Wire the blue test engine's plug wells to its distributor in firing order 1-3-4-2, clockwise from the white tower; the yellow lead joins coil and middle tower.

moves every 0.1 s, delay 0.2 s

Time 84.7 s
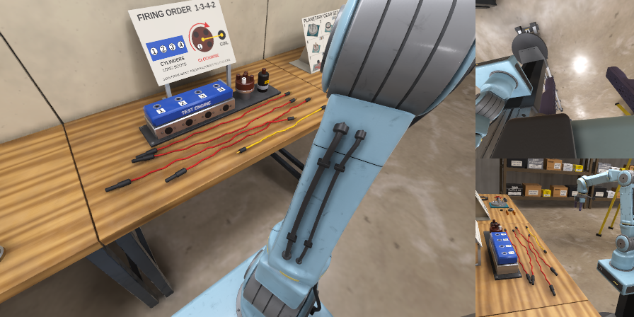C546 R568593371500600499582500558072e533520301 E464546

hold
B501500496
B502500487
B505500474
B507500462
B510500451
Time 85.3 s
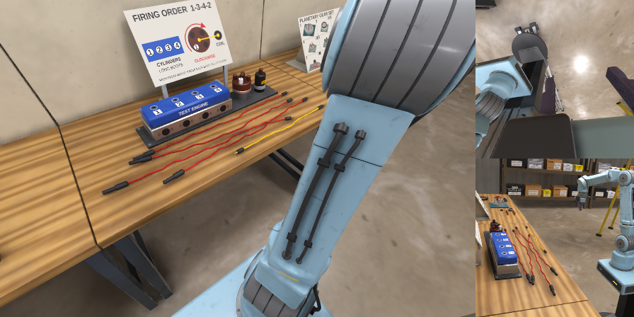C546 R568593371500600499582500558072e533520301 E464546

B511501442
B513502432
B514502428
B514503425
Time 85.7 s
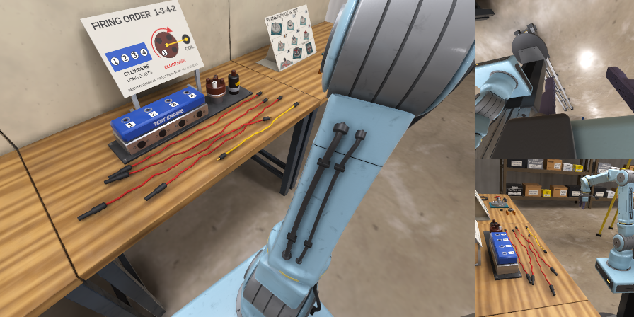C546 R568593371500600499582500558072e533520300 E464546

B514504425
B514504426
B513505430
B509505436
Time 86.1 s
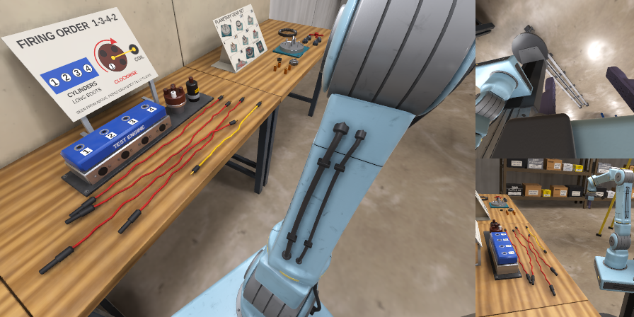C546 R568593371500600499582500558072e533520301 E464546

B504503443
B500500454
B500499465
B500500477
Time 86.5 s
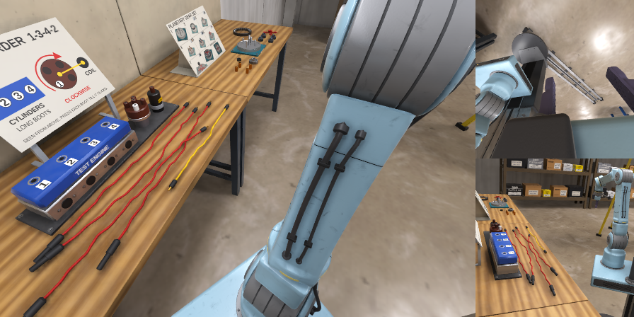C546 R568593371500600499582500558072e533520301 E464546

hold
hold
hold
hold
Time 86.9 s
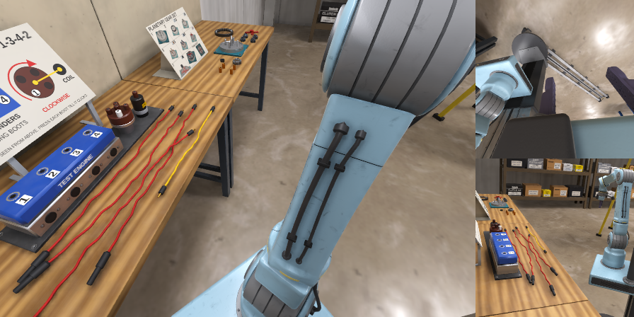C546 R568593371500600499582500558072e533520301 E464546

hold
hold
E507499
E529495
E561489
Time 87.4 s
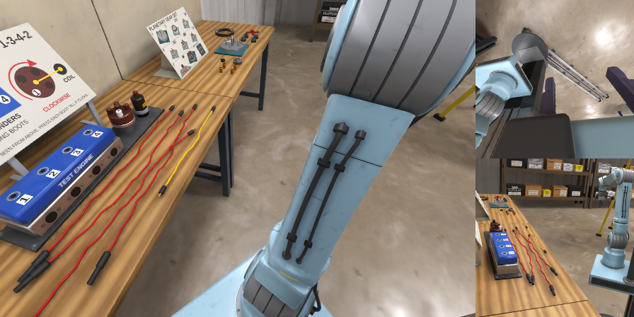C546 R569593371500600499582500558072e533520301 E464546

E592484
E609481
E606482
E584486
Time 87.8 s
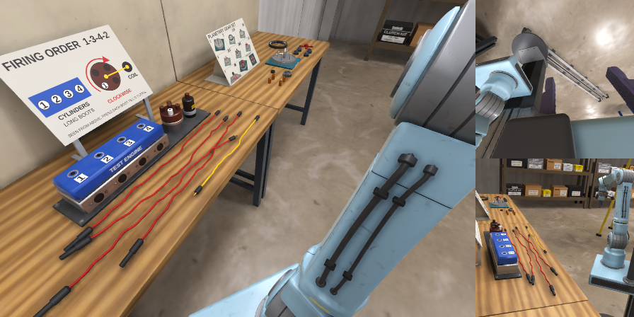C543 R603594347500600499594500534072e551521289 E480544

E551492
hold
hold
hold
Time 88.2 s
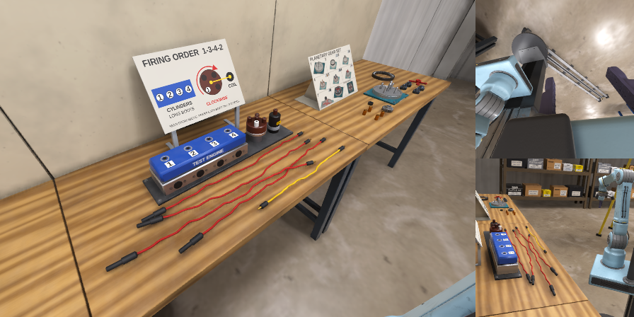C540 R637595304500600499600500500072e568522268 E499540

hold
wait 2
R494501512499497499460
R488502526499493498460
R484505536498488497460
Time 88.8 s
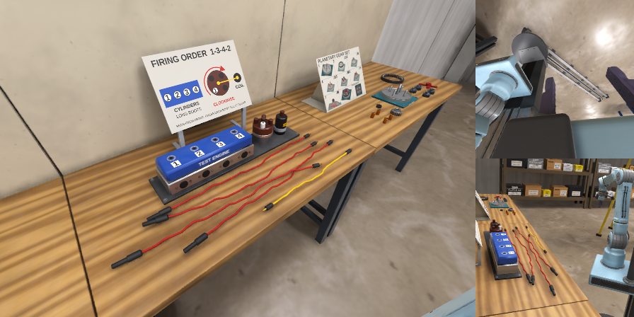C540 R638595302500600499600500499072e568522267 E500540

R483507539497484495465
R481510542496482494500
R480511543496482494500
R482512541496483495500
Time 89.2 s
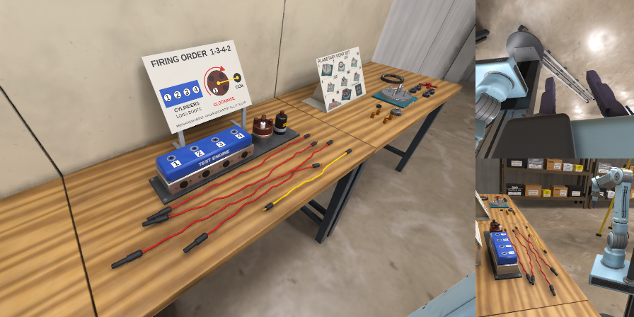C540 R632597316505600496599496515038e568523270 E500540

R482513541496482495500
R482514542497482494500
R482514541497482494500
R483515540496483495500
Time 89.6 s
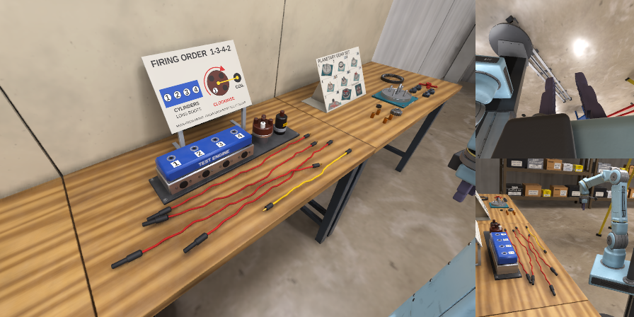C540 R624602334515599493590490542029e570524277 E500540

R483516541496483495500
R482516541497482494500
R482516540497482494500e508512526
R483516540497482495500
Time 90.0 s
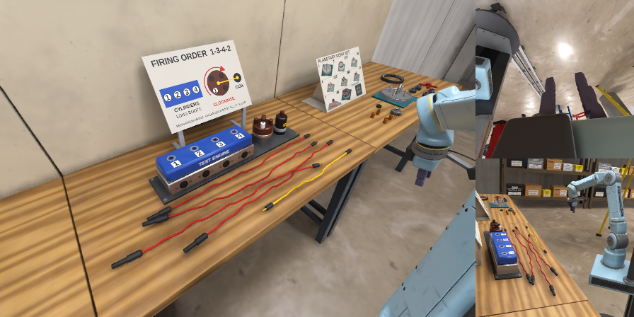C540 R617609352524597492575486565029e574528288 E500540

R484518540496482495500
R482518540496482494500
R482518540497482494500
R483519540497482495500
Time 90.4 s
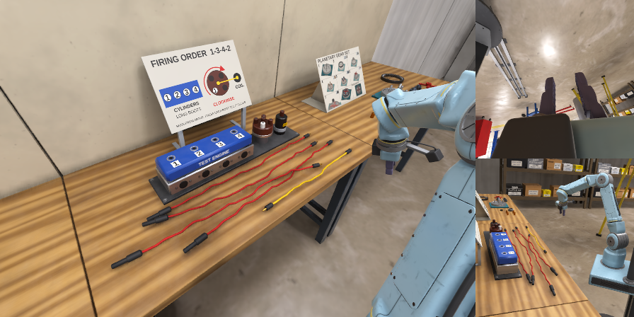C540 R609616370534594495553485584029e576534300 E500540

R483520540497482495500
R483520540497482494500
R483520539496482494500
R483522539496482494500
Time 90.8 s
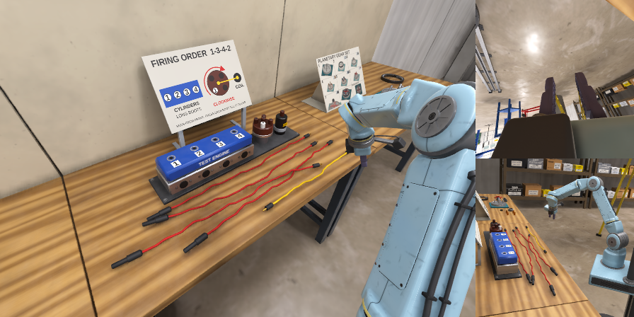C540 R602624388542591500527487595029e576542315 E500540

R483523539497482495500
R483523538497482495500
R484525537497482494500e493529528
R485529536497482494500
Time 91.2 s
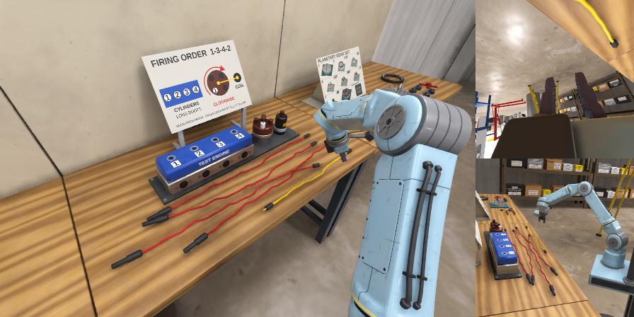C540 R595633405548587508499492600029e572552329 E500540

R487530531497483495500
R491528522498488496500
R495524513499494498500
R498514506
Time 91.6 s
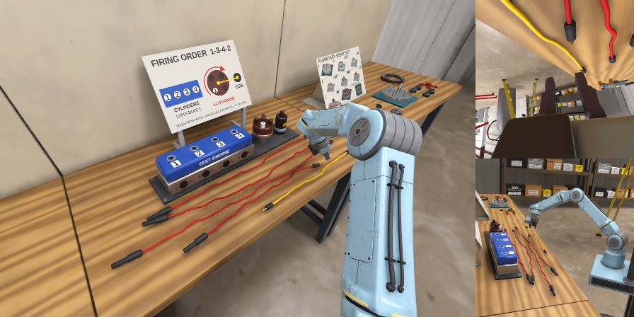C540 R588645421552584517472498596029e568565340 E500540

R500505501500499500500
hold
hold
R498508501
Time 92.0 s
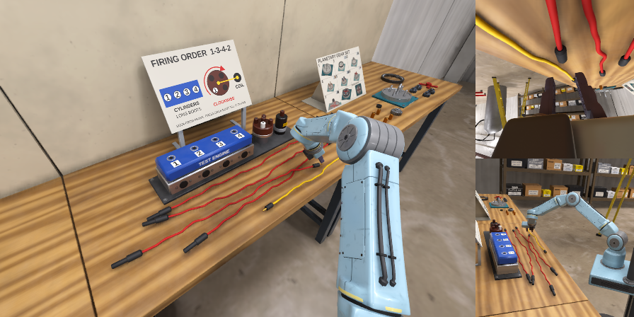C540 R586652424553583519467500594029e567571344 E500540

R496515501
R496519501
R497517501
R499515501
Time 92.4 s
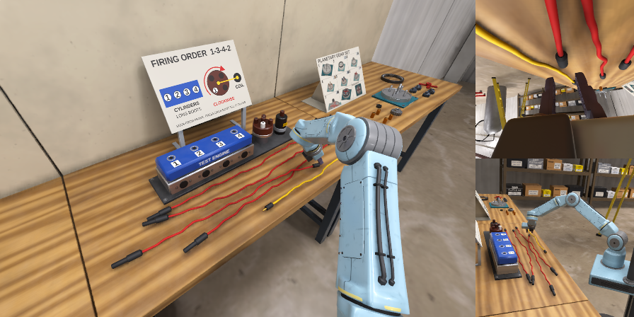C540 R586655424553583519467500594029e567572345 E500540

R500511500
R500506500
R499502500
hold
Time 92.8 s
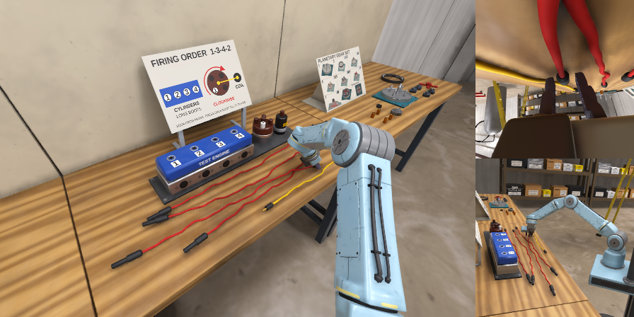C540 R585662425553583519467500594029e566576347 E500540

hold
R500500500500500500471
hold
hold
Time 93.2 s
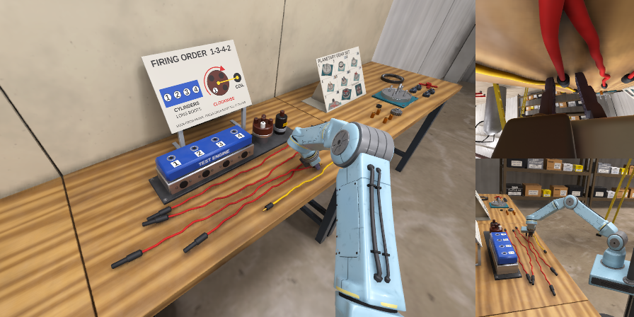C540 R585662425553583519467500594029e566576347 E500540

hold
hold
hold
R500498500
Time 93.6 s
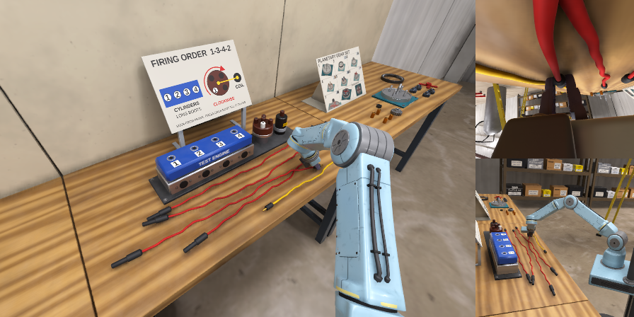C540 R585662425553583519466500594015e566576347 E500540

R498490501501502503500
R495480502503504506500
R492475504504507509500e509490493
R489475506505510512500
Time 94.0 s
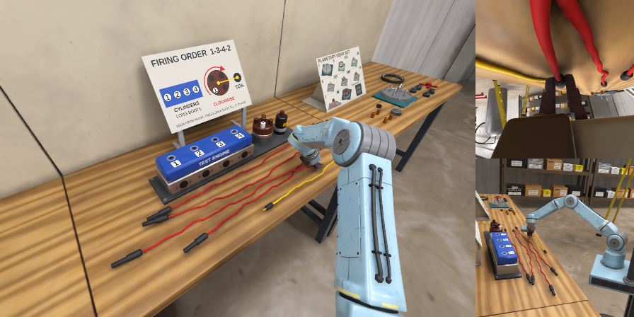C540 R584659425551584519468498595015e567575347 E500540

R486478507506511514500
R483479508507511514500
R482480510506511514500
R482481511506511514500
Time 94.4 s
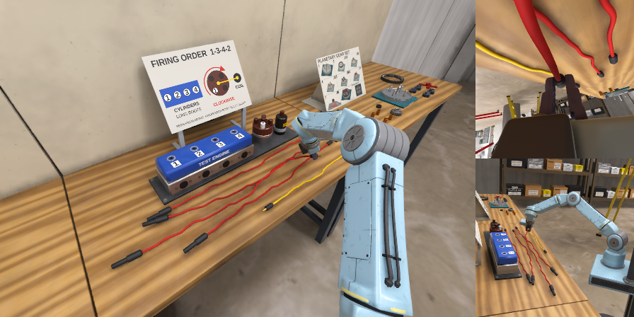C540 R579649428538590520484485598015e570572344 E500540

R480482511506510514500
R480482511507510515500
R480484512507511514500
R479484512506511514500
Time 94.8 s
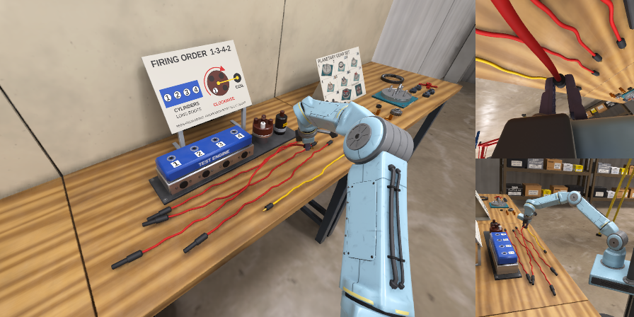C540 R570641432522595524504475597015e571571343 E500540

R477485513506511514500
R478485513506511514500
R478486513506510514500
R478486514507510514500
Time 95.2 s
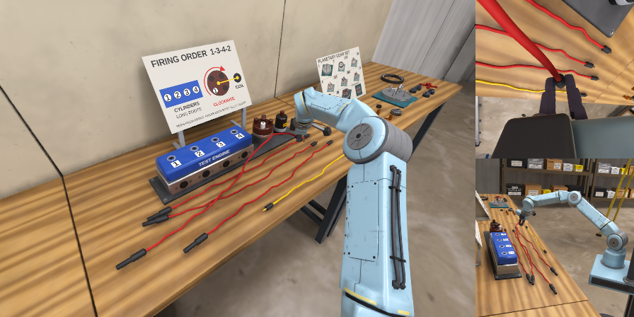C540 R561634438507595531526469591015e571571343 E500540

R478487514507511514500
R478486514506511514500
R477487515506511515500
R478488515507511515500
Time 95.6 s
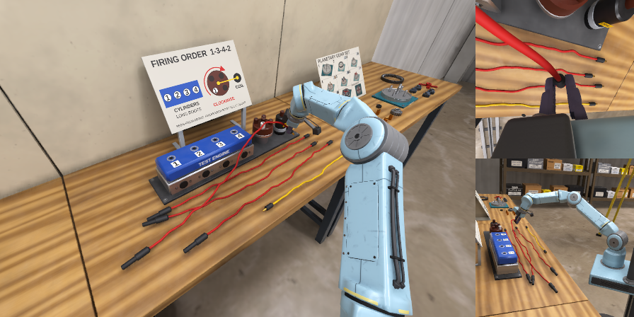C540 R552628444493591540546467582015e570572344 E500540

R478488516507510514500
R478488516506510513500
R477490516506511514500e496507504
R478491516507511514500
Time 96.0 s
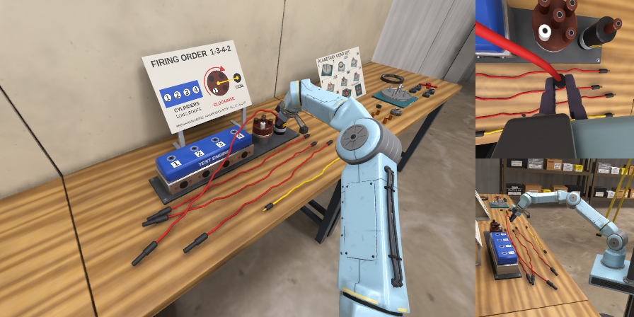C540 R542623451481584551565472570015e568573345 E500540

R479492518507511514500
R478492519507511514500
R479494519506510514500
R480497519506510514500
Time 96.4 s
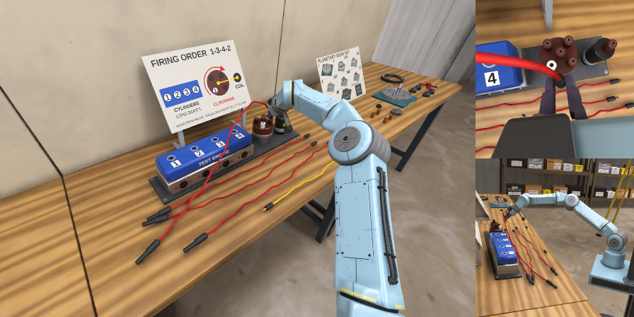C540 R532619458474574562581481556015e565576347 E500540

R480500520507511514500
R482502521507511513500
R486507520504508509500
R489510518502504506500
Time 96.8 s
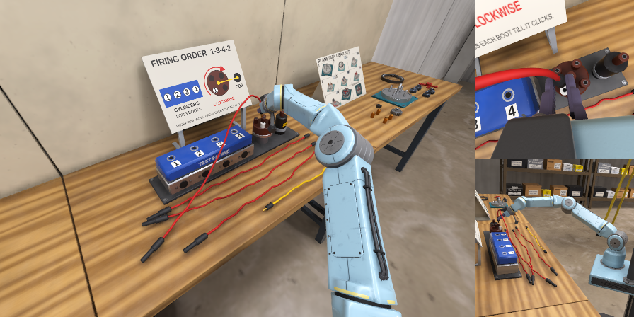C540 R523618467471561573591494541015e560580351 E500540

R494508511
R499503503501501501500
hold
hold
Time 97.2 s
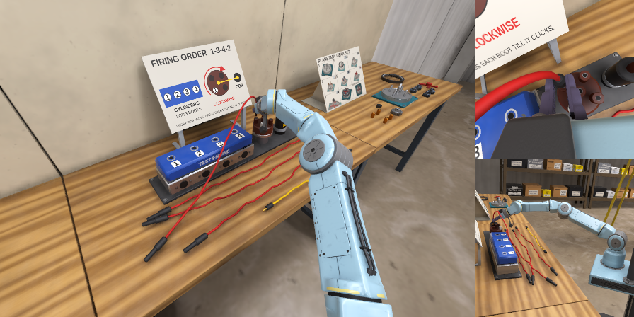C540 R520621473471557577593500536015e553589355 E500540

hold
R500500500
hold
hold
hold
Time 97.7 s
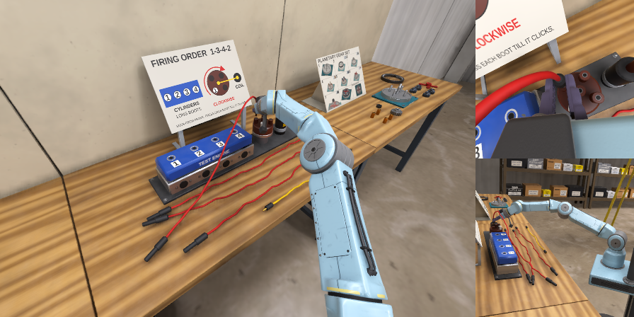C540 R520621473471556577594500535015e553589354 E500540

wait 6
R501503500
R501506501
R501509501499500500500
R500510500
R500512500
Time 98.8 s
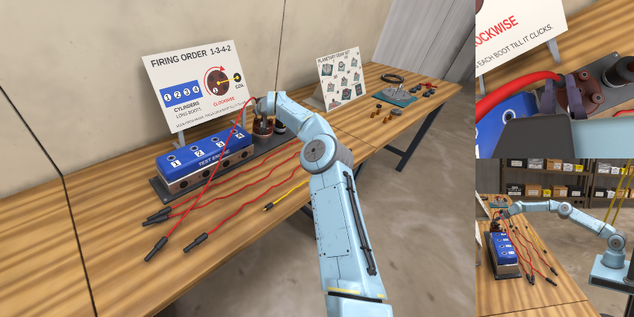C540 R520623473471556577594500535015e553589355 E500540

R500515500
R500519500
R500519500
R500519500
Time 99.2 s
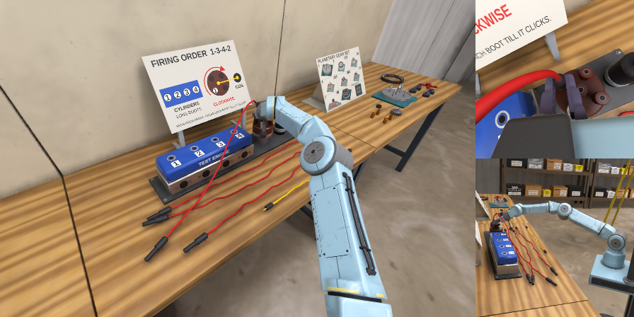C540 R520627474471556578594500535015e554591356 E500540

hold
hold
R500517501
R500510501
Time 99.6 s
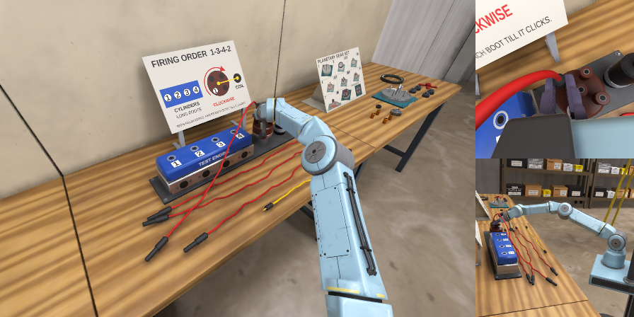C540 R520627474471554579594499535015e554591356 E500540

R500503501
R500501500
R500501500499500500500
hold
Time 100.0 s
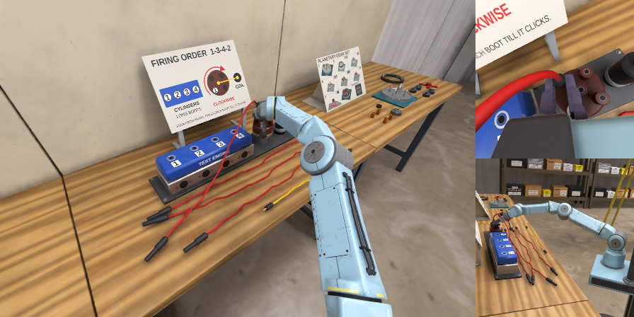C540 R520627473471557577594500535015e554591355 E500540

hold
R500507500
R500512500
R500517500
R500520500
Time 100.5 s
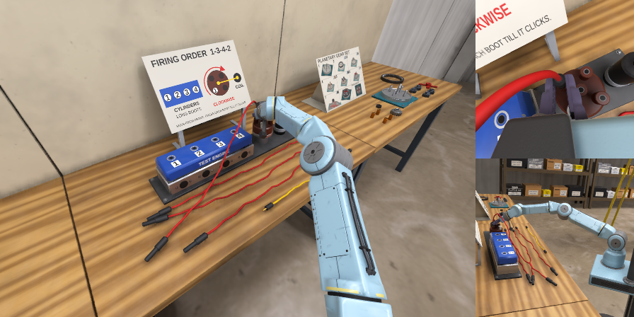C540 R520627474471556578594499535015e554591356 E500540

R500521501
hold
hold
hold
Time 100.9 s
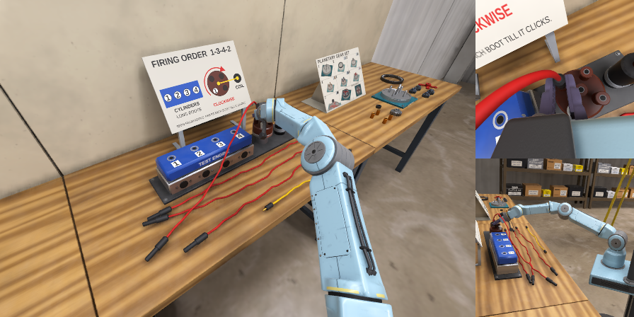C540 R520627474471554579593499536015e554591356 E500540

hold
hold
R500507500
R500498500
R500496500
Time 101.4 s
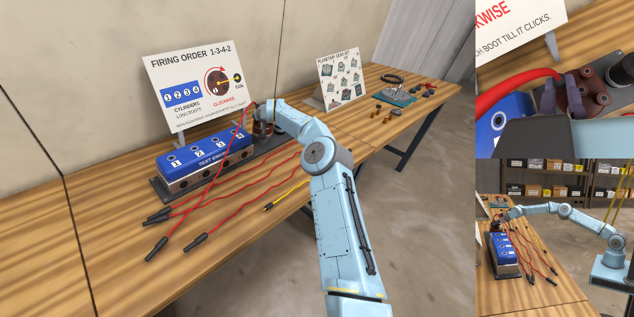C540 R520628474471555578593499535015e554591356 E500540

hold
hold
R500496499501500500510
R500496499501500500509
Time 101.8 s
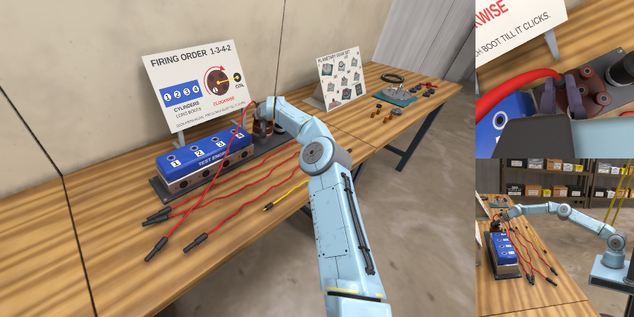C540 R520628473471557577594500535015e553592355 E500540

hold
R501502500
R501499494499500500500
R502494482498500500500
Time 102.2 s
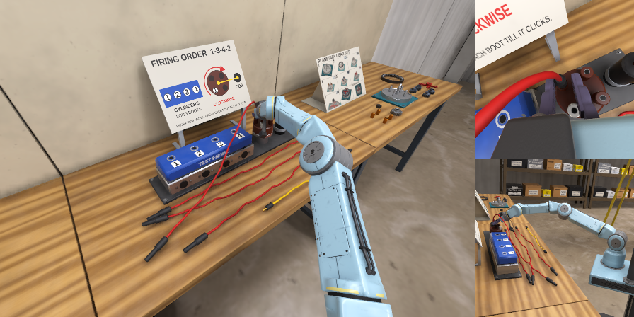C540 R520627473471557577594500535024e554591355 E500540

R499490468494502500500
R494492457488504501500
R487495452483506501500e496455477
R483498450481507501500
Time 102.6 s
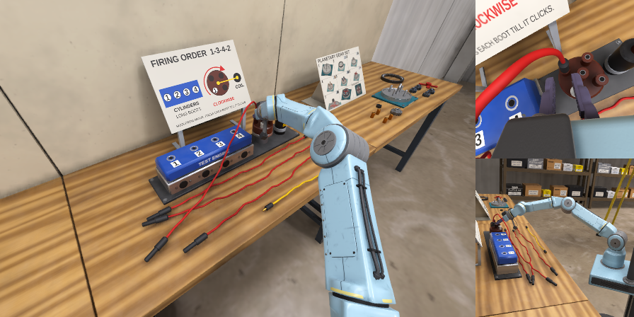C540 R519624464472561574594502533024e557580351 E500540

R478501451481506502500
R474504452481506502500
R474506453481506501500
R471506453481506501500
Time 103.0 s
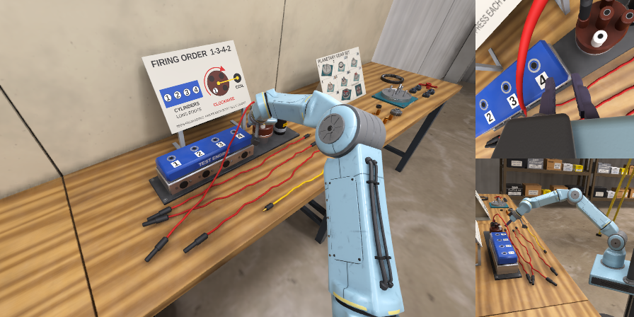C540 R512623443477578558597513522024e554563341 E500540

R472507455481506501500
R470508455481506502500
R469508455481506502500
R469508456481506501500
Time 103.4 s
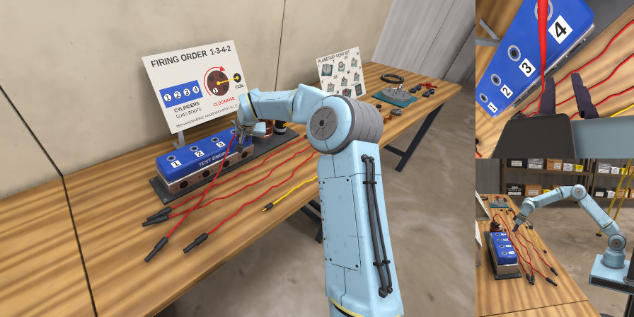C540 R500626423480591537598519508024e546555335 E500540

R468509456481506501500e487500498
R467509456481506502500
R468510457481506502500
R466510456481506502500
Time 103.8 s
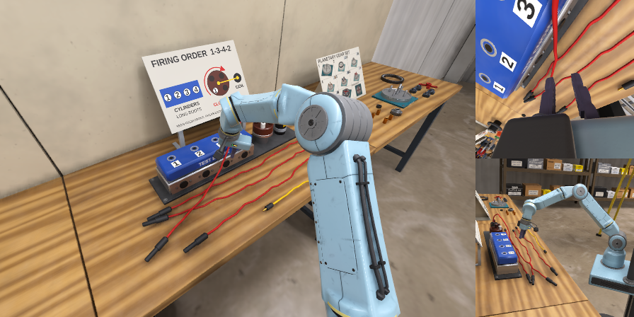C540 R487629404480597514597521493024e540552333 E500540

R467511457481506502500
R468511458481505502500
R467511458481505502500
R467511459482506502500
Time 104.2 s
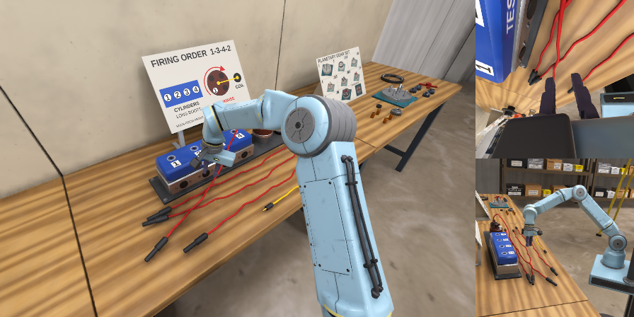C540 R473634385477597489595520477024e534553333 E500540

R467512460482506502500
R467513459481506502500
R468514460481506501500
R468514461482506501500e488518511
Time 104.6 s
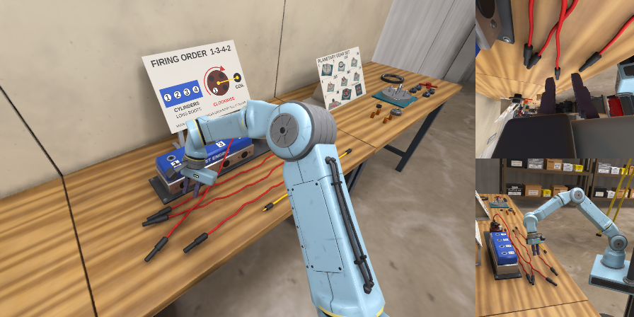C540 R459639367472590466592514464024e528557335 E500540

R469517463483506502500
R470521464482506502500
R475523471485505502500
R484523482491504501500
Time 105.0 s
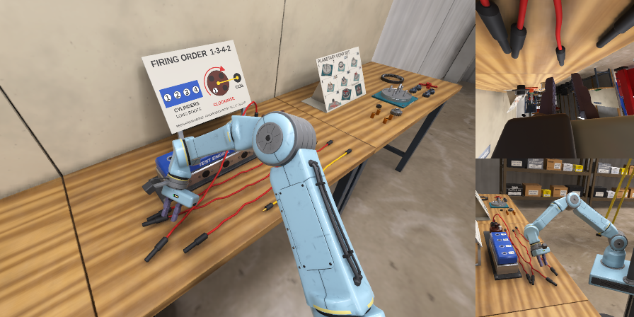C540 R445646351467577446588505453024e522565339 E500540

R493517491496502501500
R497509496
hold
hold
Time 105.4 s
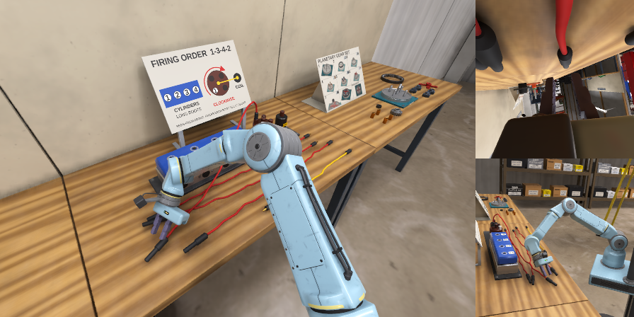C540 R439654343463569438586500448024e518573344 E500540

R502505497500500500508
R502511493
R502514494
R501515497
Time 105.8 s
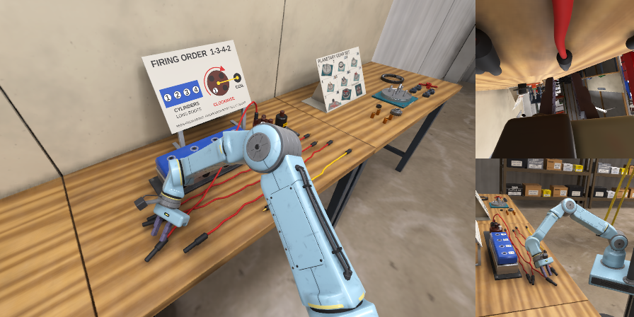C540 R439656342463569438586500448026e518574344 E500540

R500513499
R500510500
R500505500
hold
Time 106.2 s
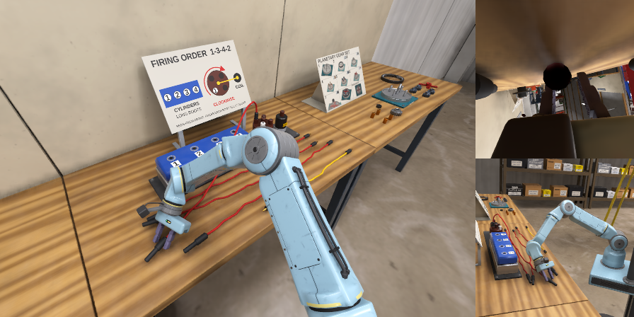C540 R439661341463569438586500448032e517577345 E500540

hold
hold
R500500500500500500468
hold
hold
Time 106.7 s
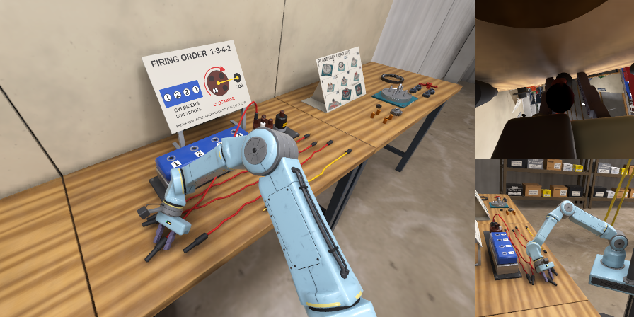C540 R439662341463569438586500448032e517577346 E500540

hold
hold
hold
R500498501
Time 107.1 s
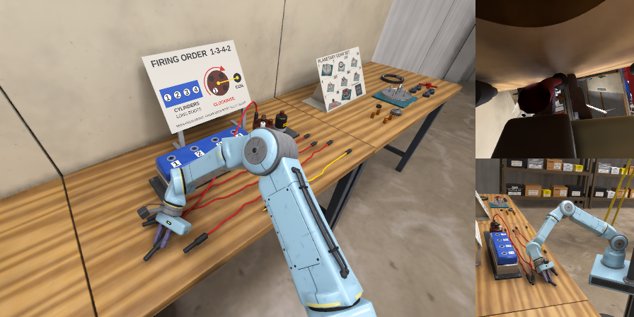C540 R439662341463569438586500448018e517577346 E500540

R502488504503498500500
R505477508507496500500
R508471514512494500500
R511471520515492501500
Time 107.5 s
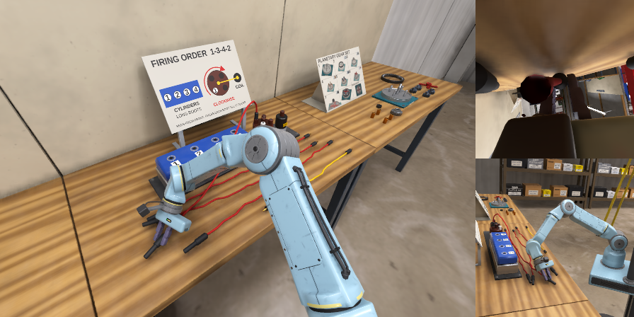C540 R440659342464571440587502450018e517576345 E500540

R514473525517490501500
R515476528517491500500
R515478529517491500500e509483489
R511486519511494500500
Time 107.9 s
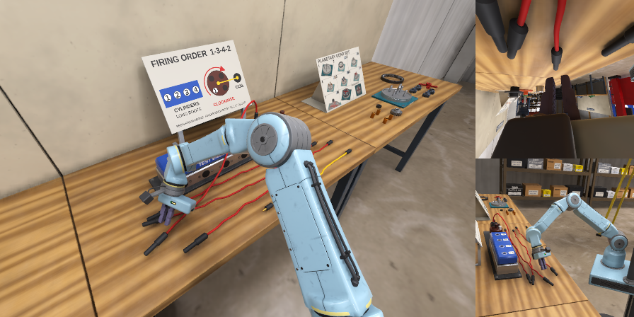C540 R445647351470583453592513463003e520564338 E500540

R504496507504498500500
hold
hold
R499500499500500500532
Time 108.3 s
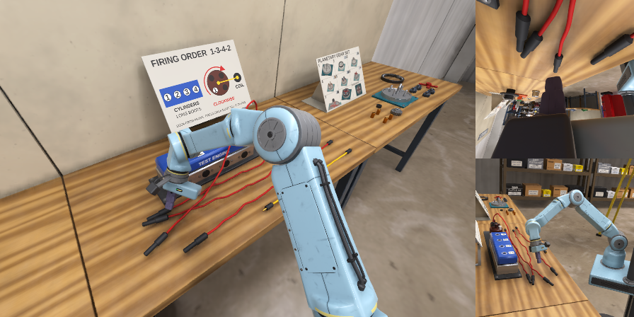C540 R449642358473589463594517472000e522559335 E500540

R495500495498502500500
R492500491495504500500
R490505489490506500500
R489510489487508500500
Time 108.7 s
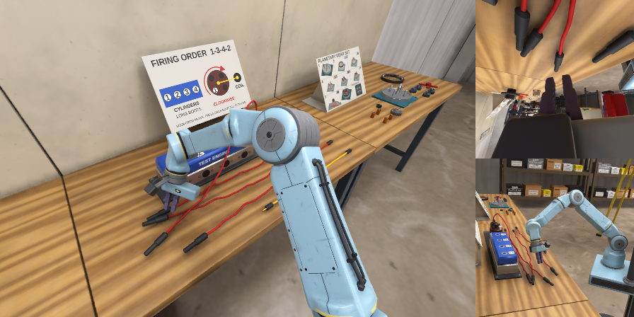C540 R448642357472588462594517469018e522559335 E500540

R490513489486510500500
R490513489485510500500
R491513490485510500500
R492514491487510500500
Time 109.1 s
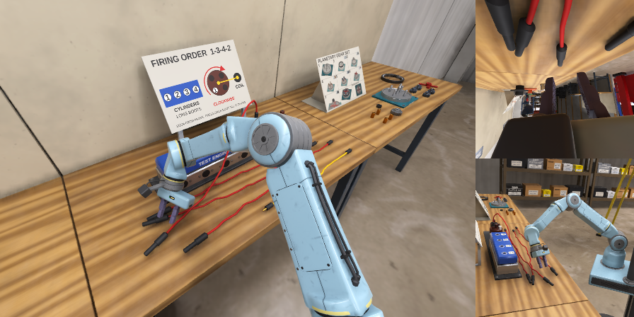C540 R443646352466579450589509455032e520565339 E500540

R493516492491507500500
R494517494495503500500
R496512497498501500500
hold
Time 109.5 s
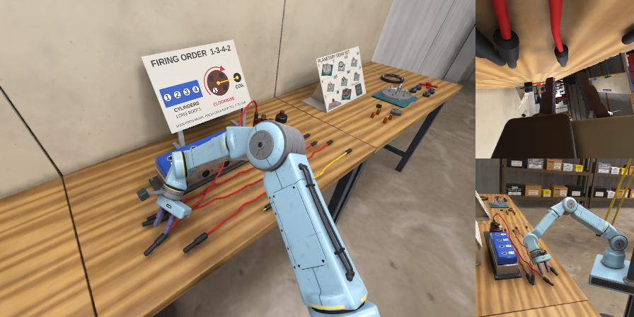C540 R440652348460570441583500444032e519572343 E500540

hold
hold
R499504496
R498509492
R498513493
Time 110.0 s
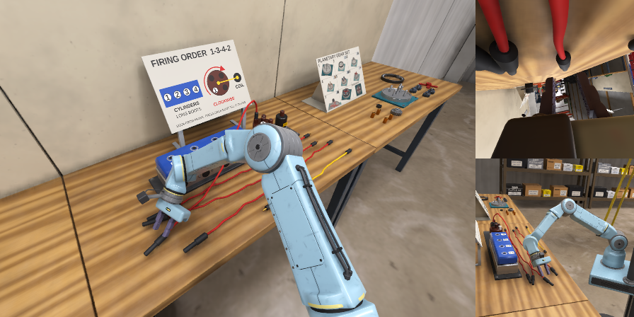C540 R439655348459570441582500443032e519574344 E500540

R500514497
R500512499
R500509500
R500505500
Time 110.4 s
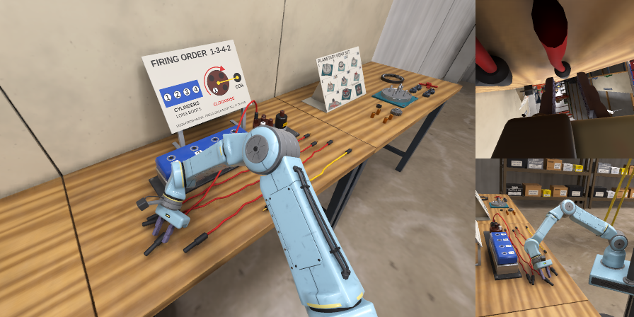C540 R438659345459570441582500443032e518576345 E500540

hold
hold
hold
R500500500500500500468
hold
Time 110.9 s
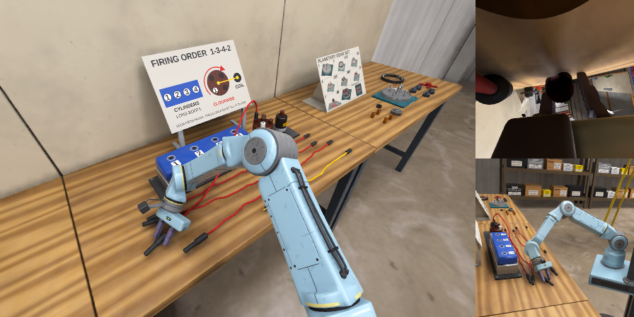C540 R438662345459570441582500443032e517578346 E500540

hold
hold
hold
hold
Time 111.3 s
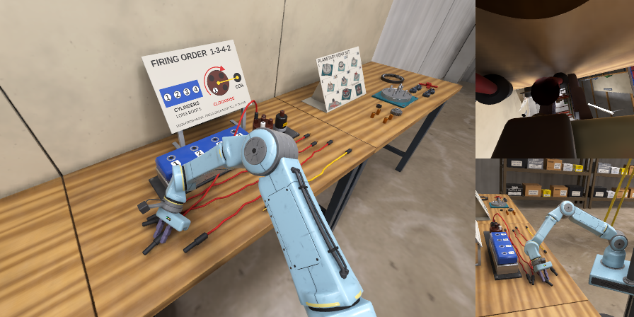C540 R438662345459570441582500443019e517578346 E500540

R501494502501499500500
R503483505504498500500
R506475509508496500500
R509473514513493500500
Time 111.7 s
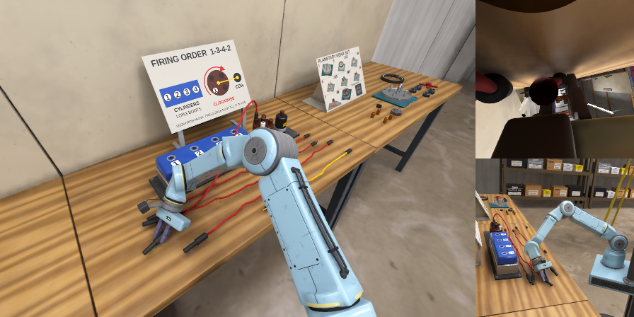C540 R439661345460570441583500444018e517577345 E500540

R511474520515491500500e507477488
R513475523516491500500
R515478524516491500500
R515480525516491500500
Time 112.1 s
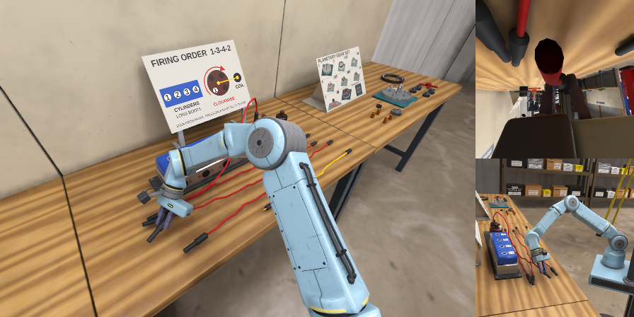C540 R442650351465579450588510453018e519567340 E500540

R515480527516491500500
R516481528516491500500
R516482528517491500500
R516483529517491500500
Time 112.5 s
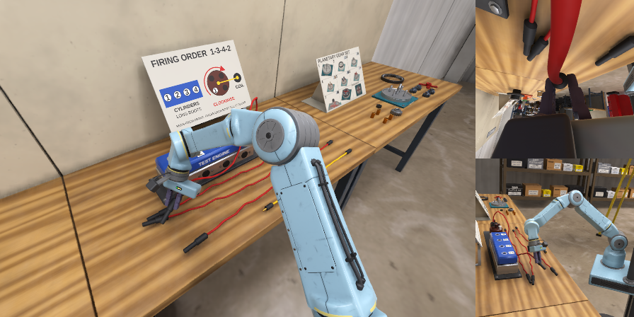C540 R449641362470589466593519469018e522560336 E500540

R516483530516491500500
R515484530516491500500
R516484531517491500500
R516485530517491500500
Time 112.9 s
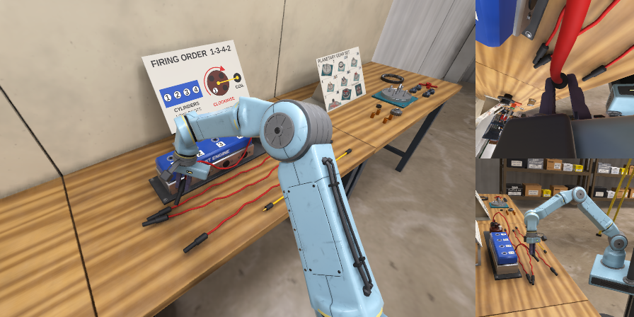C540 R456634375474595485596525487018e525554332 E500540

R516485531516492500500
R515485531516492500500
R515486532517491500500
R515486532517491500500
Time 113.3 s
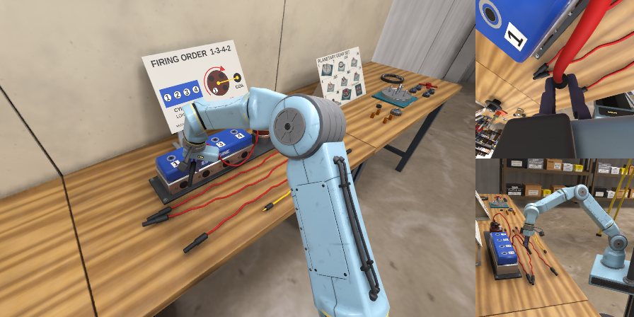C540 R463627388474597505596525507018e529551330 E500540

R515487533516491500500e513500502
R514487533516492500500e514502504
R514488533517492501500e513502504
R513489533517491501500
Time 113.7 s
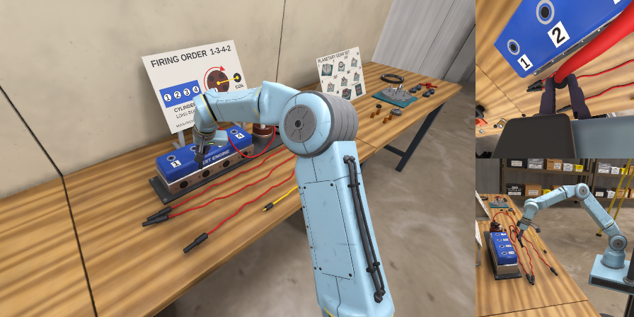C540 R469621402472593524594521526018e533550330 E500540

R512490534516491500500
R510492535516491500500
R508495535516491500500
R506499536516491500500
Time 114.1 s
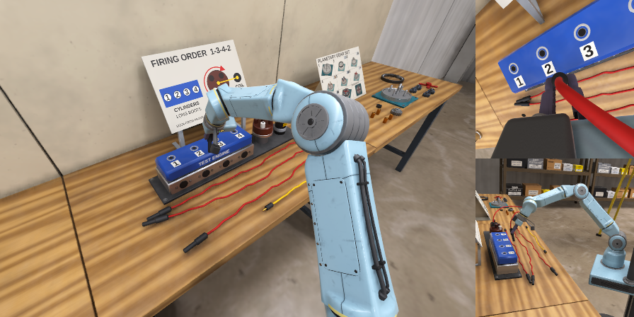C540 R475616416468585542589513543018e538552332 E500540

R502504534514493501500
R497509527509496501500
R495509517504498500500
hold
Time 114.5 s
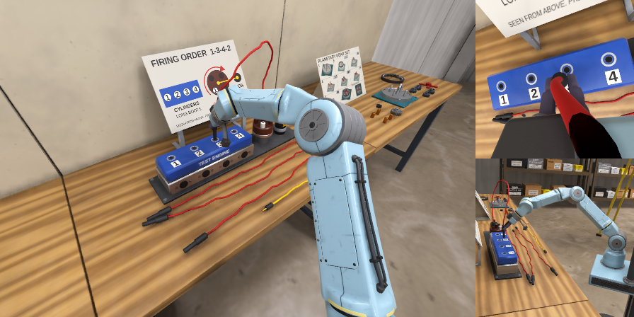C540 R477615432461574555583502556018e542558338 E500540

R499501501501500500500
hold
hold
hold
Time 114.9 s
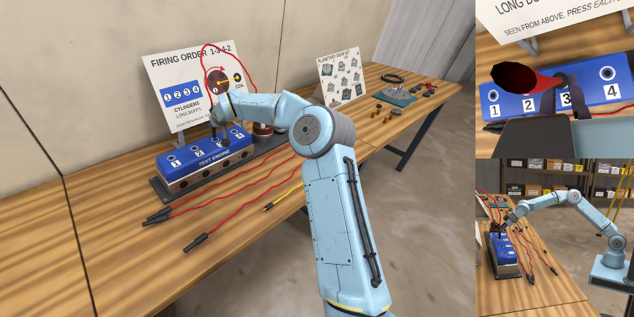C540 R476618436460571557582500558018e540562341 E500540

hold
hold
hold
hold
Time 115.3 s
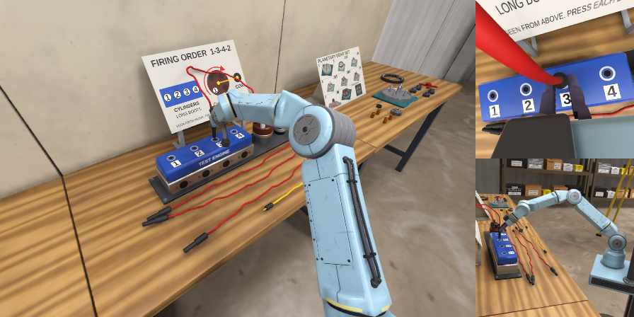C540 R476618436460571558582499558018e540562341 E500540

hold
R501503500
R502507500
R501511500
R500512500
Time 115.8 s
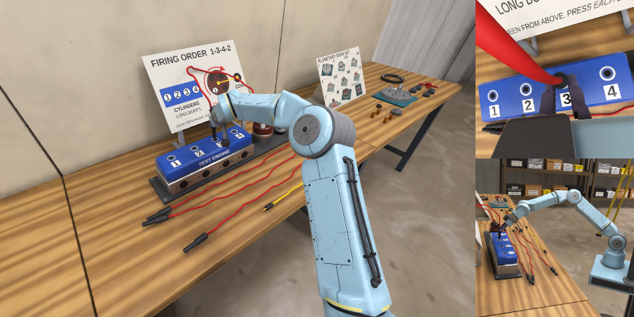C540 R476618436460571557582499558018e540562341 E500540

R500516500
R500521500
R500523500
R500524500
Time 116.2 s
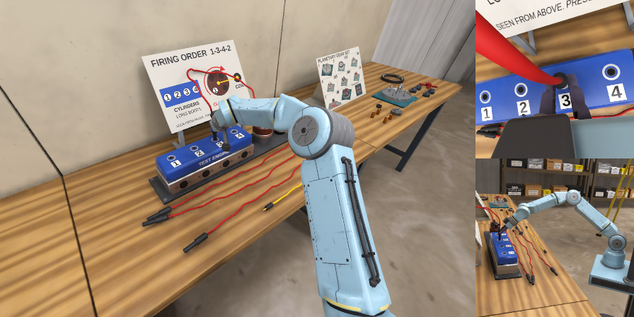C540 R476623436460571558582499558018e540564342 E500540

R500526500
R500528500
R500520500
hold
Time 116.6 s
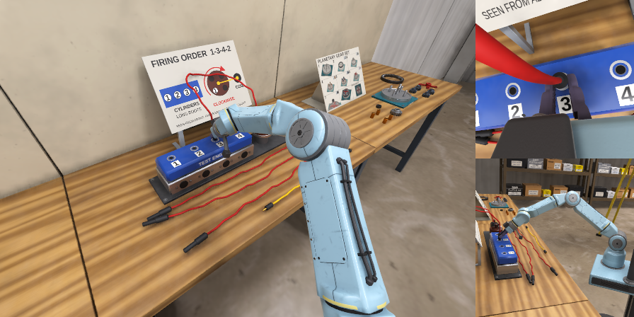C540 R476630437460570559582499558018e539566344 E500540

hold
R501515500
R501507500
R501498500
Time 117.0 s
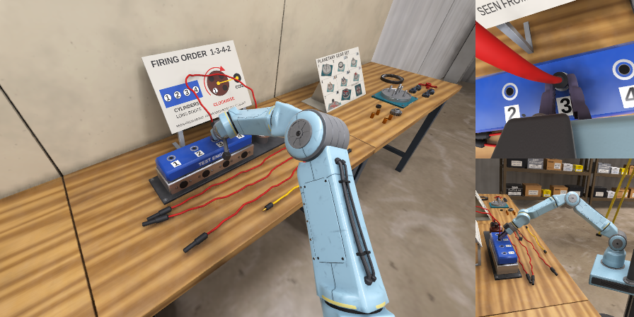C540 R476631437459569559582499558018e539566344 E500540

R501496500
hold
hold
R501496499500500500510
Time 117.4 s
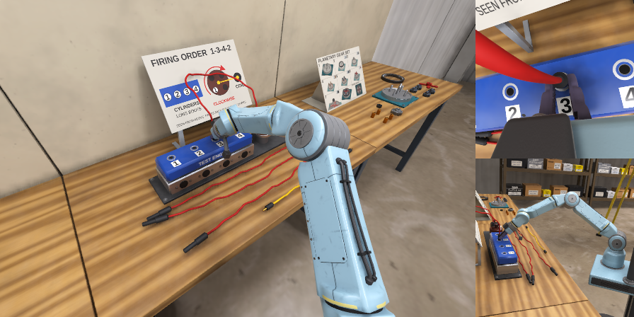C540 R476631436460571557582500558018e540566343 E500540

R501496499500500500509
hold
hold
R505497496
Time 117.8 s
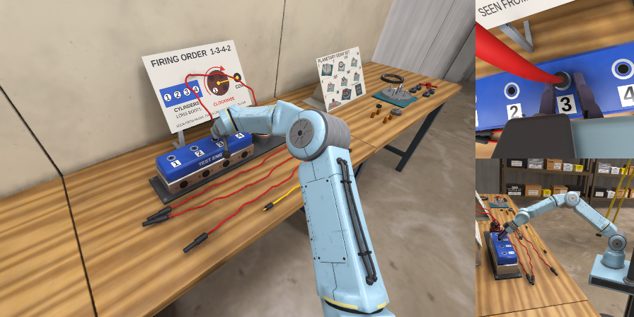C540 R476630436460571557582500558027e540566344 E500540

R513492488500499498500
R524489483499496495500
R534489483499492490500
R537494488498489486500
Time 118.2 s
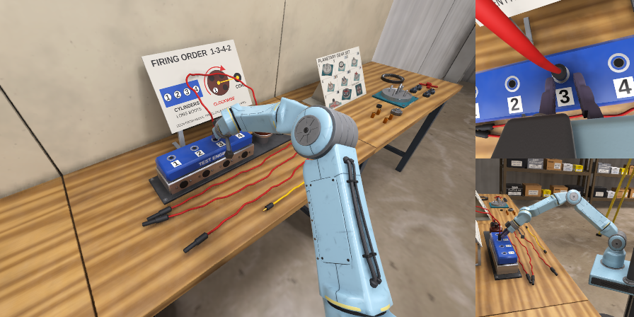C540 R480628433460572556581498559027e542563342 E500540

R539497492498488484500
R542500497498488484500
R541502500498488485500e522504501
R540503503498488485500
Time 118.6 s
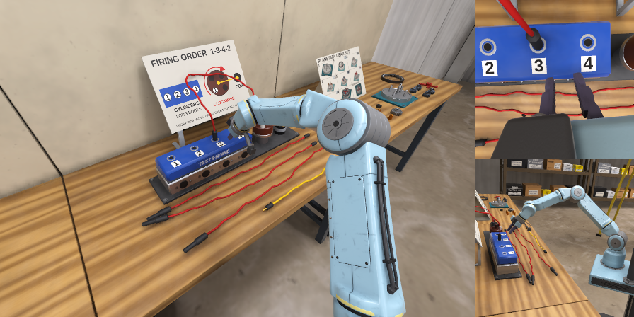C540 R496626428468581549569484571027e552558338 E500540

R542504505498488485500
R541504506498488485500
R540505507498488485500
R539506508498488485500
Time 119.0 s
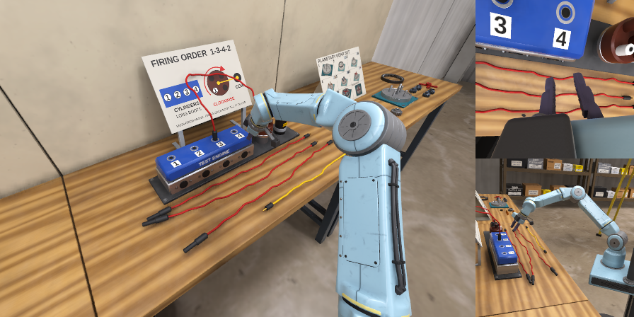C540 R514627429479588541550473583027e561560338 E500540

R540507509499488484500
R540507510499488484500
R540507510498488485500
R539507511498488485500
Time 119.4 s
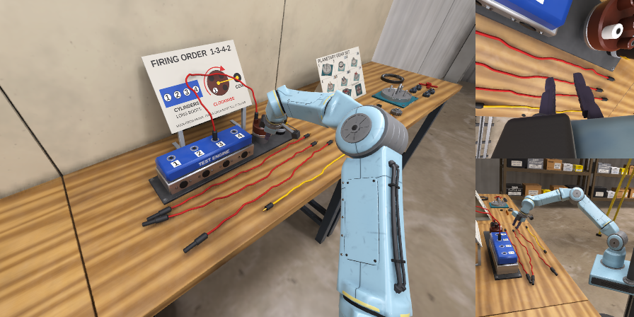C540 R532629433493593536526467590027e563563340 E500540

R540507512499488485500
R539508512499488484500
R539509512498488484500
R538509512498488485500
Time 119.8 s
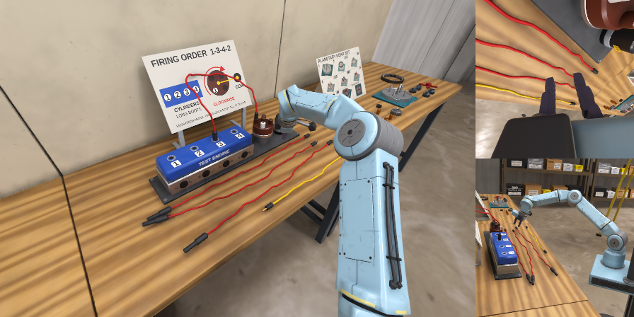C540 R549632438507594534502466594027e565568343 E500540

R538509512498488485500e506516508
R538509513499488485500
R538510513499489485500
R537511513499489484500
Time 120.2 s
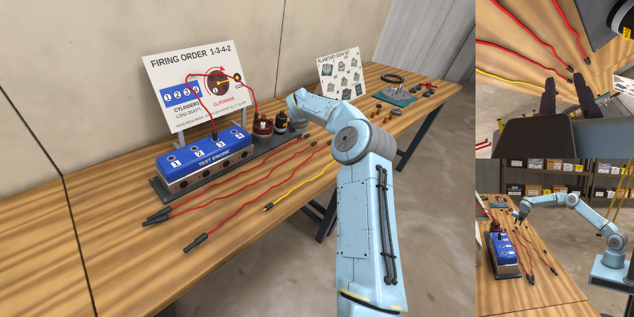C540 R566636443523591534477472593027e566574346 E500540

R537511514499488484500
R536512514499488485500
R537514513498488485500
R535516513498488485500
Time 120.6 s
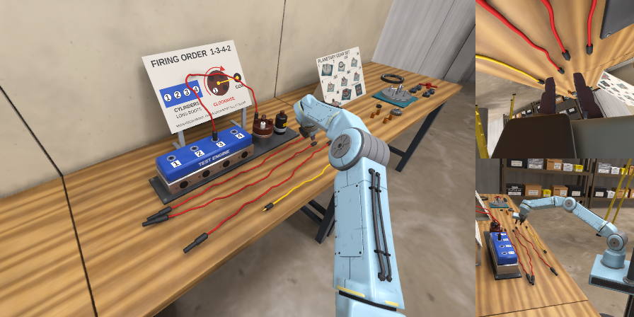C540 R582641449537585537455481587027e568581349 E500540

R534519513499488485500
R528521511499490487500
R519522508499494491500
R510518505500497495500
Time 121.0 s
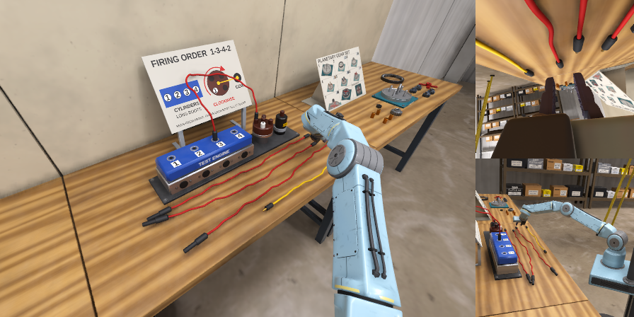C540 R598649454548577542438496578027e570591353 E500540

R504509502
hold
hold
R500505502500499500492
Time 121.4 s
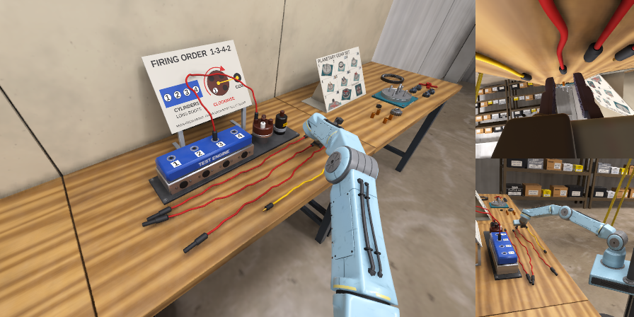C540 R602655456551574544434500575027e570598354 E500540

R501510504
R501515505
R501516505
R501513503
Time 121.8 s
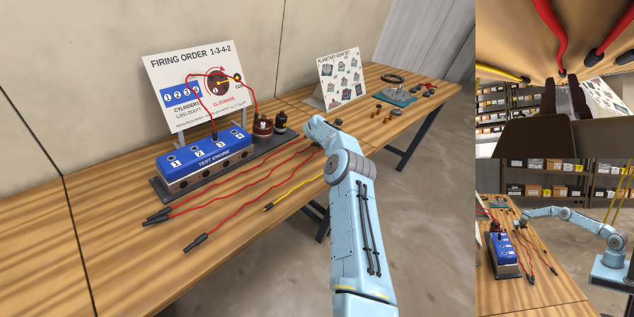C540 R602658457550574544434500575019e570600355 E500540

R501509501
R500504500
hold
hold
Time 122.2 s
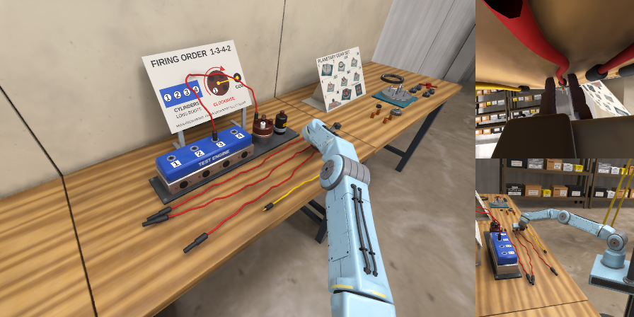C540 R602662458550574544434500575019e570606356 E500540

hold
hold
R500501500500500501488
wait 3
R499500499
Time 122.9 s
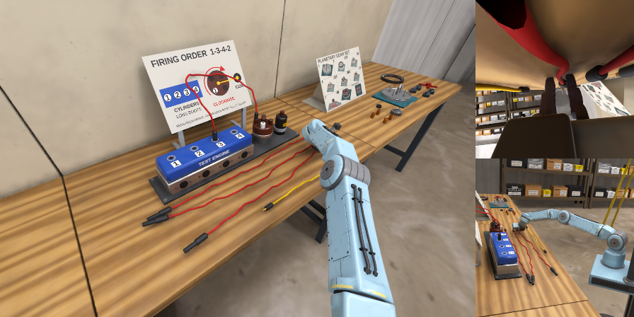C540 R602663458550574544434500575012e570606356 E500540

R493497491
R487493483e506463491
R482492476e504457488
R479496471e499457487
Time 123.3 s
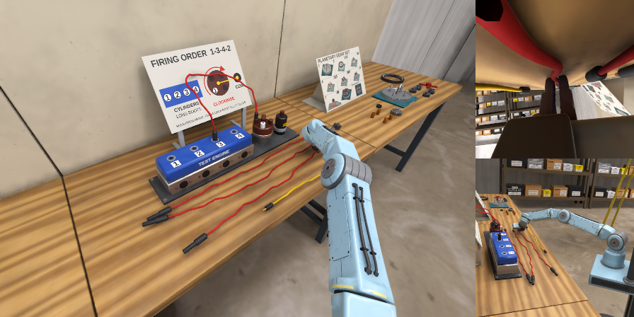C540 R601662456550575544434500575007e570603355 E500540

R476500467e494459487
R478502468e492467490
R481505472e492476492
R488504484e495488496
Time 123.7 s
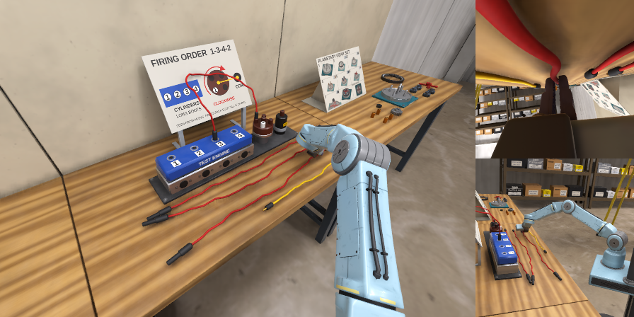C540 R592660444550574545434500575007e570584350 E500540

R496502495e498497499
R500501500500501500500e499501501
R500500500e500501500
hold
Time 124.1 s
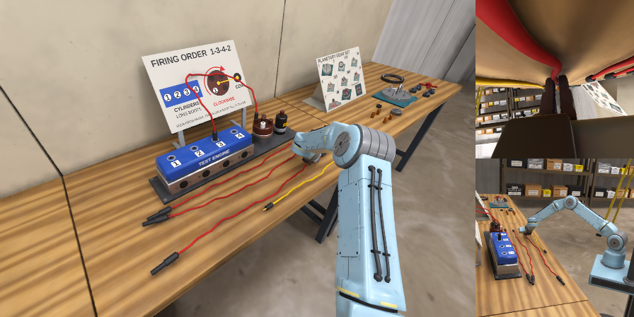C540 R587662437550574544434500575007e568577347 E500540

hold
hold
R500500500500500500523
hold
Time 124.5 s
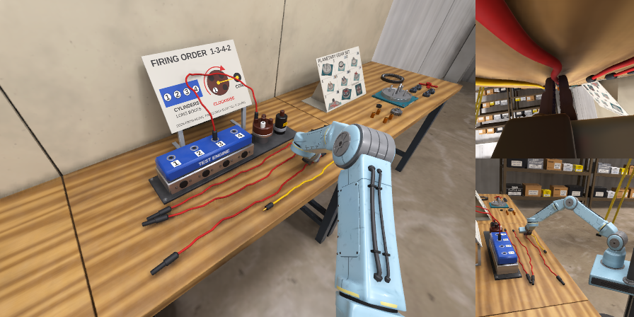C540 R587662437550574544434500575007e568577347 E500540

hold
hold
hold
hold
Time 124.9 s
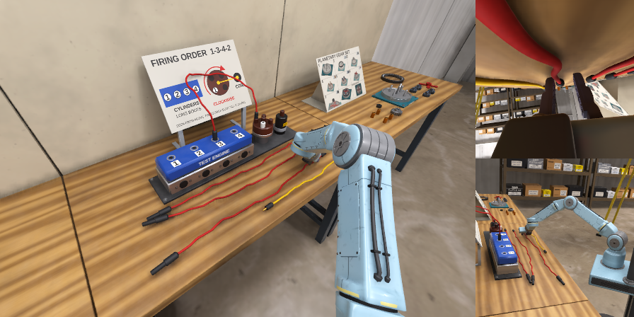C540 R587662437550574544434500575030e568577347 E500540

R502496501499500501500
R506488503497500503500
R511485505494500506500
R513487506491500510500
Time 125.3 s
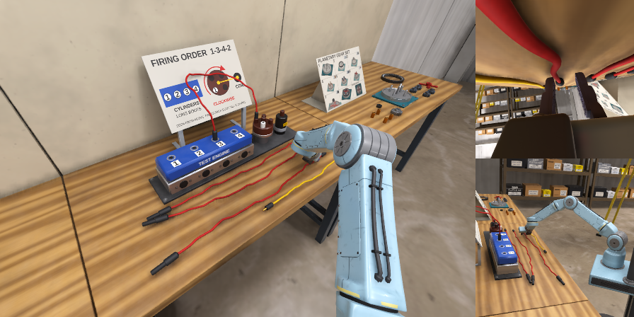C540 R587660437549575543434500575030e568577347 E500540

R514491507489500513500
R516492508488500514500
R516496508490500511500
R515501508494500507500
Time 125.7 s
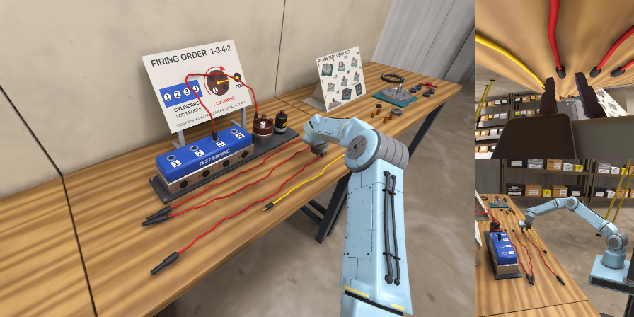C540 R593655440537587532434500576030e576581347 E500540

R511502506497500503500
R506501503499500501500
R501500501
hold
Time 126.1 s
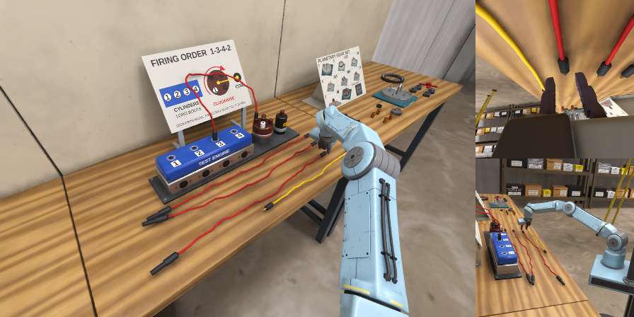C540 R599655443528593524435500576030e578592350 E500540

hold
R499505501
R498511502
R499514503
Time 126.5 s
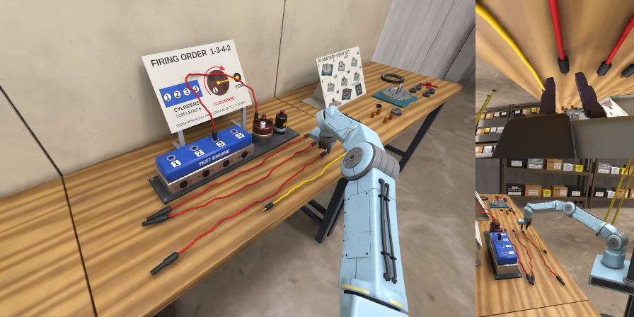C540 R599655443528593524435500576030e578593351 E500540

R500514502
R500511500
R500509499
R500505500
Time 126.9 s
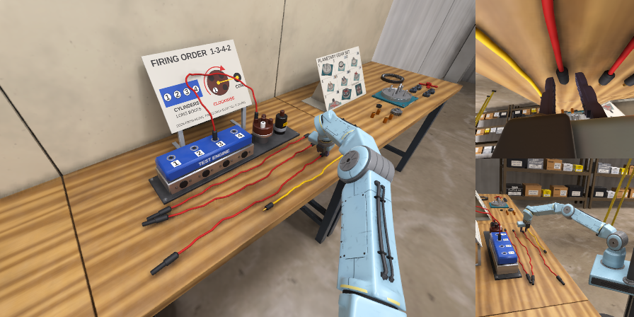C540 R598661444529593524435500576030e578596352 E500540

hold
hold
hold
R500500500500500500470
hold
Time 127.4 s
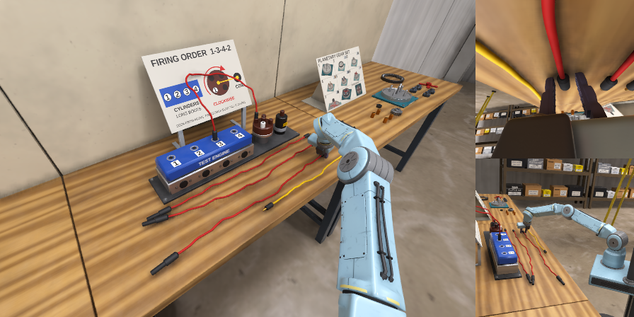C540 R598662444529593524435500576030e578597352 E500540

hold
hold
hold
hold
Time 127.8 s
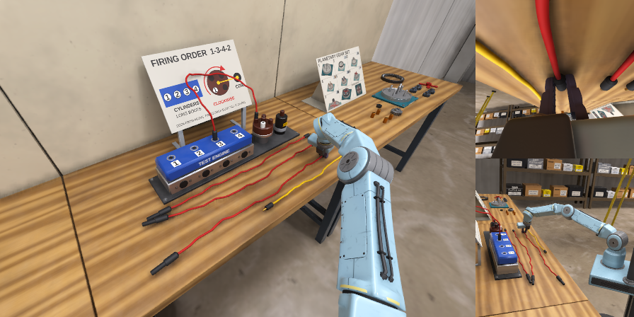C540 R598662444529593524435500576016e578597352 E500540

R500498500
R498489500501502503500
R495480501502505506500
R492476502503509510500
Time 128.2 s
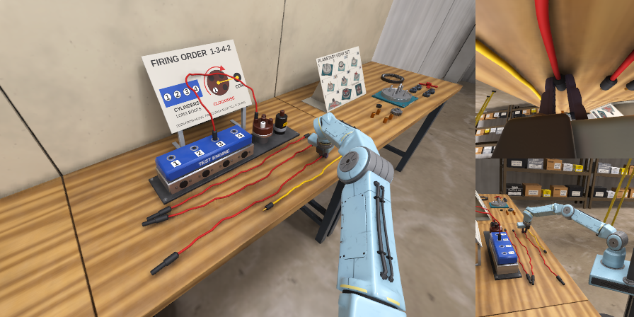C540 R598662444528593524435500576015e578597352 E500540

R488478504503511513500
R485479505503512515500
R482479505504512515500
R482481505504512515500
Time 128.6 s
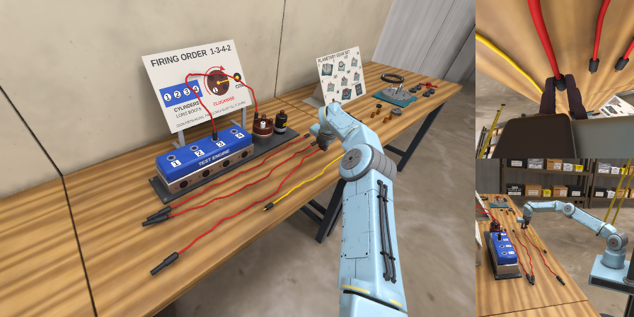C540 R594652445517595526447487584015e578594351 E500540

R482482506504513515500
R480483507504513515500
R480483507504512514500
R480484507504512514500
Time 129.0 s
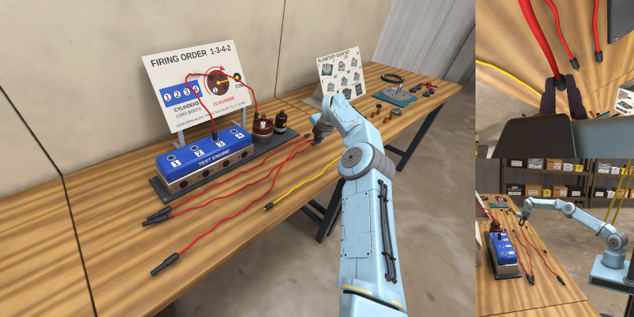C540 R586644448500595530469472591015e577594351 E500540

R479485508504512515500
R479485508504512515500
R479485508504513515500
R478486508504513515500
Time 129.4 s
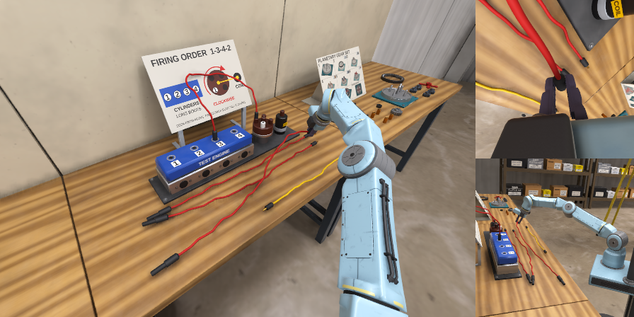C540 R577637451486592537493462592015e576592351 E500540

R478485509504512515500
R478486509504512515500
R478487510504512514500
R478487510504512514500e504497498
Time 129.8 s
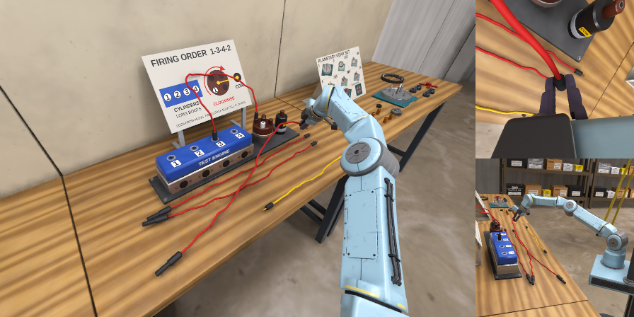C540 R567630455474585546520458588015e577589350 E500540

R478487510504512515500
R479488510504513515500
R478488510504513515500
R477488511504512515500
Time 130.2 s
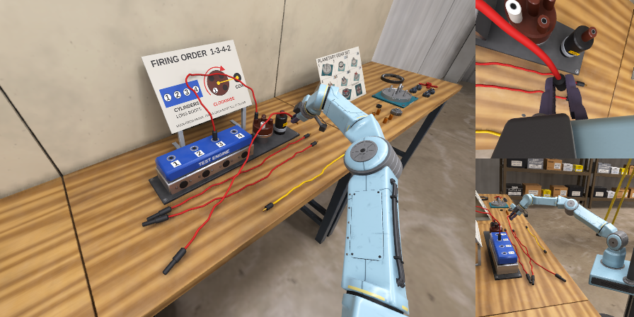C540 R558625459467575557544460580015e578588349 E500540

R478489511504512515500
R478491512504513515500
R479491512504513514500
R479492513504513514500
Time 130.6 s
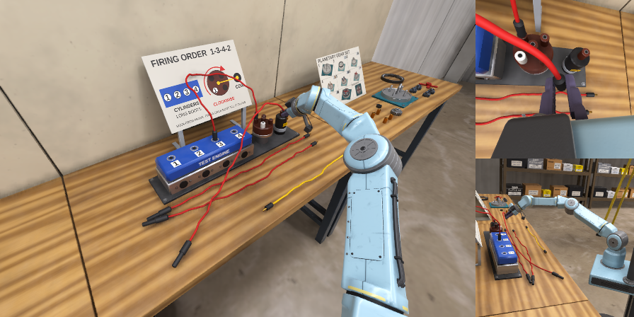C540 R548620464463564568567468567015e577586349 E500540

R478493513504512515500
R479495515504512515500
R480497516504513515500
R481500517504513514500
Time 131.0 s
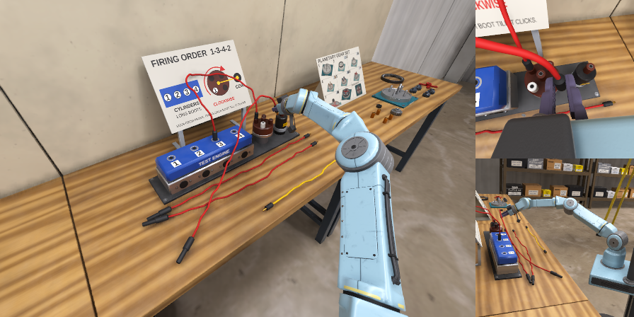C540 R539617470464551578584481551015e572585350 E500540

R483503517504512513500
R486507518503509510500
R489509517502505506500
R494508510500502503500
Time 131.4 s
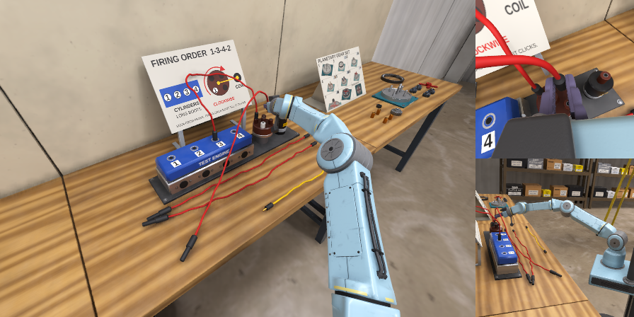C540 R531618477470539587594496534015e563588353 E500540

R499503503500501501500
hold
hold
hold
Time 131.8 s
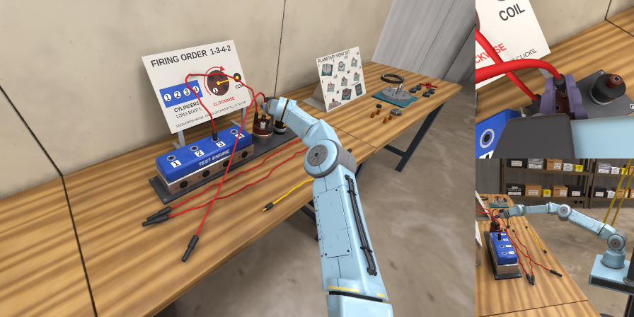C540 R529620481471537588595500531015e557594356 E500540

hold
hold
hold
hold
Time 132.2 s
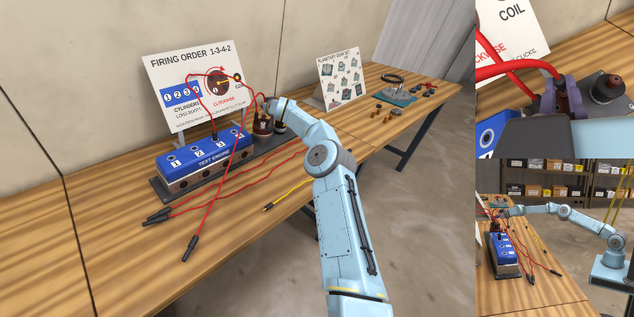C540 R529620481471537588595500531015e557594356 E500540

hold
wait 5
R500504500
R500508500
R500510500
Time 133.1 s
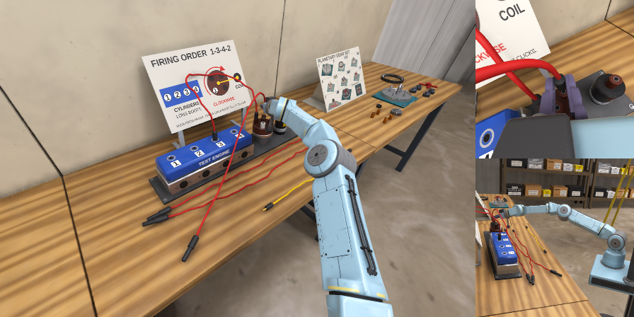C540 R529620481471537588595500531015e557594356 E500540

R500511500
R500515500
R500519500
R500522500
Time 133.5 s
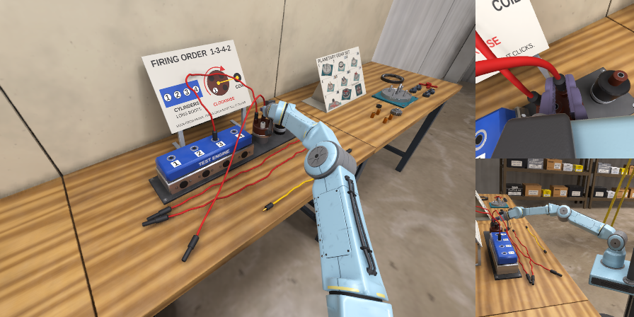C540 R529624481471537588595499531015e558596356 E500540

R500523500
R500521500
hold
hold
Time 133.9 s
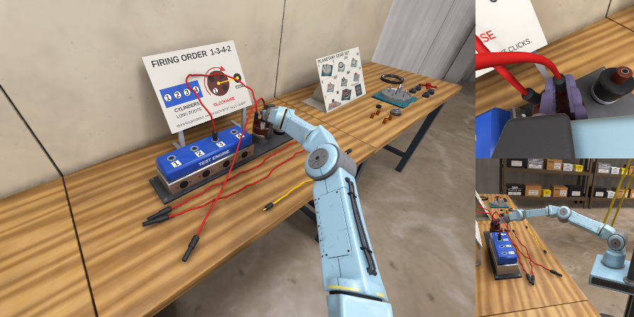C540 R529627482471534589595499531015e559598357 E500540

R500518500
R500508500
R500499500
R500497500
hold
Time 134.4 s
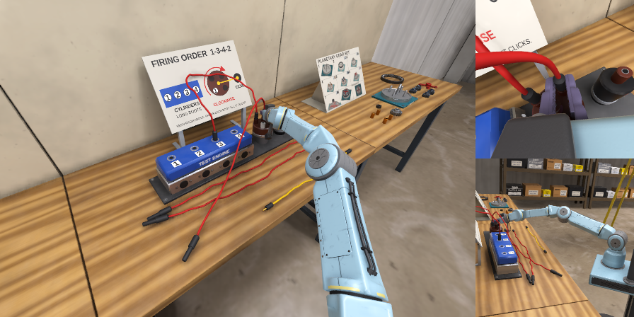C540 R529627481471535589595499531015e559598357 E500540

R500496499
hold
R500496499500500500510
R500497499500500500509
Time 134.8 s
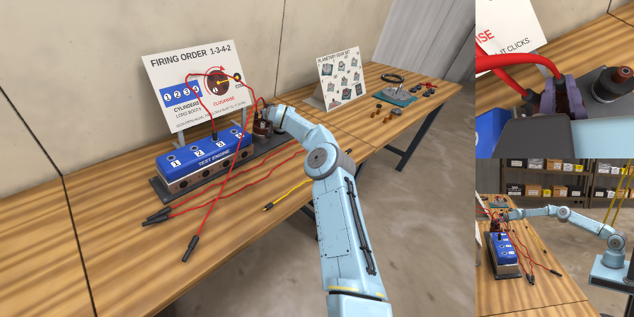C540 R529627481471538588595500531015e558597356 E500540

hold
hold
R500500498
R501495488499500500500
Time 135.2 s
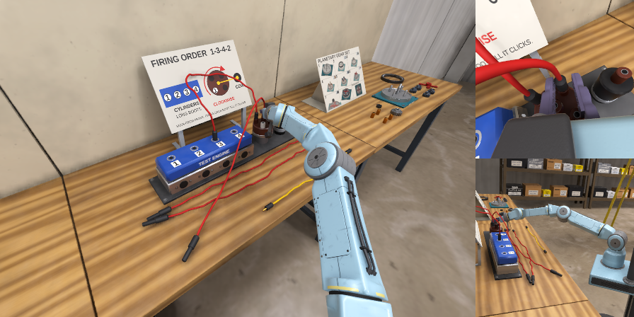C540 R529626481471538588595500531024e558597356 E500540

R501491476497501500500
R498490464491502500500
R492495457485503500500
R489497454481503500500
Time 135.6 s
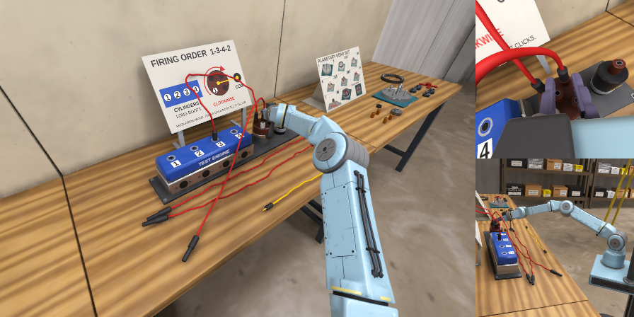C540 R529624474472541587595501530024e560587353 E500540

R487500455480503500500
R484503455480504500500
R481504454481504500500
R479505455481503500500
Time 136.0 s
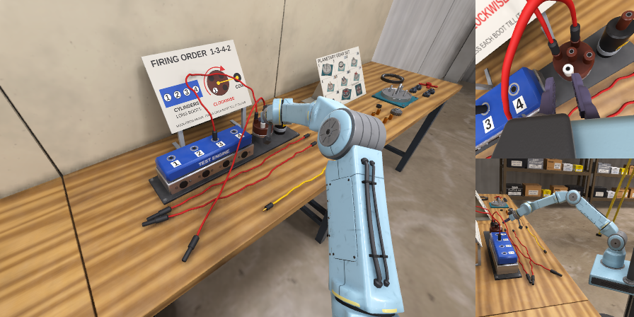C540 R525623454476562574597509524024e555565343 E500540

R479506455480503500500
R477507456480503500500
R477507456480504500500
R476508456480504500500
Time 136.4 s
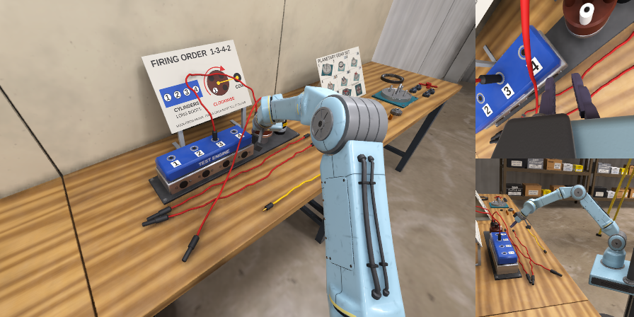C540 R517625435480580556598515514024e547554334 E500540

R476508456481503500500
R475509456481503500500
R476509457480503500500
R475509457480503500500
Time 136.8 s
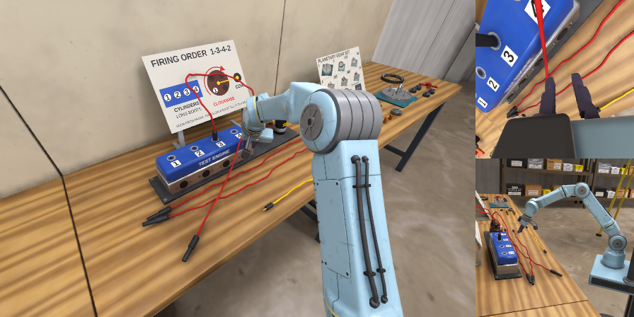C540 R507628416482593533598518503024e540548329 E500540

R475509457481503500500
R474510457481503500500
R474510457480503500500
R473510457480503501500e492505504
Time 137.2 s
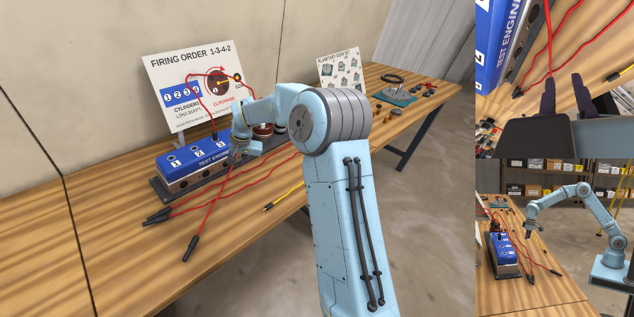C540 R497632397483598507598518493024e534546326 E500540

R474511458480503501500e493506505
R474511457480503500500e491507505
R473512457480503500500
R474512458481504501500
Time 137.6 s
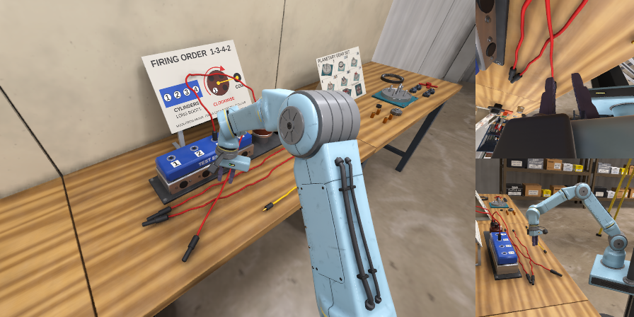C540 R486636379482596480597515482024e531548327 E500540

R475513460481504501500
R475514460481503500500
R475516461481503500500
R476518462481504501500
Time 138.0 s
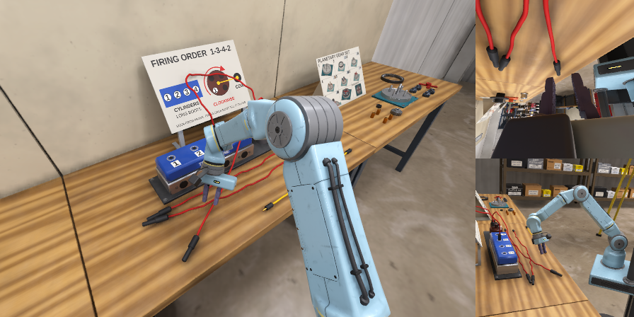C540 R475642361479587455596509473024e526551329 E500540

R479520466482503501500
R484522475487502500500
R490522485493501500500
R496514493
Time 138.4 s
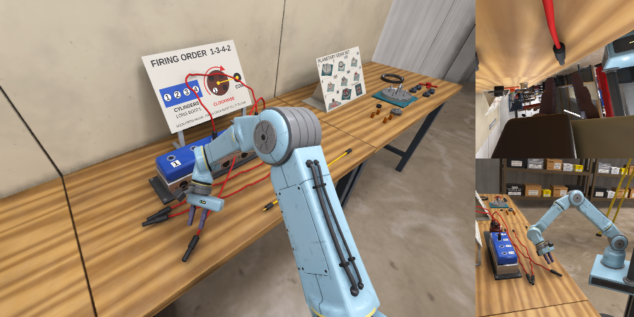C540 R466650346476572435594501467024e521558334 E500540

hold
hold
hold
R500504497500501500507
R500509494
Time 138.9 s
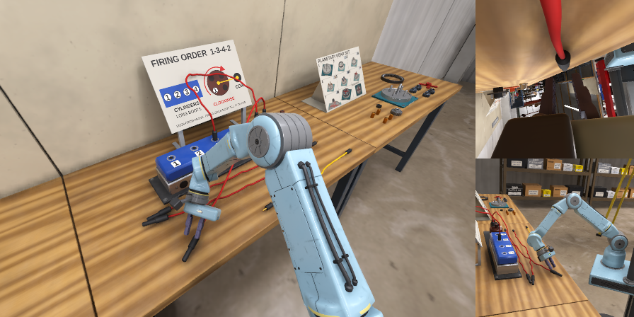C540 R464654343476570433594500466024e519563337 E500540

R500513495
R500514497
R500512499
R500509500
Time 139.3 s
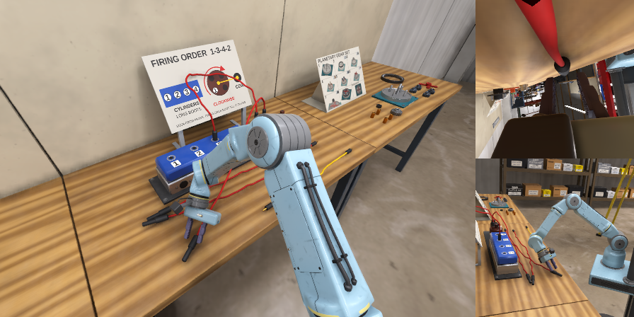C540 R464658341475570433594500466031e519564338 E500540

R500505501
R500502500
hold
hold
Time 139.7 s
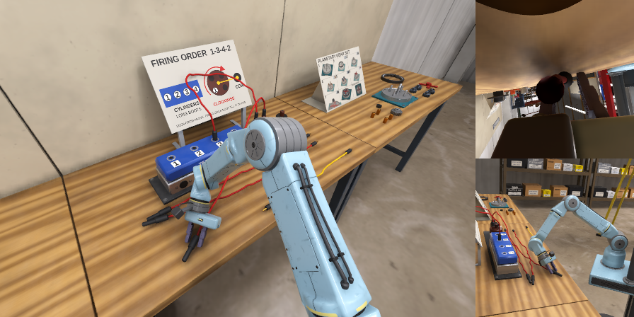C540 R464662341475570433594500466031e518566339 E500540

R500500500500500500469
hold
hold
hold
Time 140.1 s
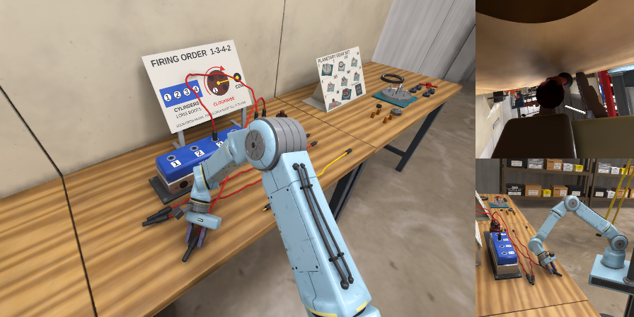C540 R464662341475570433594500466027e518566339 E500540

hold
hold
R500498501500499500500
R502488504502498500500
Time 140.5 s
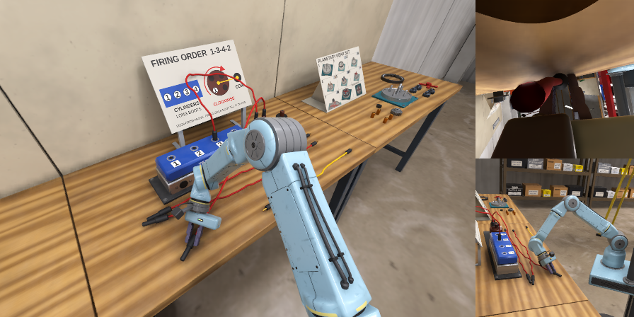C540 R464662341475570433594500466018e518566339 E500540

R504477508506498501500
R507471516511496501500
R510471525515494501500
R512473530516493501500
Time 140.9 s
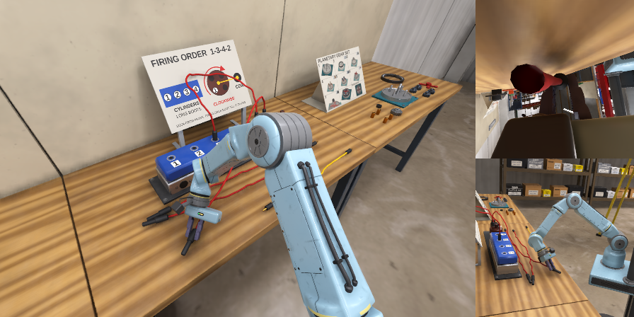C540 R465655344476574437595503468018e519563337 E500540

R513474533517493501500
R514476536517493501500
R514479537517493501500
R515480538517494501500
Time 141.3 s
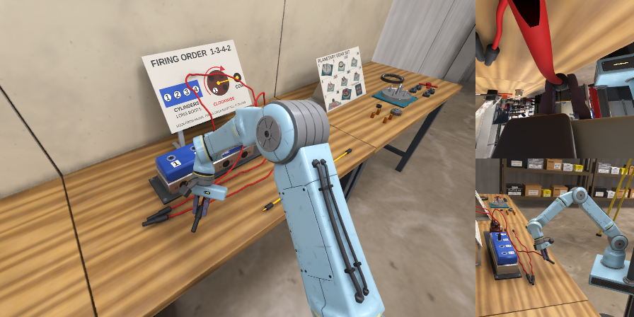C540 R470644357481587454597511480018e522553330 E500540

R514480538518494501500
R514482538518493502500
R514483539517493502500
R515483540517493501500
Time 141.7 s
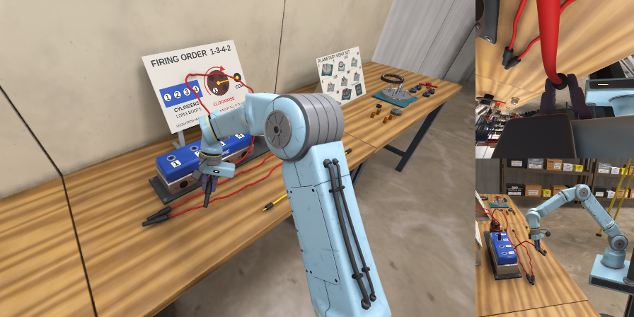C540 R477635374483596476599516494018e525549326 E500540

R514483541517493501500
R513484540517494501500
R514484541518494501500
R513485540518493502500
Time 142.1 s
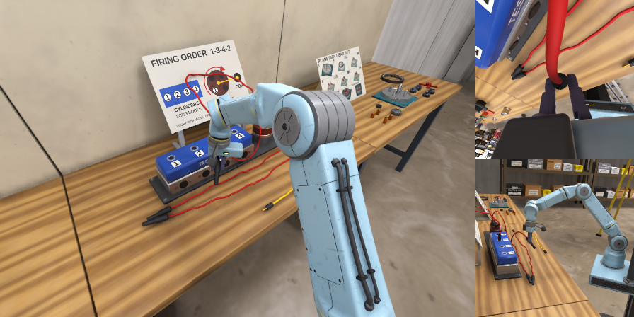C540 R483628391482598498598518509018e528547326 E500540

R513485541518493502500
R513486542517494502500
R512487541517494501500
R512488542517493501500
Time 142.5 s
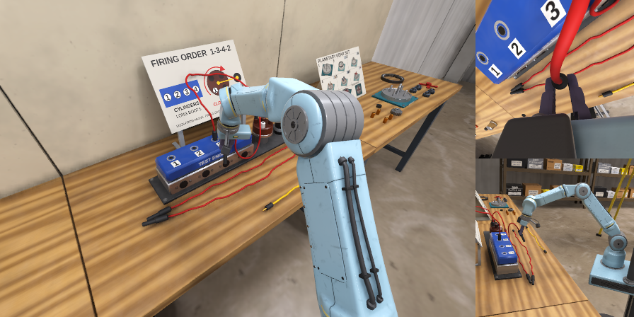C540 R489621409479595522596515524018e532548327 E500540

R511489543518493502500
R510491544518494502500
R508493544517494502500
R505497544517493502500
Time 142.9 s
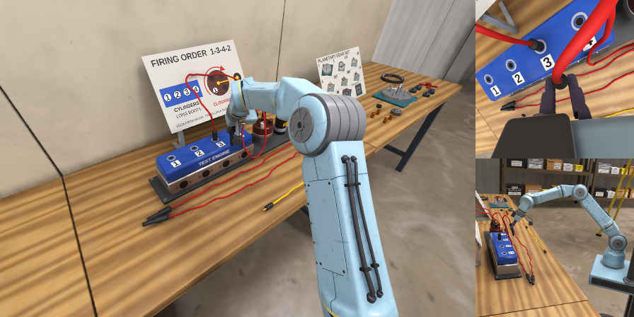C540 R494616427474587543593509537018e536551332 E500540

R503502543517494502500
R499507535512496501500
R496510525506498501500
R496508513503499501500
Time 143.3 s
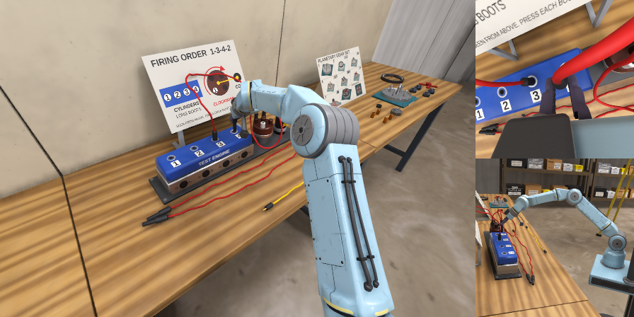C540 R496615446468574559588501547018e540560340 E500540

hold
hold
hold
hold
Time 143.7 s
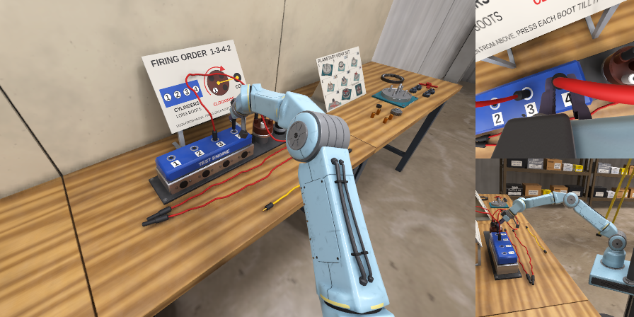C540 R495617451466571562588500548018e540567344 E500540

hold
hold
hold
hold
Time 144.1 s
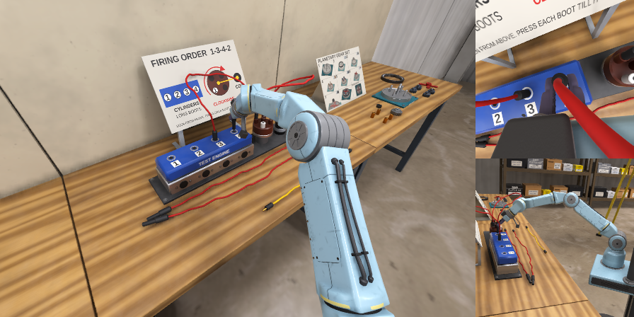C540 R495618451466571562588500548018e540567344 E500540

hold
hold
hold
hold
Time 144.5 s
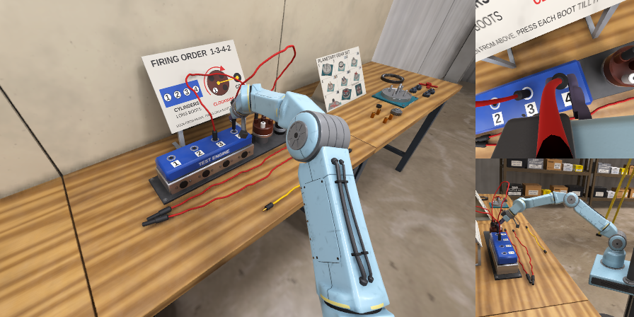C540 R495618451466571562588500548018e540567344 E500540

R500503501
R500506501
R500508501
R501509500
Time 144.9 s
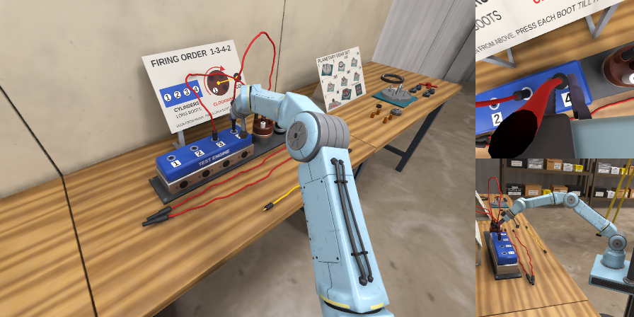C540 R495618451466571562588500548018e540567344 E500540

R501512500
R500515500
R500517500
R500518500
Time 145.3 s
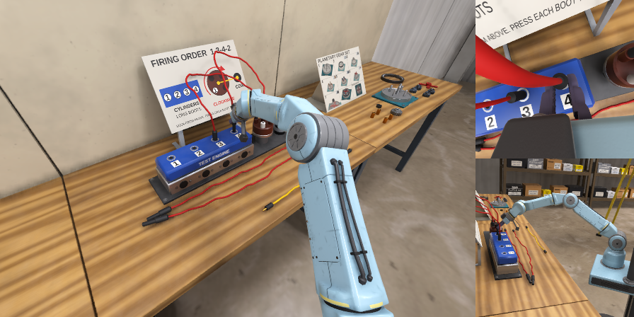C540 R495623451466571562588500548018e540568345 E500540

R500521500
R500523500
R500528501
R500528500
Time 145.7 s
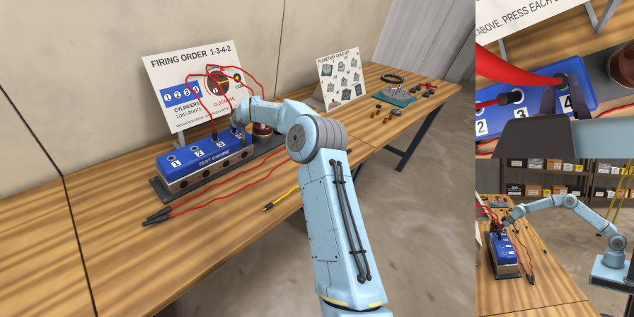C540 R495627452466570563588499548018e540570346 E500540

R500517500
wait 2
R500516500
R500507500
R500499500
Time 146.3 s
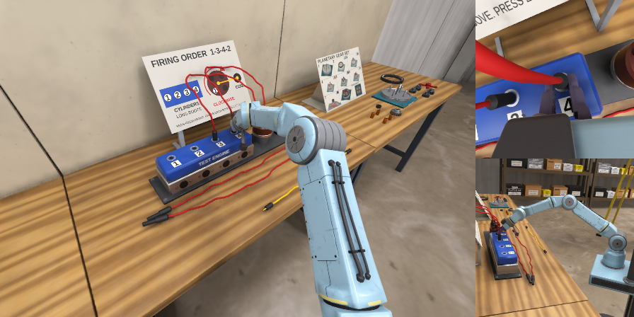C540 R495631452466569564588499548018e540571347 E500540

R500497500
hold
hold
R501497499499500500511
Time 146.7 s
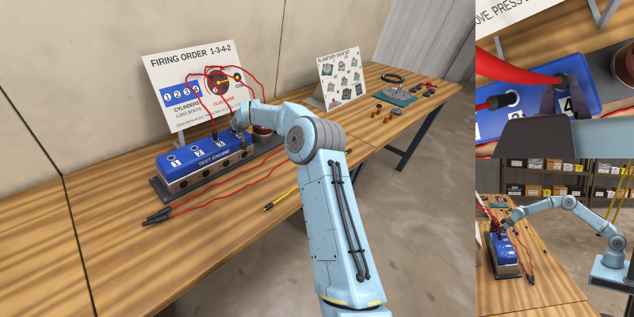C540 R495631451466571562588500548018e540571347 E500540

hold
hold
hold
R504498495500500499500
R511493486500499498500
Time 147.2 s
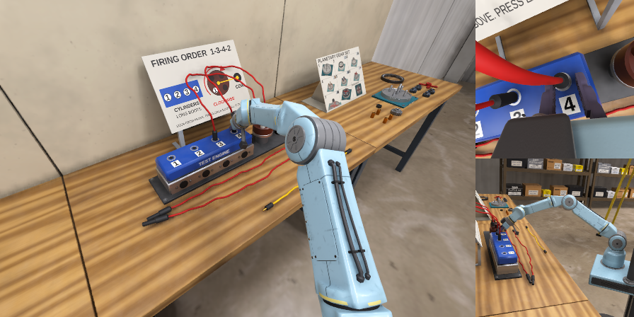C540 R495630451466571561588500548029e540571347 E500540

R522489479499496495500
R532490479498491490500
R536495482497488487500e528487490
R539497486497487486500
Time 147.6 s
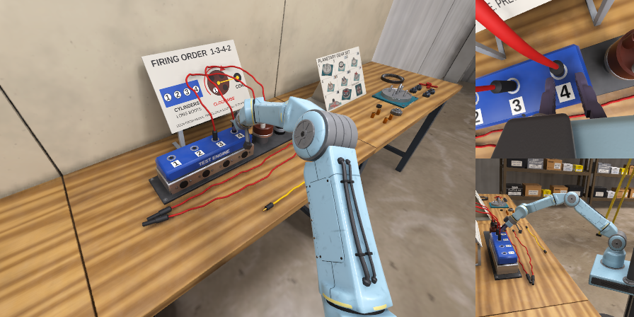C540 R500627446467573560586497550029e544564343 E500540

R543499490497487485500
R542501493497487485500
R543503495497487485500
R543504497497487486500
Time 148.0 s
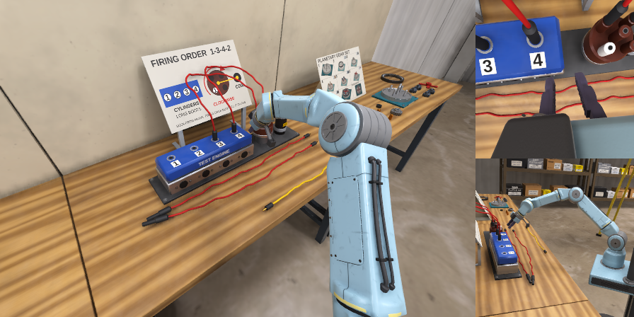C540 R517626439473581552573483566029e555560339 E500540

R543504499497488486500
R543505500497488486500
R543506500497487485500
R543507501497487485500
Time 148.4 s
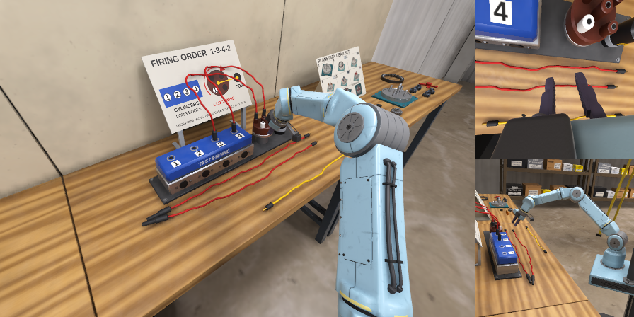C540 R536627438482588543554472579029e562561339 E500540

R542506502497488486500
R543506503497488486500
R543508503497488485500
R543508504497487485500
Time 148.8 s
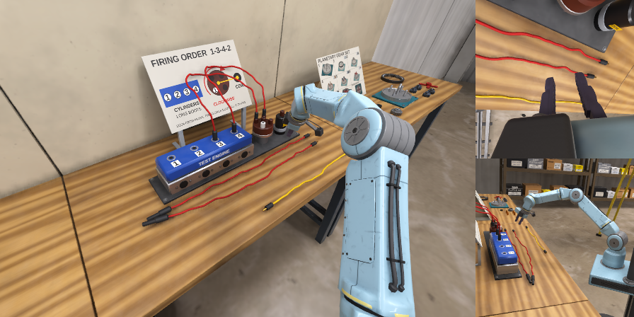C540 R554629438494593537531467589029e567565340 E500540

R542508504497487486500
R543508505497488485500
R542508505497488485500
R542509505498487486500
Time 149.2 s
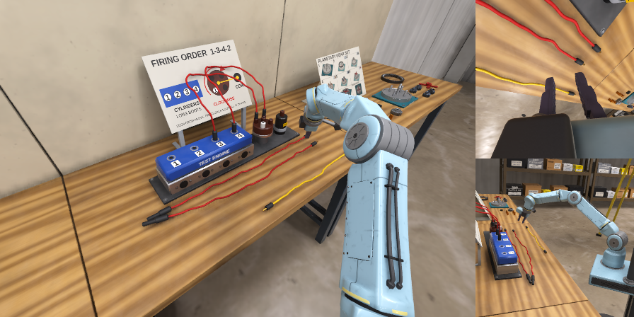C540 R573633439508594532506467594029e571570343 E500540

R543510505498487486500
R543510506497488485500
R541511507497488485500
R541512506497488485500
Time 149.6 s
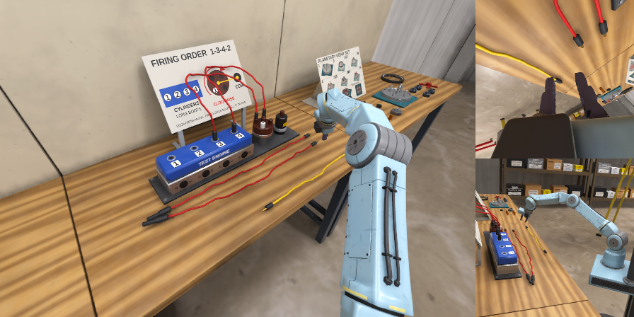C540 R592636441522592531481472594029e574576345 E500540

R541512506498487485500
R539513507498487486500
R539516507497488486500
R539520506497488485500
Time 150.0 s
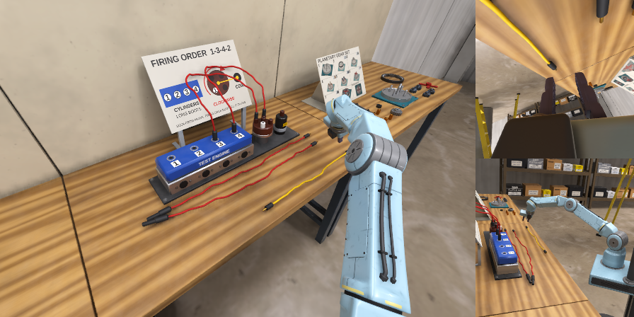C540 R610641444536587533458484589029e578585348 E500540

R531522505498489488500
R521522504499493492500
R512518502
R505509501500499498500
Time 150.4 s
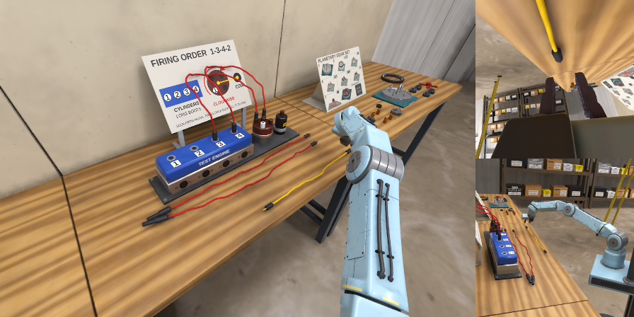C540 R625649446547581537441497581029e582595350 E500540

R501501500
hold
hold
hold
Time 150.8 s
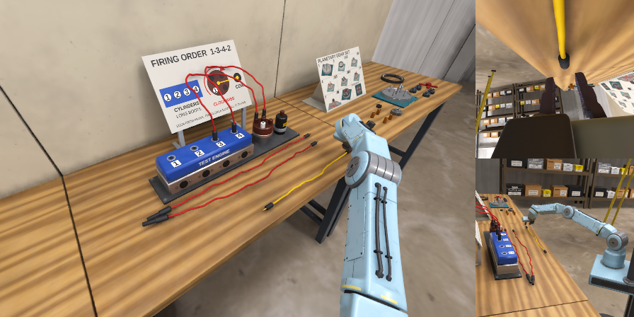C540 R629654447549579538439501579029e583599351 E500540

R501505503
R502511506
R501515505
R500513503
R500511501
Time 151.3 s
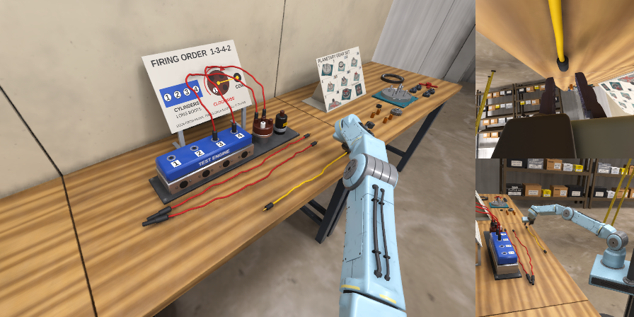C540 R629657448549579537439500579029e582603352 E500540

R500510500
R500506500
hold
hold
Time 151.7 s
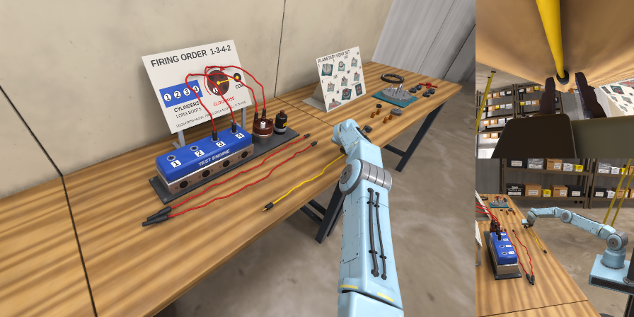C540 R629662449549579537439500579029e582607353 E500540

R500499500
hold
hold
R500500500500500500471
hold
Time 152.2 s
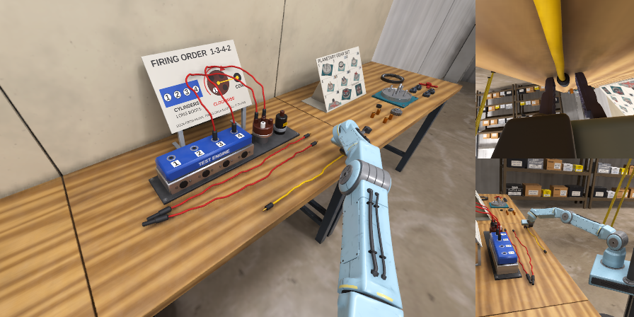C540 R629662449549579538439500579029e582608353 E500540

hold
hold
hold
hold
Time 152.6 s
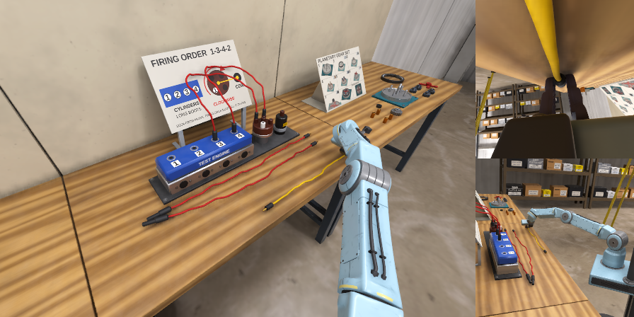C540 R629662449549579538439500579016e582608353 E500540

R498494500501501502500
R495483499501503505500
R489475498502506508500
R483475497503510511500
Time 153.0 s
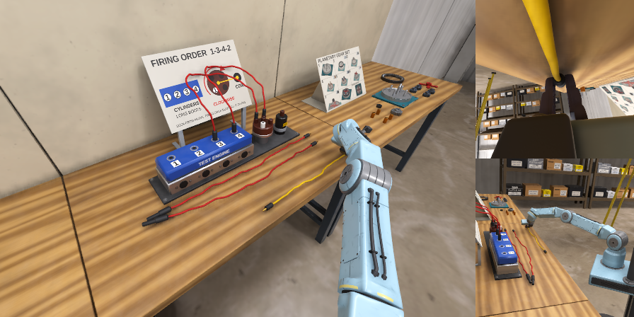C540 R629660449548579538440498580015e582607352 E500540

R478476497504512514500
R474478497504512515500
R473480498504512515500
R472481499504512514500
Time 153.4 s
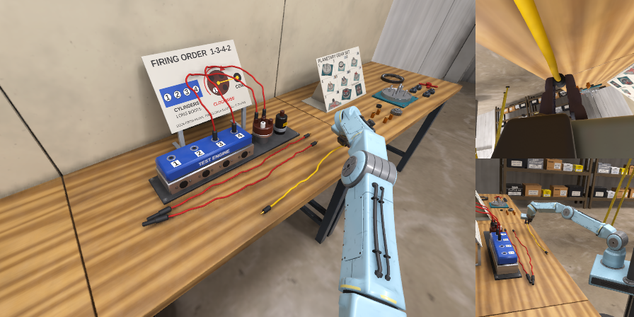C540 R621650448539585536454485587015e581599351 E500540

R472483499504512514500e499485496
R471483499504512515500
R471484499504512515500
R469485500504512514500
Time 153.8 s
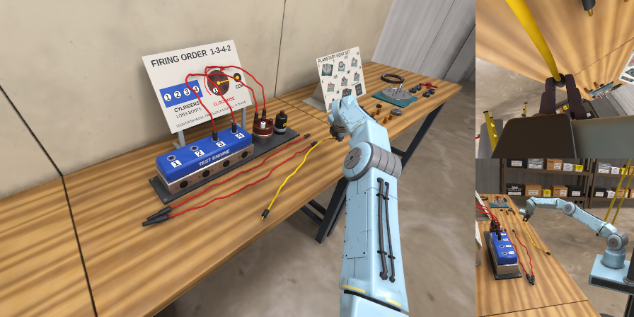C540 R608642448526590535475471592015e579592350 E500540

R469485501504512514500
R469486501504512515500
R468486502504512515500
R469486503504512515500
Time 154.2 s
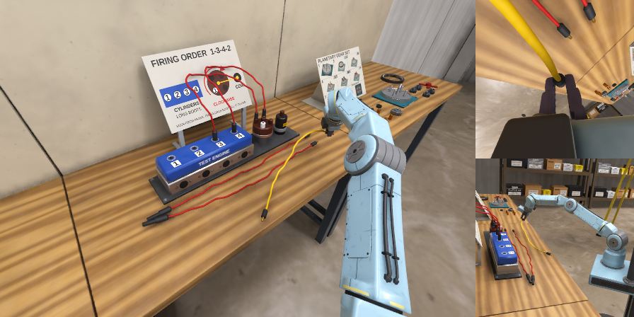C540 R595635448514592538500462593015e577585348 E500540

R469486503504512514500
R469487503504512514500
R468487505504512515500
R468488506504512515500
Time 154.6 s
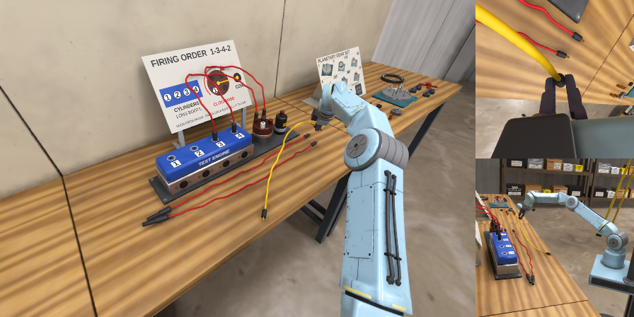C540 R581629449501591542525459588015e575580347 E500540

R468488506504512515500
R469489506504511514500
R469489507505511514500
R468489508505512515500
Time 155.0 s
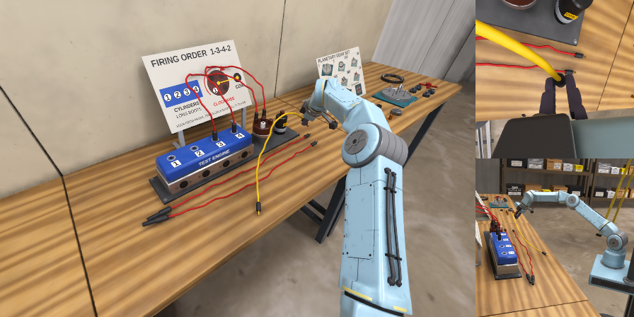C540 R568624452490587549549462578015e573576346 E500540

R469489509504512515500
R469491510504512514500
R469492511504512514500
R469492512504513515500
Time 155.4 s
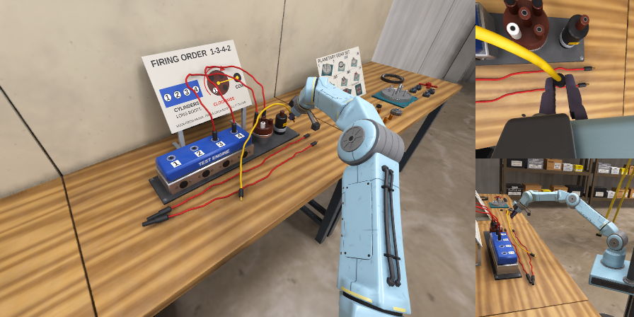C540 R554619455481580557570470565015e569574345 E500540

R470493513504512515500
R470495514504512514500
R471497517505512514500
R472501519505512514500
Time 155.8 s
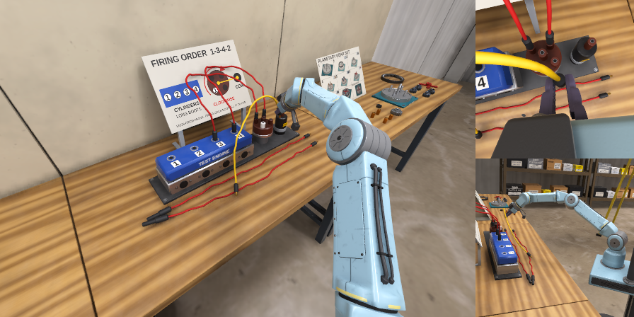C540 R541616461476572566585483549015e563574347 E500540

R477506520504510512500
R483509520502507508500
R490509515501504504500
hold
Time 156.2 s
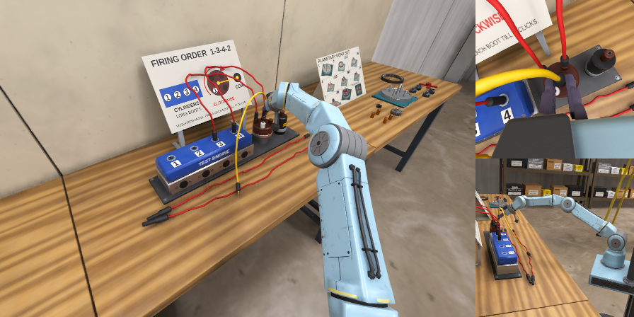C540 R530617469475563574594498534015e555579350 E500540

hold
hold
hold
hold
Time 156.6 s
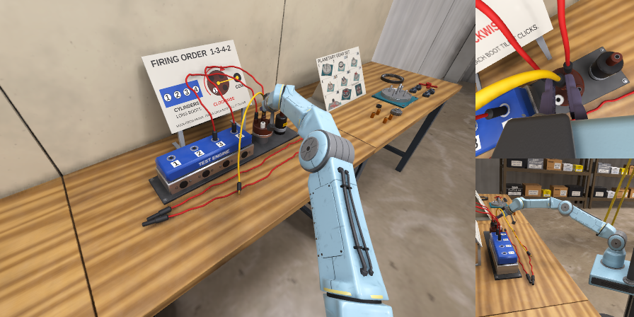C540 R528619472475562575595500532015e551585353 E500540

hold
hold
hold
hold
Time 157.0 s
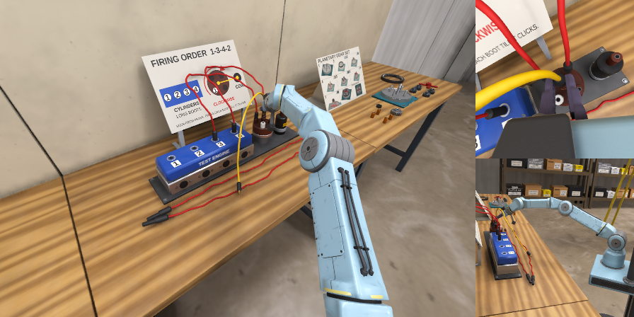C540 R528619472475562575595500532015e552585353 E500540

hold
hold
hold
hold
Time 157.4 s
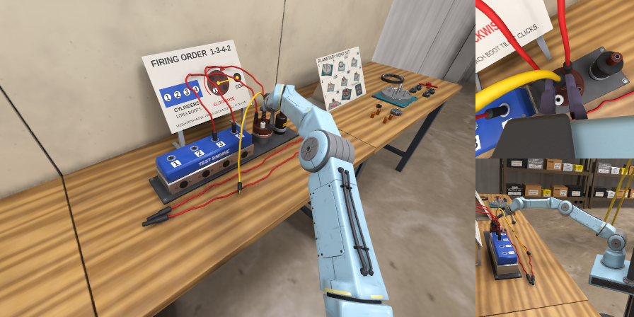C540 R528619472475562575595500532015e552585353 E500540

hold
R500504501
R501508501
R501510501
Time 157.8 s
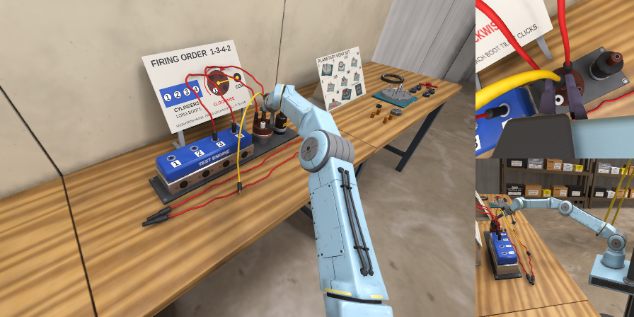C540 R528619472475562575595500532015e552585353 E500540

R501509500
R500514500
R500518500
R500520500
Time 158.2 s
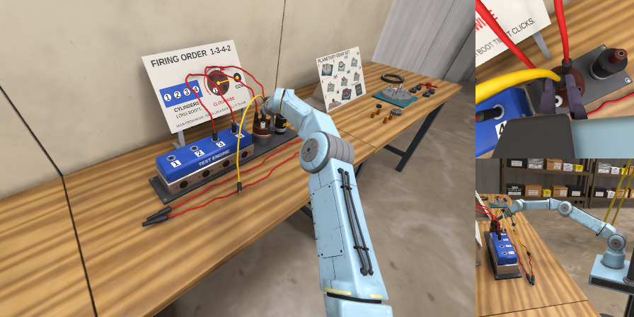C540 R528623472475562575595499532015e552586354 E500540

R500521500
R500521500
hold
hold
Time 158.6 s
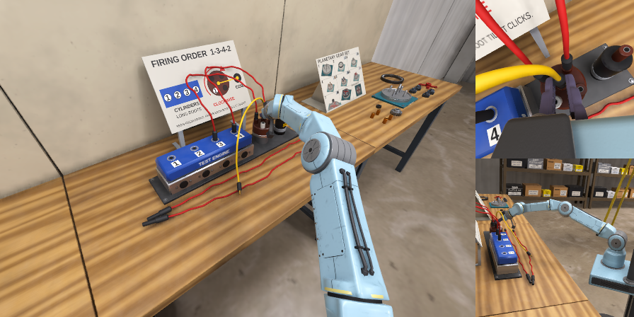C540 R528627473475559576595499532015e553587354 E500540

R500516500
R500507500
R500499500
R500497500
hold
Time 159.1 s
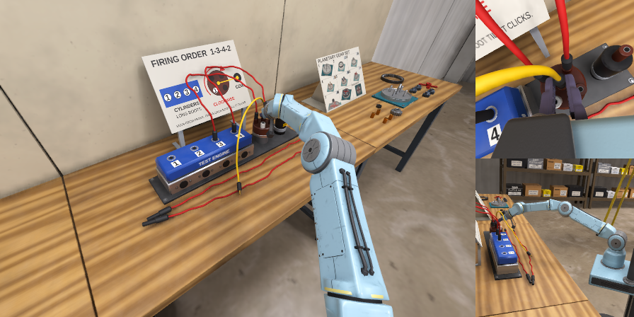C540 R528627472475561576595499532015e553587354 E500540

hold
R500497499
R500497499500500500510
R500497499500500500509
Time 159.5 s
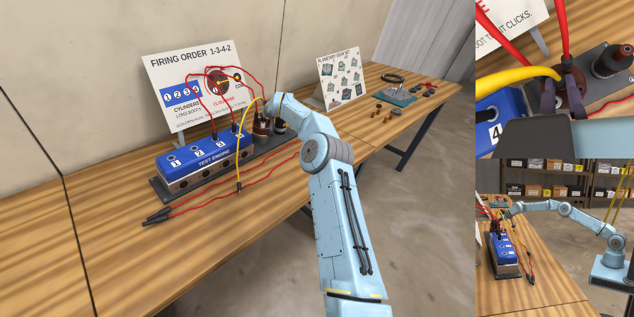C540 R528626472475562574595500532015e552587354 E500540

hold
hold
R501501498
R502496488
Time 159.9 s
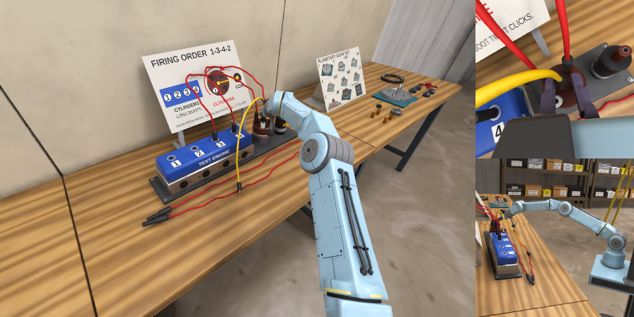C540 R528625472475562575595500532024e552587354 E500540

R503490475
R501488463498502500500
R498492457496503499500
R493496453495503499500
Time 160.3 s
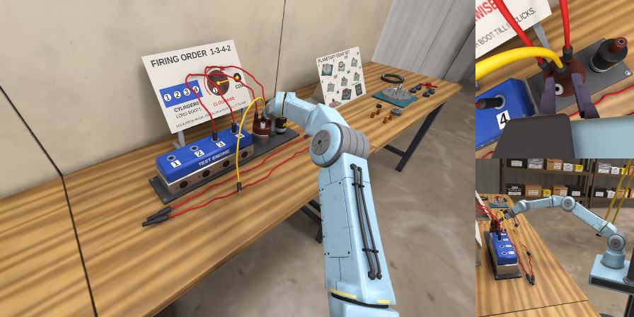C540 R529623465475562575595500531024e556578350 E500540

R488501449495503499500
R483506447494503499500
R479510446494504498500
R478514448494504498500
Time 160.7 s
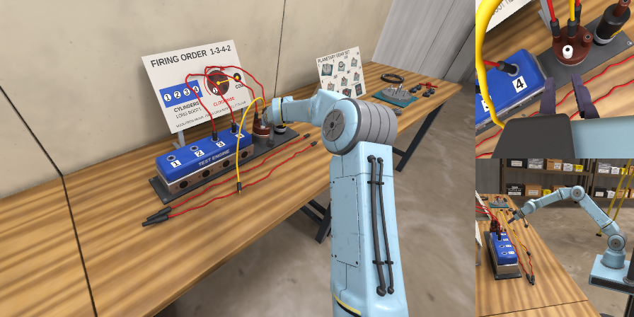C540 R525622444480567571596500527024e553557337 E500540

R475516450494504499500
R476519453495504499500
R474521453495503498500
R473524453494503498500
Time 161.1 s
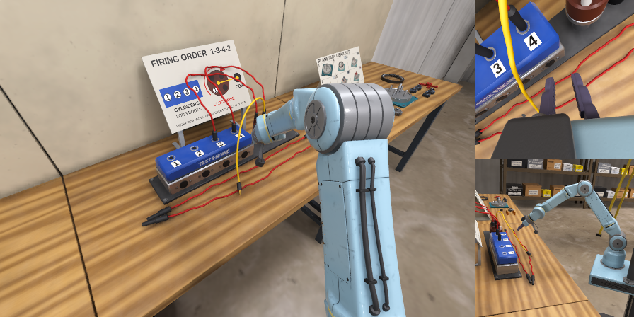C540 R516628421485573567598501520024e540544324 E500540

R474527456494504499500
R475531459495504499500
R477535462495504498500
R483535472496503498500
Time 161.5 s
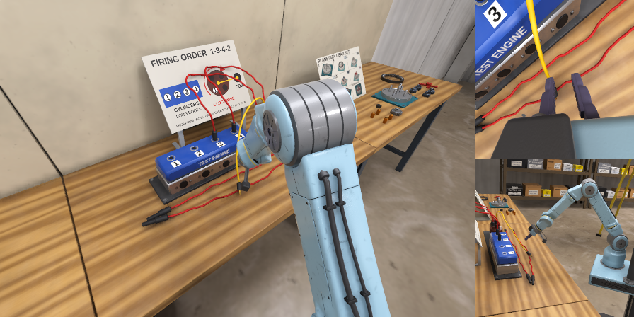C540 R505638402490578562599501515024e522540315 E500540

R489532483497502499500
R496521494
R498510498
hold
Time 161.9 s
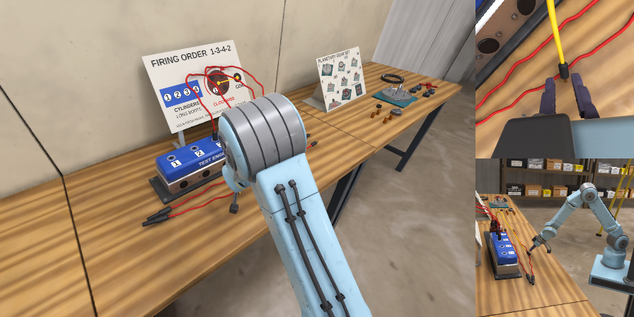C540 R499652391494581558599500511024e508545313 E500540

hold
R501500500500500500505
R502503504
R503507508501500500500
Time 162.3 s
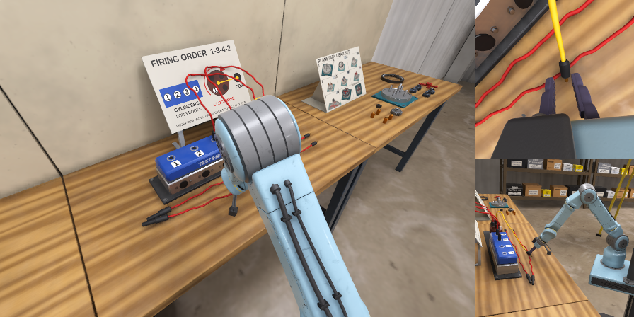C540 R499653391494581558599500511025e506546314 E500540

R502509509
R501509508
R501509507
R500507506
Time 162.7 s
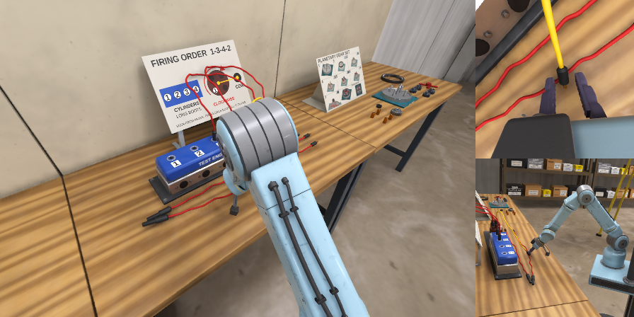C540 R500656394494581559599500511029e507548317 E500540

R499503503
hold
hold
hold
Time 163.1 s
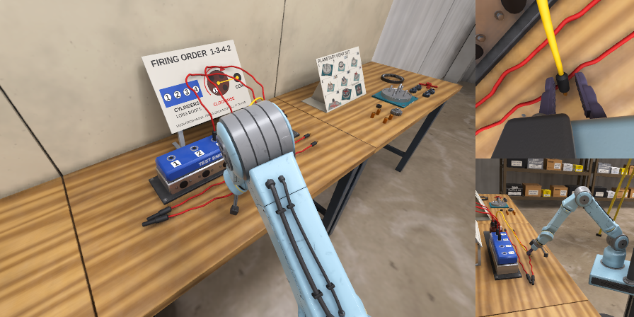C540 R500659396494581559599499511029e506551320 E500540

R500500500500500500471
hold
hold
hold
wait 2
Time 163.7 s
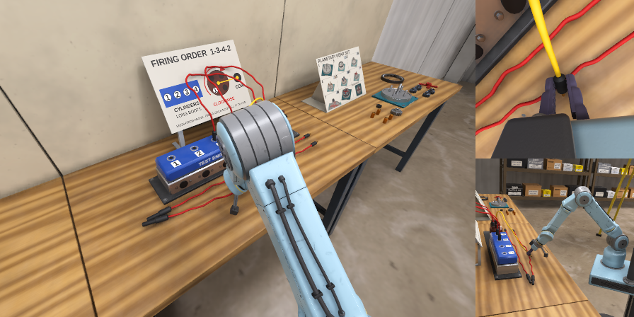C540 R500659396494581559599499511016e506551320 E500540

R501493502501500500500
R503481505503500500500
R509470514506500501500
R516464525509501501500
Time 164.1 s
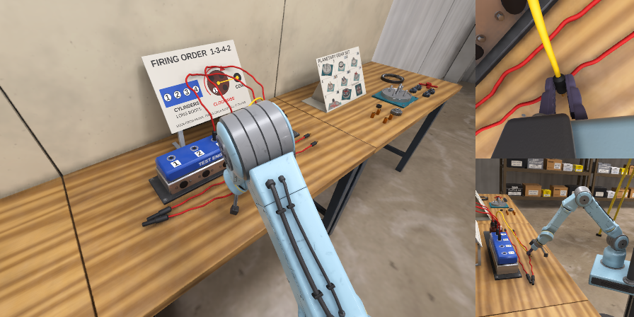C540 R500658396494580559599499511015e507550319 E500540

R522464535511501501500
R524467539512501501500e513498505
R527471542513501501500e512503510
R527474543513502501500e514506514
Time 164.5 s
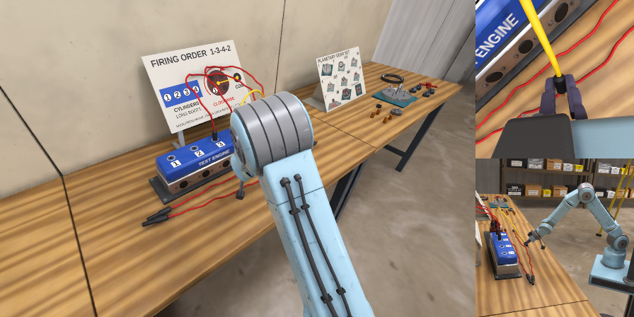C540 R506644406494573568599499510015e512546317 E500540

R528476544513502501500
R528477545513501501500
R528479546513501501500
R528481545513501501500
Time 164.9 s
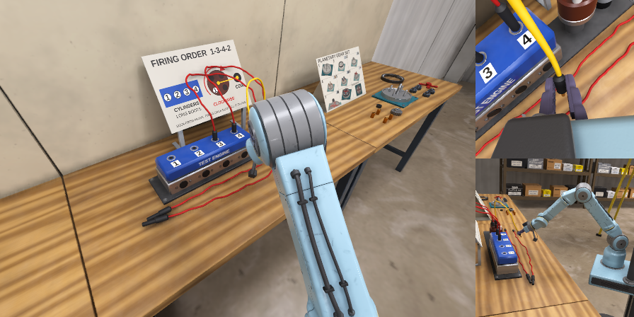C540 R518632425495558581600499508015e519548323 E500540

R528482546513502501500
R527484546513502501500
R526485546513501501500
R527486547513501501500
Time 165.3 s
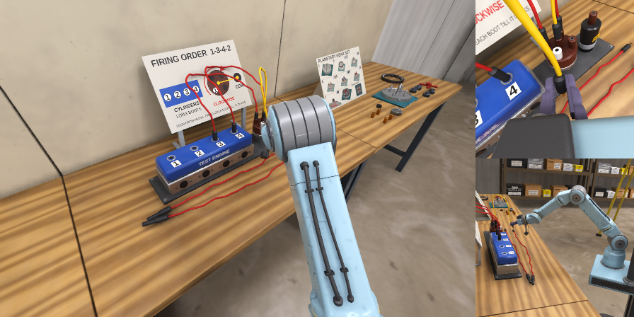C540 R530623445495542591600498506015e527554333 E500540

R527489547513501501500
R525492549513501501500
R522496545512502502500
R516499538510501502500
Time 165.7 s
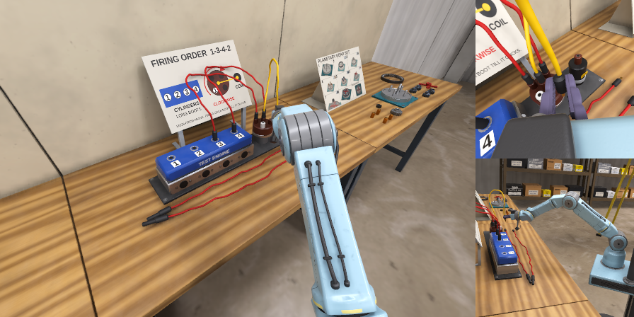C540 R542617466496524597600498504015e535568344 E500540

R512503533509501501500
R510506529507501500500
R505509523504501500500
R502509518503500501500
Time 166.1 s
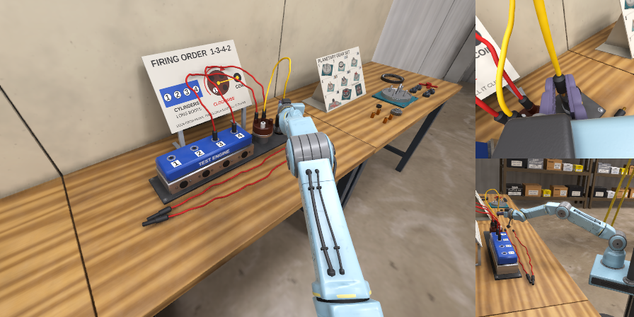C540 R550616483498508600600499502015e543589355 E500540

R501507510
hold
hold
R499501500
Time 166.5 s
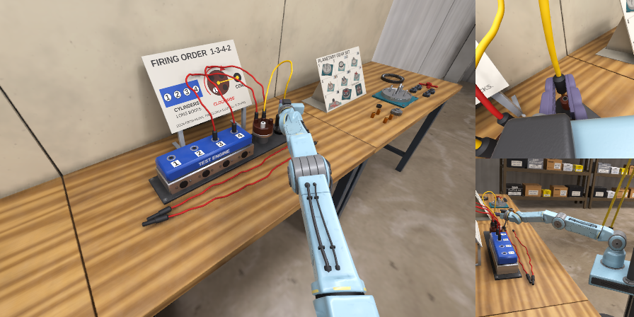C540 R552620491498504600600500502015e547608359 E500540

hold
hold
hold
R500501501
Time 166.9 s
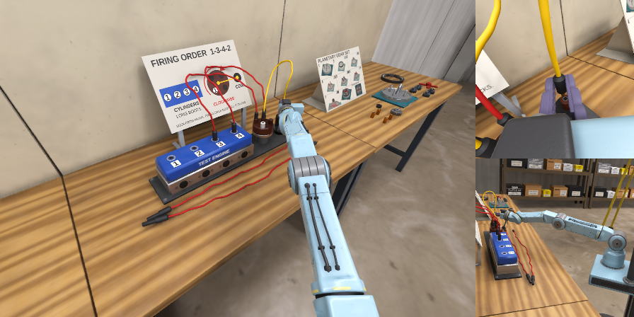C540 R552619491498503600600500502015e547608359 E500540

R501503501
R502506501
R502507501
R501509502499500500500
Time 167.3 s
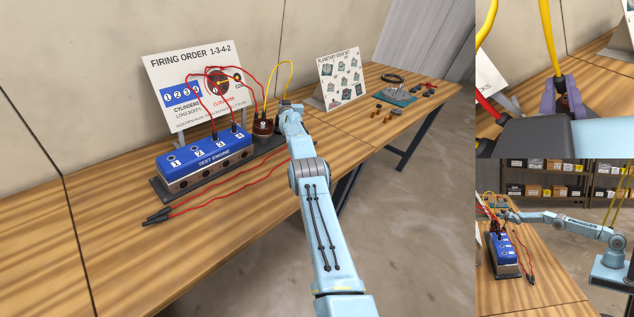C540 R552620491498503600600500502015e547609359 E500540

R500511501
R500512500
R500516500
R500521501
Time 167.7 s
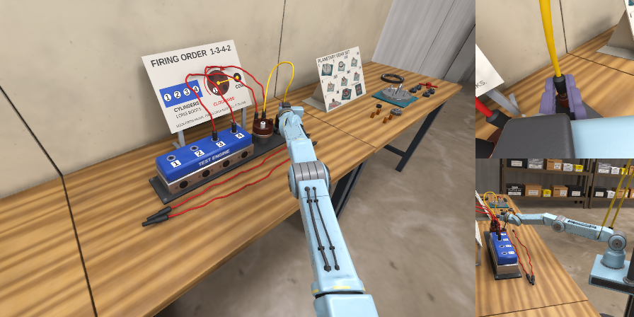C540 R553624492498504600600500502015e548613360 E500540

R500522501
R500525501
R500522500
hold
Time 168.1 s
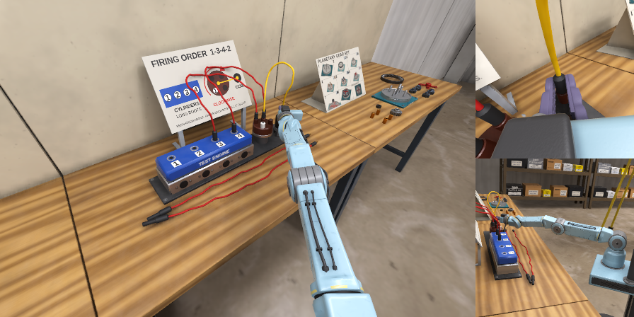C540 R553627492498501600600499502015e548617361 E500540

hold
R500518500
R500508501
R500497500
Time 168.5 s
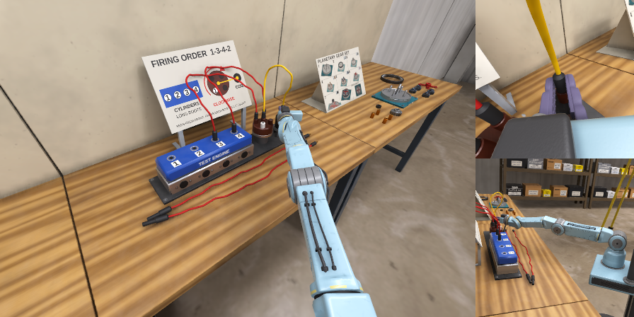C540 R553627492498500600600499502015e548618361 E500540

R500495500
hold
hold
hold
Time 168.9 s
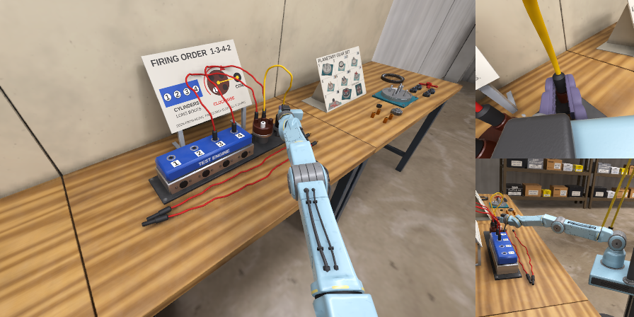C540 R553627492498505600600500502015e548614360 E500540

hold
hold
hold
hold
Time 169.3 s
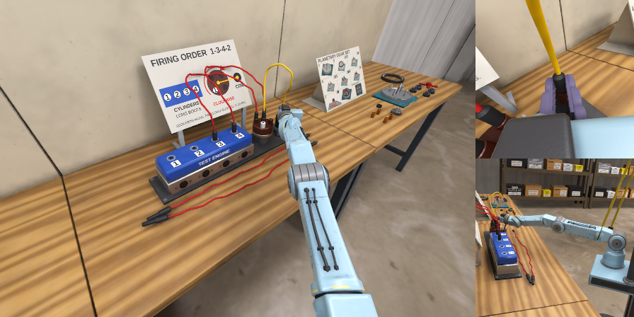C540 R553627492498505600600500502015e548614360 E500540

hold
hold
hold
hold
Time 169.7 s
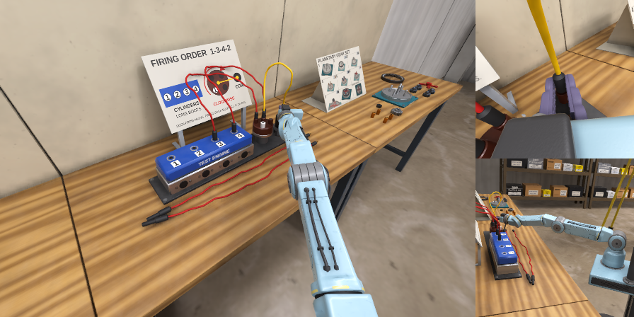C540 R553627492498505600600500502015e548614360 E500540

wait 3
R500497499501500500540
R500497499501500500540
R500498500500500499540
R501506501499501500539
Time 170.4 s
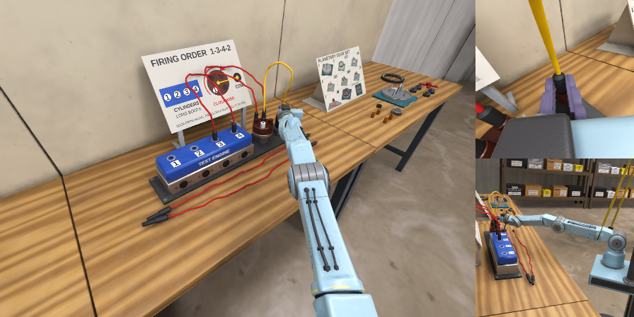C540 R553627492498504600600500502016e548614360 E500540

hold
R500501499500500500500
hold
hold
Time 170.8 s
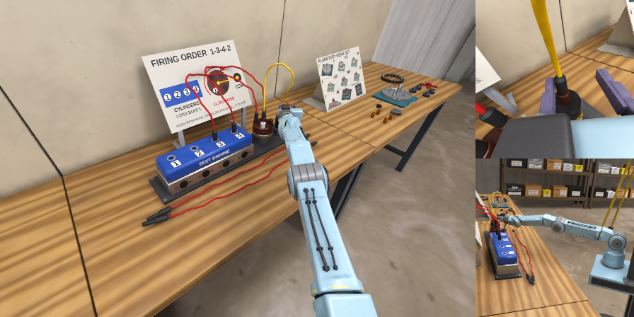C540 R553626492499504600600500501063e548614360 E500540

R500500498
R500499492499500499500
R500497486499500498500
R501496484499500497500e488462492
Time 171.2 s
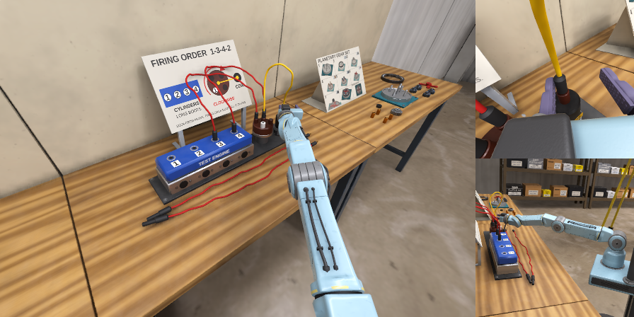C540 R553626491498504600600500502063e547612360 E500540

R502498485496501492500e487469493
R503499486492501486500e488472492
R504500486490500483500e490475492
R505502487490500483500e493478493
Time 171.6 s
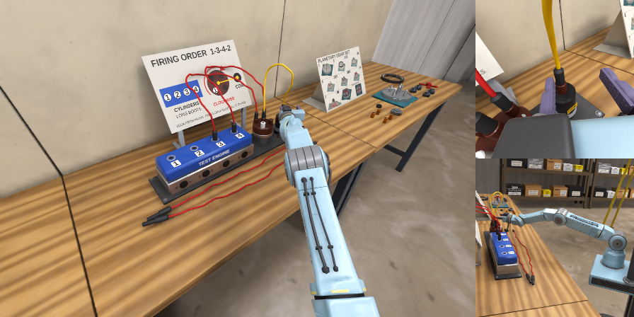C540 R553625485499507600600493501063e543596357 E500540

R506502488490499484500e497480492
R507502488489499484500e498482493
R508503487489499484500e503482493
R508503488489498484500e509483493
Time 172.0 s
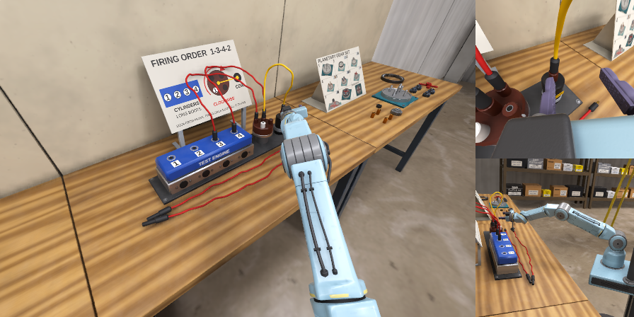C540 R555625479502522598595469504063e539587354 E500540

R510504489488497485500e516485494
R510505489488497486500e523486495
R511504489488497486500
R512505490487496485500
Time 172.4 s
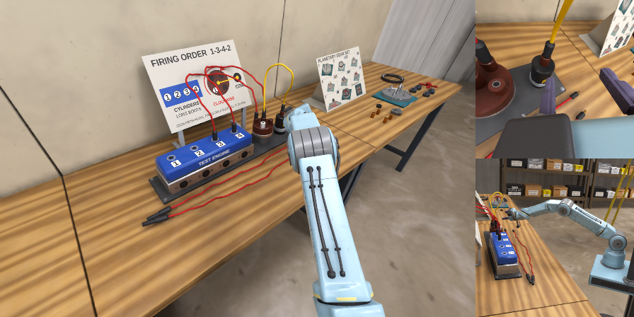C540 R559627474507537592585449515063e543579351 E500540

R512505491488495486500
R512505491488495487500
R512505491487494487500
R512506491487494486500
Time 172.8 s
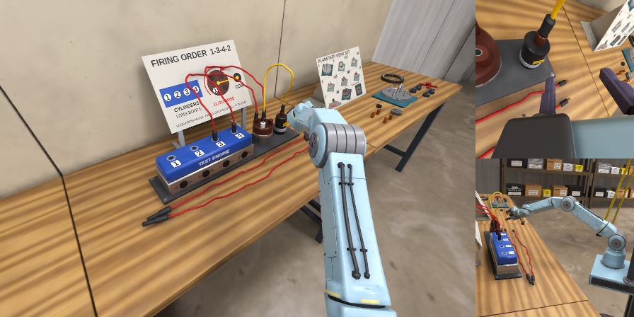C540 R564629469511552585571436530063e555576349 E500540

R513507492488494486500
R512507493488493487500
R513507493487492487500
R513507493488492487500
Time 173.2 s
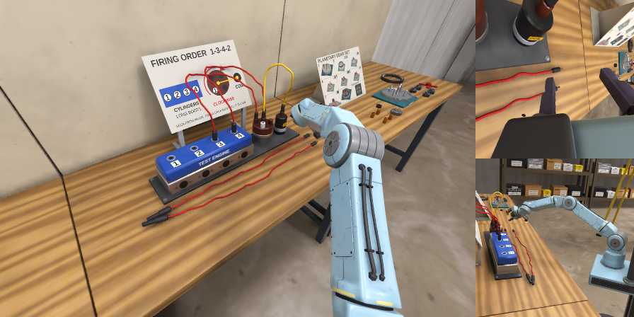C540 R569631465516564575554430548063e563577349 E500540

R512507493488492487500
R513507494488492487500
R513507494489491487500
R512507494489491487500
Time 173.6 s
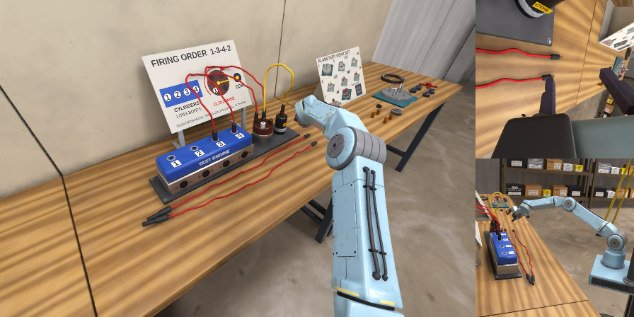C540 R574634462521574564533433566063e565581350 E500540

R513506495489491487500
R512507496489490487500
R512508495490490487500
R513507495490490487500
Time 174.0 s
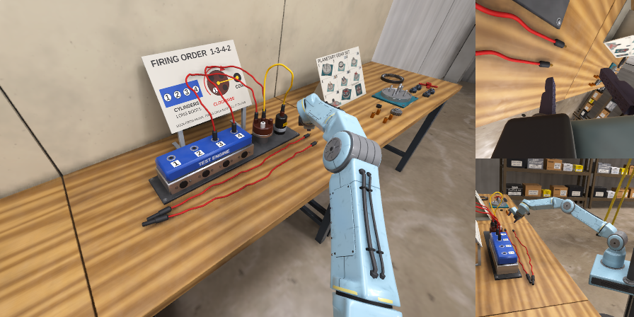C540 R580637460528579555511441580063e565585351 E500540

R512507496490490487500
R512508496490489487500
R512508496491489487500
R513507496491489487500
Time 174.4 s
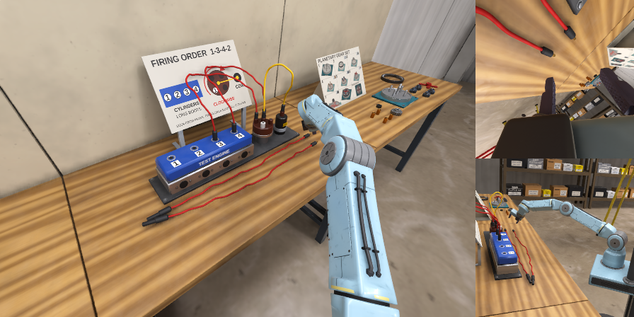C540 R585640458536581547487454588063e564589353 E500540

R512509497491489487500
R511509498492489487500
R511509498493488487500
R510509498493488488500
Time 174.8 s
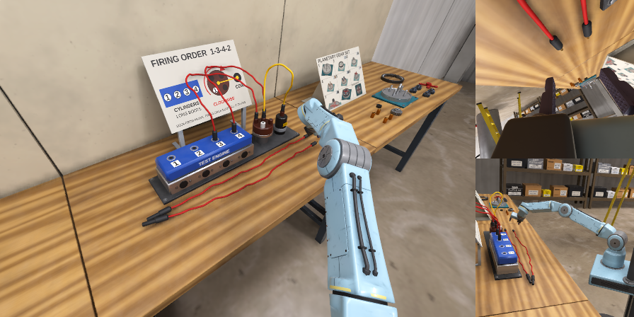C540 R591644456544579542465472589063e564592354 E500540

R510510498493488487500
R509512498493488487500e504502500
R507514499495492491500
R506516499498495495500
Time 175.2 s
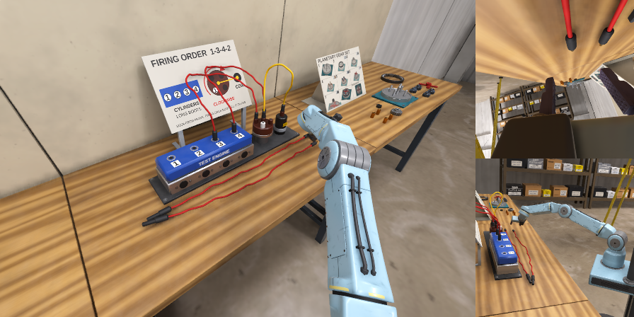C540 R595648455551575542445490583063e564593354 E500540

R502512499
R501504499
hold
hold
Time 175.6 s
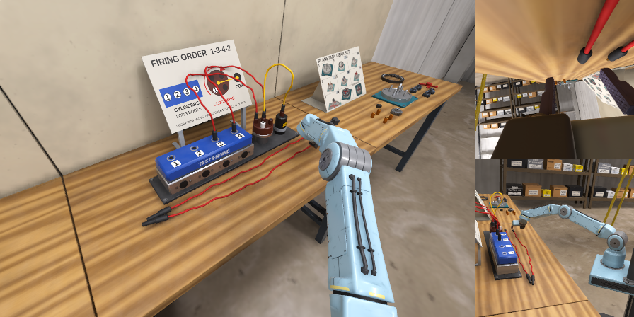C540 R598654455554572544437500578063e566594354 E500540

R501506503
R502511505
R502515505
R501514503
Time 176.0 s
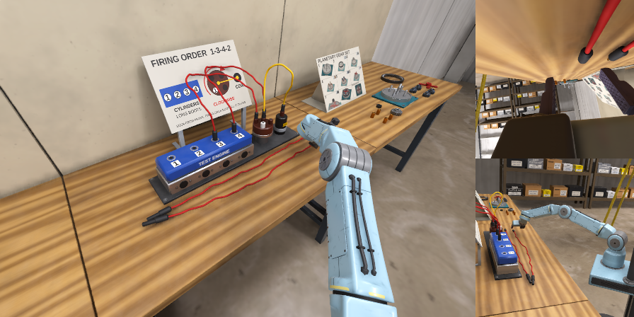C540 R598655455554572544437500578063e566595355 E500540

R500513501
R500510500
R500504500
hold
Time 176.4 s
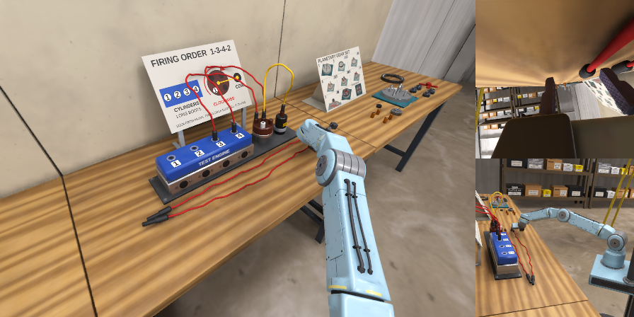C540 R598661457554572544437500578063e565601356 E500540

hold
hold
R500500500500500500460
R500500500500500500460
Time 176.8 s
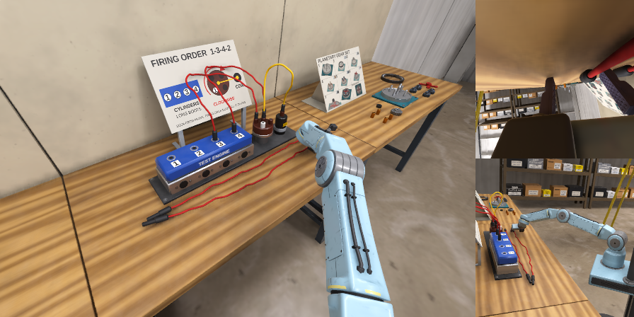C540 R598662457554572544437500578063e565602356 E500540

R500500500500500500460
R500500500500500500460
R500500500500500500461
hold
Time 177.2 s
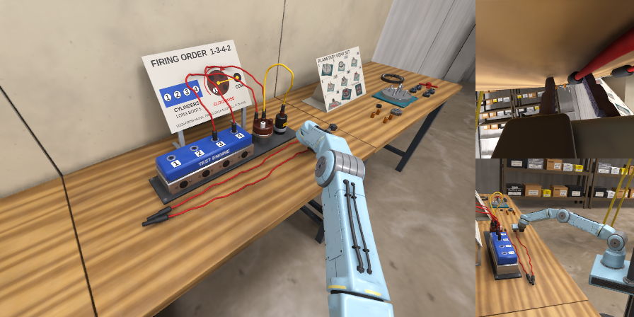C540 R598662457554572544437500578032e565602356 E500540

hold
hold
R499495500500501501500
R498485499501504504500
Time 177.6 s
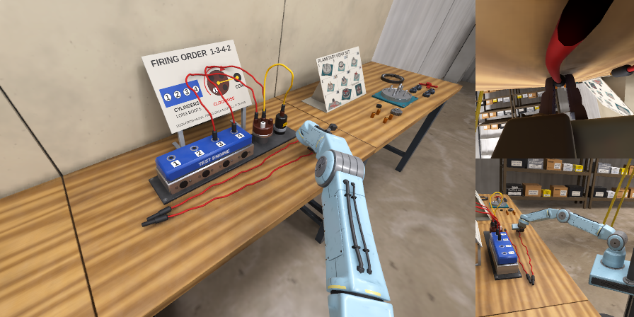C540 R598662457554572544437500578015e565602356 E500540

R494478499502507508500
R491478498503509512500
R488480498503511514500
R487480498504512514500
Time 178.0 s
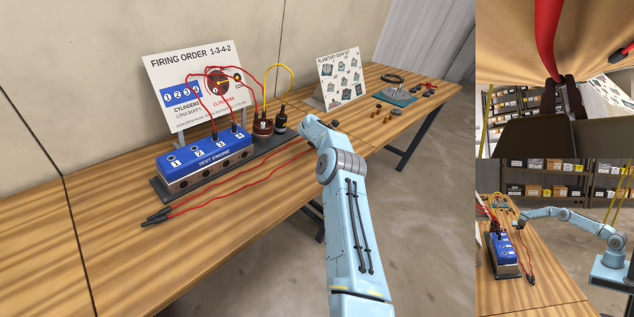C540 R596656456551575542444493582015e565600356 E500540

R484481498504512514500
R482482498504512515500
R482484498504512515500
R482484498503512514500
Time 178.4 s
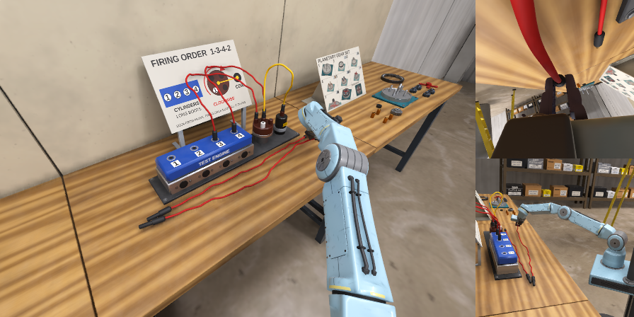C540 R590647455541583538463477590015e565596355 E500540

R481484497503512514500
R480486498504512515500
R480486498504512515500
R479485498504512514500
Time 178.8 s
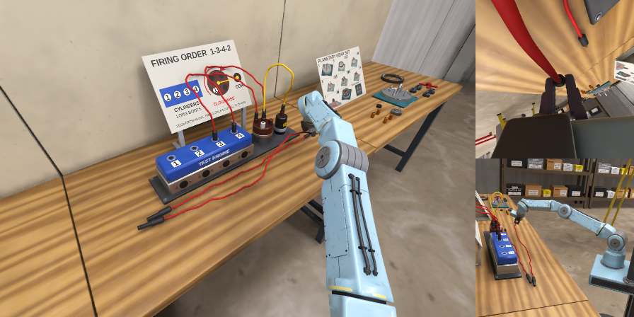C540 R582640455530588537486466593015e563593355 E500540

R478485498504512514500
R478487498504512515500
R479487499504512515500
R479487499504512515500
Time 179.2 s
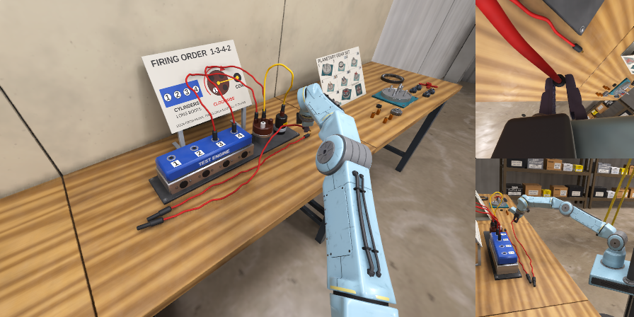C540 R573634454517591538511460591015e562588353 E500540

R478487499504512515500
R477487500504512515500
R477488500504512514500
R477489500504512514500
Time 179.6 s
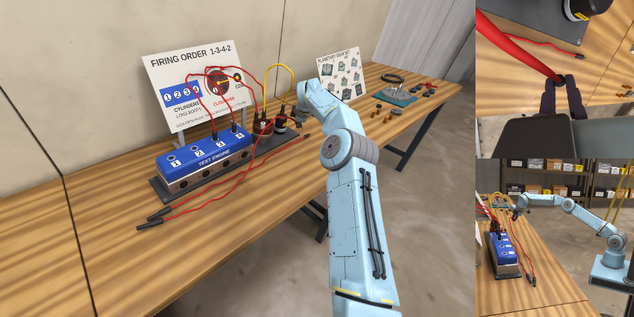C540 R563628454504591542537459584015e563583351 E500540

R477488500504512515500e504489495
R477488501504512515500e504491495
R477490502504512515500
R476490502504512515500
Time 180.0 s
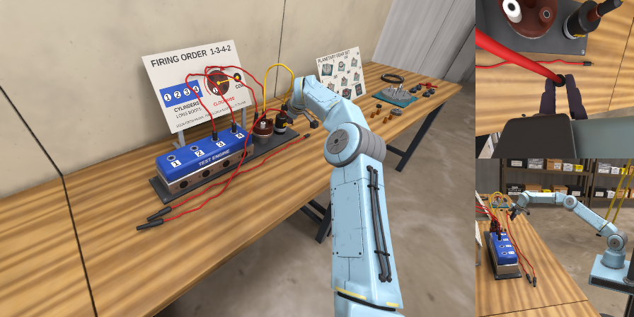C540 R553623454493587548559465572015e564577349 E500540

R476490502504512514500
R477492503504512514500
R476493505504512515500
R476495507504512515500
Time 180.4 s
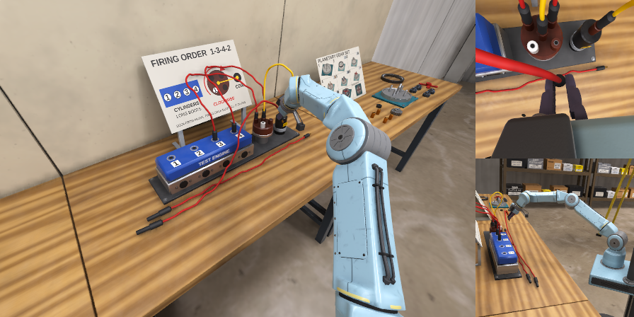C540 R543619455484582556578476558015e563573346 E500540

R477497509504512514500
R478500510504512514500
R481505513503510512500
R486510515502506508500
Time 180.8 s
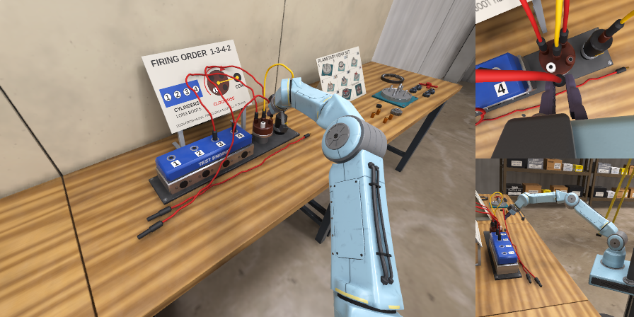C540 R533617458478574564591491541015e561572346 E500540

R491510512502503504500
R497504506
R499500501
hold
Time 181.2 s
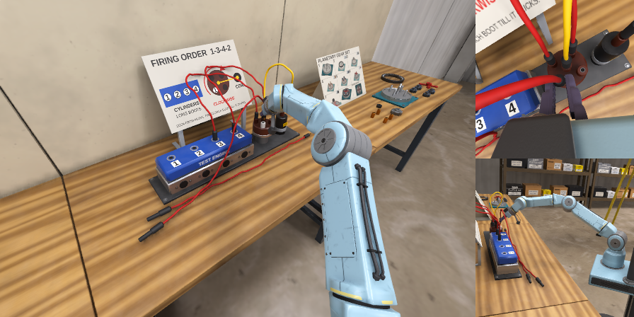C540 R527621464476569568594500533015e556577349 E500540

hold
hold
R500503501
R500507501
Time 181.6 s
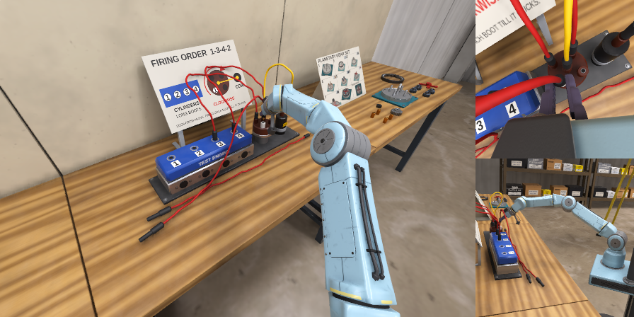C540 R527621464477569568594499533015e556577350 E500540

R499510501
R500510501
R500514500
R500517500
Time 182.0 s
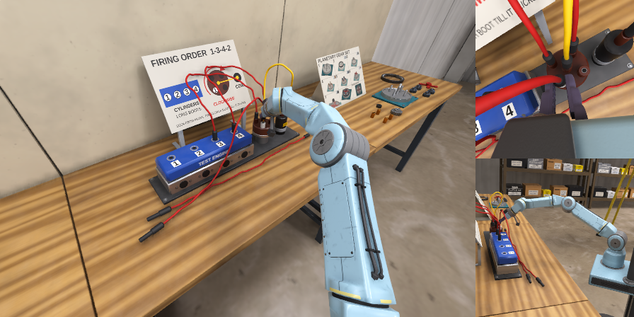C540 R527624464477569568594499533015e556578350 E500540

R500521500
R500520500
R500520501
hold
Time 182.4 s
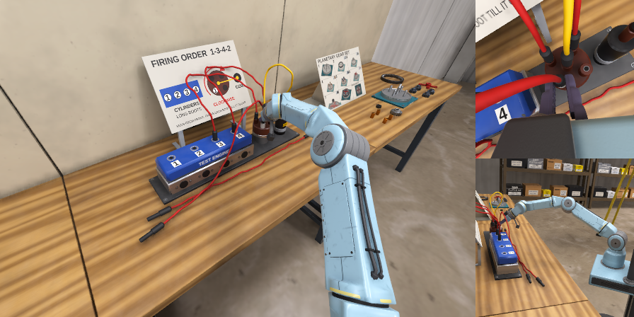C540 R527628465476567570594499533015e557579351 E500540

hold
R500515500
R500506500
R500498500
R500496500
hold
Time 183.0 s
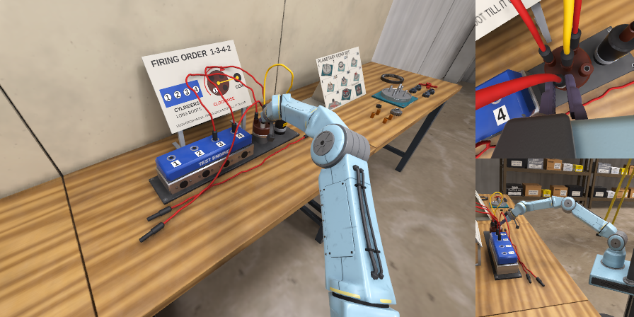C540 R527628464476568570594499533015e557579351 E500540

hold
R500496500500500500510
R500496500500500500509
hold
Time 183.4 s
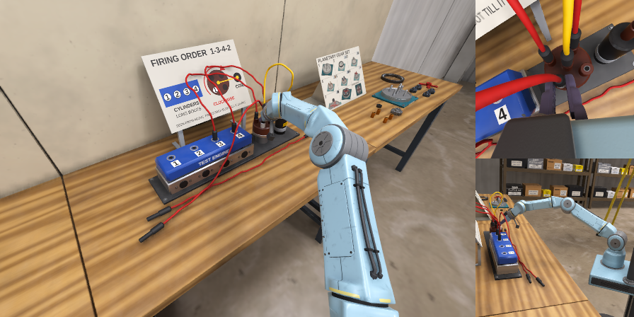C540 R527628464476569568594500533015e556580351 E500540

hold
R501499493
R502494482499501500500
R498490470495503501500
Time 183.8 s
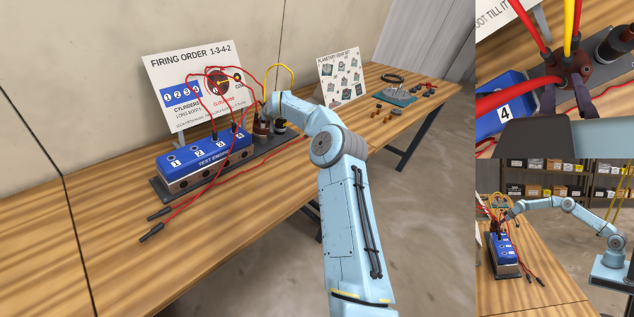C540 R527627464476569568594500533024e556580351 E500540

R491491461489506502500
R484495456485507503500e493467480
R478498456483508504500
R475502457482508504500
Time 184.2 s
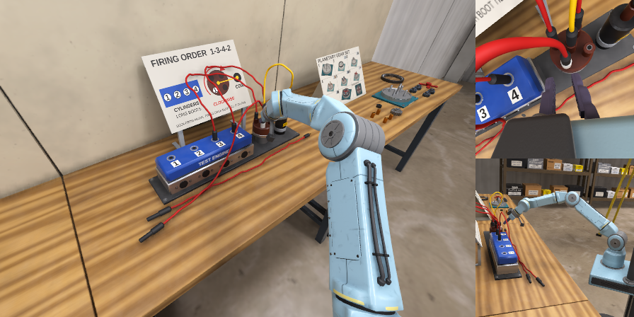C540 R526624452478574564596504528024e557566343 E500540

R470503458482508503500
R470505460483508503500
R468506461483508503500
R467506463483508504500
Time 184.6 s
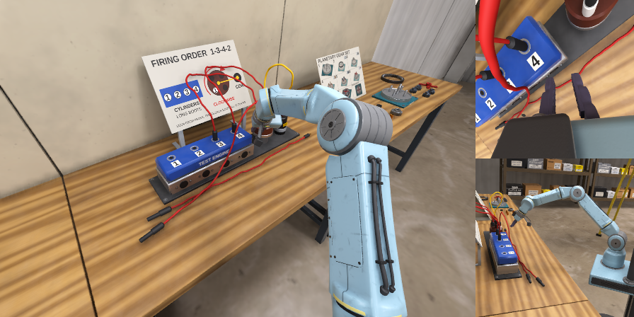C540 R515623434481586546598514514024e551556337 E500540

R465508462482508504500
R466508464483508503500
R465508464483508503500
R464509465483508503500
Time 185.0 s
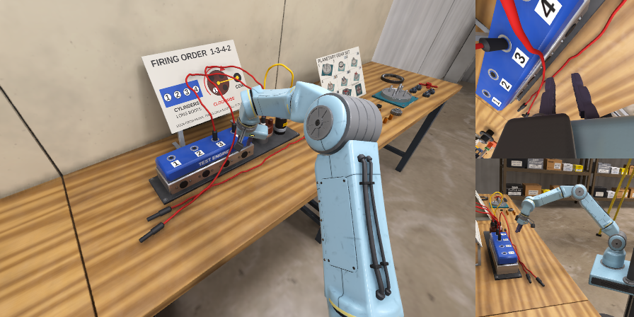C540 R501626417480594526598521497024e543553333 E500540

R464509464483508504500
R464510466483507504500
R463510465483508504500e488508505
R463510467483508503500
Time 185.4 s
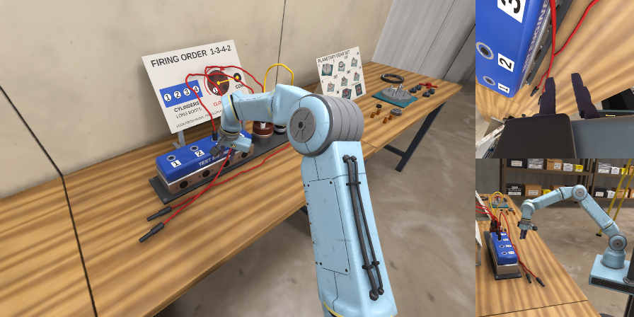C540 R486630402478597506595523479024e536553333 E500540

R465510467483508503500
R464511467483508504500
R464511468484508504500
R464513468484508504500
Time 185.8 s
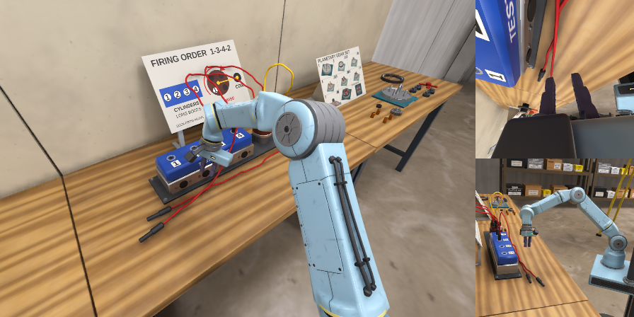C540 R470634387472595484590520462024e530556335 E500540

R464513469484508504500
R464514469483508504500
R465515470484508503500
R466519471484508503500
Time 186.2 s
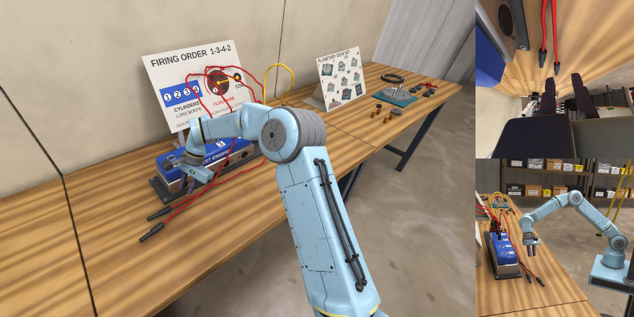C540 R454639373463587466583514446024e524561337 E500540

R468521473484508504500
R474523478486507504500
R482523485492504502500
R491517493497501501500
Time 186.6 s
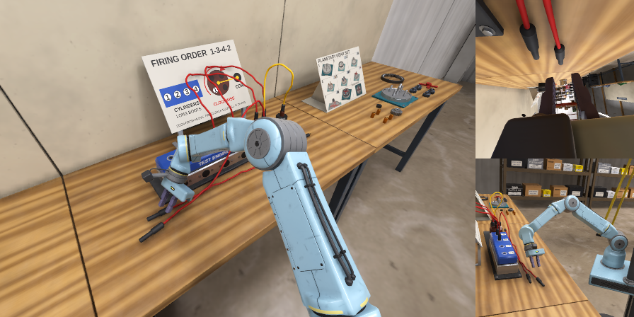C540 R440647361454575452575504434024e518569341 E500540

R497509497
hold
hold
R498504497500500500508
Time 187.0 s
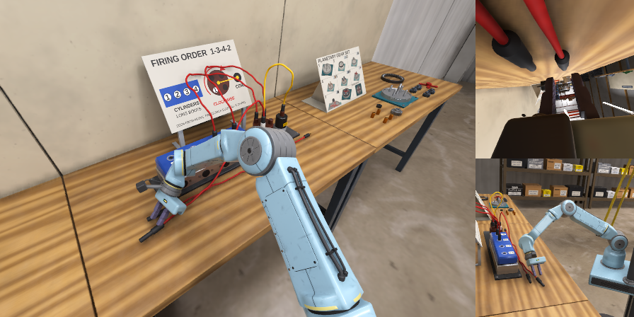C540 R434654357451570448573500432024e515575343 E500540

R496509494
R497513495
R499514498e501510506
R500512499e500510506
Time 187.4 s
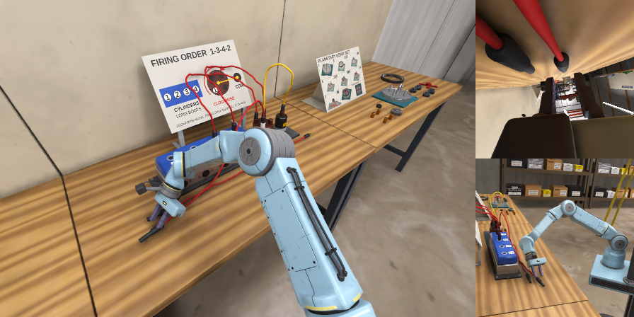C540 R434656355451570448573500432032e514576344 E500540

R500510500
R500506500
hold
hold
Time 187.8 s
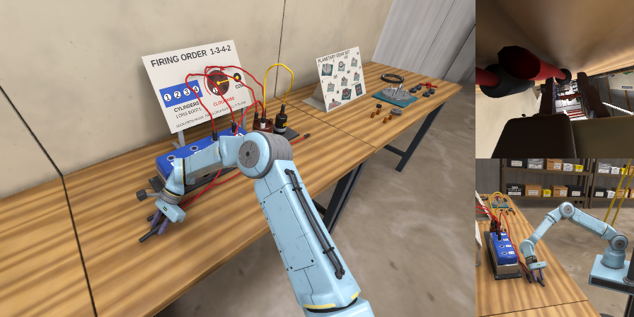C540 R433661355451570448573500432032e514579346 E500540

R500500500500500500468
hold
hold
hold
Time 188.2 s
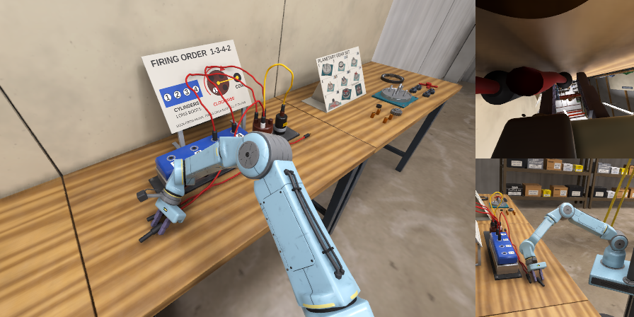C540 R433662355451570448573500432028e514580346 E500540

hold
hold
R500498500
R500490501503498500500
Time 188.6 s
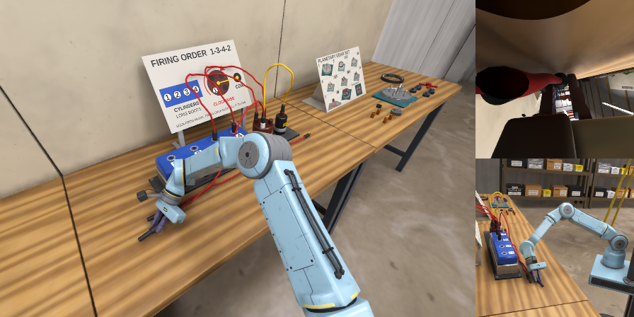C540 R433662355451570448573500432018e514580346 E500540

R501482502506496501500
R502478504510493501500
R503480506514490500500
R503481508516489500500
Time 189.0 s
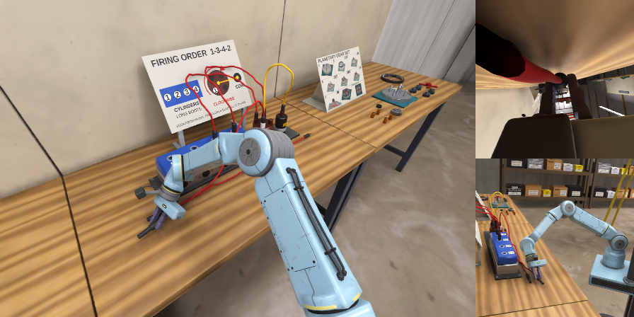C540 R434657356452572450576505435018e514576344 E500540

R504481509516489501500
R505482511515489501500
R505482511515488501500
R504482512515489500500
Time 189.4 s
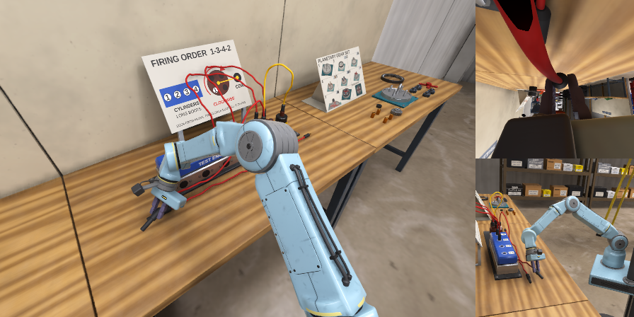C540 R435648359459582461585519451018e514568339 E500540

R505482513516489501500
R505483513516489501500
R505483514516489501500
R504483515516489500500
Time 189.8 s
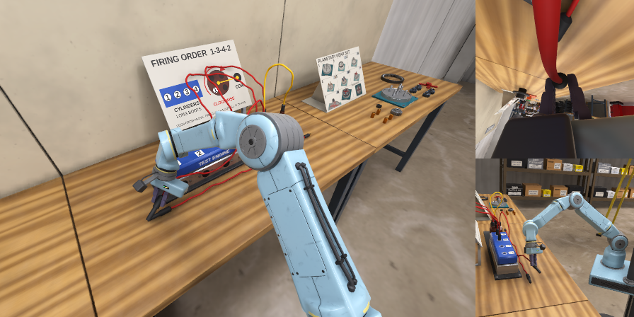C540 R438641365464589474592529472018e514561334 E500540

R505484515516489500500
R505484515515489501500
R505484516515489501500
R505484516516489501500
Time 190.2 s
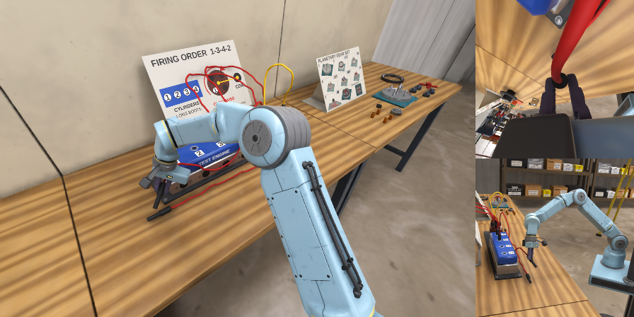C540 R440634371466594490594533496018e516556330 E500540

R504485516516490501500
R504484517516489501500
R504485518515489501500
R504485518515489501500
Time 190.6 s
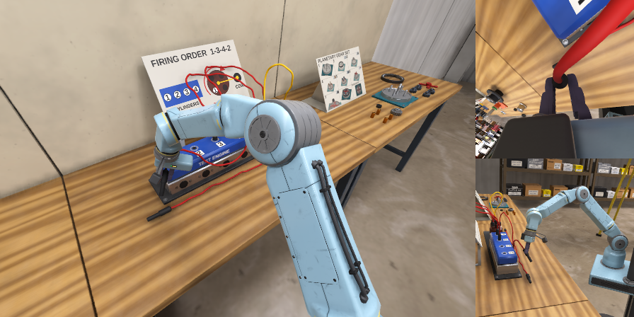C540 R442627378465594506592533519018e518551327 E500540

R504486519516490501500
R503487519516489501500
R503488519515489501500
R502488520516490501500
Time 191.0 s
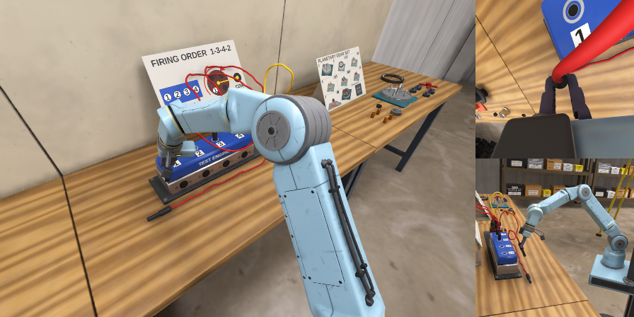C540 R443620386462590521587527542018e521549325 E500540

R501488520516490501500
R499491521515489501500
R498494523515489501500
R495498522516489501500
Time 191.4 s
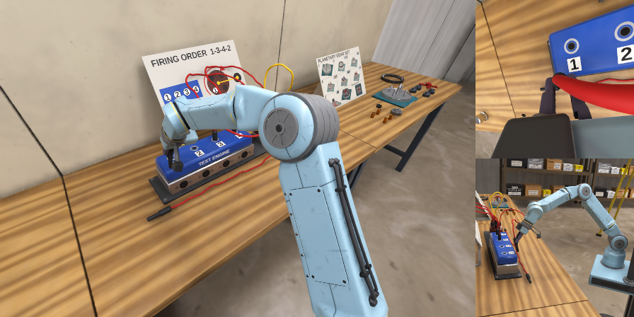C540 R444615395456583534578516560018e523548325 E500540

R492501520515490501500
R490506518511493501500
R490510515506496501500
R493508509503498500500
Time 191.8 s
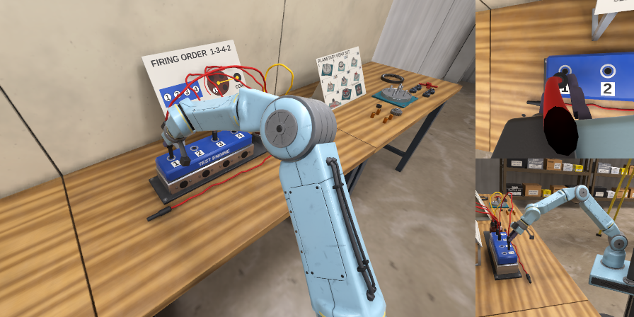C540 R441615404449574544567502574018e524551329 E500540

hold
hold
R500499499
hold
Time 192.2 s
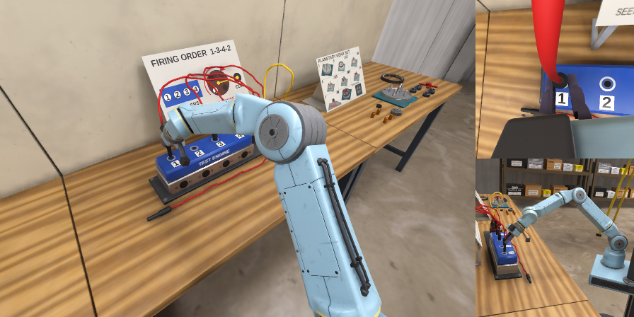C540 R439618407448572546565499576018e522555332 E500540

hold
hold
hold
hold
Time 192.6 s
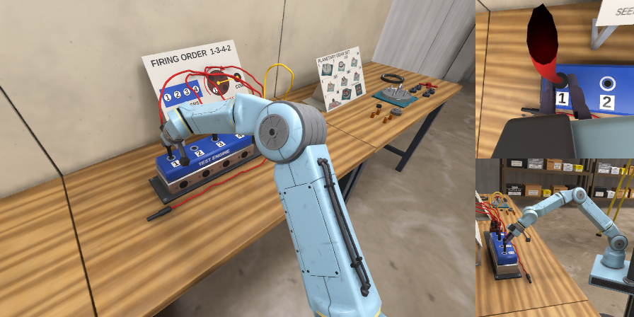C540 R439617407448572546565499576018e522555332 E500540

hold
hold
hold
hold
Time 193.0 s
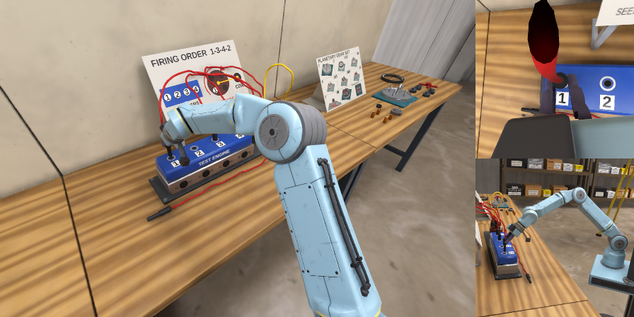C540 R439617407448572546565499576018e522555332 E500540

R500504501
R500508501
R500510501
R500511500
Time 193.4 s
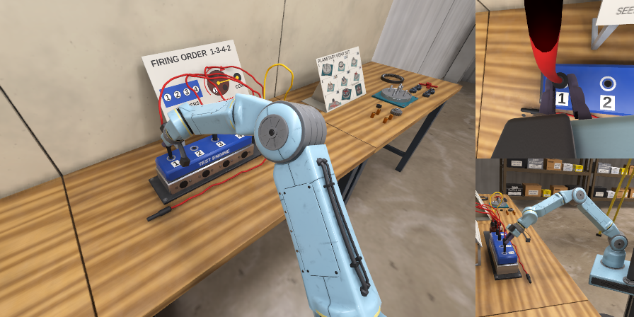C540 R439619407448572546565499576018e522555332 E500540

R500516500
R500521500
R500522500
R500524500
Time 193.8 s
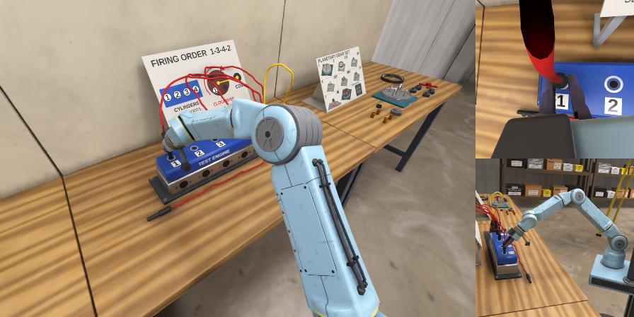C540 R439624408448572546565499576018e521557333 E500540

R500526500
R500525501
R500517500
R500517500
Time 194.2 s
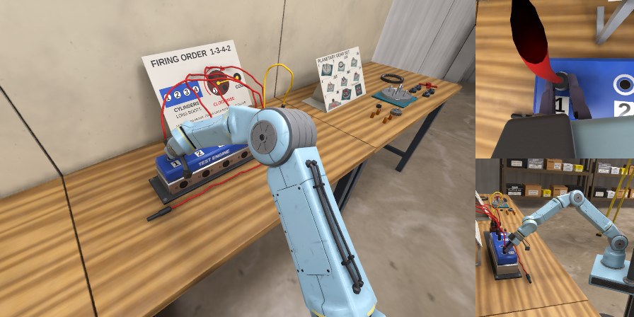C540 R439631408447571547565499576018e519559335 E500540

hold
R500515500
R500507500
R500499500
R501497500
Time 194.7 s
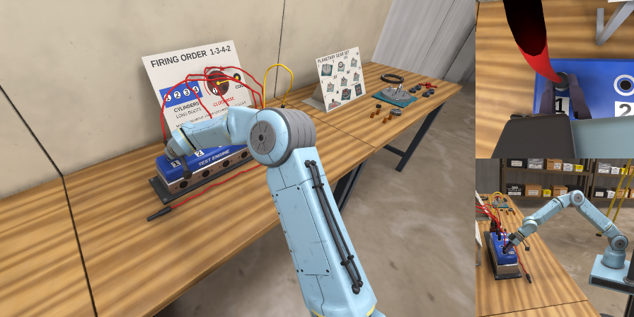C540 R438631408447570547565498576018e519559335 E500540

R501496500
hold
hold
hold
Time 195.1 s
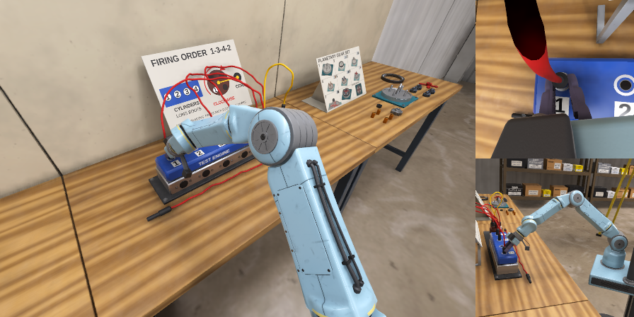C540 R439630407448572545565499576018e520559334 E500540

R501497500500500500539
hold
R501497500
hold
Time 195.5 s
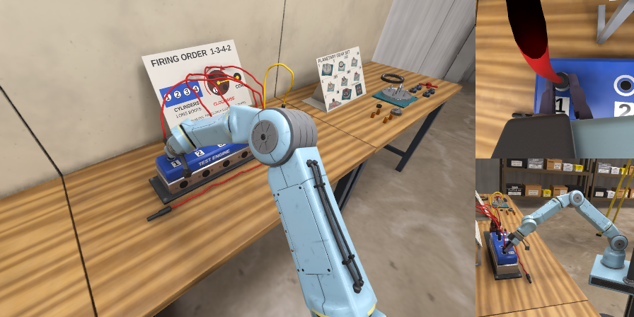C540 R439630407447572545565500576023e520559335 E500540

hold
R501501500
R504499498
R513495492500499499500
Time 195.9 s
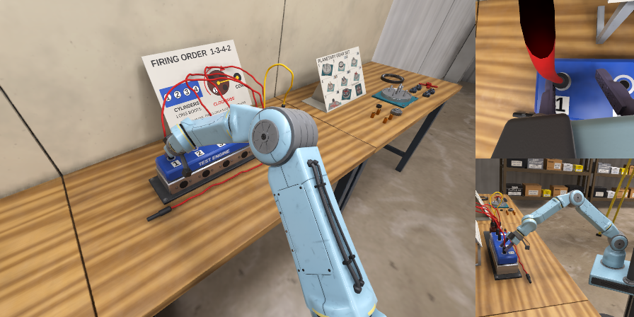C540 R439630407448572545565500576057e520559335 E500540

R524490488500498496500e522485494
R535489489500494491500e530486496
R539493493499490487500
R542497499499489484500
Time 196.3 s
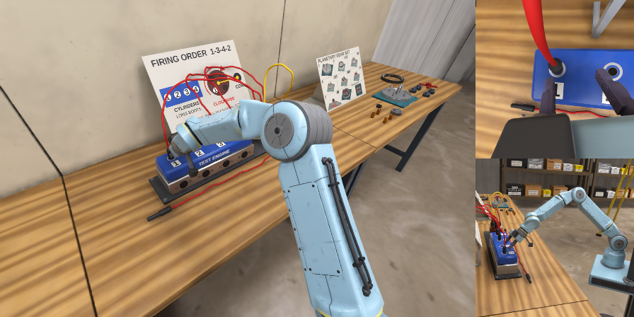C540 R446627404450574544563497578057e525555333 E500540

R544499503499489484500
R543502506499489484500
R543504510499489484500
R541504512499490484500
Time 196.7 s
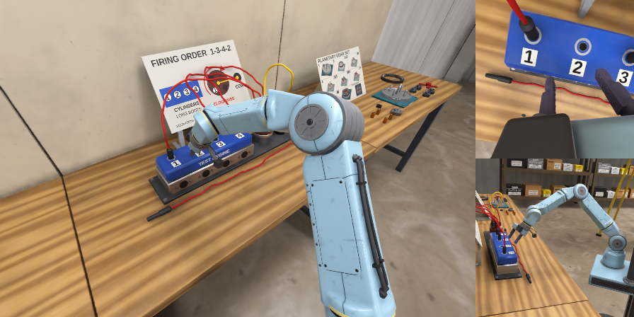C540 R464625404461585536548485587057e537552332 E500540

R541505513500490484500
R542506514500489484500
R542507515499489484500
R540507517499490484500
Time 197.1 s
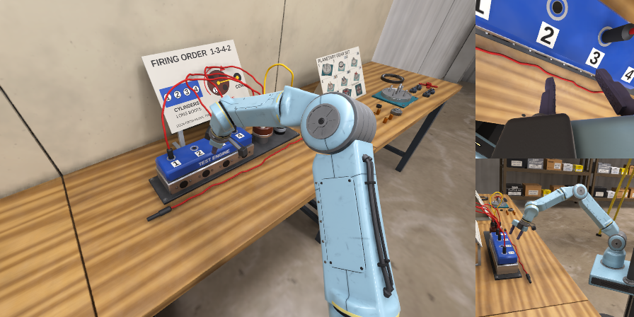C540 R483627409478593531529476593057e543553334 E500540

R540507518500490484500
R540507518500490484500
R540508518500489484500
R539509518500489484500
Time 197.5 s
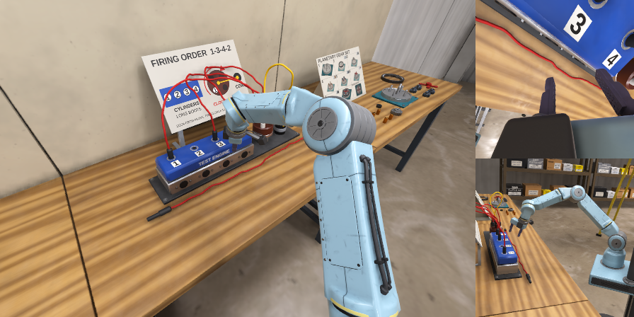C540 R501630416496596527507473596057e545556337 E500540

R539509519500490484500
R539510519500490484500
R539510519500490484500
R538510519500490484500e502514510
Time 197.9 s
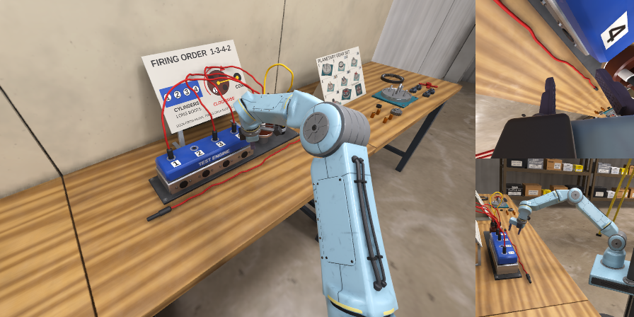C540 R518634424514595527486474596057e545560340 E500540

R536511520500489484500e503516511
R537512520500489484500
R537513520500490484500
R536514520500490484500
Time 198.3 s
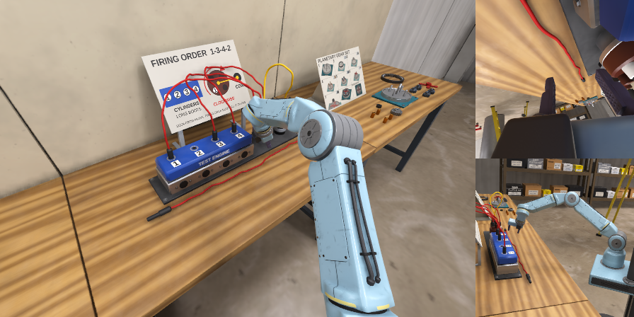C540 R534639432532590530465481592057e546566344 E500540

R535516520500489484500
R534519520500489484500
R529521517500491486500
R520523512500494490500
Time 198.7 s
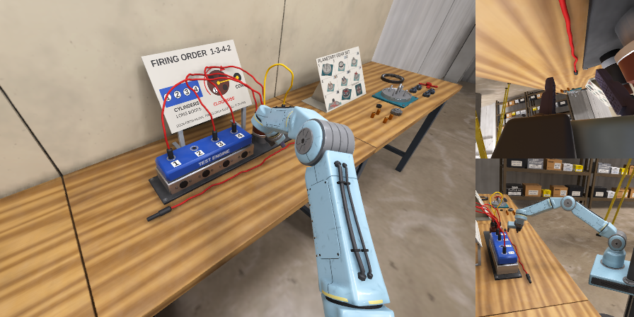C540 R550645441547581536448493585057e546574348 E500540

R512520507500496495500
R505511503
hold
hold
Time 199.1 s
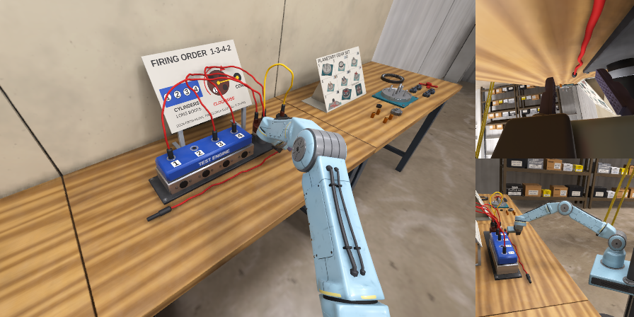C540 R558654446553575540440500580057e546582352 E500540

hold
R501506502
R503512504
R503516506500500499500
R502515505
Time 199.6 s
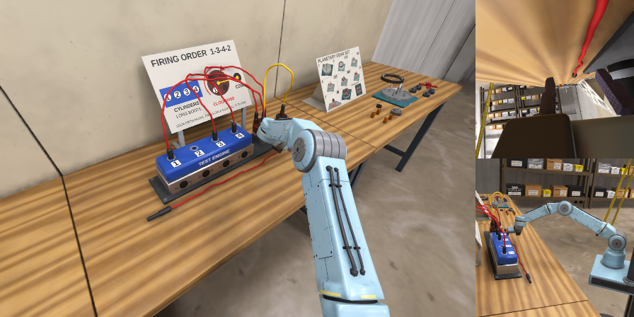C540 R558655446553575540440500580057e546583353 E500540

R501513503
R501509501
R500505500
hold
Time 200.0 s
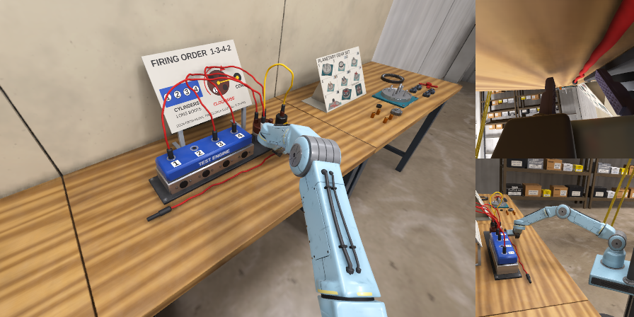C540 R559661448554574540440501580057e546589355 E500540

hold
R500500500500499501460
R500499500500499501460
R500499500500500500460
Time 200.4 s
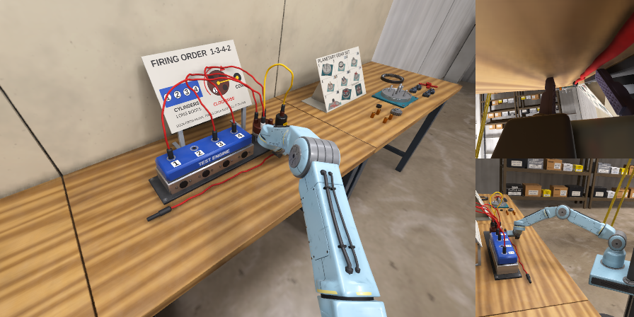C540 R559662448554574540440500580057e546590355 E500540

R498498498500500500460
R490495489500500500468
R481491478e495474490
R472494467e490469487
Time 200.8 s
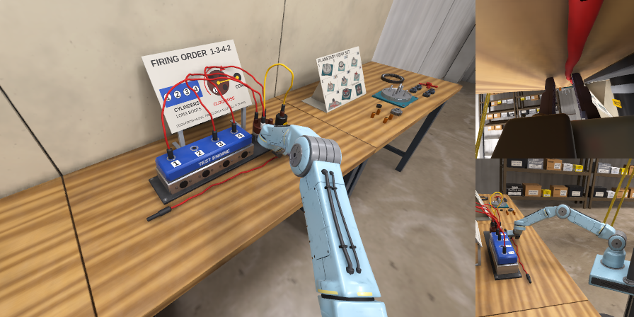C540 R559662447553574540439500580018e546589355 E500540

R469500463e485471487
R471504466e485479489
R478505474
R488504485
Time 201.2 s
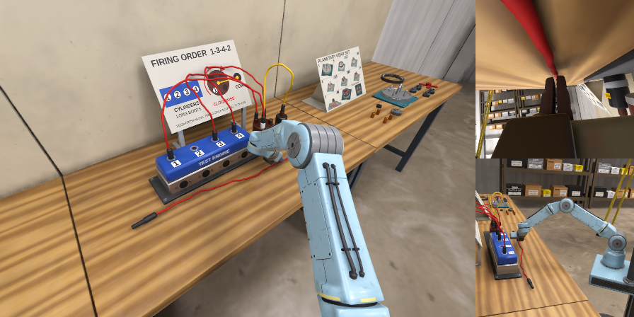C540 R547660433553574541439500579004e542577350 E500540

hold
hold
hold
R500502500499500500527
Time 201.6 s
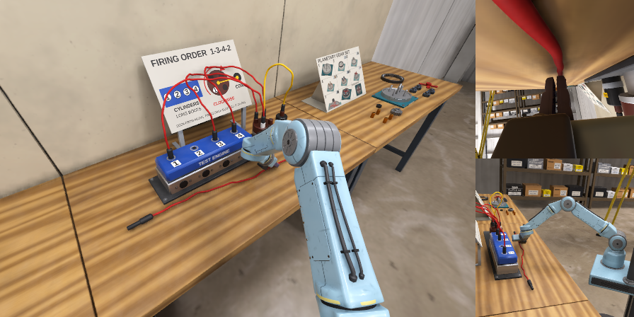C540 R542661428553574541439500580004e538572347 E500540

hold
R500502501500500500500
hold
hold
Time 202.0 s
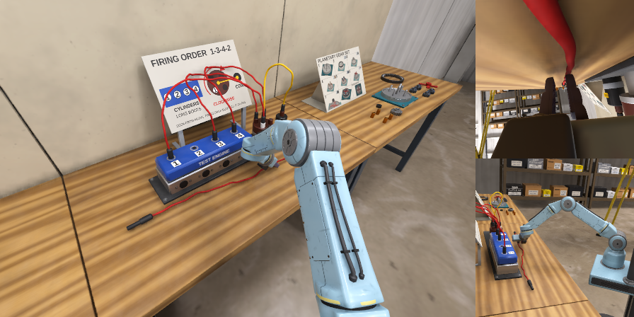C540 R542661428553574541440500580022e538572347 E500540

hold
R500500502
R505492505
R512482509499499500500
R524476516499498501500
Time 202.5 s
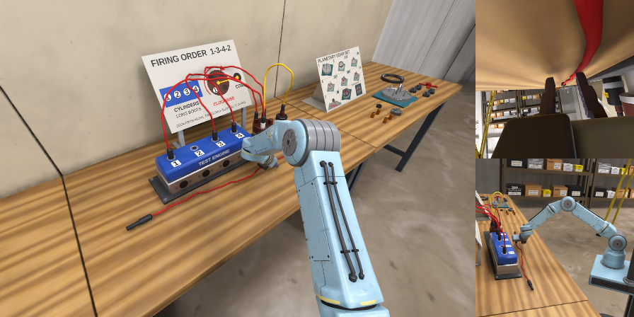C540 R542660428553574541440500580031e538572347 E500540

R534479522499497501500
R543484527500497501500
R543488528500497501500
R543491529499496501500
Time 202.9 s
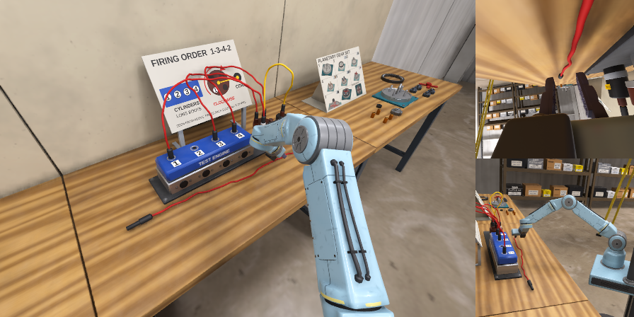C540 R552652434552575541437500578031e545571347 E500540

R544496528499496501500
R545501528500497501500
R540506526500497500500
R529513519500498500500
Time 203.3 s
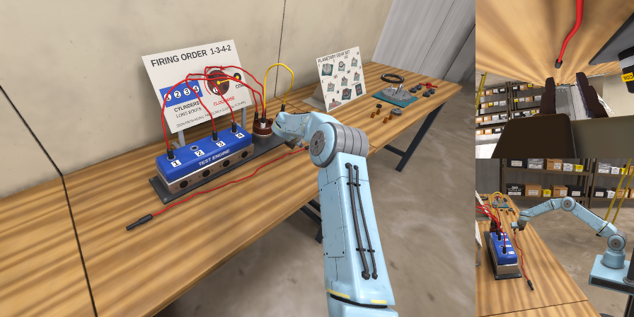C540 R571648446548576543434500575031e556578350 E500540

R517517511
R507512505501499500500
hold
hold
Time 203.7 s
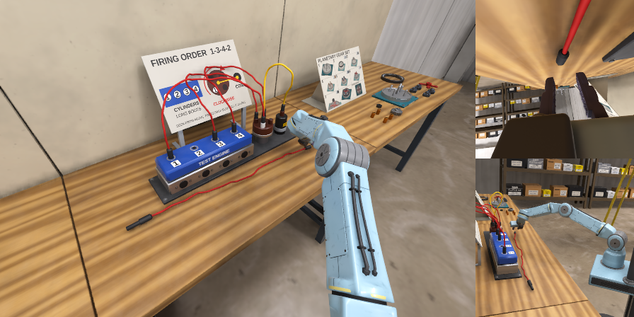C540 R584653455547577544432500573031e562591354 E500540

hold
hold
hold
R500504501500505500500
R500509502499509500500
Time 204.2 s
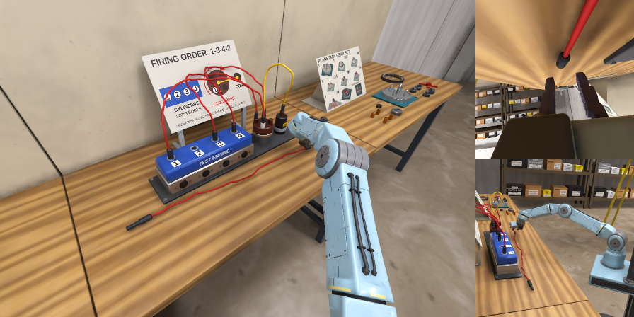C540 R585654455547576545431500572031e563592354 E500540

R499514503499508500500
R500515501500506500500
R500513500
R500510500
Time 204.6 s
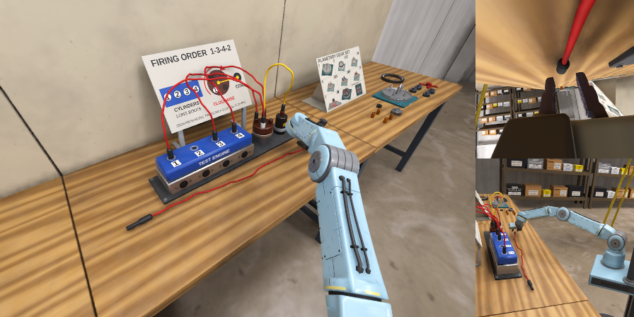C540 R585657456550577539438500579031e560599357 E500540

R501506501
hold
R500500500
hold
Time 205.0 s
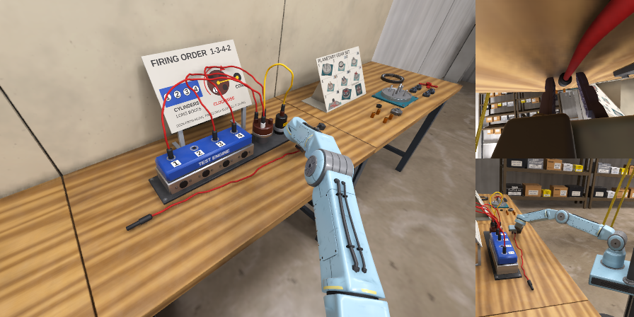C540 R585662456551577538440500580031e559602358 E500540

R500500500500500500469
hold
hold
hold
hold
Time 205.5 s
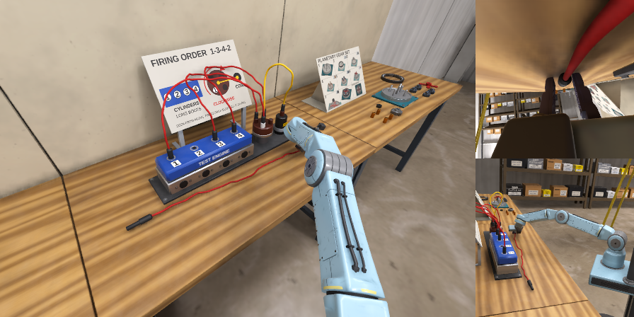C540 R585662456551577539440500580020e559602358 E500540

hold
R500499499500501500500
R499491499501503503500
R497482499502505506500
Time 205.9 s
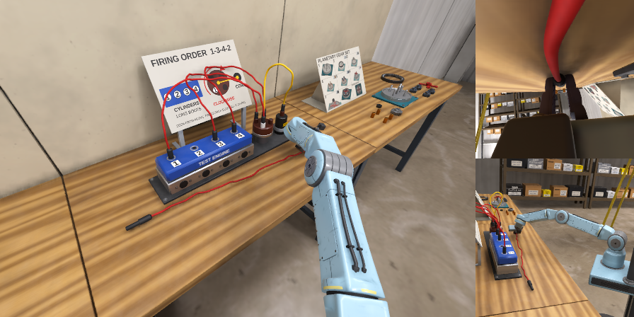C540 R585662456551577539440500580015e559602358 E500540

R496478498503508510500
R494481497504510513500
R492482497504512514500
R490482496504512514500
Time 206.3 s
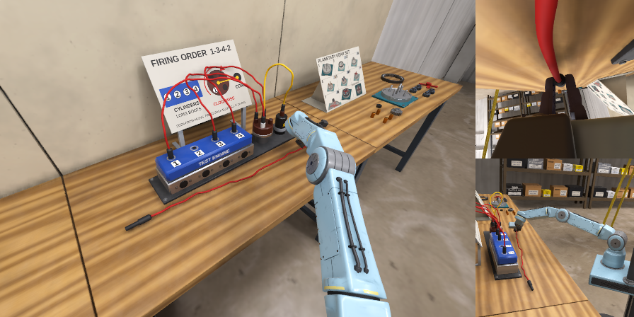C540 R584656456548580537447493584015e559599357 E500540

R489484496504512514500
R489483496505512515500e509487495
R488484497505512515500e509488495
R488484497504512515500
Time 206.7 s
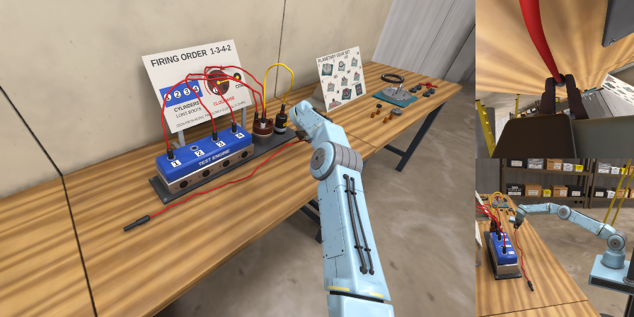C540 R580648454537586535466478591015e561594355 E500540

R486484497504512514500
R486484497505513514500
R485485498505512515500
R486485499504512514500
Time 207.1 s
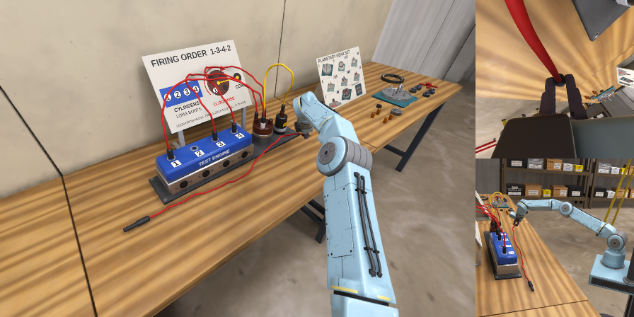C540 R574641453524590536489466593015e564589353 E500540

R486485499504512514500
R485485499505512515500
R484486500505512515500
R483486501504512514500
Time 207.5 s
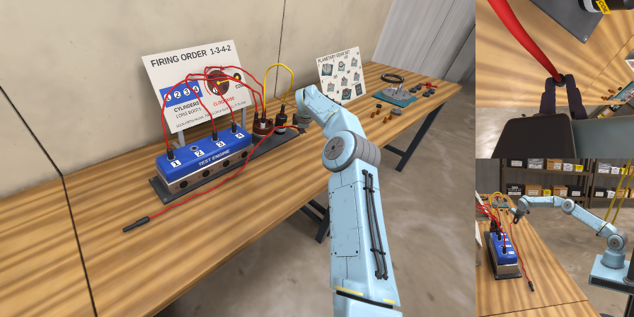C540 R568635452512591539515459590015e565584351 E500540

R483486502504512514500
R485487502505512514500
R485487504505512514500
R483486505505512515500
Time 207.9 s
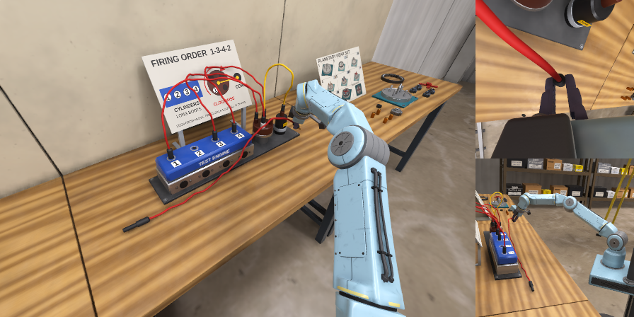C540 R561629453500590544540459582015e567579349 E500540

R482488506505512515500
R483488506505512515500
R483488507505512514500
R483490509504512514500
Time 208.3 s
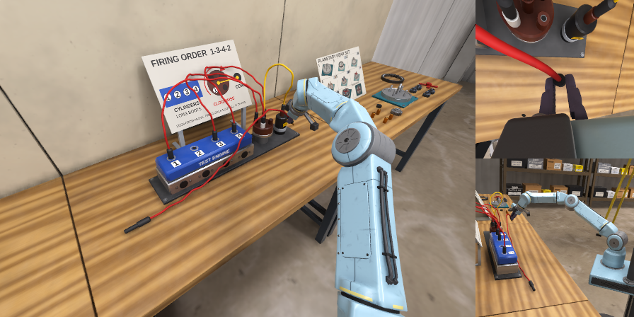C540 R553623455490585552562465570015e567576347 E500540

R483491510504512515500
R484493512505512515500
R485495513505512514500
R485498515505512514500
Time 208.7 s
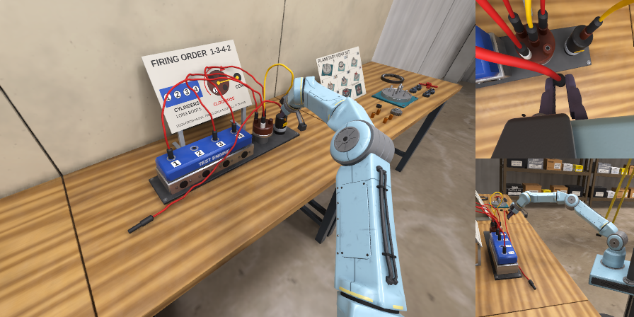C540 R546619458482578560581476554015e566575347 E500540

R487500516505512514500
R488503516504511513500
R490507517503509510500
R492510517502505506500
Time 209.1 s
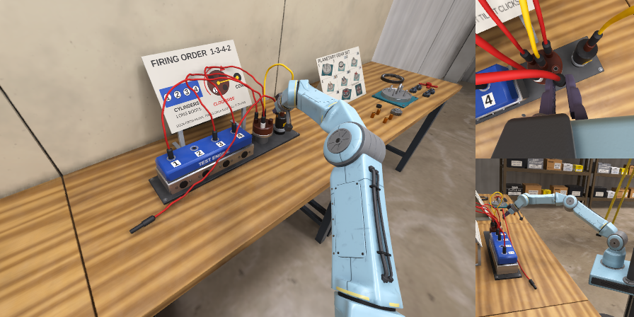C540 R540617465479569570592491537015e563578349 E500540

R496507510501502503500
hold
hold
hold
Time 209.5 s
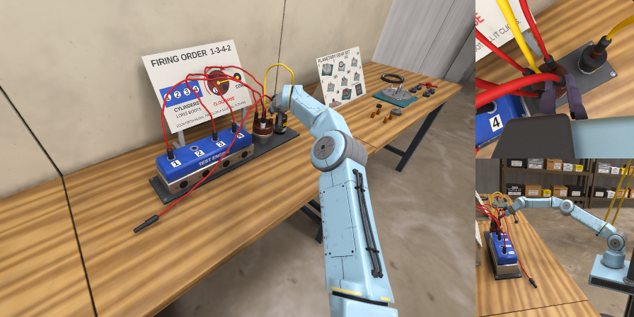C540 R536621471478564573596500529015e559585353 E500540

hold
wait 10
R500504500
R500508501
R500510501
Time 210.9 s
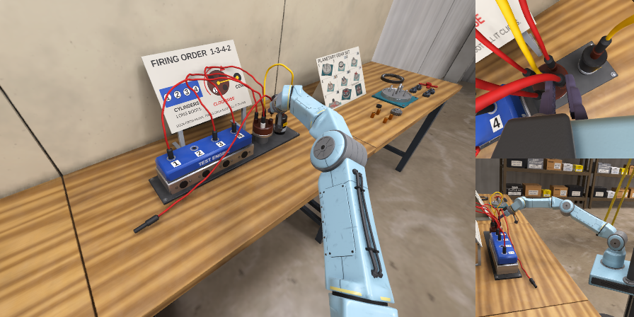C540 R536620471478564574596500529015e559585353 E500540

R500510500
R500514499
R500518500e505507502
R500521500e504509503
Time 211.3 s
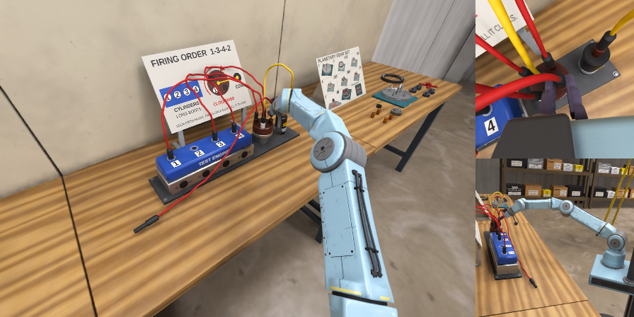C540 R536624471478564574596500529015e559586353 E500540

R500521500e502507502
R500520501e501509503
hold
hold
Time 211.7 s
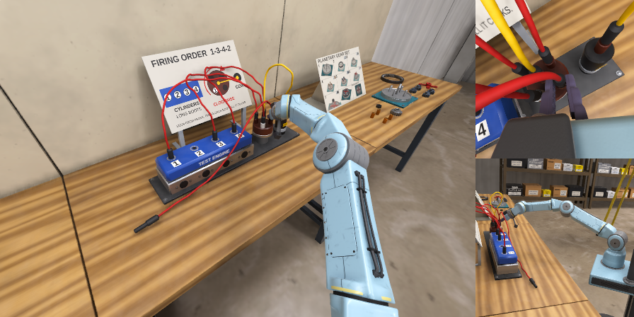C540 R536628472478562575596499529015e561587354 E500540

R500516501
R500508500
R500499500
R500497500
hold
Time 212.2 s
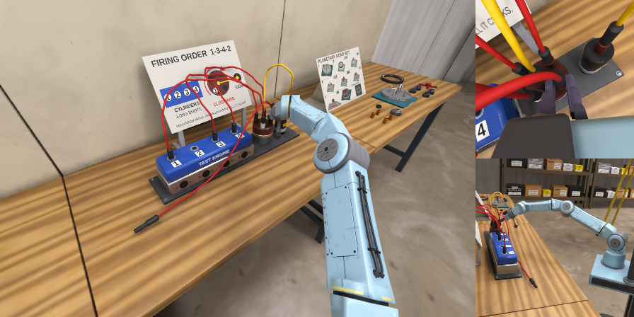C540 R536628471478562575596499529015e561587353 E500540

hold
R500497500500500499510
R500497500501500499509
R501497500501500500500
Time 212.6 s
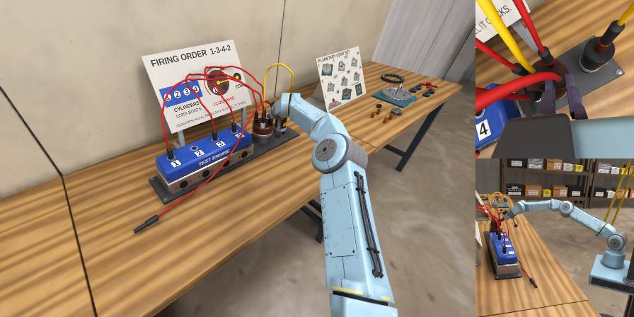C540 R536628471478564574596500529015e560588353 E500540

hold
R501498494499501500500
R500494482498501500500
R496490469495503502500
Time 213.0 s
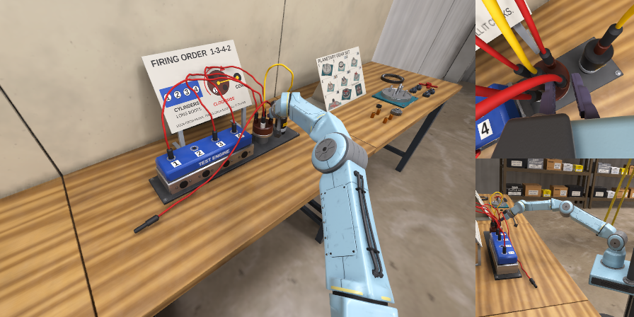C540 R536627471478564574596500529024e560588353 E500540

R489491461490506504500
R480495458486508506500
R474498458484509506500
R471501461484509506500
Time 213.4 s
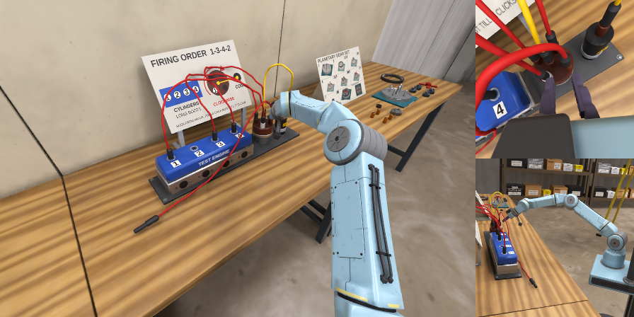C540 R534624460480569570597504524024e562572346 E500540

R468503461483509506500
R468505463484509506500
R465505464484509506500
R464506465483509506500
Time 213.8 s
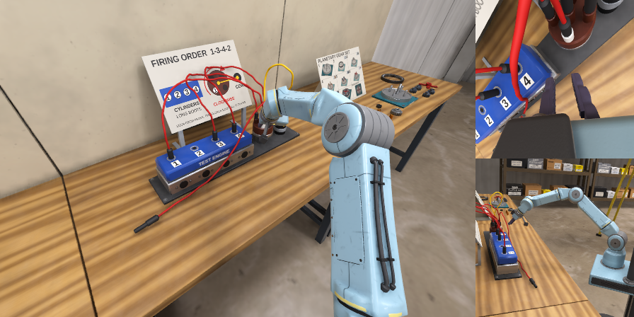C540 R523623442482581555598517507024e555560339 E500540

R464507466484508507500e486495496
R463507466484509507500e487497497
R462507466484509506500
R462508468484508506500
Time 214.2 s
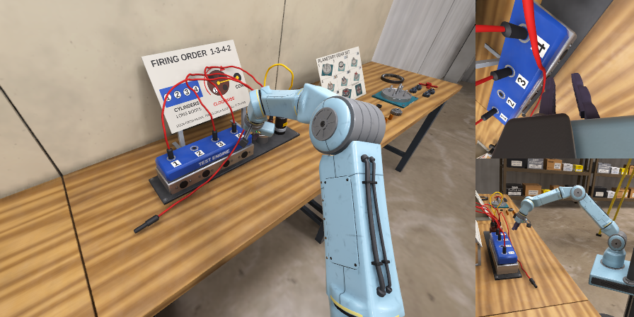C540 R508626427480590538596526489024e547555336 E500540

R462508468484508506500
R462508468484509506500
R461509469484509507500
R462510470484509507500
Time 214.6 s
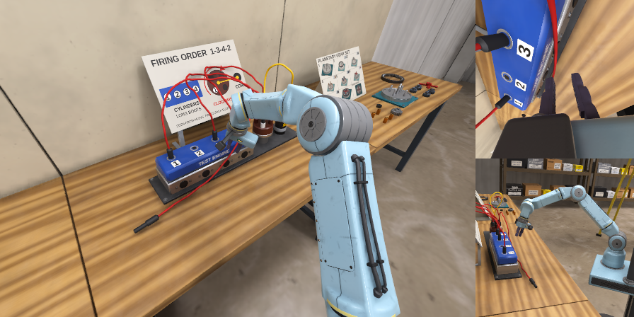C540 R492629413475595520590530469024e540554335 E500540

R463510470484508506500
R463509470485508506500
R463509471485509506500
R463510471485509506500
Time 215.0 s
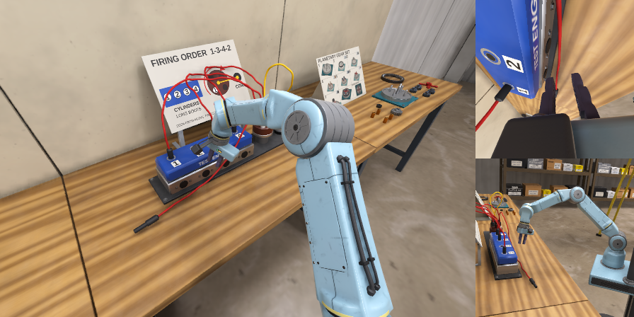C540 R475633400468595501582529450024e534556336 E500540

R462511471484509506500
R462511472485508507500e491513508
R462512472485509507500e492514509
R464513473485509506500
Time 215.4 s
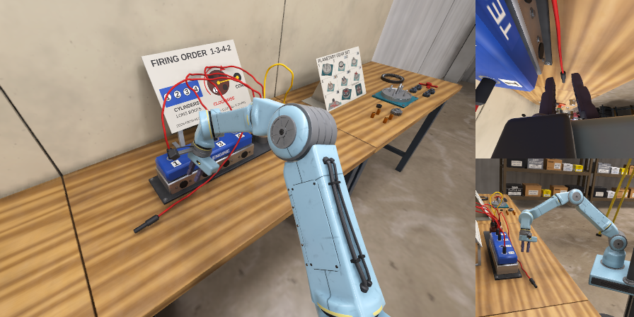C540 R459637387458590485571522433024e528559337 E500540

R463515473484509506500
R463517474484509507500
R465520475485509507500
R472522479488507505500
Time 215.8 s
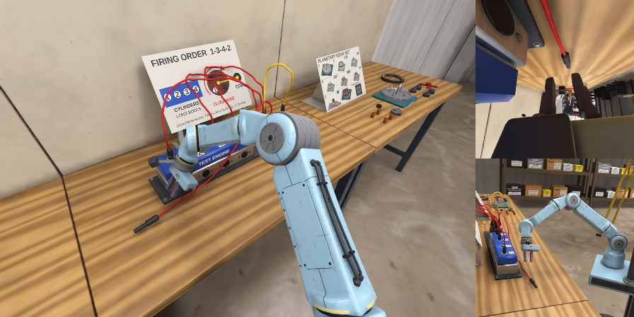C540 R442643375447580472559511420024e524566341 E500540

R482523487493504503500
R490517494497502502500
R496508498499501501500
hold
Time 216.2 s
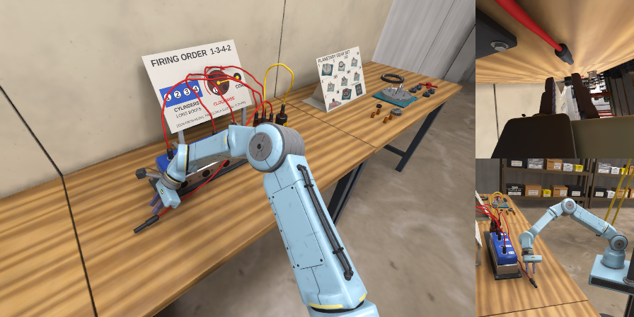C540 R430652366438570465550500413024e519575345 E500540

hold
hold
R500500500500500500514
hold
hold
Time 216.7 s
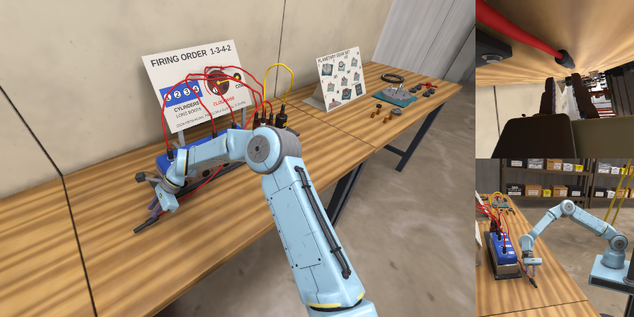C540 R429654366437569465549500413024e519576345 E500540

hold
hold
hold
R499503498
R496507495
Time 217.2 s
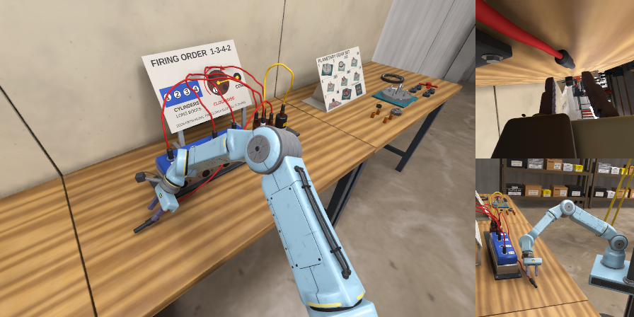C540 R429654366437569465549500413038e519576345 E500540

R494511494
R496513496
R499514499
R500512500
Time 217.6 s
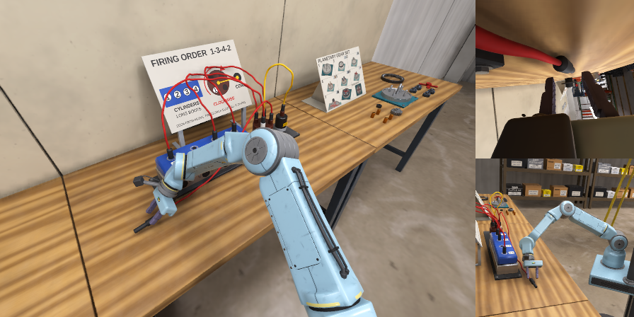C540 R427657364437569464549500413038e518578346 E500540

R500508500
hold
hold
hold
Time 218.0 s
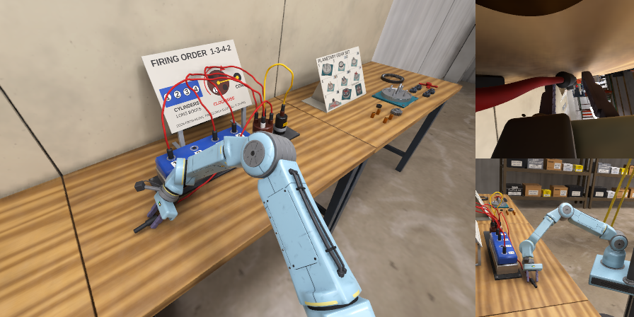C540 R427662364437569464549500413038e517581347 E500540

R500500500500500500462
hold
hold
hold
hold
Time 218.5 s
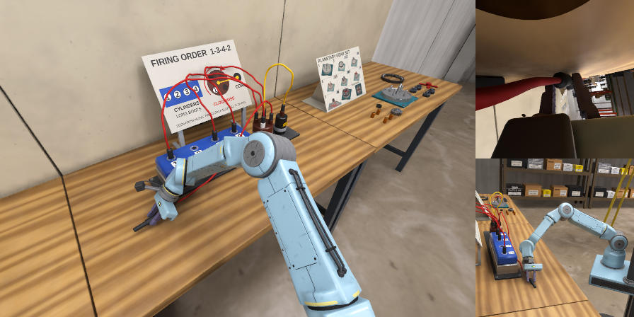C540 R427662364437569465549500413020e517581347 E500540

hold
R501495500501499500500
R502485501504497500500
R505478502508494499500
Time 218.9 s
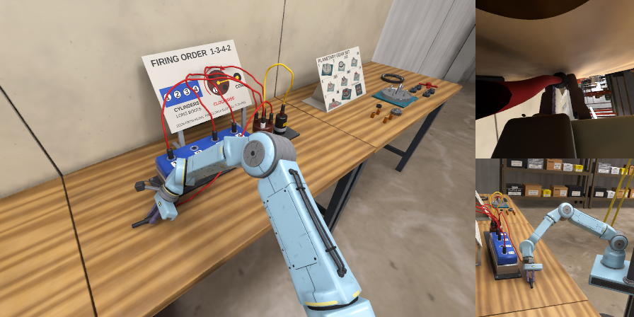C540 R427662364437569464549500413018e517581347 E500540

R507477504512491498500
R509479505514489497500
R510480506514488497500
R512481508514488497500
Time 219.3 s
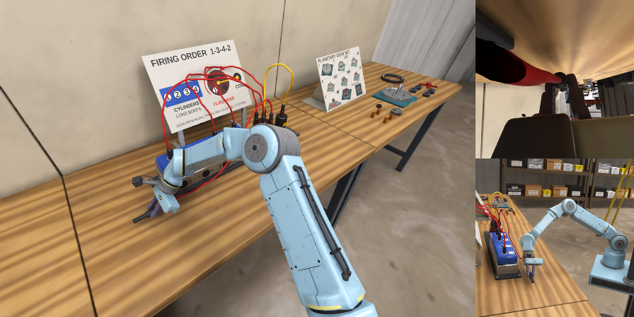C540 R430653365442575468558511419018e517574343 E500540

R512482509514489498500e505484491
R513482510515489498500e506484492
R514482511515488497500
R514483512515488497500
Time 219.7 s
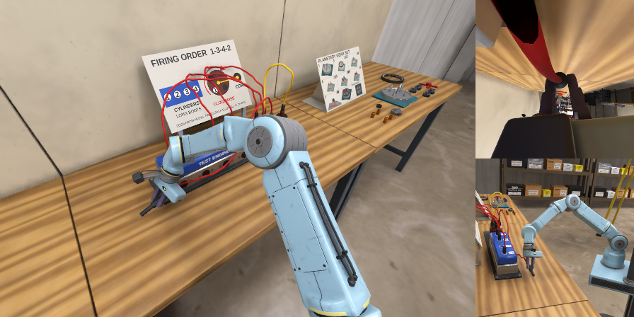C540 R435645369450583476572524435018e518565339 E500540

R513484512514489498500
R514484513514489498500
R514484514515489497500
R513485515515489497500
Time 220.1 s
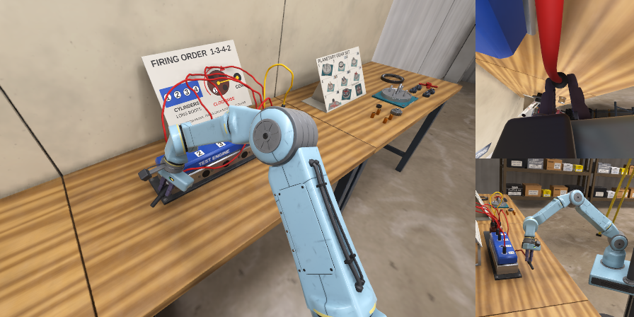C540 R441637374457589487583534455018e520559335 E500540

R513485515515489498500
R513485516514489498500
R513485516514489497500
R512486517515489497500
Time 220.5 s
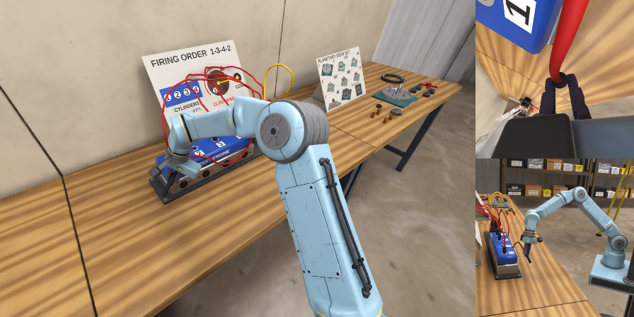C540 R447631380461592500590538478018e523554331 E500540

R512486518515488498500
R512487519515489498500
R511487519515489498500
R510488519515489498500
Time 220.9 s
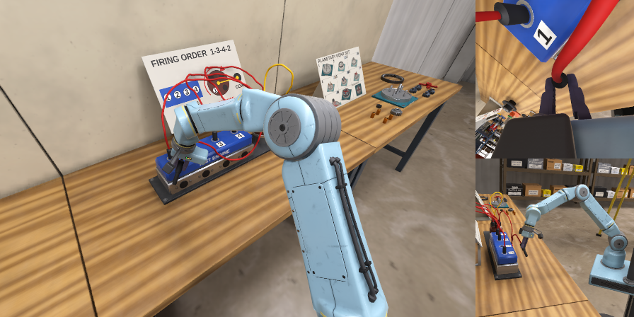C540 R452625388464592513593536503018e526550328 E500540

R510488521515489498500
R510488521515489497500
R508489521514489497500
R507490522514489498500
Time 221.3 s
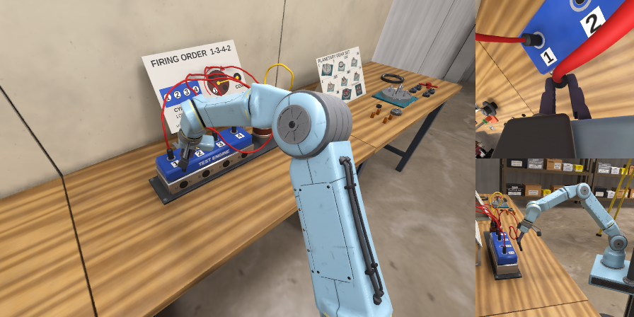C540 R457619397463589527592530527018e529548327 E500540

R507491524515488498500
R505492524515489498500
R503495524515489498500
R500498524514489498500
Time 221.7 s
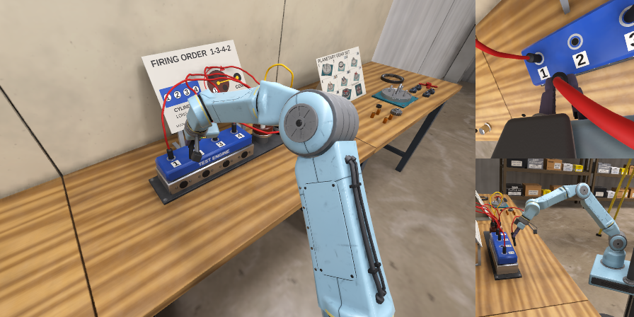C540 R460615406461583539586518548018e532549328 E500540

R499500524514489498500
R496504523512491498500
R493509519508494499500
R492509513504497500500
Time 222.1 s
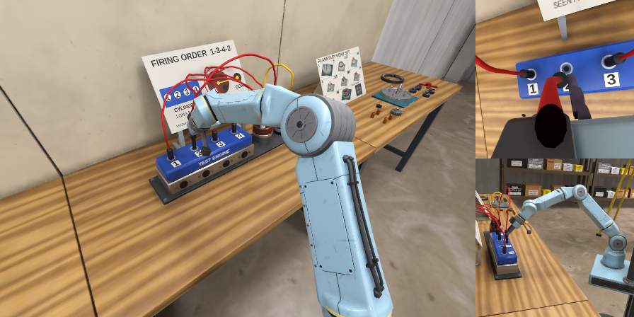C540 R460615417456575549577503564018e534553333 E500540

R496505506
hold
hold
hold
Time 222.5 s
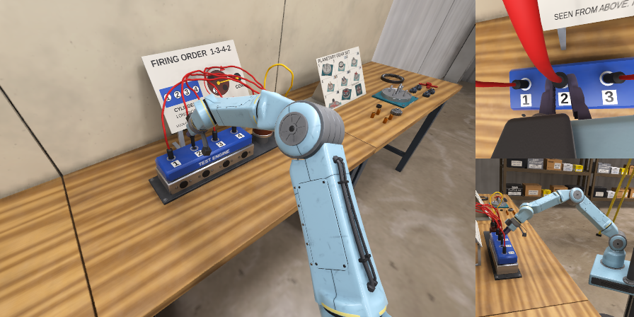C540 R457618422454573551574500567018e532558337 E500540

hold
hold
hold
hold
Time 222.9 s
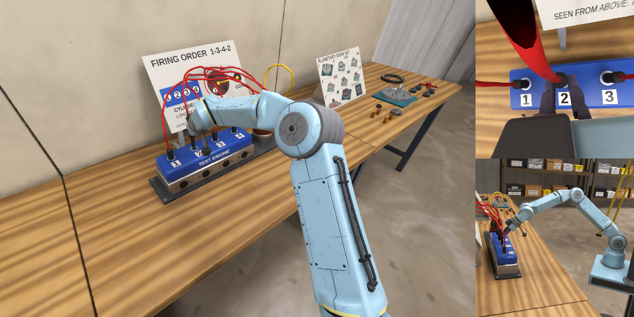C540 R457618422454573551574500567018e532558337 E500540

hold
hold
hold
hold
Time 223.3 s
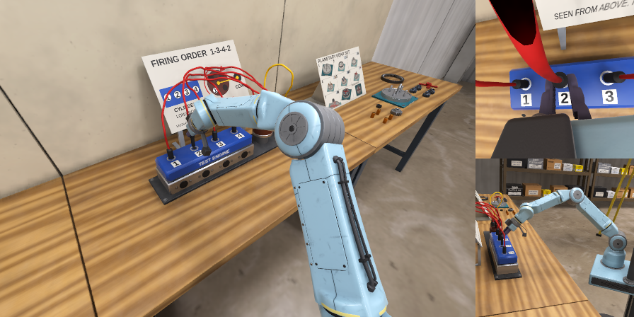C540 R457618422454573551574500567018e532558337 E500540

R501503501
R501507501
R501511501
R500512500
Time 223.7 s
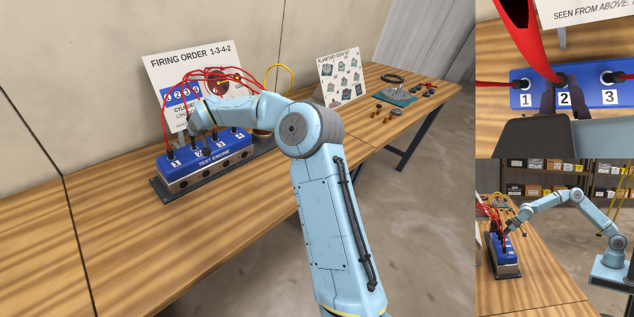C540 R458618422454573551574500567018e532558337 E500540

R500516500
R500520500e499507505
R500522500e499508505
R500524500e497508505
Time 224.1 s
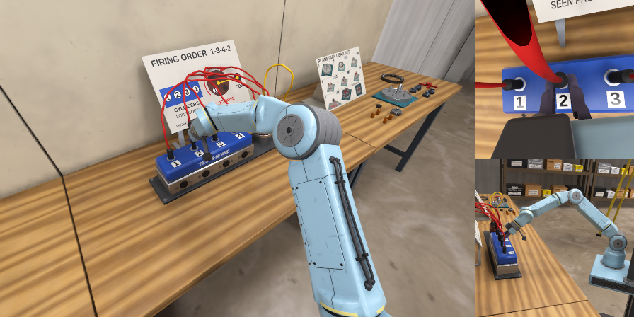C540 R458624422454572551574500567018e532560338 E500540

R500526500e496509506
R500525501e496509506
R500518501e497507504
Re498507504
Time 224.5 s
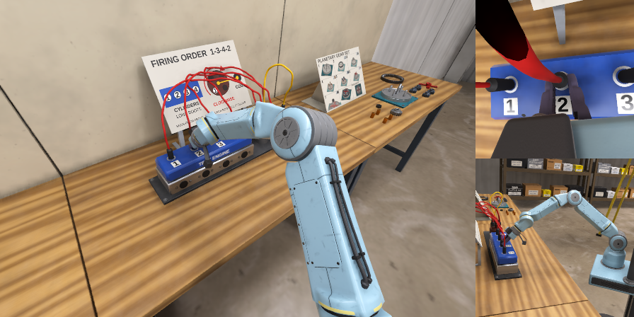C540 R457631422453571552574499567018e531562340 E500540

hold
R501515501
R501507501
R501498500
R501496500
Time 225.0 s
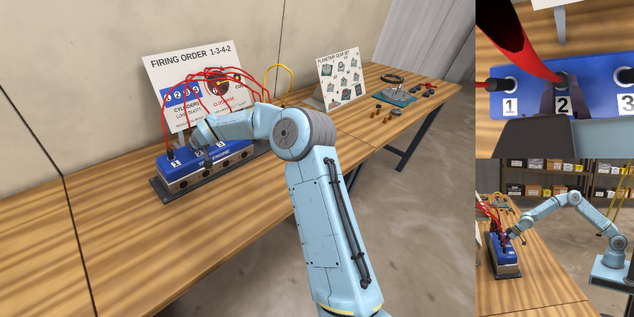C540 R457631422453571553574499567018e530562340 E500540

hold
R501496500
hold
R501496500500500500510
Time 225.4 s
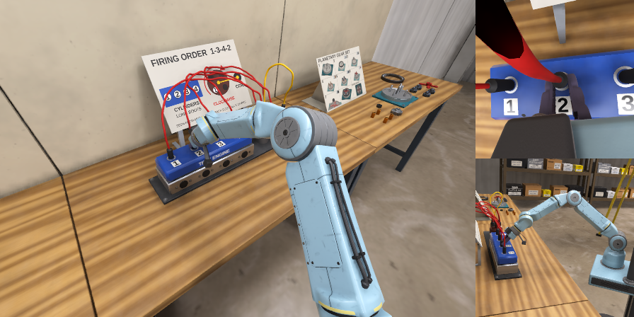C540 R458631422454573551574500567018e531562339 E500540

hold
hold
hold
R502500499
R509496493501501499500
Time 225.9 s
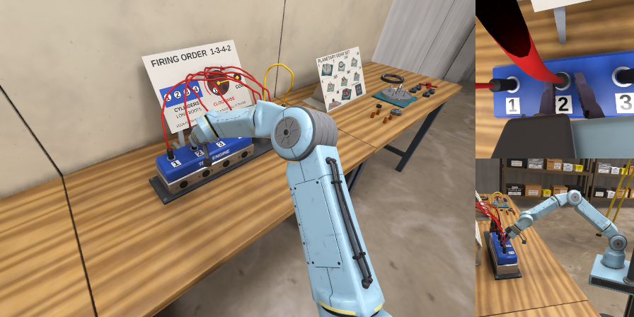C540 R458629422454572551574500567028e531562340 E500540

R520490487502502500500
R535485488505504502500
R546486494507507503500
R549489502508508503500
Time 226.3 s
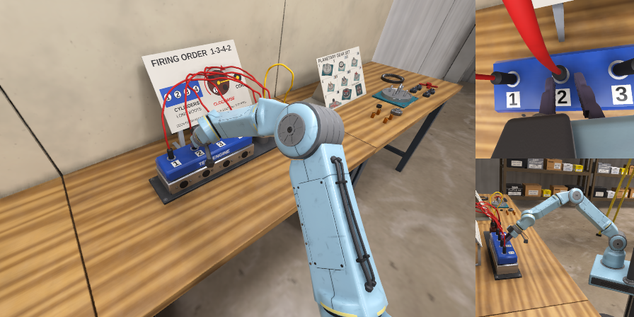C540 R462627419454572553575499566028e533557336 E500540

R550492510509508504500
R552496517510509504500
R550497520510509504500
R549498523509508504500
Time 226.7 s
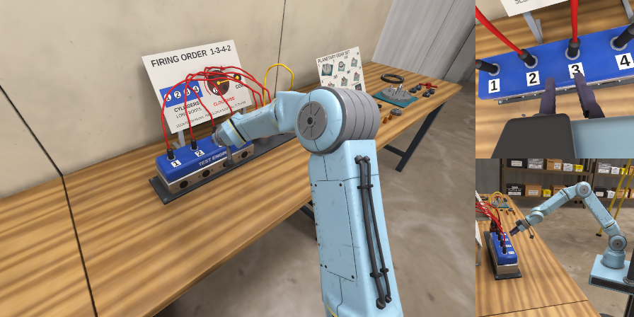C540 R482622419457562566582496557028e538546327 E500540

R550500526509508504500
R548501527510509504500e503508509
R545501528510509503500e502511512
R544501530510509503500e507515515
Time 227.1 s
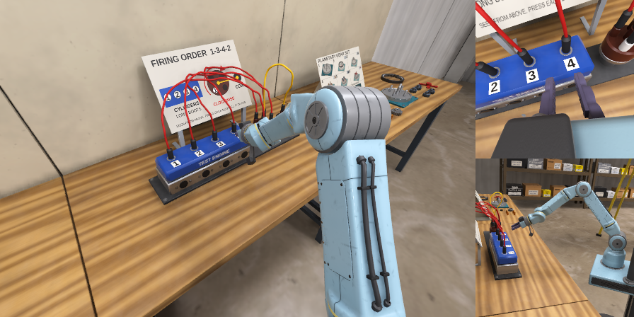C540 R504621429463550579589494546028e541546327 E500540

R545502532509509504500e510518518
R544502533509509504500
R542502534510508504500
R541503535510508504500
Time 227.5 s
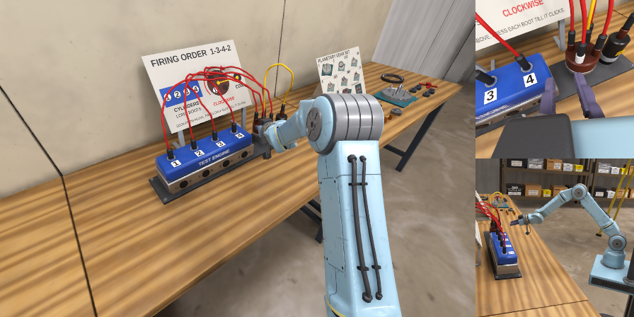C540 R524622442472536589594493532028e544552333 E500540

R539503537510509504500
R536502540510509504500
R530503542509509505500
R524502543509509505500
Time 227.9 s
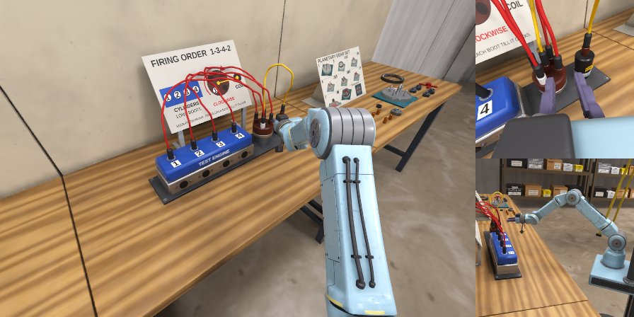C540 R542623457482521596598494519028e550564343 E500540

R514502542508508503500
R504501537506505502500
R496501529504503502500
R495499515
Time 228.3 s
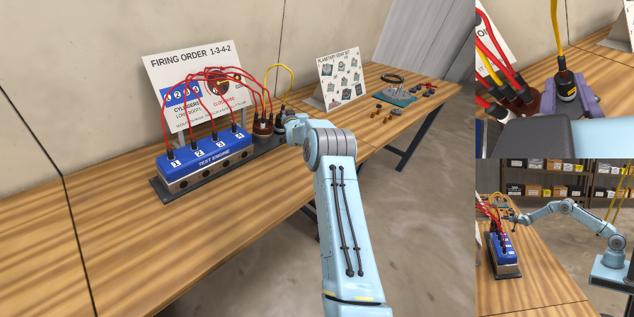C540 R553624476493507600600498507028e551583353 E500540

R496500505
hold
hold
hold
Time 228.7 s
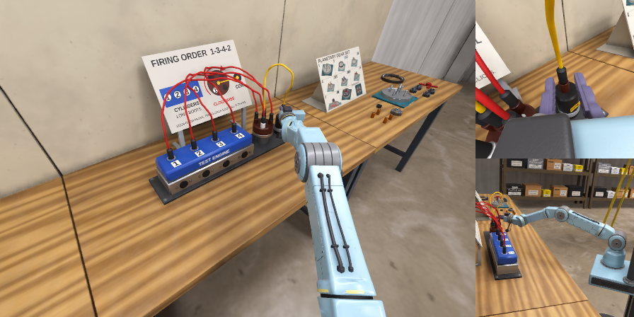C540 R552624484496504600600500504028e550594356 E500540

hold
R499501504
R499503508
R499505511
R499504511
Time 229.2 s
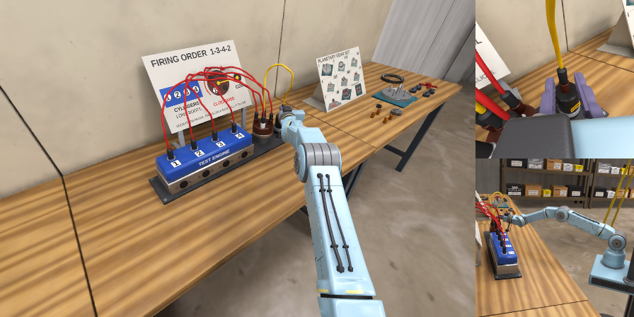C540 R552624484496503600600500504028e549595357 E500540

R500504511
R501503509
R502502507
R502500504
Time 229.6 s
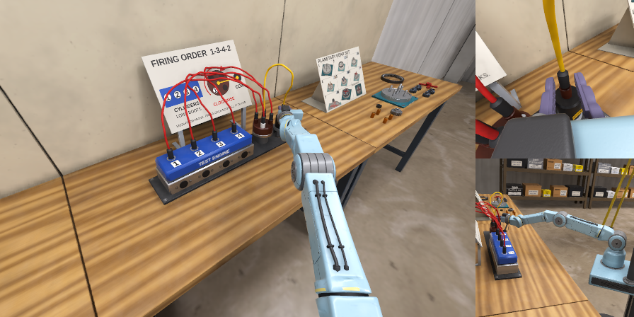C540 R551626489496504600600500504028e550606359 E500540

hold
hold
hold
R500500501
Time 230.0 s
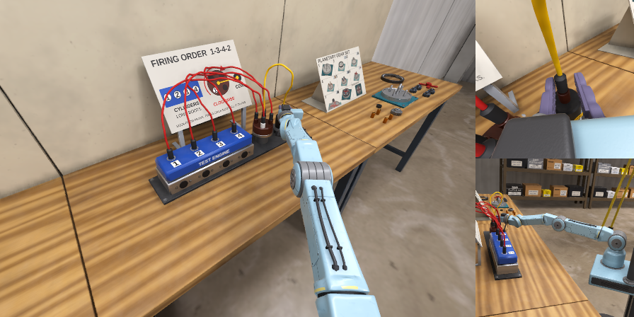C540 R552626491496504600600500504028e550612360 E500540

hold
hold
R500500500500500500472
hold
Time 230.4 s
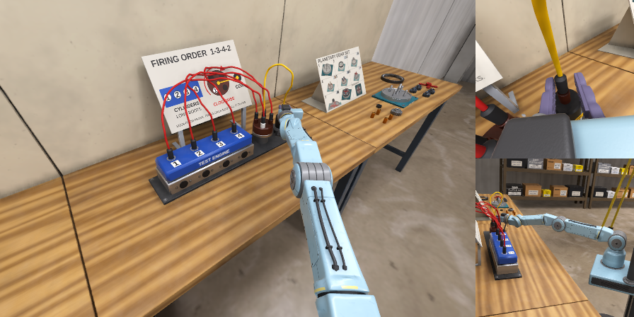C540 R552626492496504600600500504028e550613360 E500540

hold
hold
hold
hold
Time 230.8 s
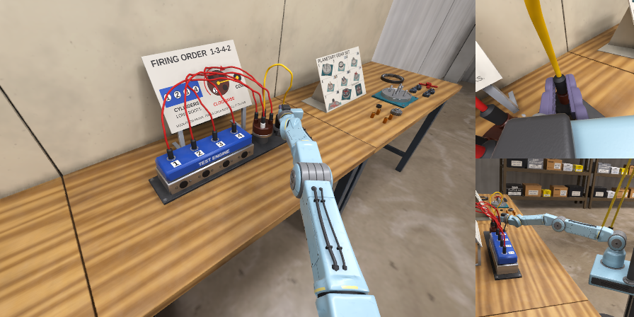C540 R552626492496504600600500504016e550614360 E500540

hold
R500496499
R500491499
R500486499
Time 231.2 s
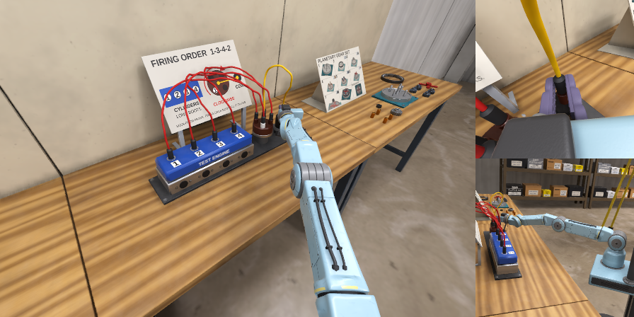C540 R552626492496504600600500504015e550614360 E500540

R500481499
R500482499
hold
hold
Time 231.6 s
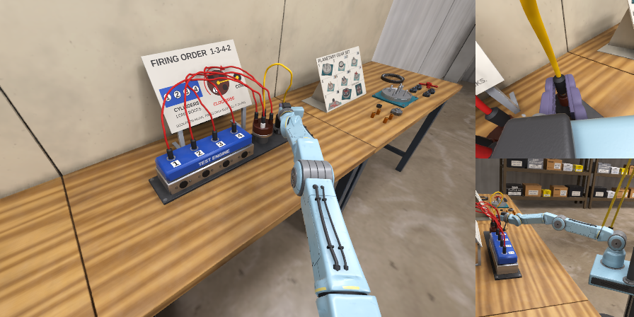C540 R552622491496504600600500504015e551610359 E500540

hold
hold
hold
hold
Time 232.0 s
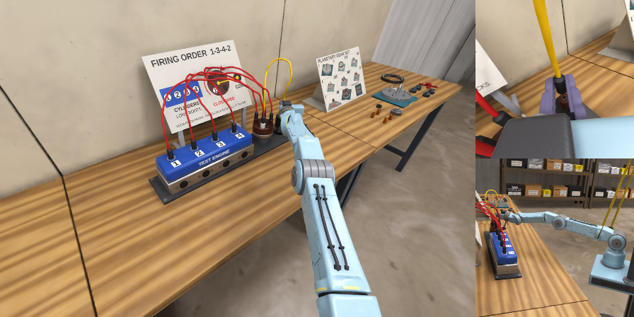C540 R552621491496504600600500504015e551610359 E500540

hold
hold
hold
hold
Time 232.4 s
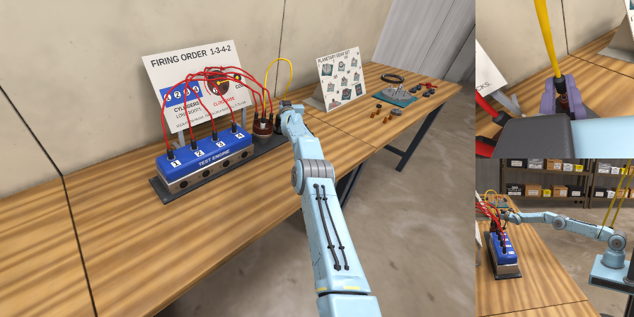C540 R552621491496504600600500504015e551610359 E500540

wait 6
R500502501
R501505501499500500500
R501509501
R500511500
R499514500
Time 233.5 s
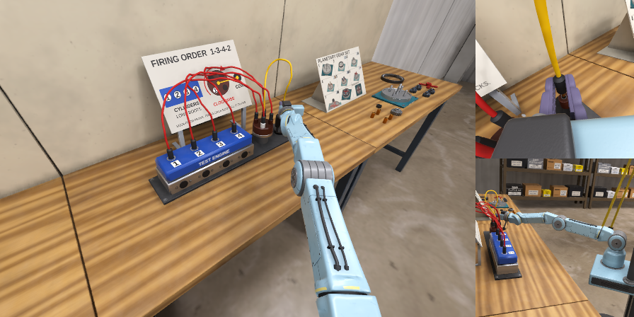C540 R552622492496504600600500504015e551612360 E500540

R500520501
R500521501
R500524501
R500525501
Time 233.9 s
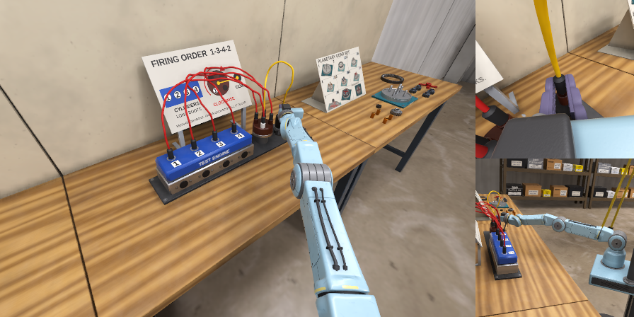C540 R552625492496502600600499504015e551615360 E500540

hold
hold
R500515501
R500506501
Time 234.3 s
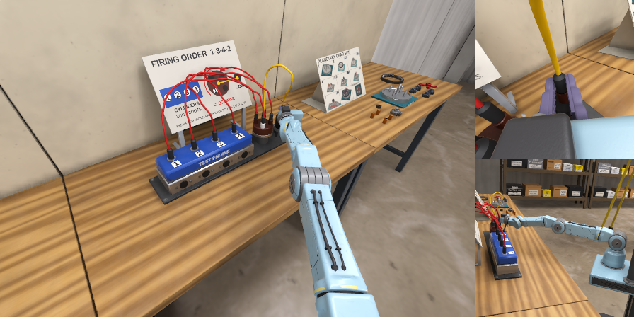C540 R552628492496501600600499504015e551618360 E500540

R500497500
R500495500
hold
hold
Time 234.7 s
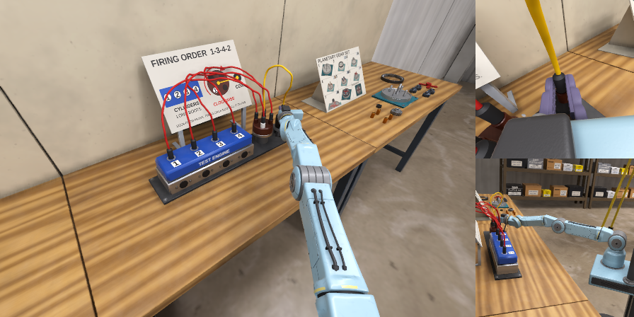C540 R552627492496504600600500504015e551615360 E500540

hold
hold
hold
hold
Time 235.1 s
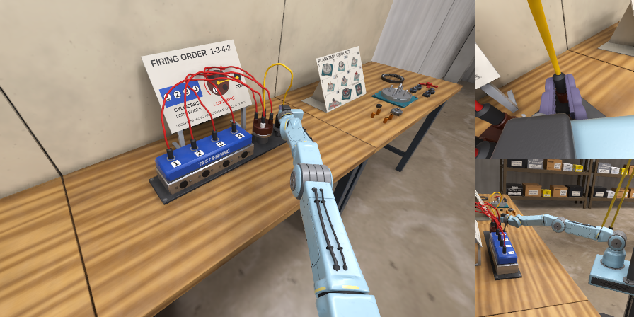C540 R552627492496505600600500504015e551615360 E500540

hold
hold
hold
hold
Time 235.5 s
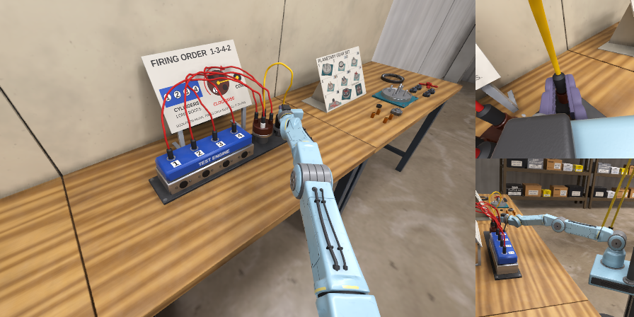C540 R552627492496505600600500504015e551615360 E500540

hold
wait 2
R500496499
R500493499
R500490499
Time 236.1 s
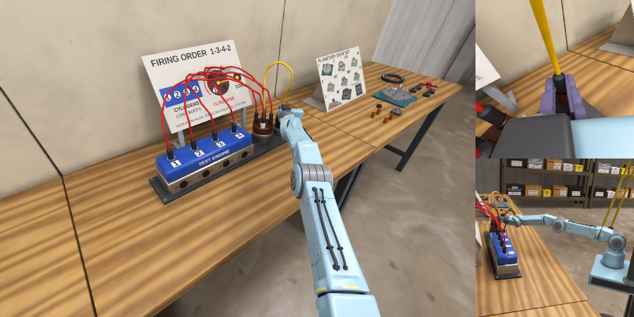C540 R552627492496505600600500504015e551615360 E500540

R500491500
R500498500
R501502500
R500505500
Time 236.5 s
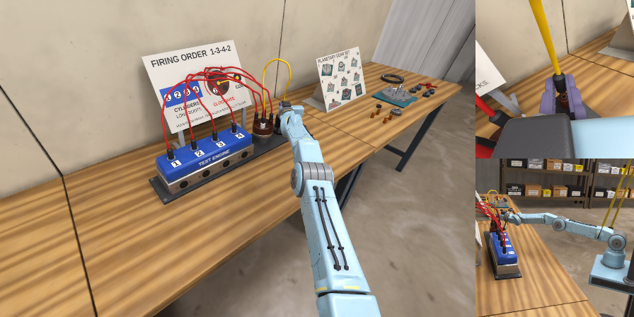C540 R552623492496504600600500504015e551613360 E500540

R500510501
R500512500
R500514499
R500519500
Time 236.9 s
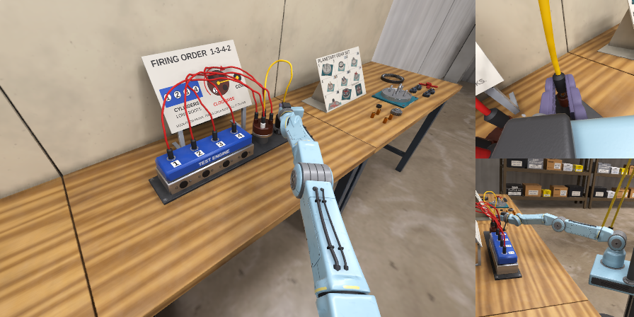C540 R552625492496504600600500504015e551614360 E500540

R500520500
R500522500
hold
R500518501
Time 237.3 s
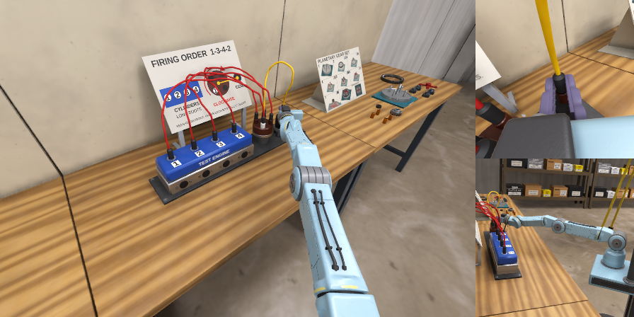C540 R552628492496502600600499504015e551617360 E500540

hold
R500517501
R500513501
R500508500
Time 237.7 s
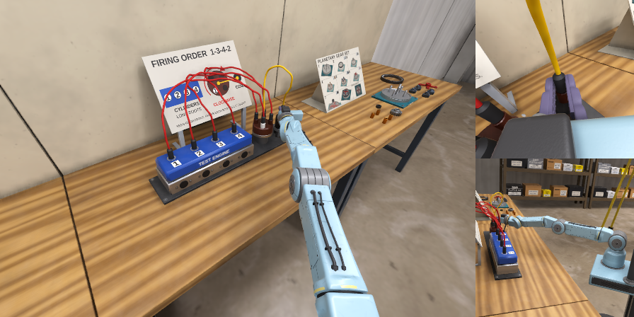C540 R552628492496501600600499504015e551619361 E500540

R500504500
R500502500
R500501500
hold
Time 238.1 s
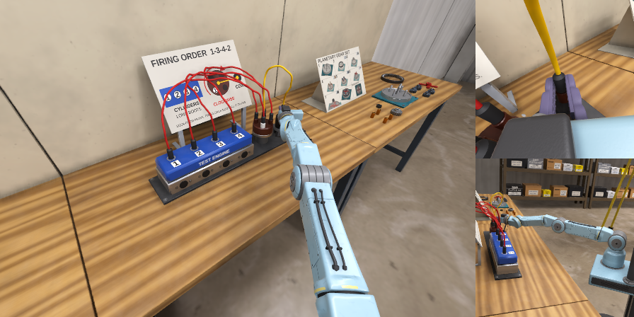C540 R552627492496503600600499504015e551616360 E500540

hold
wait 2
R500499500
R500497500
hold
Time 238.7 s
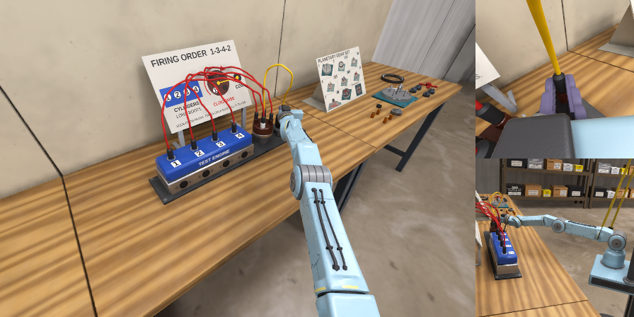C540 R552628492496504600600500504015e551616360 E500540

hold
hold
hold
hold
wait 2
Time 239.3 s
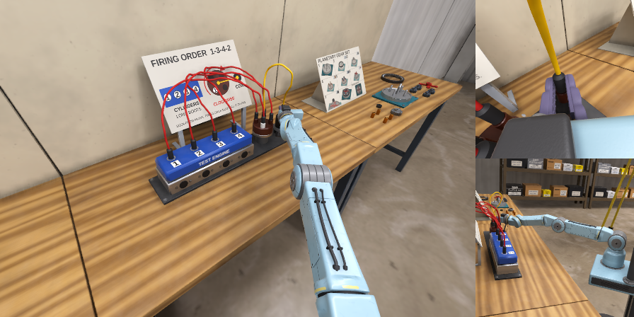C540 R552627492496505600600500504015e551615360 E500540

hold
R500498500501500500535
R500500500
hold
R500506499
R500502494
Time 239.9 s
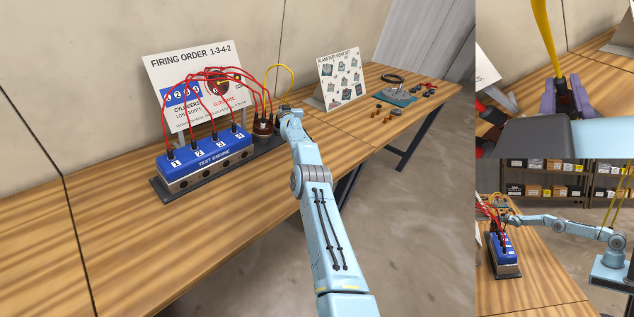C540 R552626492496504600600500504028e551615360 E500540

R500498489
R500496486
R500497484499499500500
R500494479499498500500
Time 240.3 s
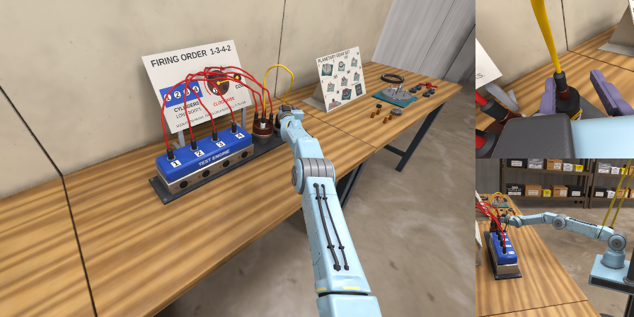C540 R552627489496504600600500504050e551607359 E500540

R501489473500498500500
R502487468500497500500
R505483463500496500500e508451479
R507479458500496500500e510450475
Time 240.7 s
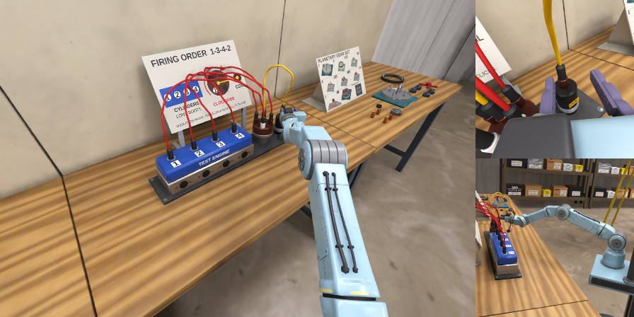C540 R552624480494504600600500506050e552589355 E500540

R507478454500496499500e513452472
R508482456500496500500e513459472
R505490463500497500500
R503495472500498500500
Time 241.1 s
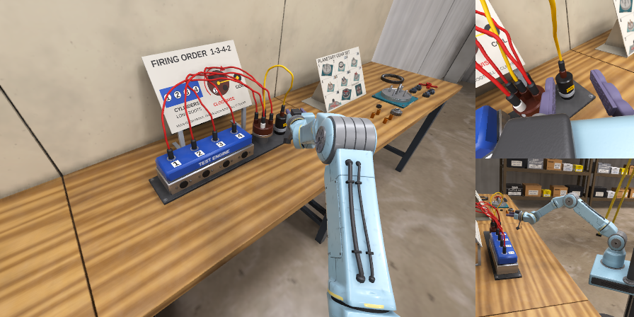C540 R555616462489504599599499511050e556567344 E500540

R501499486
hold
hold
R500500500
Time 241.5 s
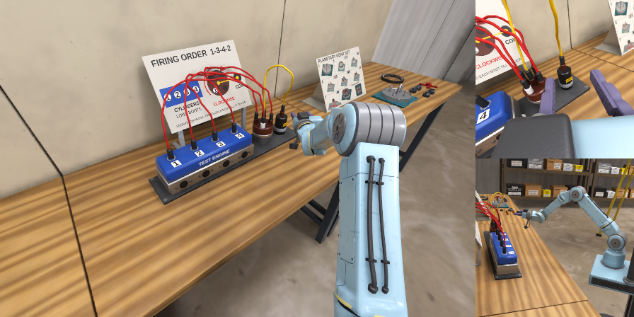C540 R556612449486504599599500514050e559558337 E500540

hold
hold
hold
hold
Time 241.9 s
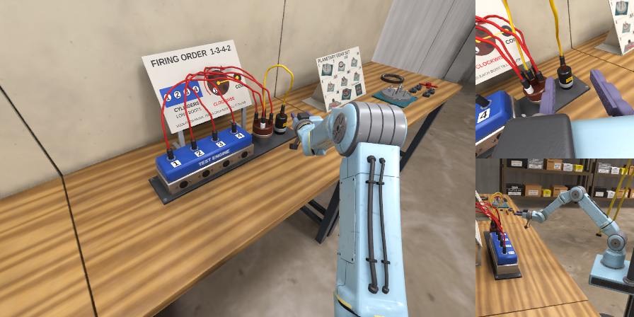C540 R556613449486504599599500514050e559558337 E500540

hold
hold
hold
hold
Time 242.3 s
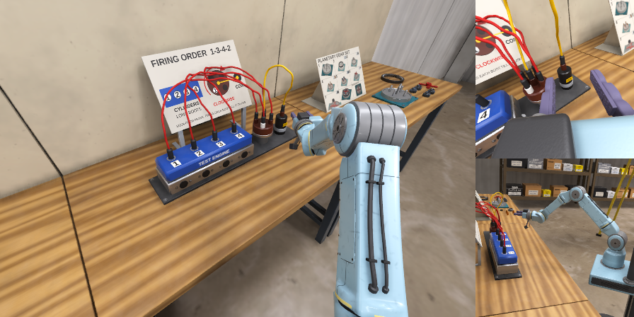C540 R556613449486504599599500514050e559558337 E500540

hold
hold
hold
hold
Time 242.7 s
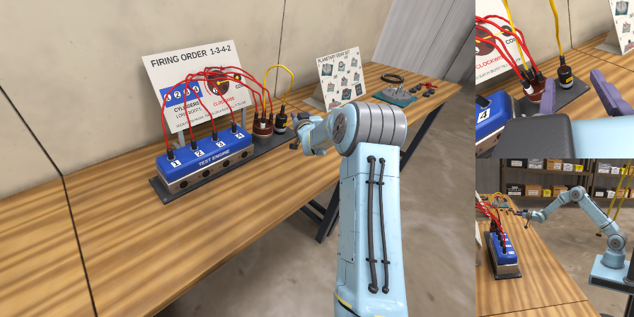C540 R556613449486504599599500514050e559558337 E500540

done
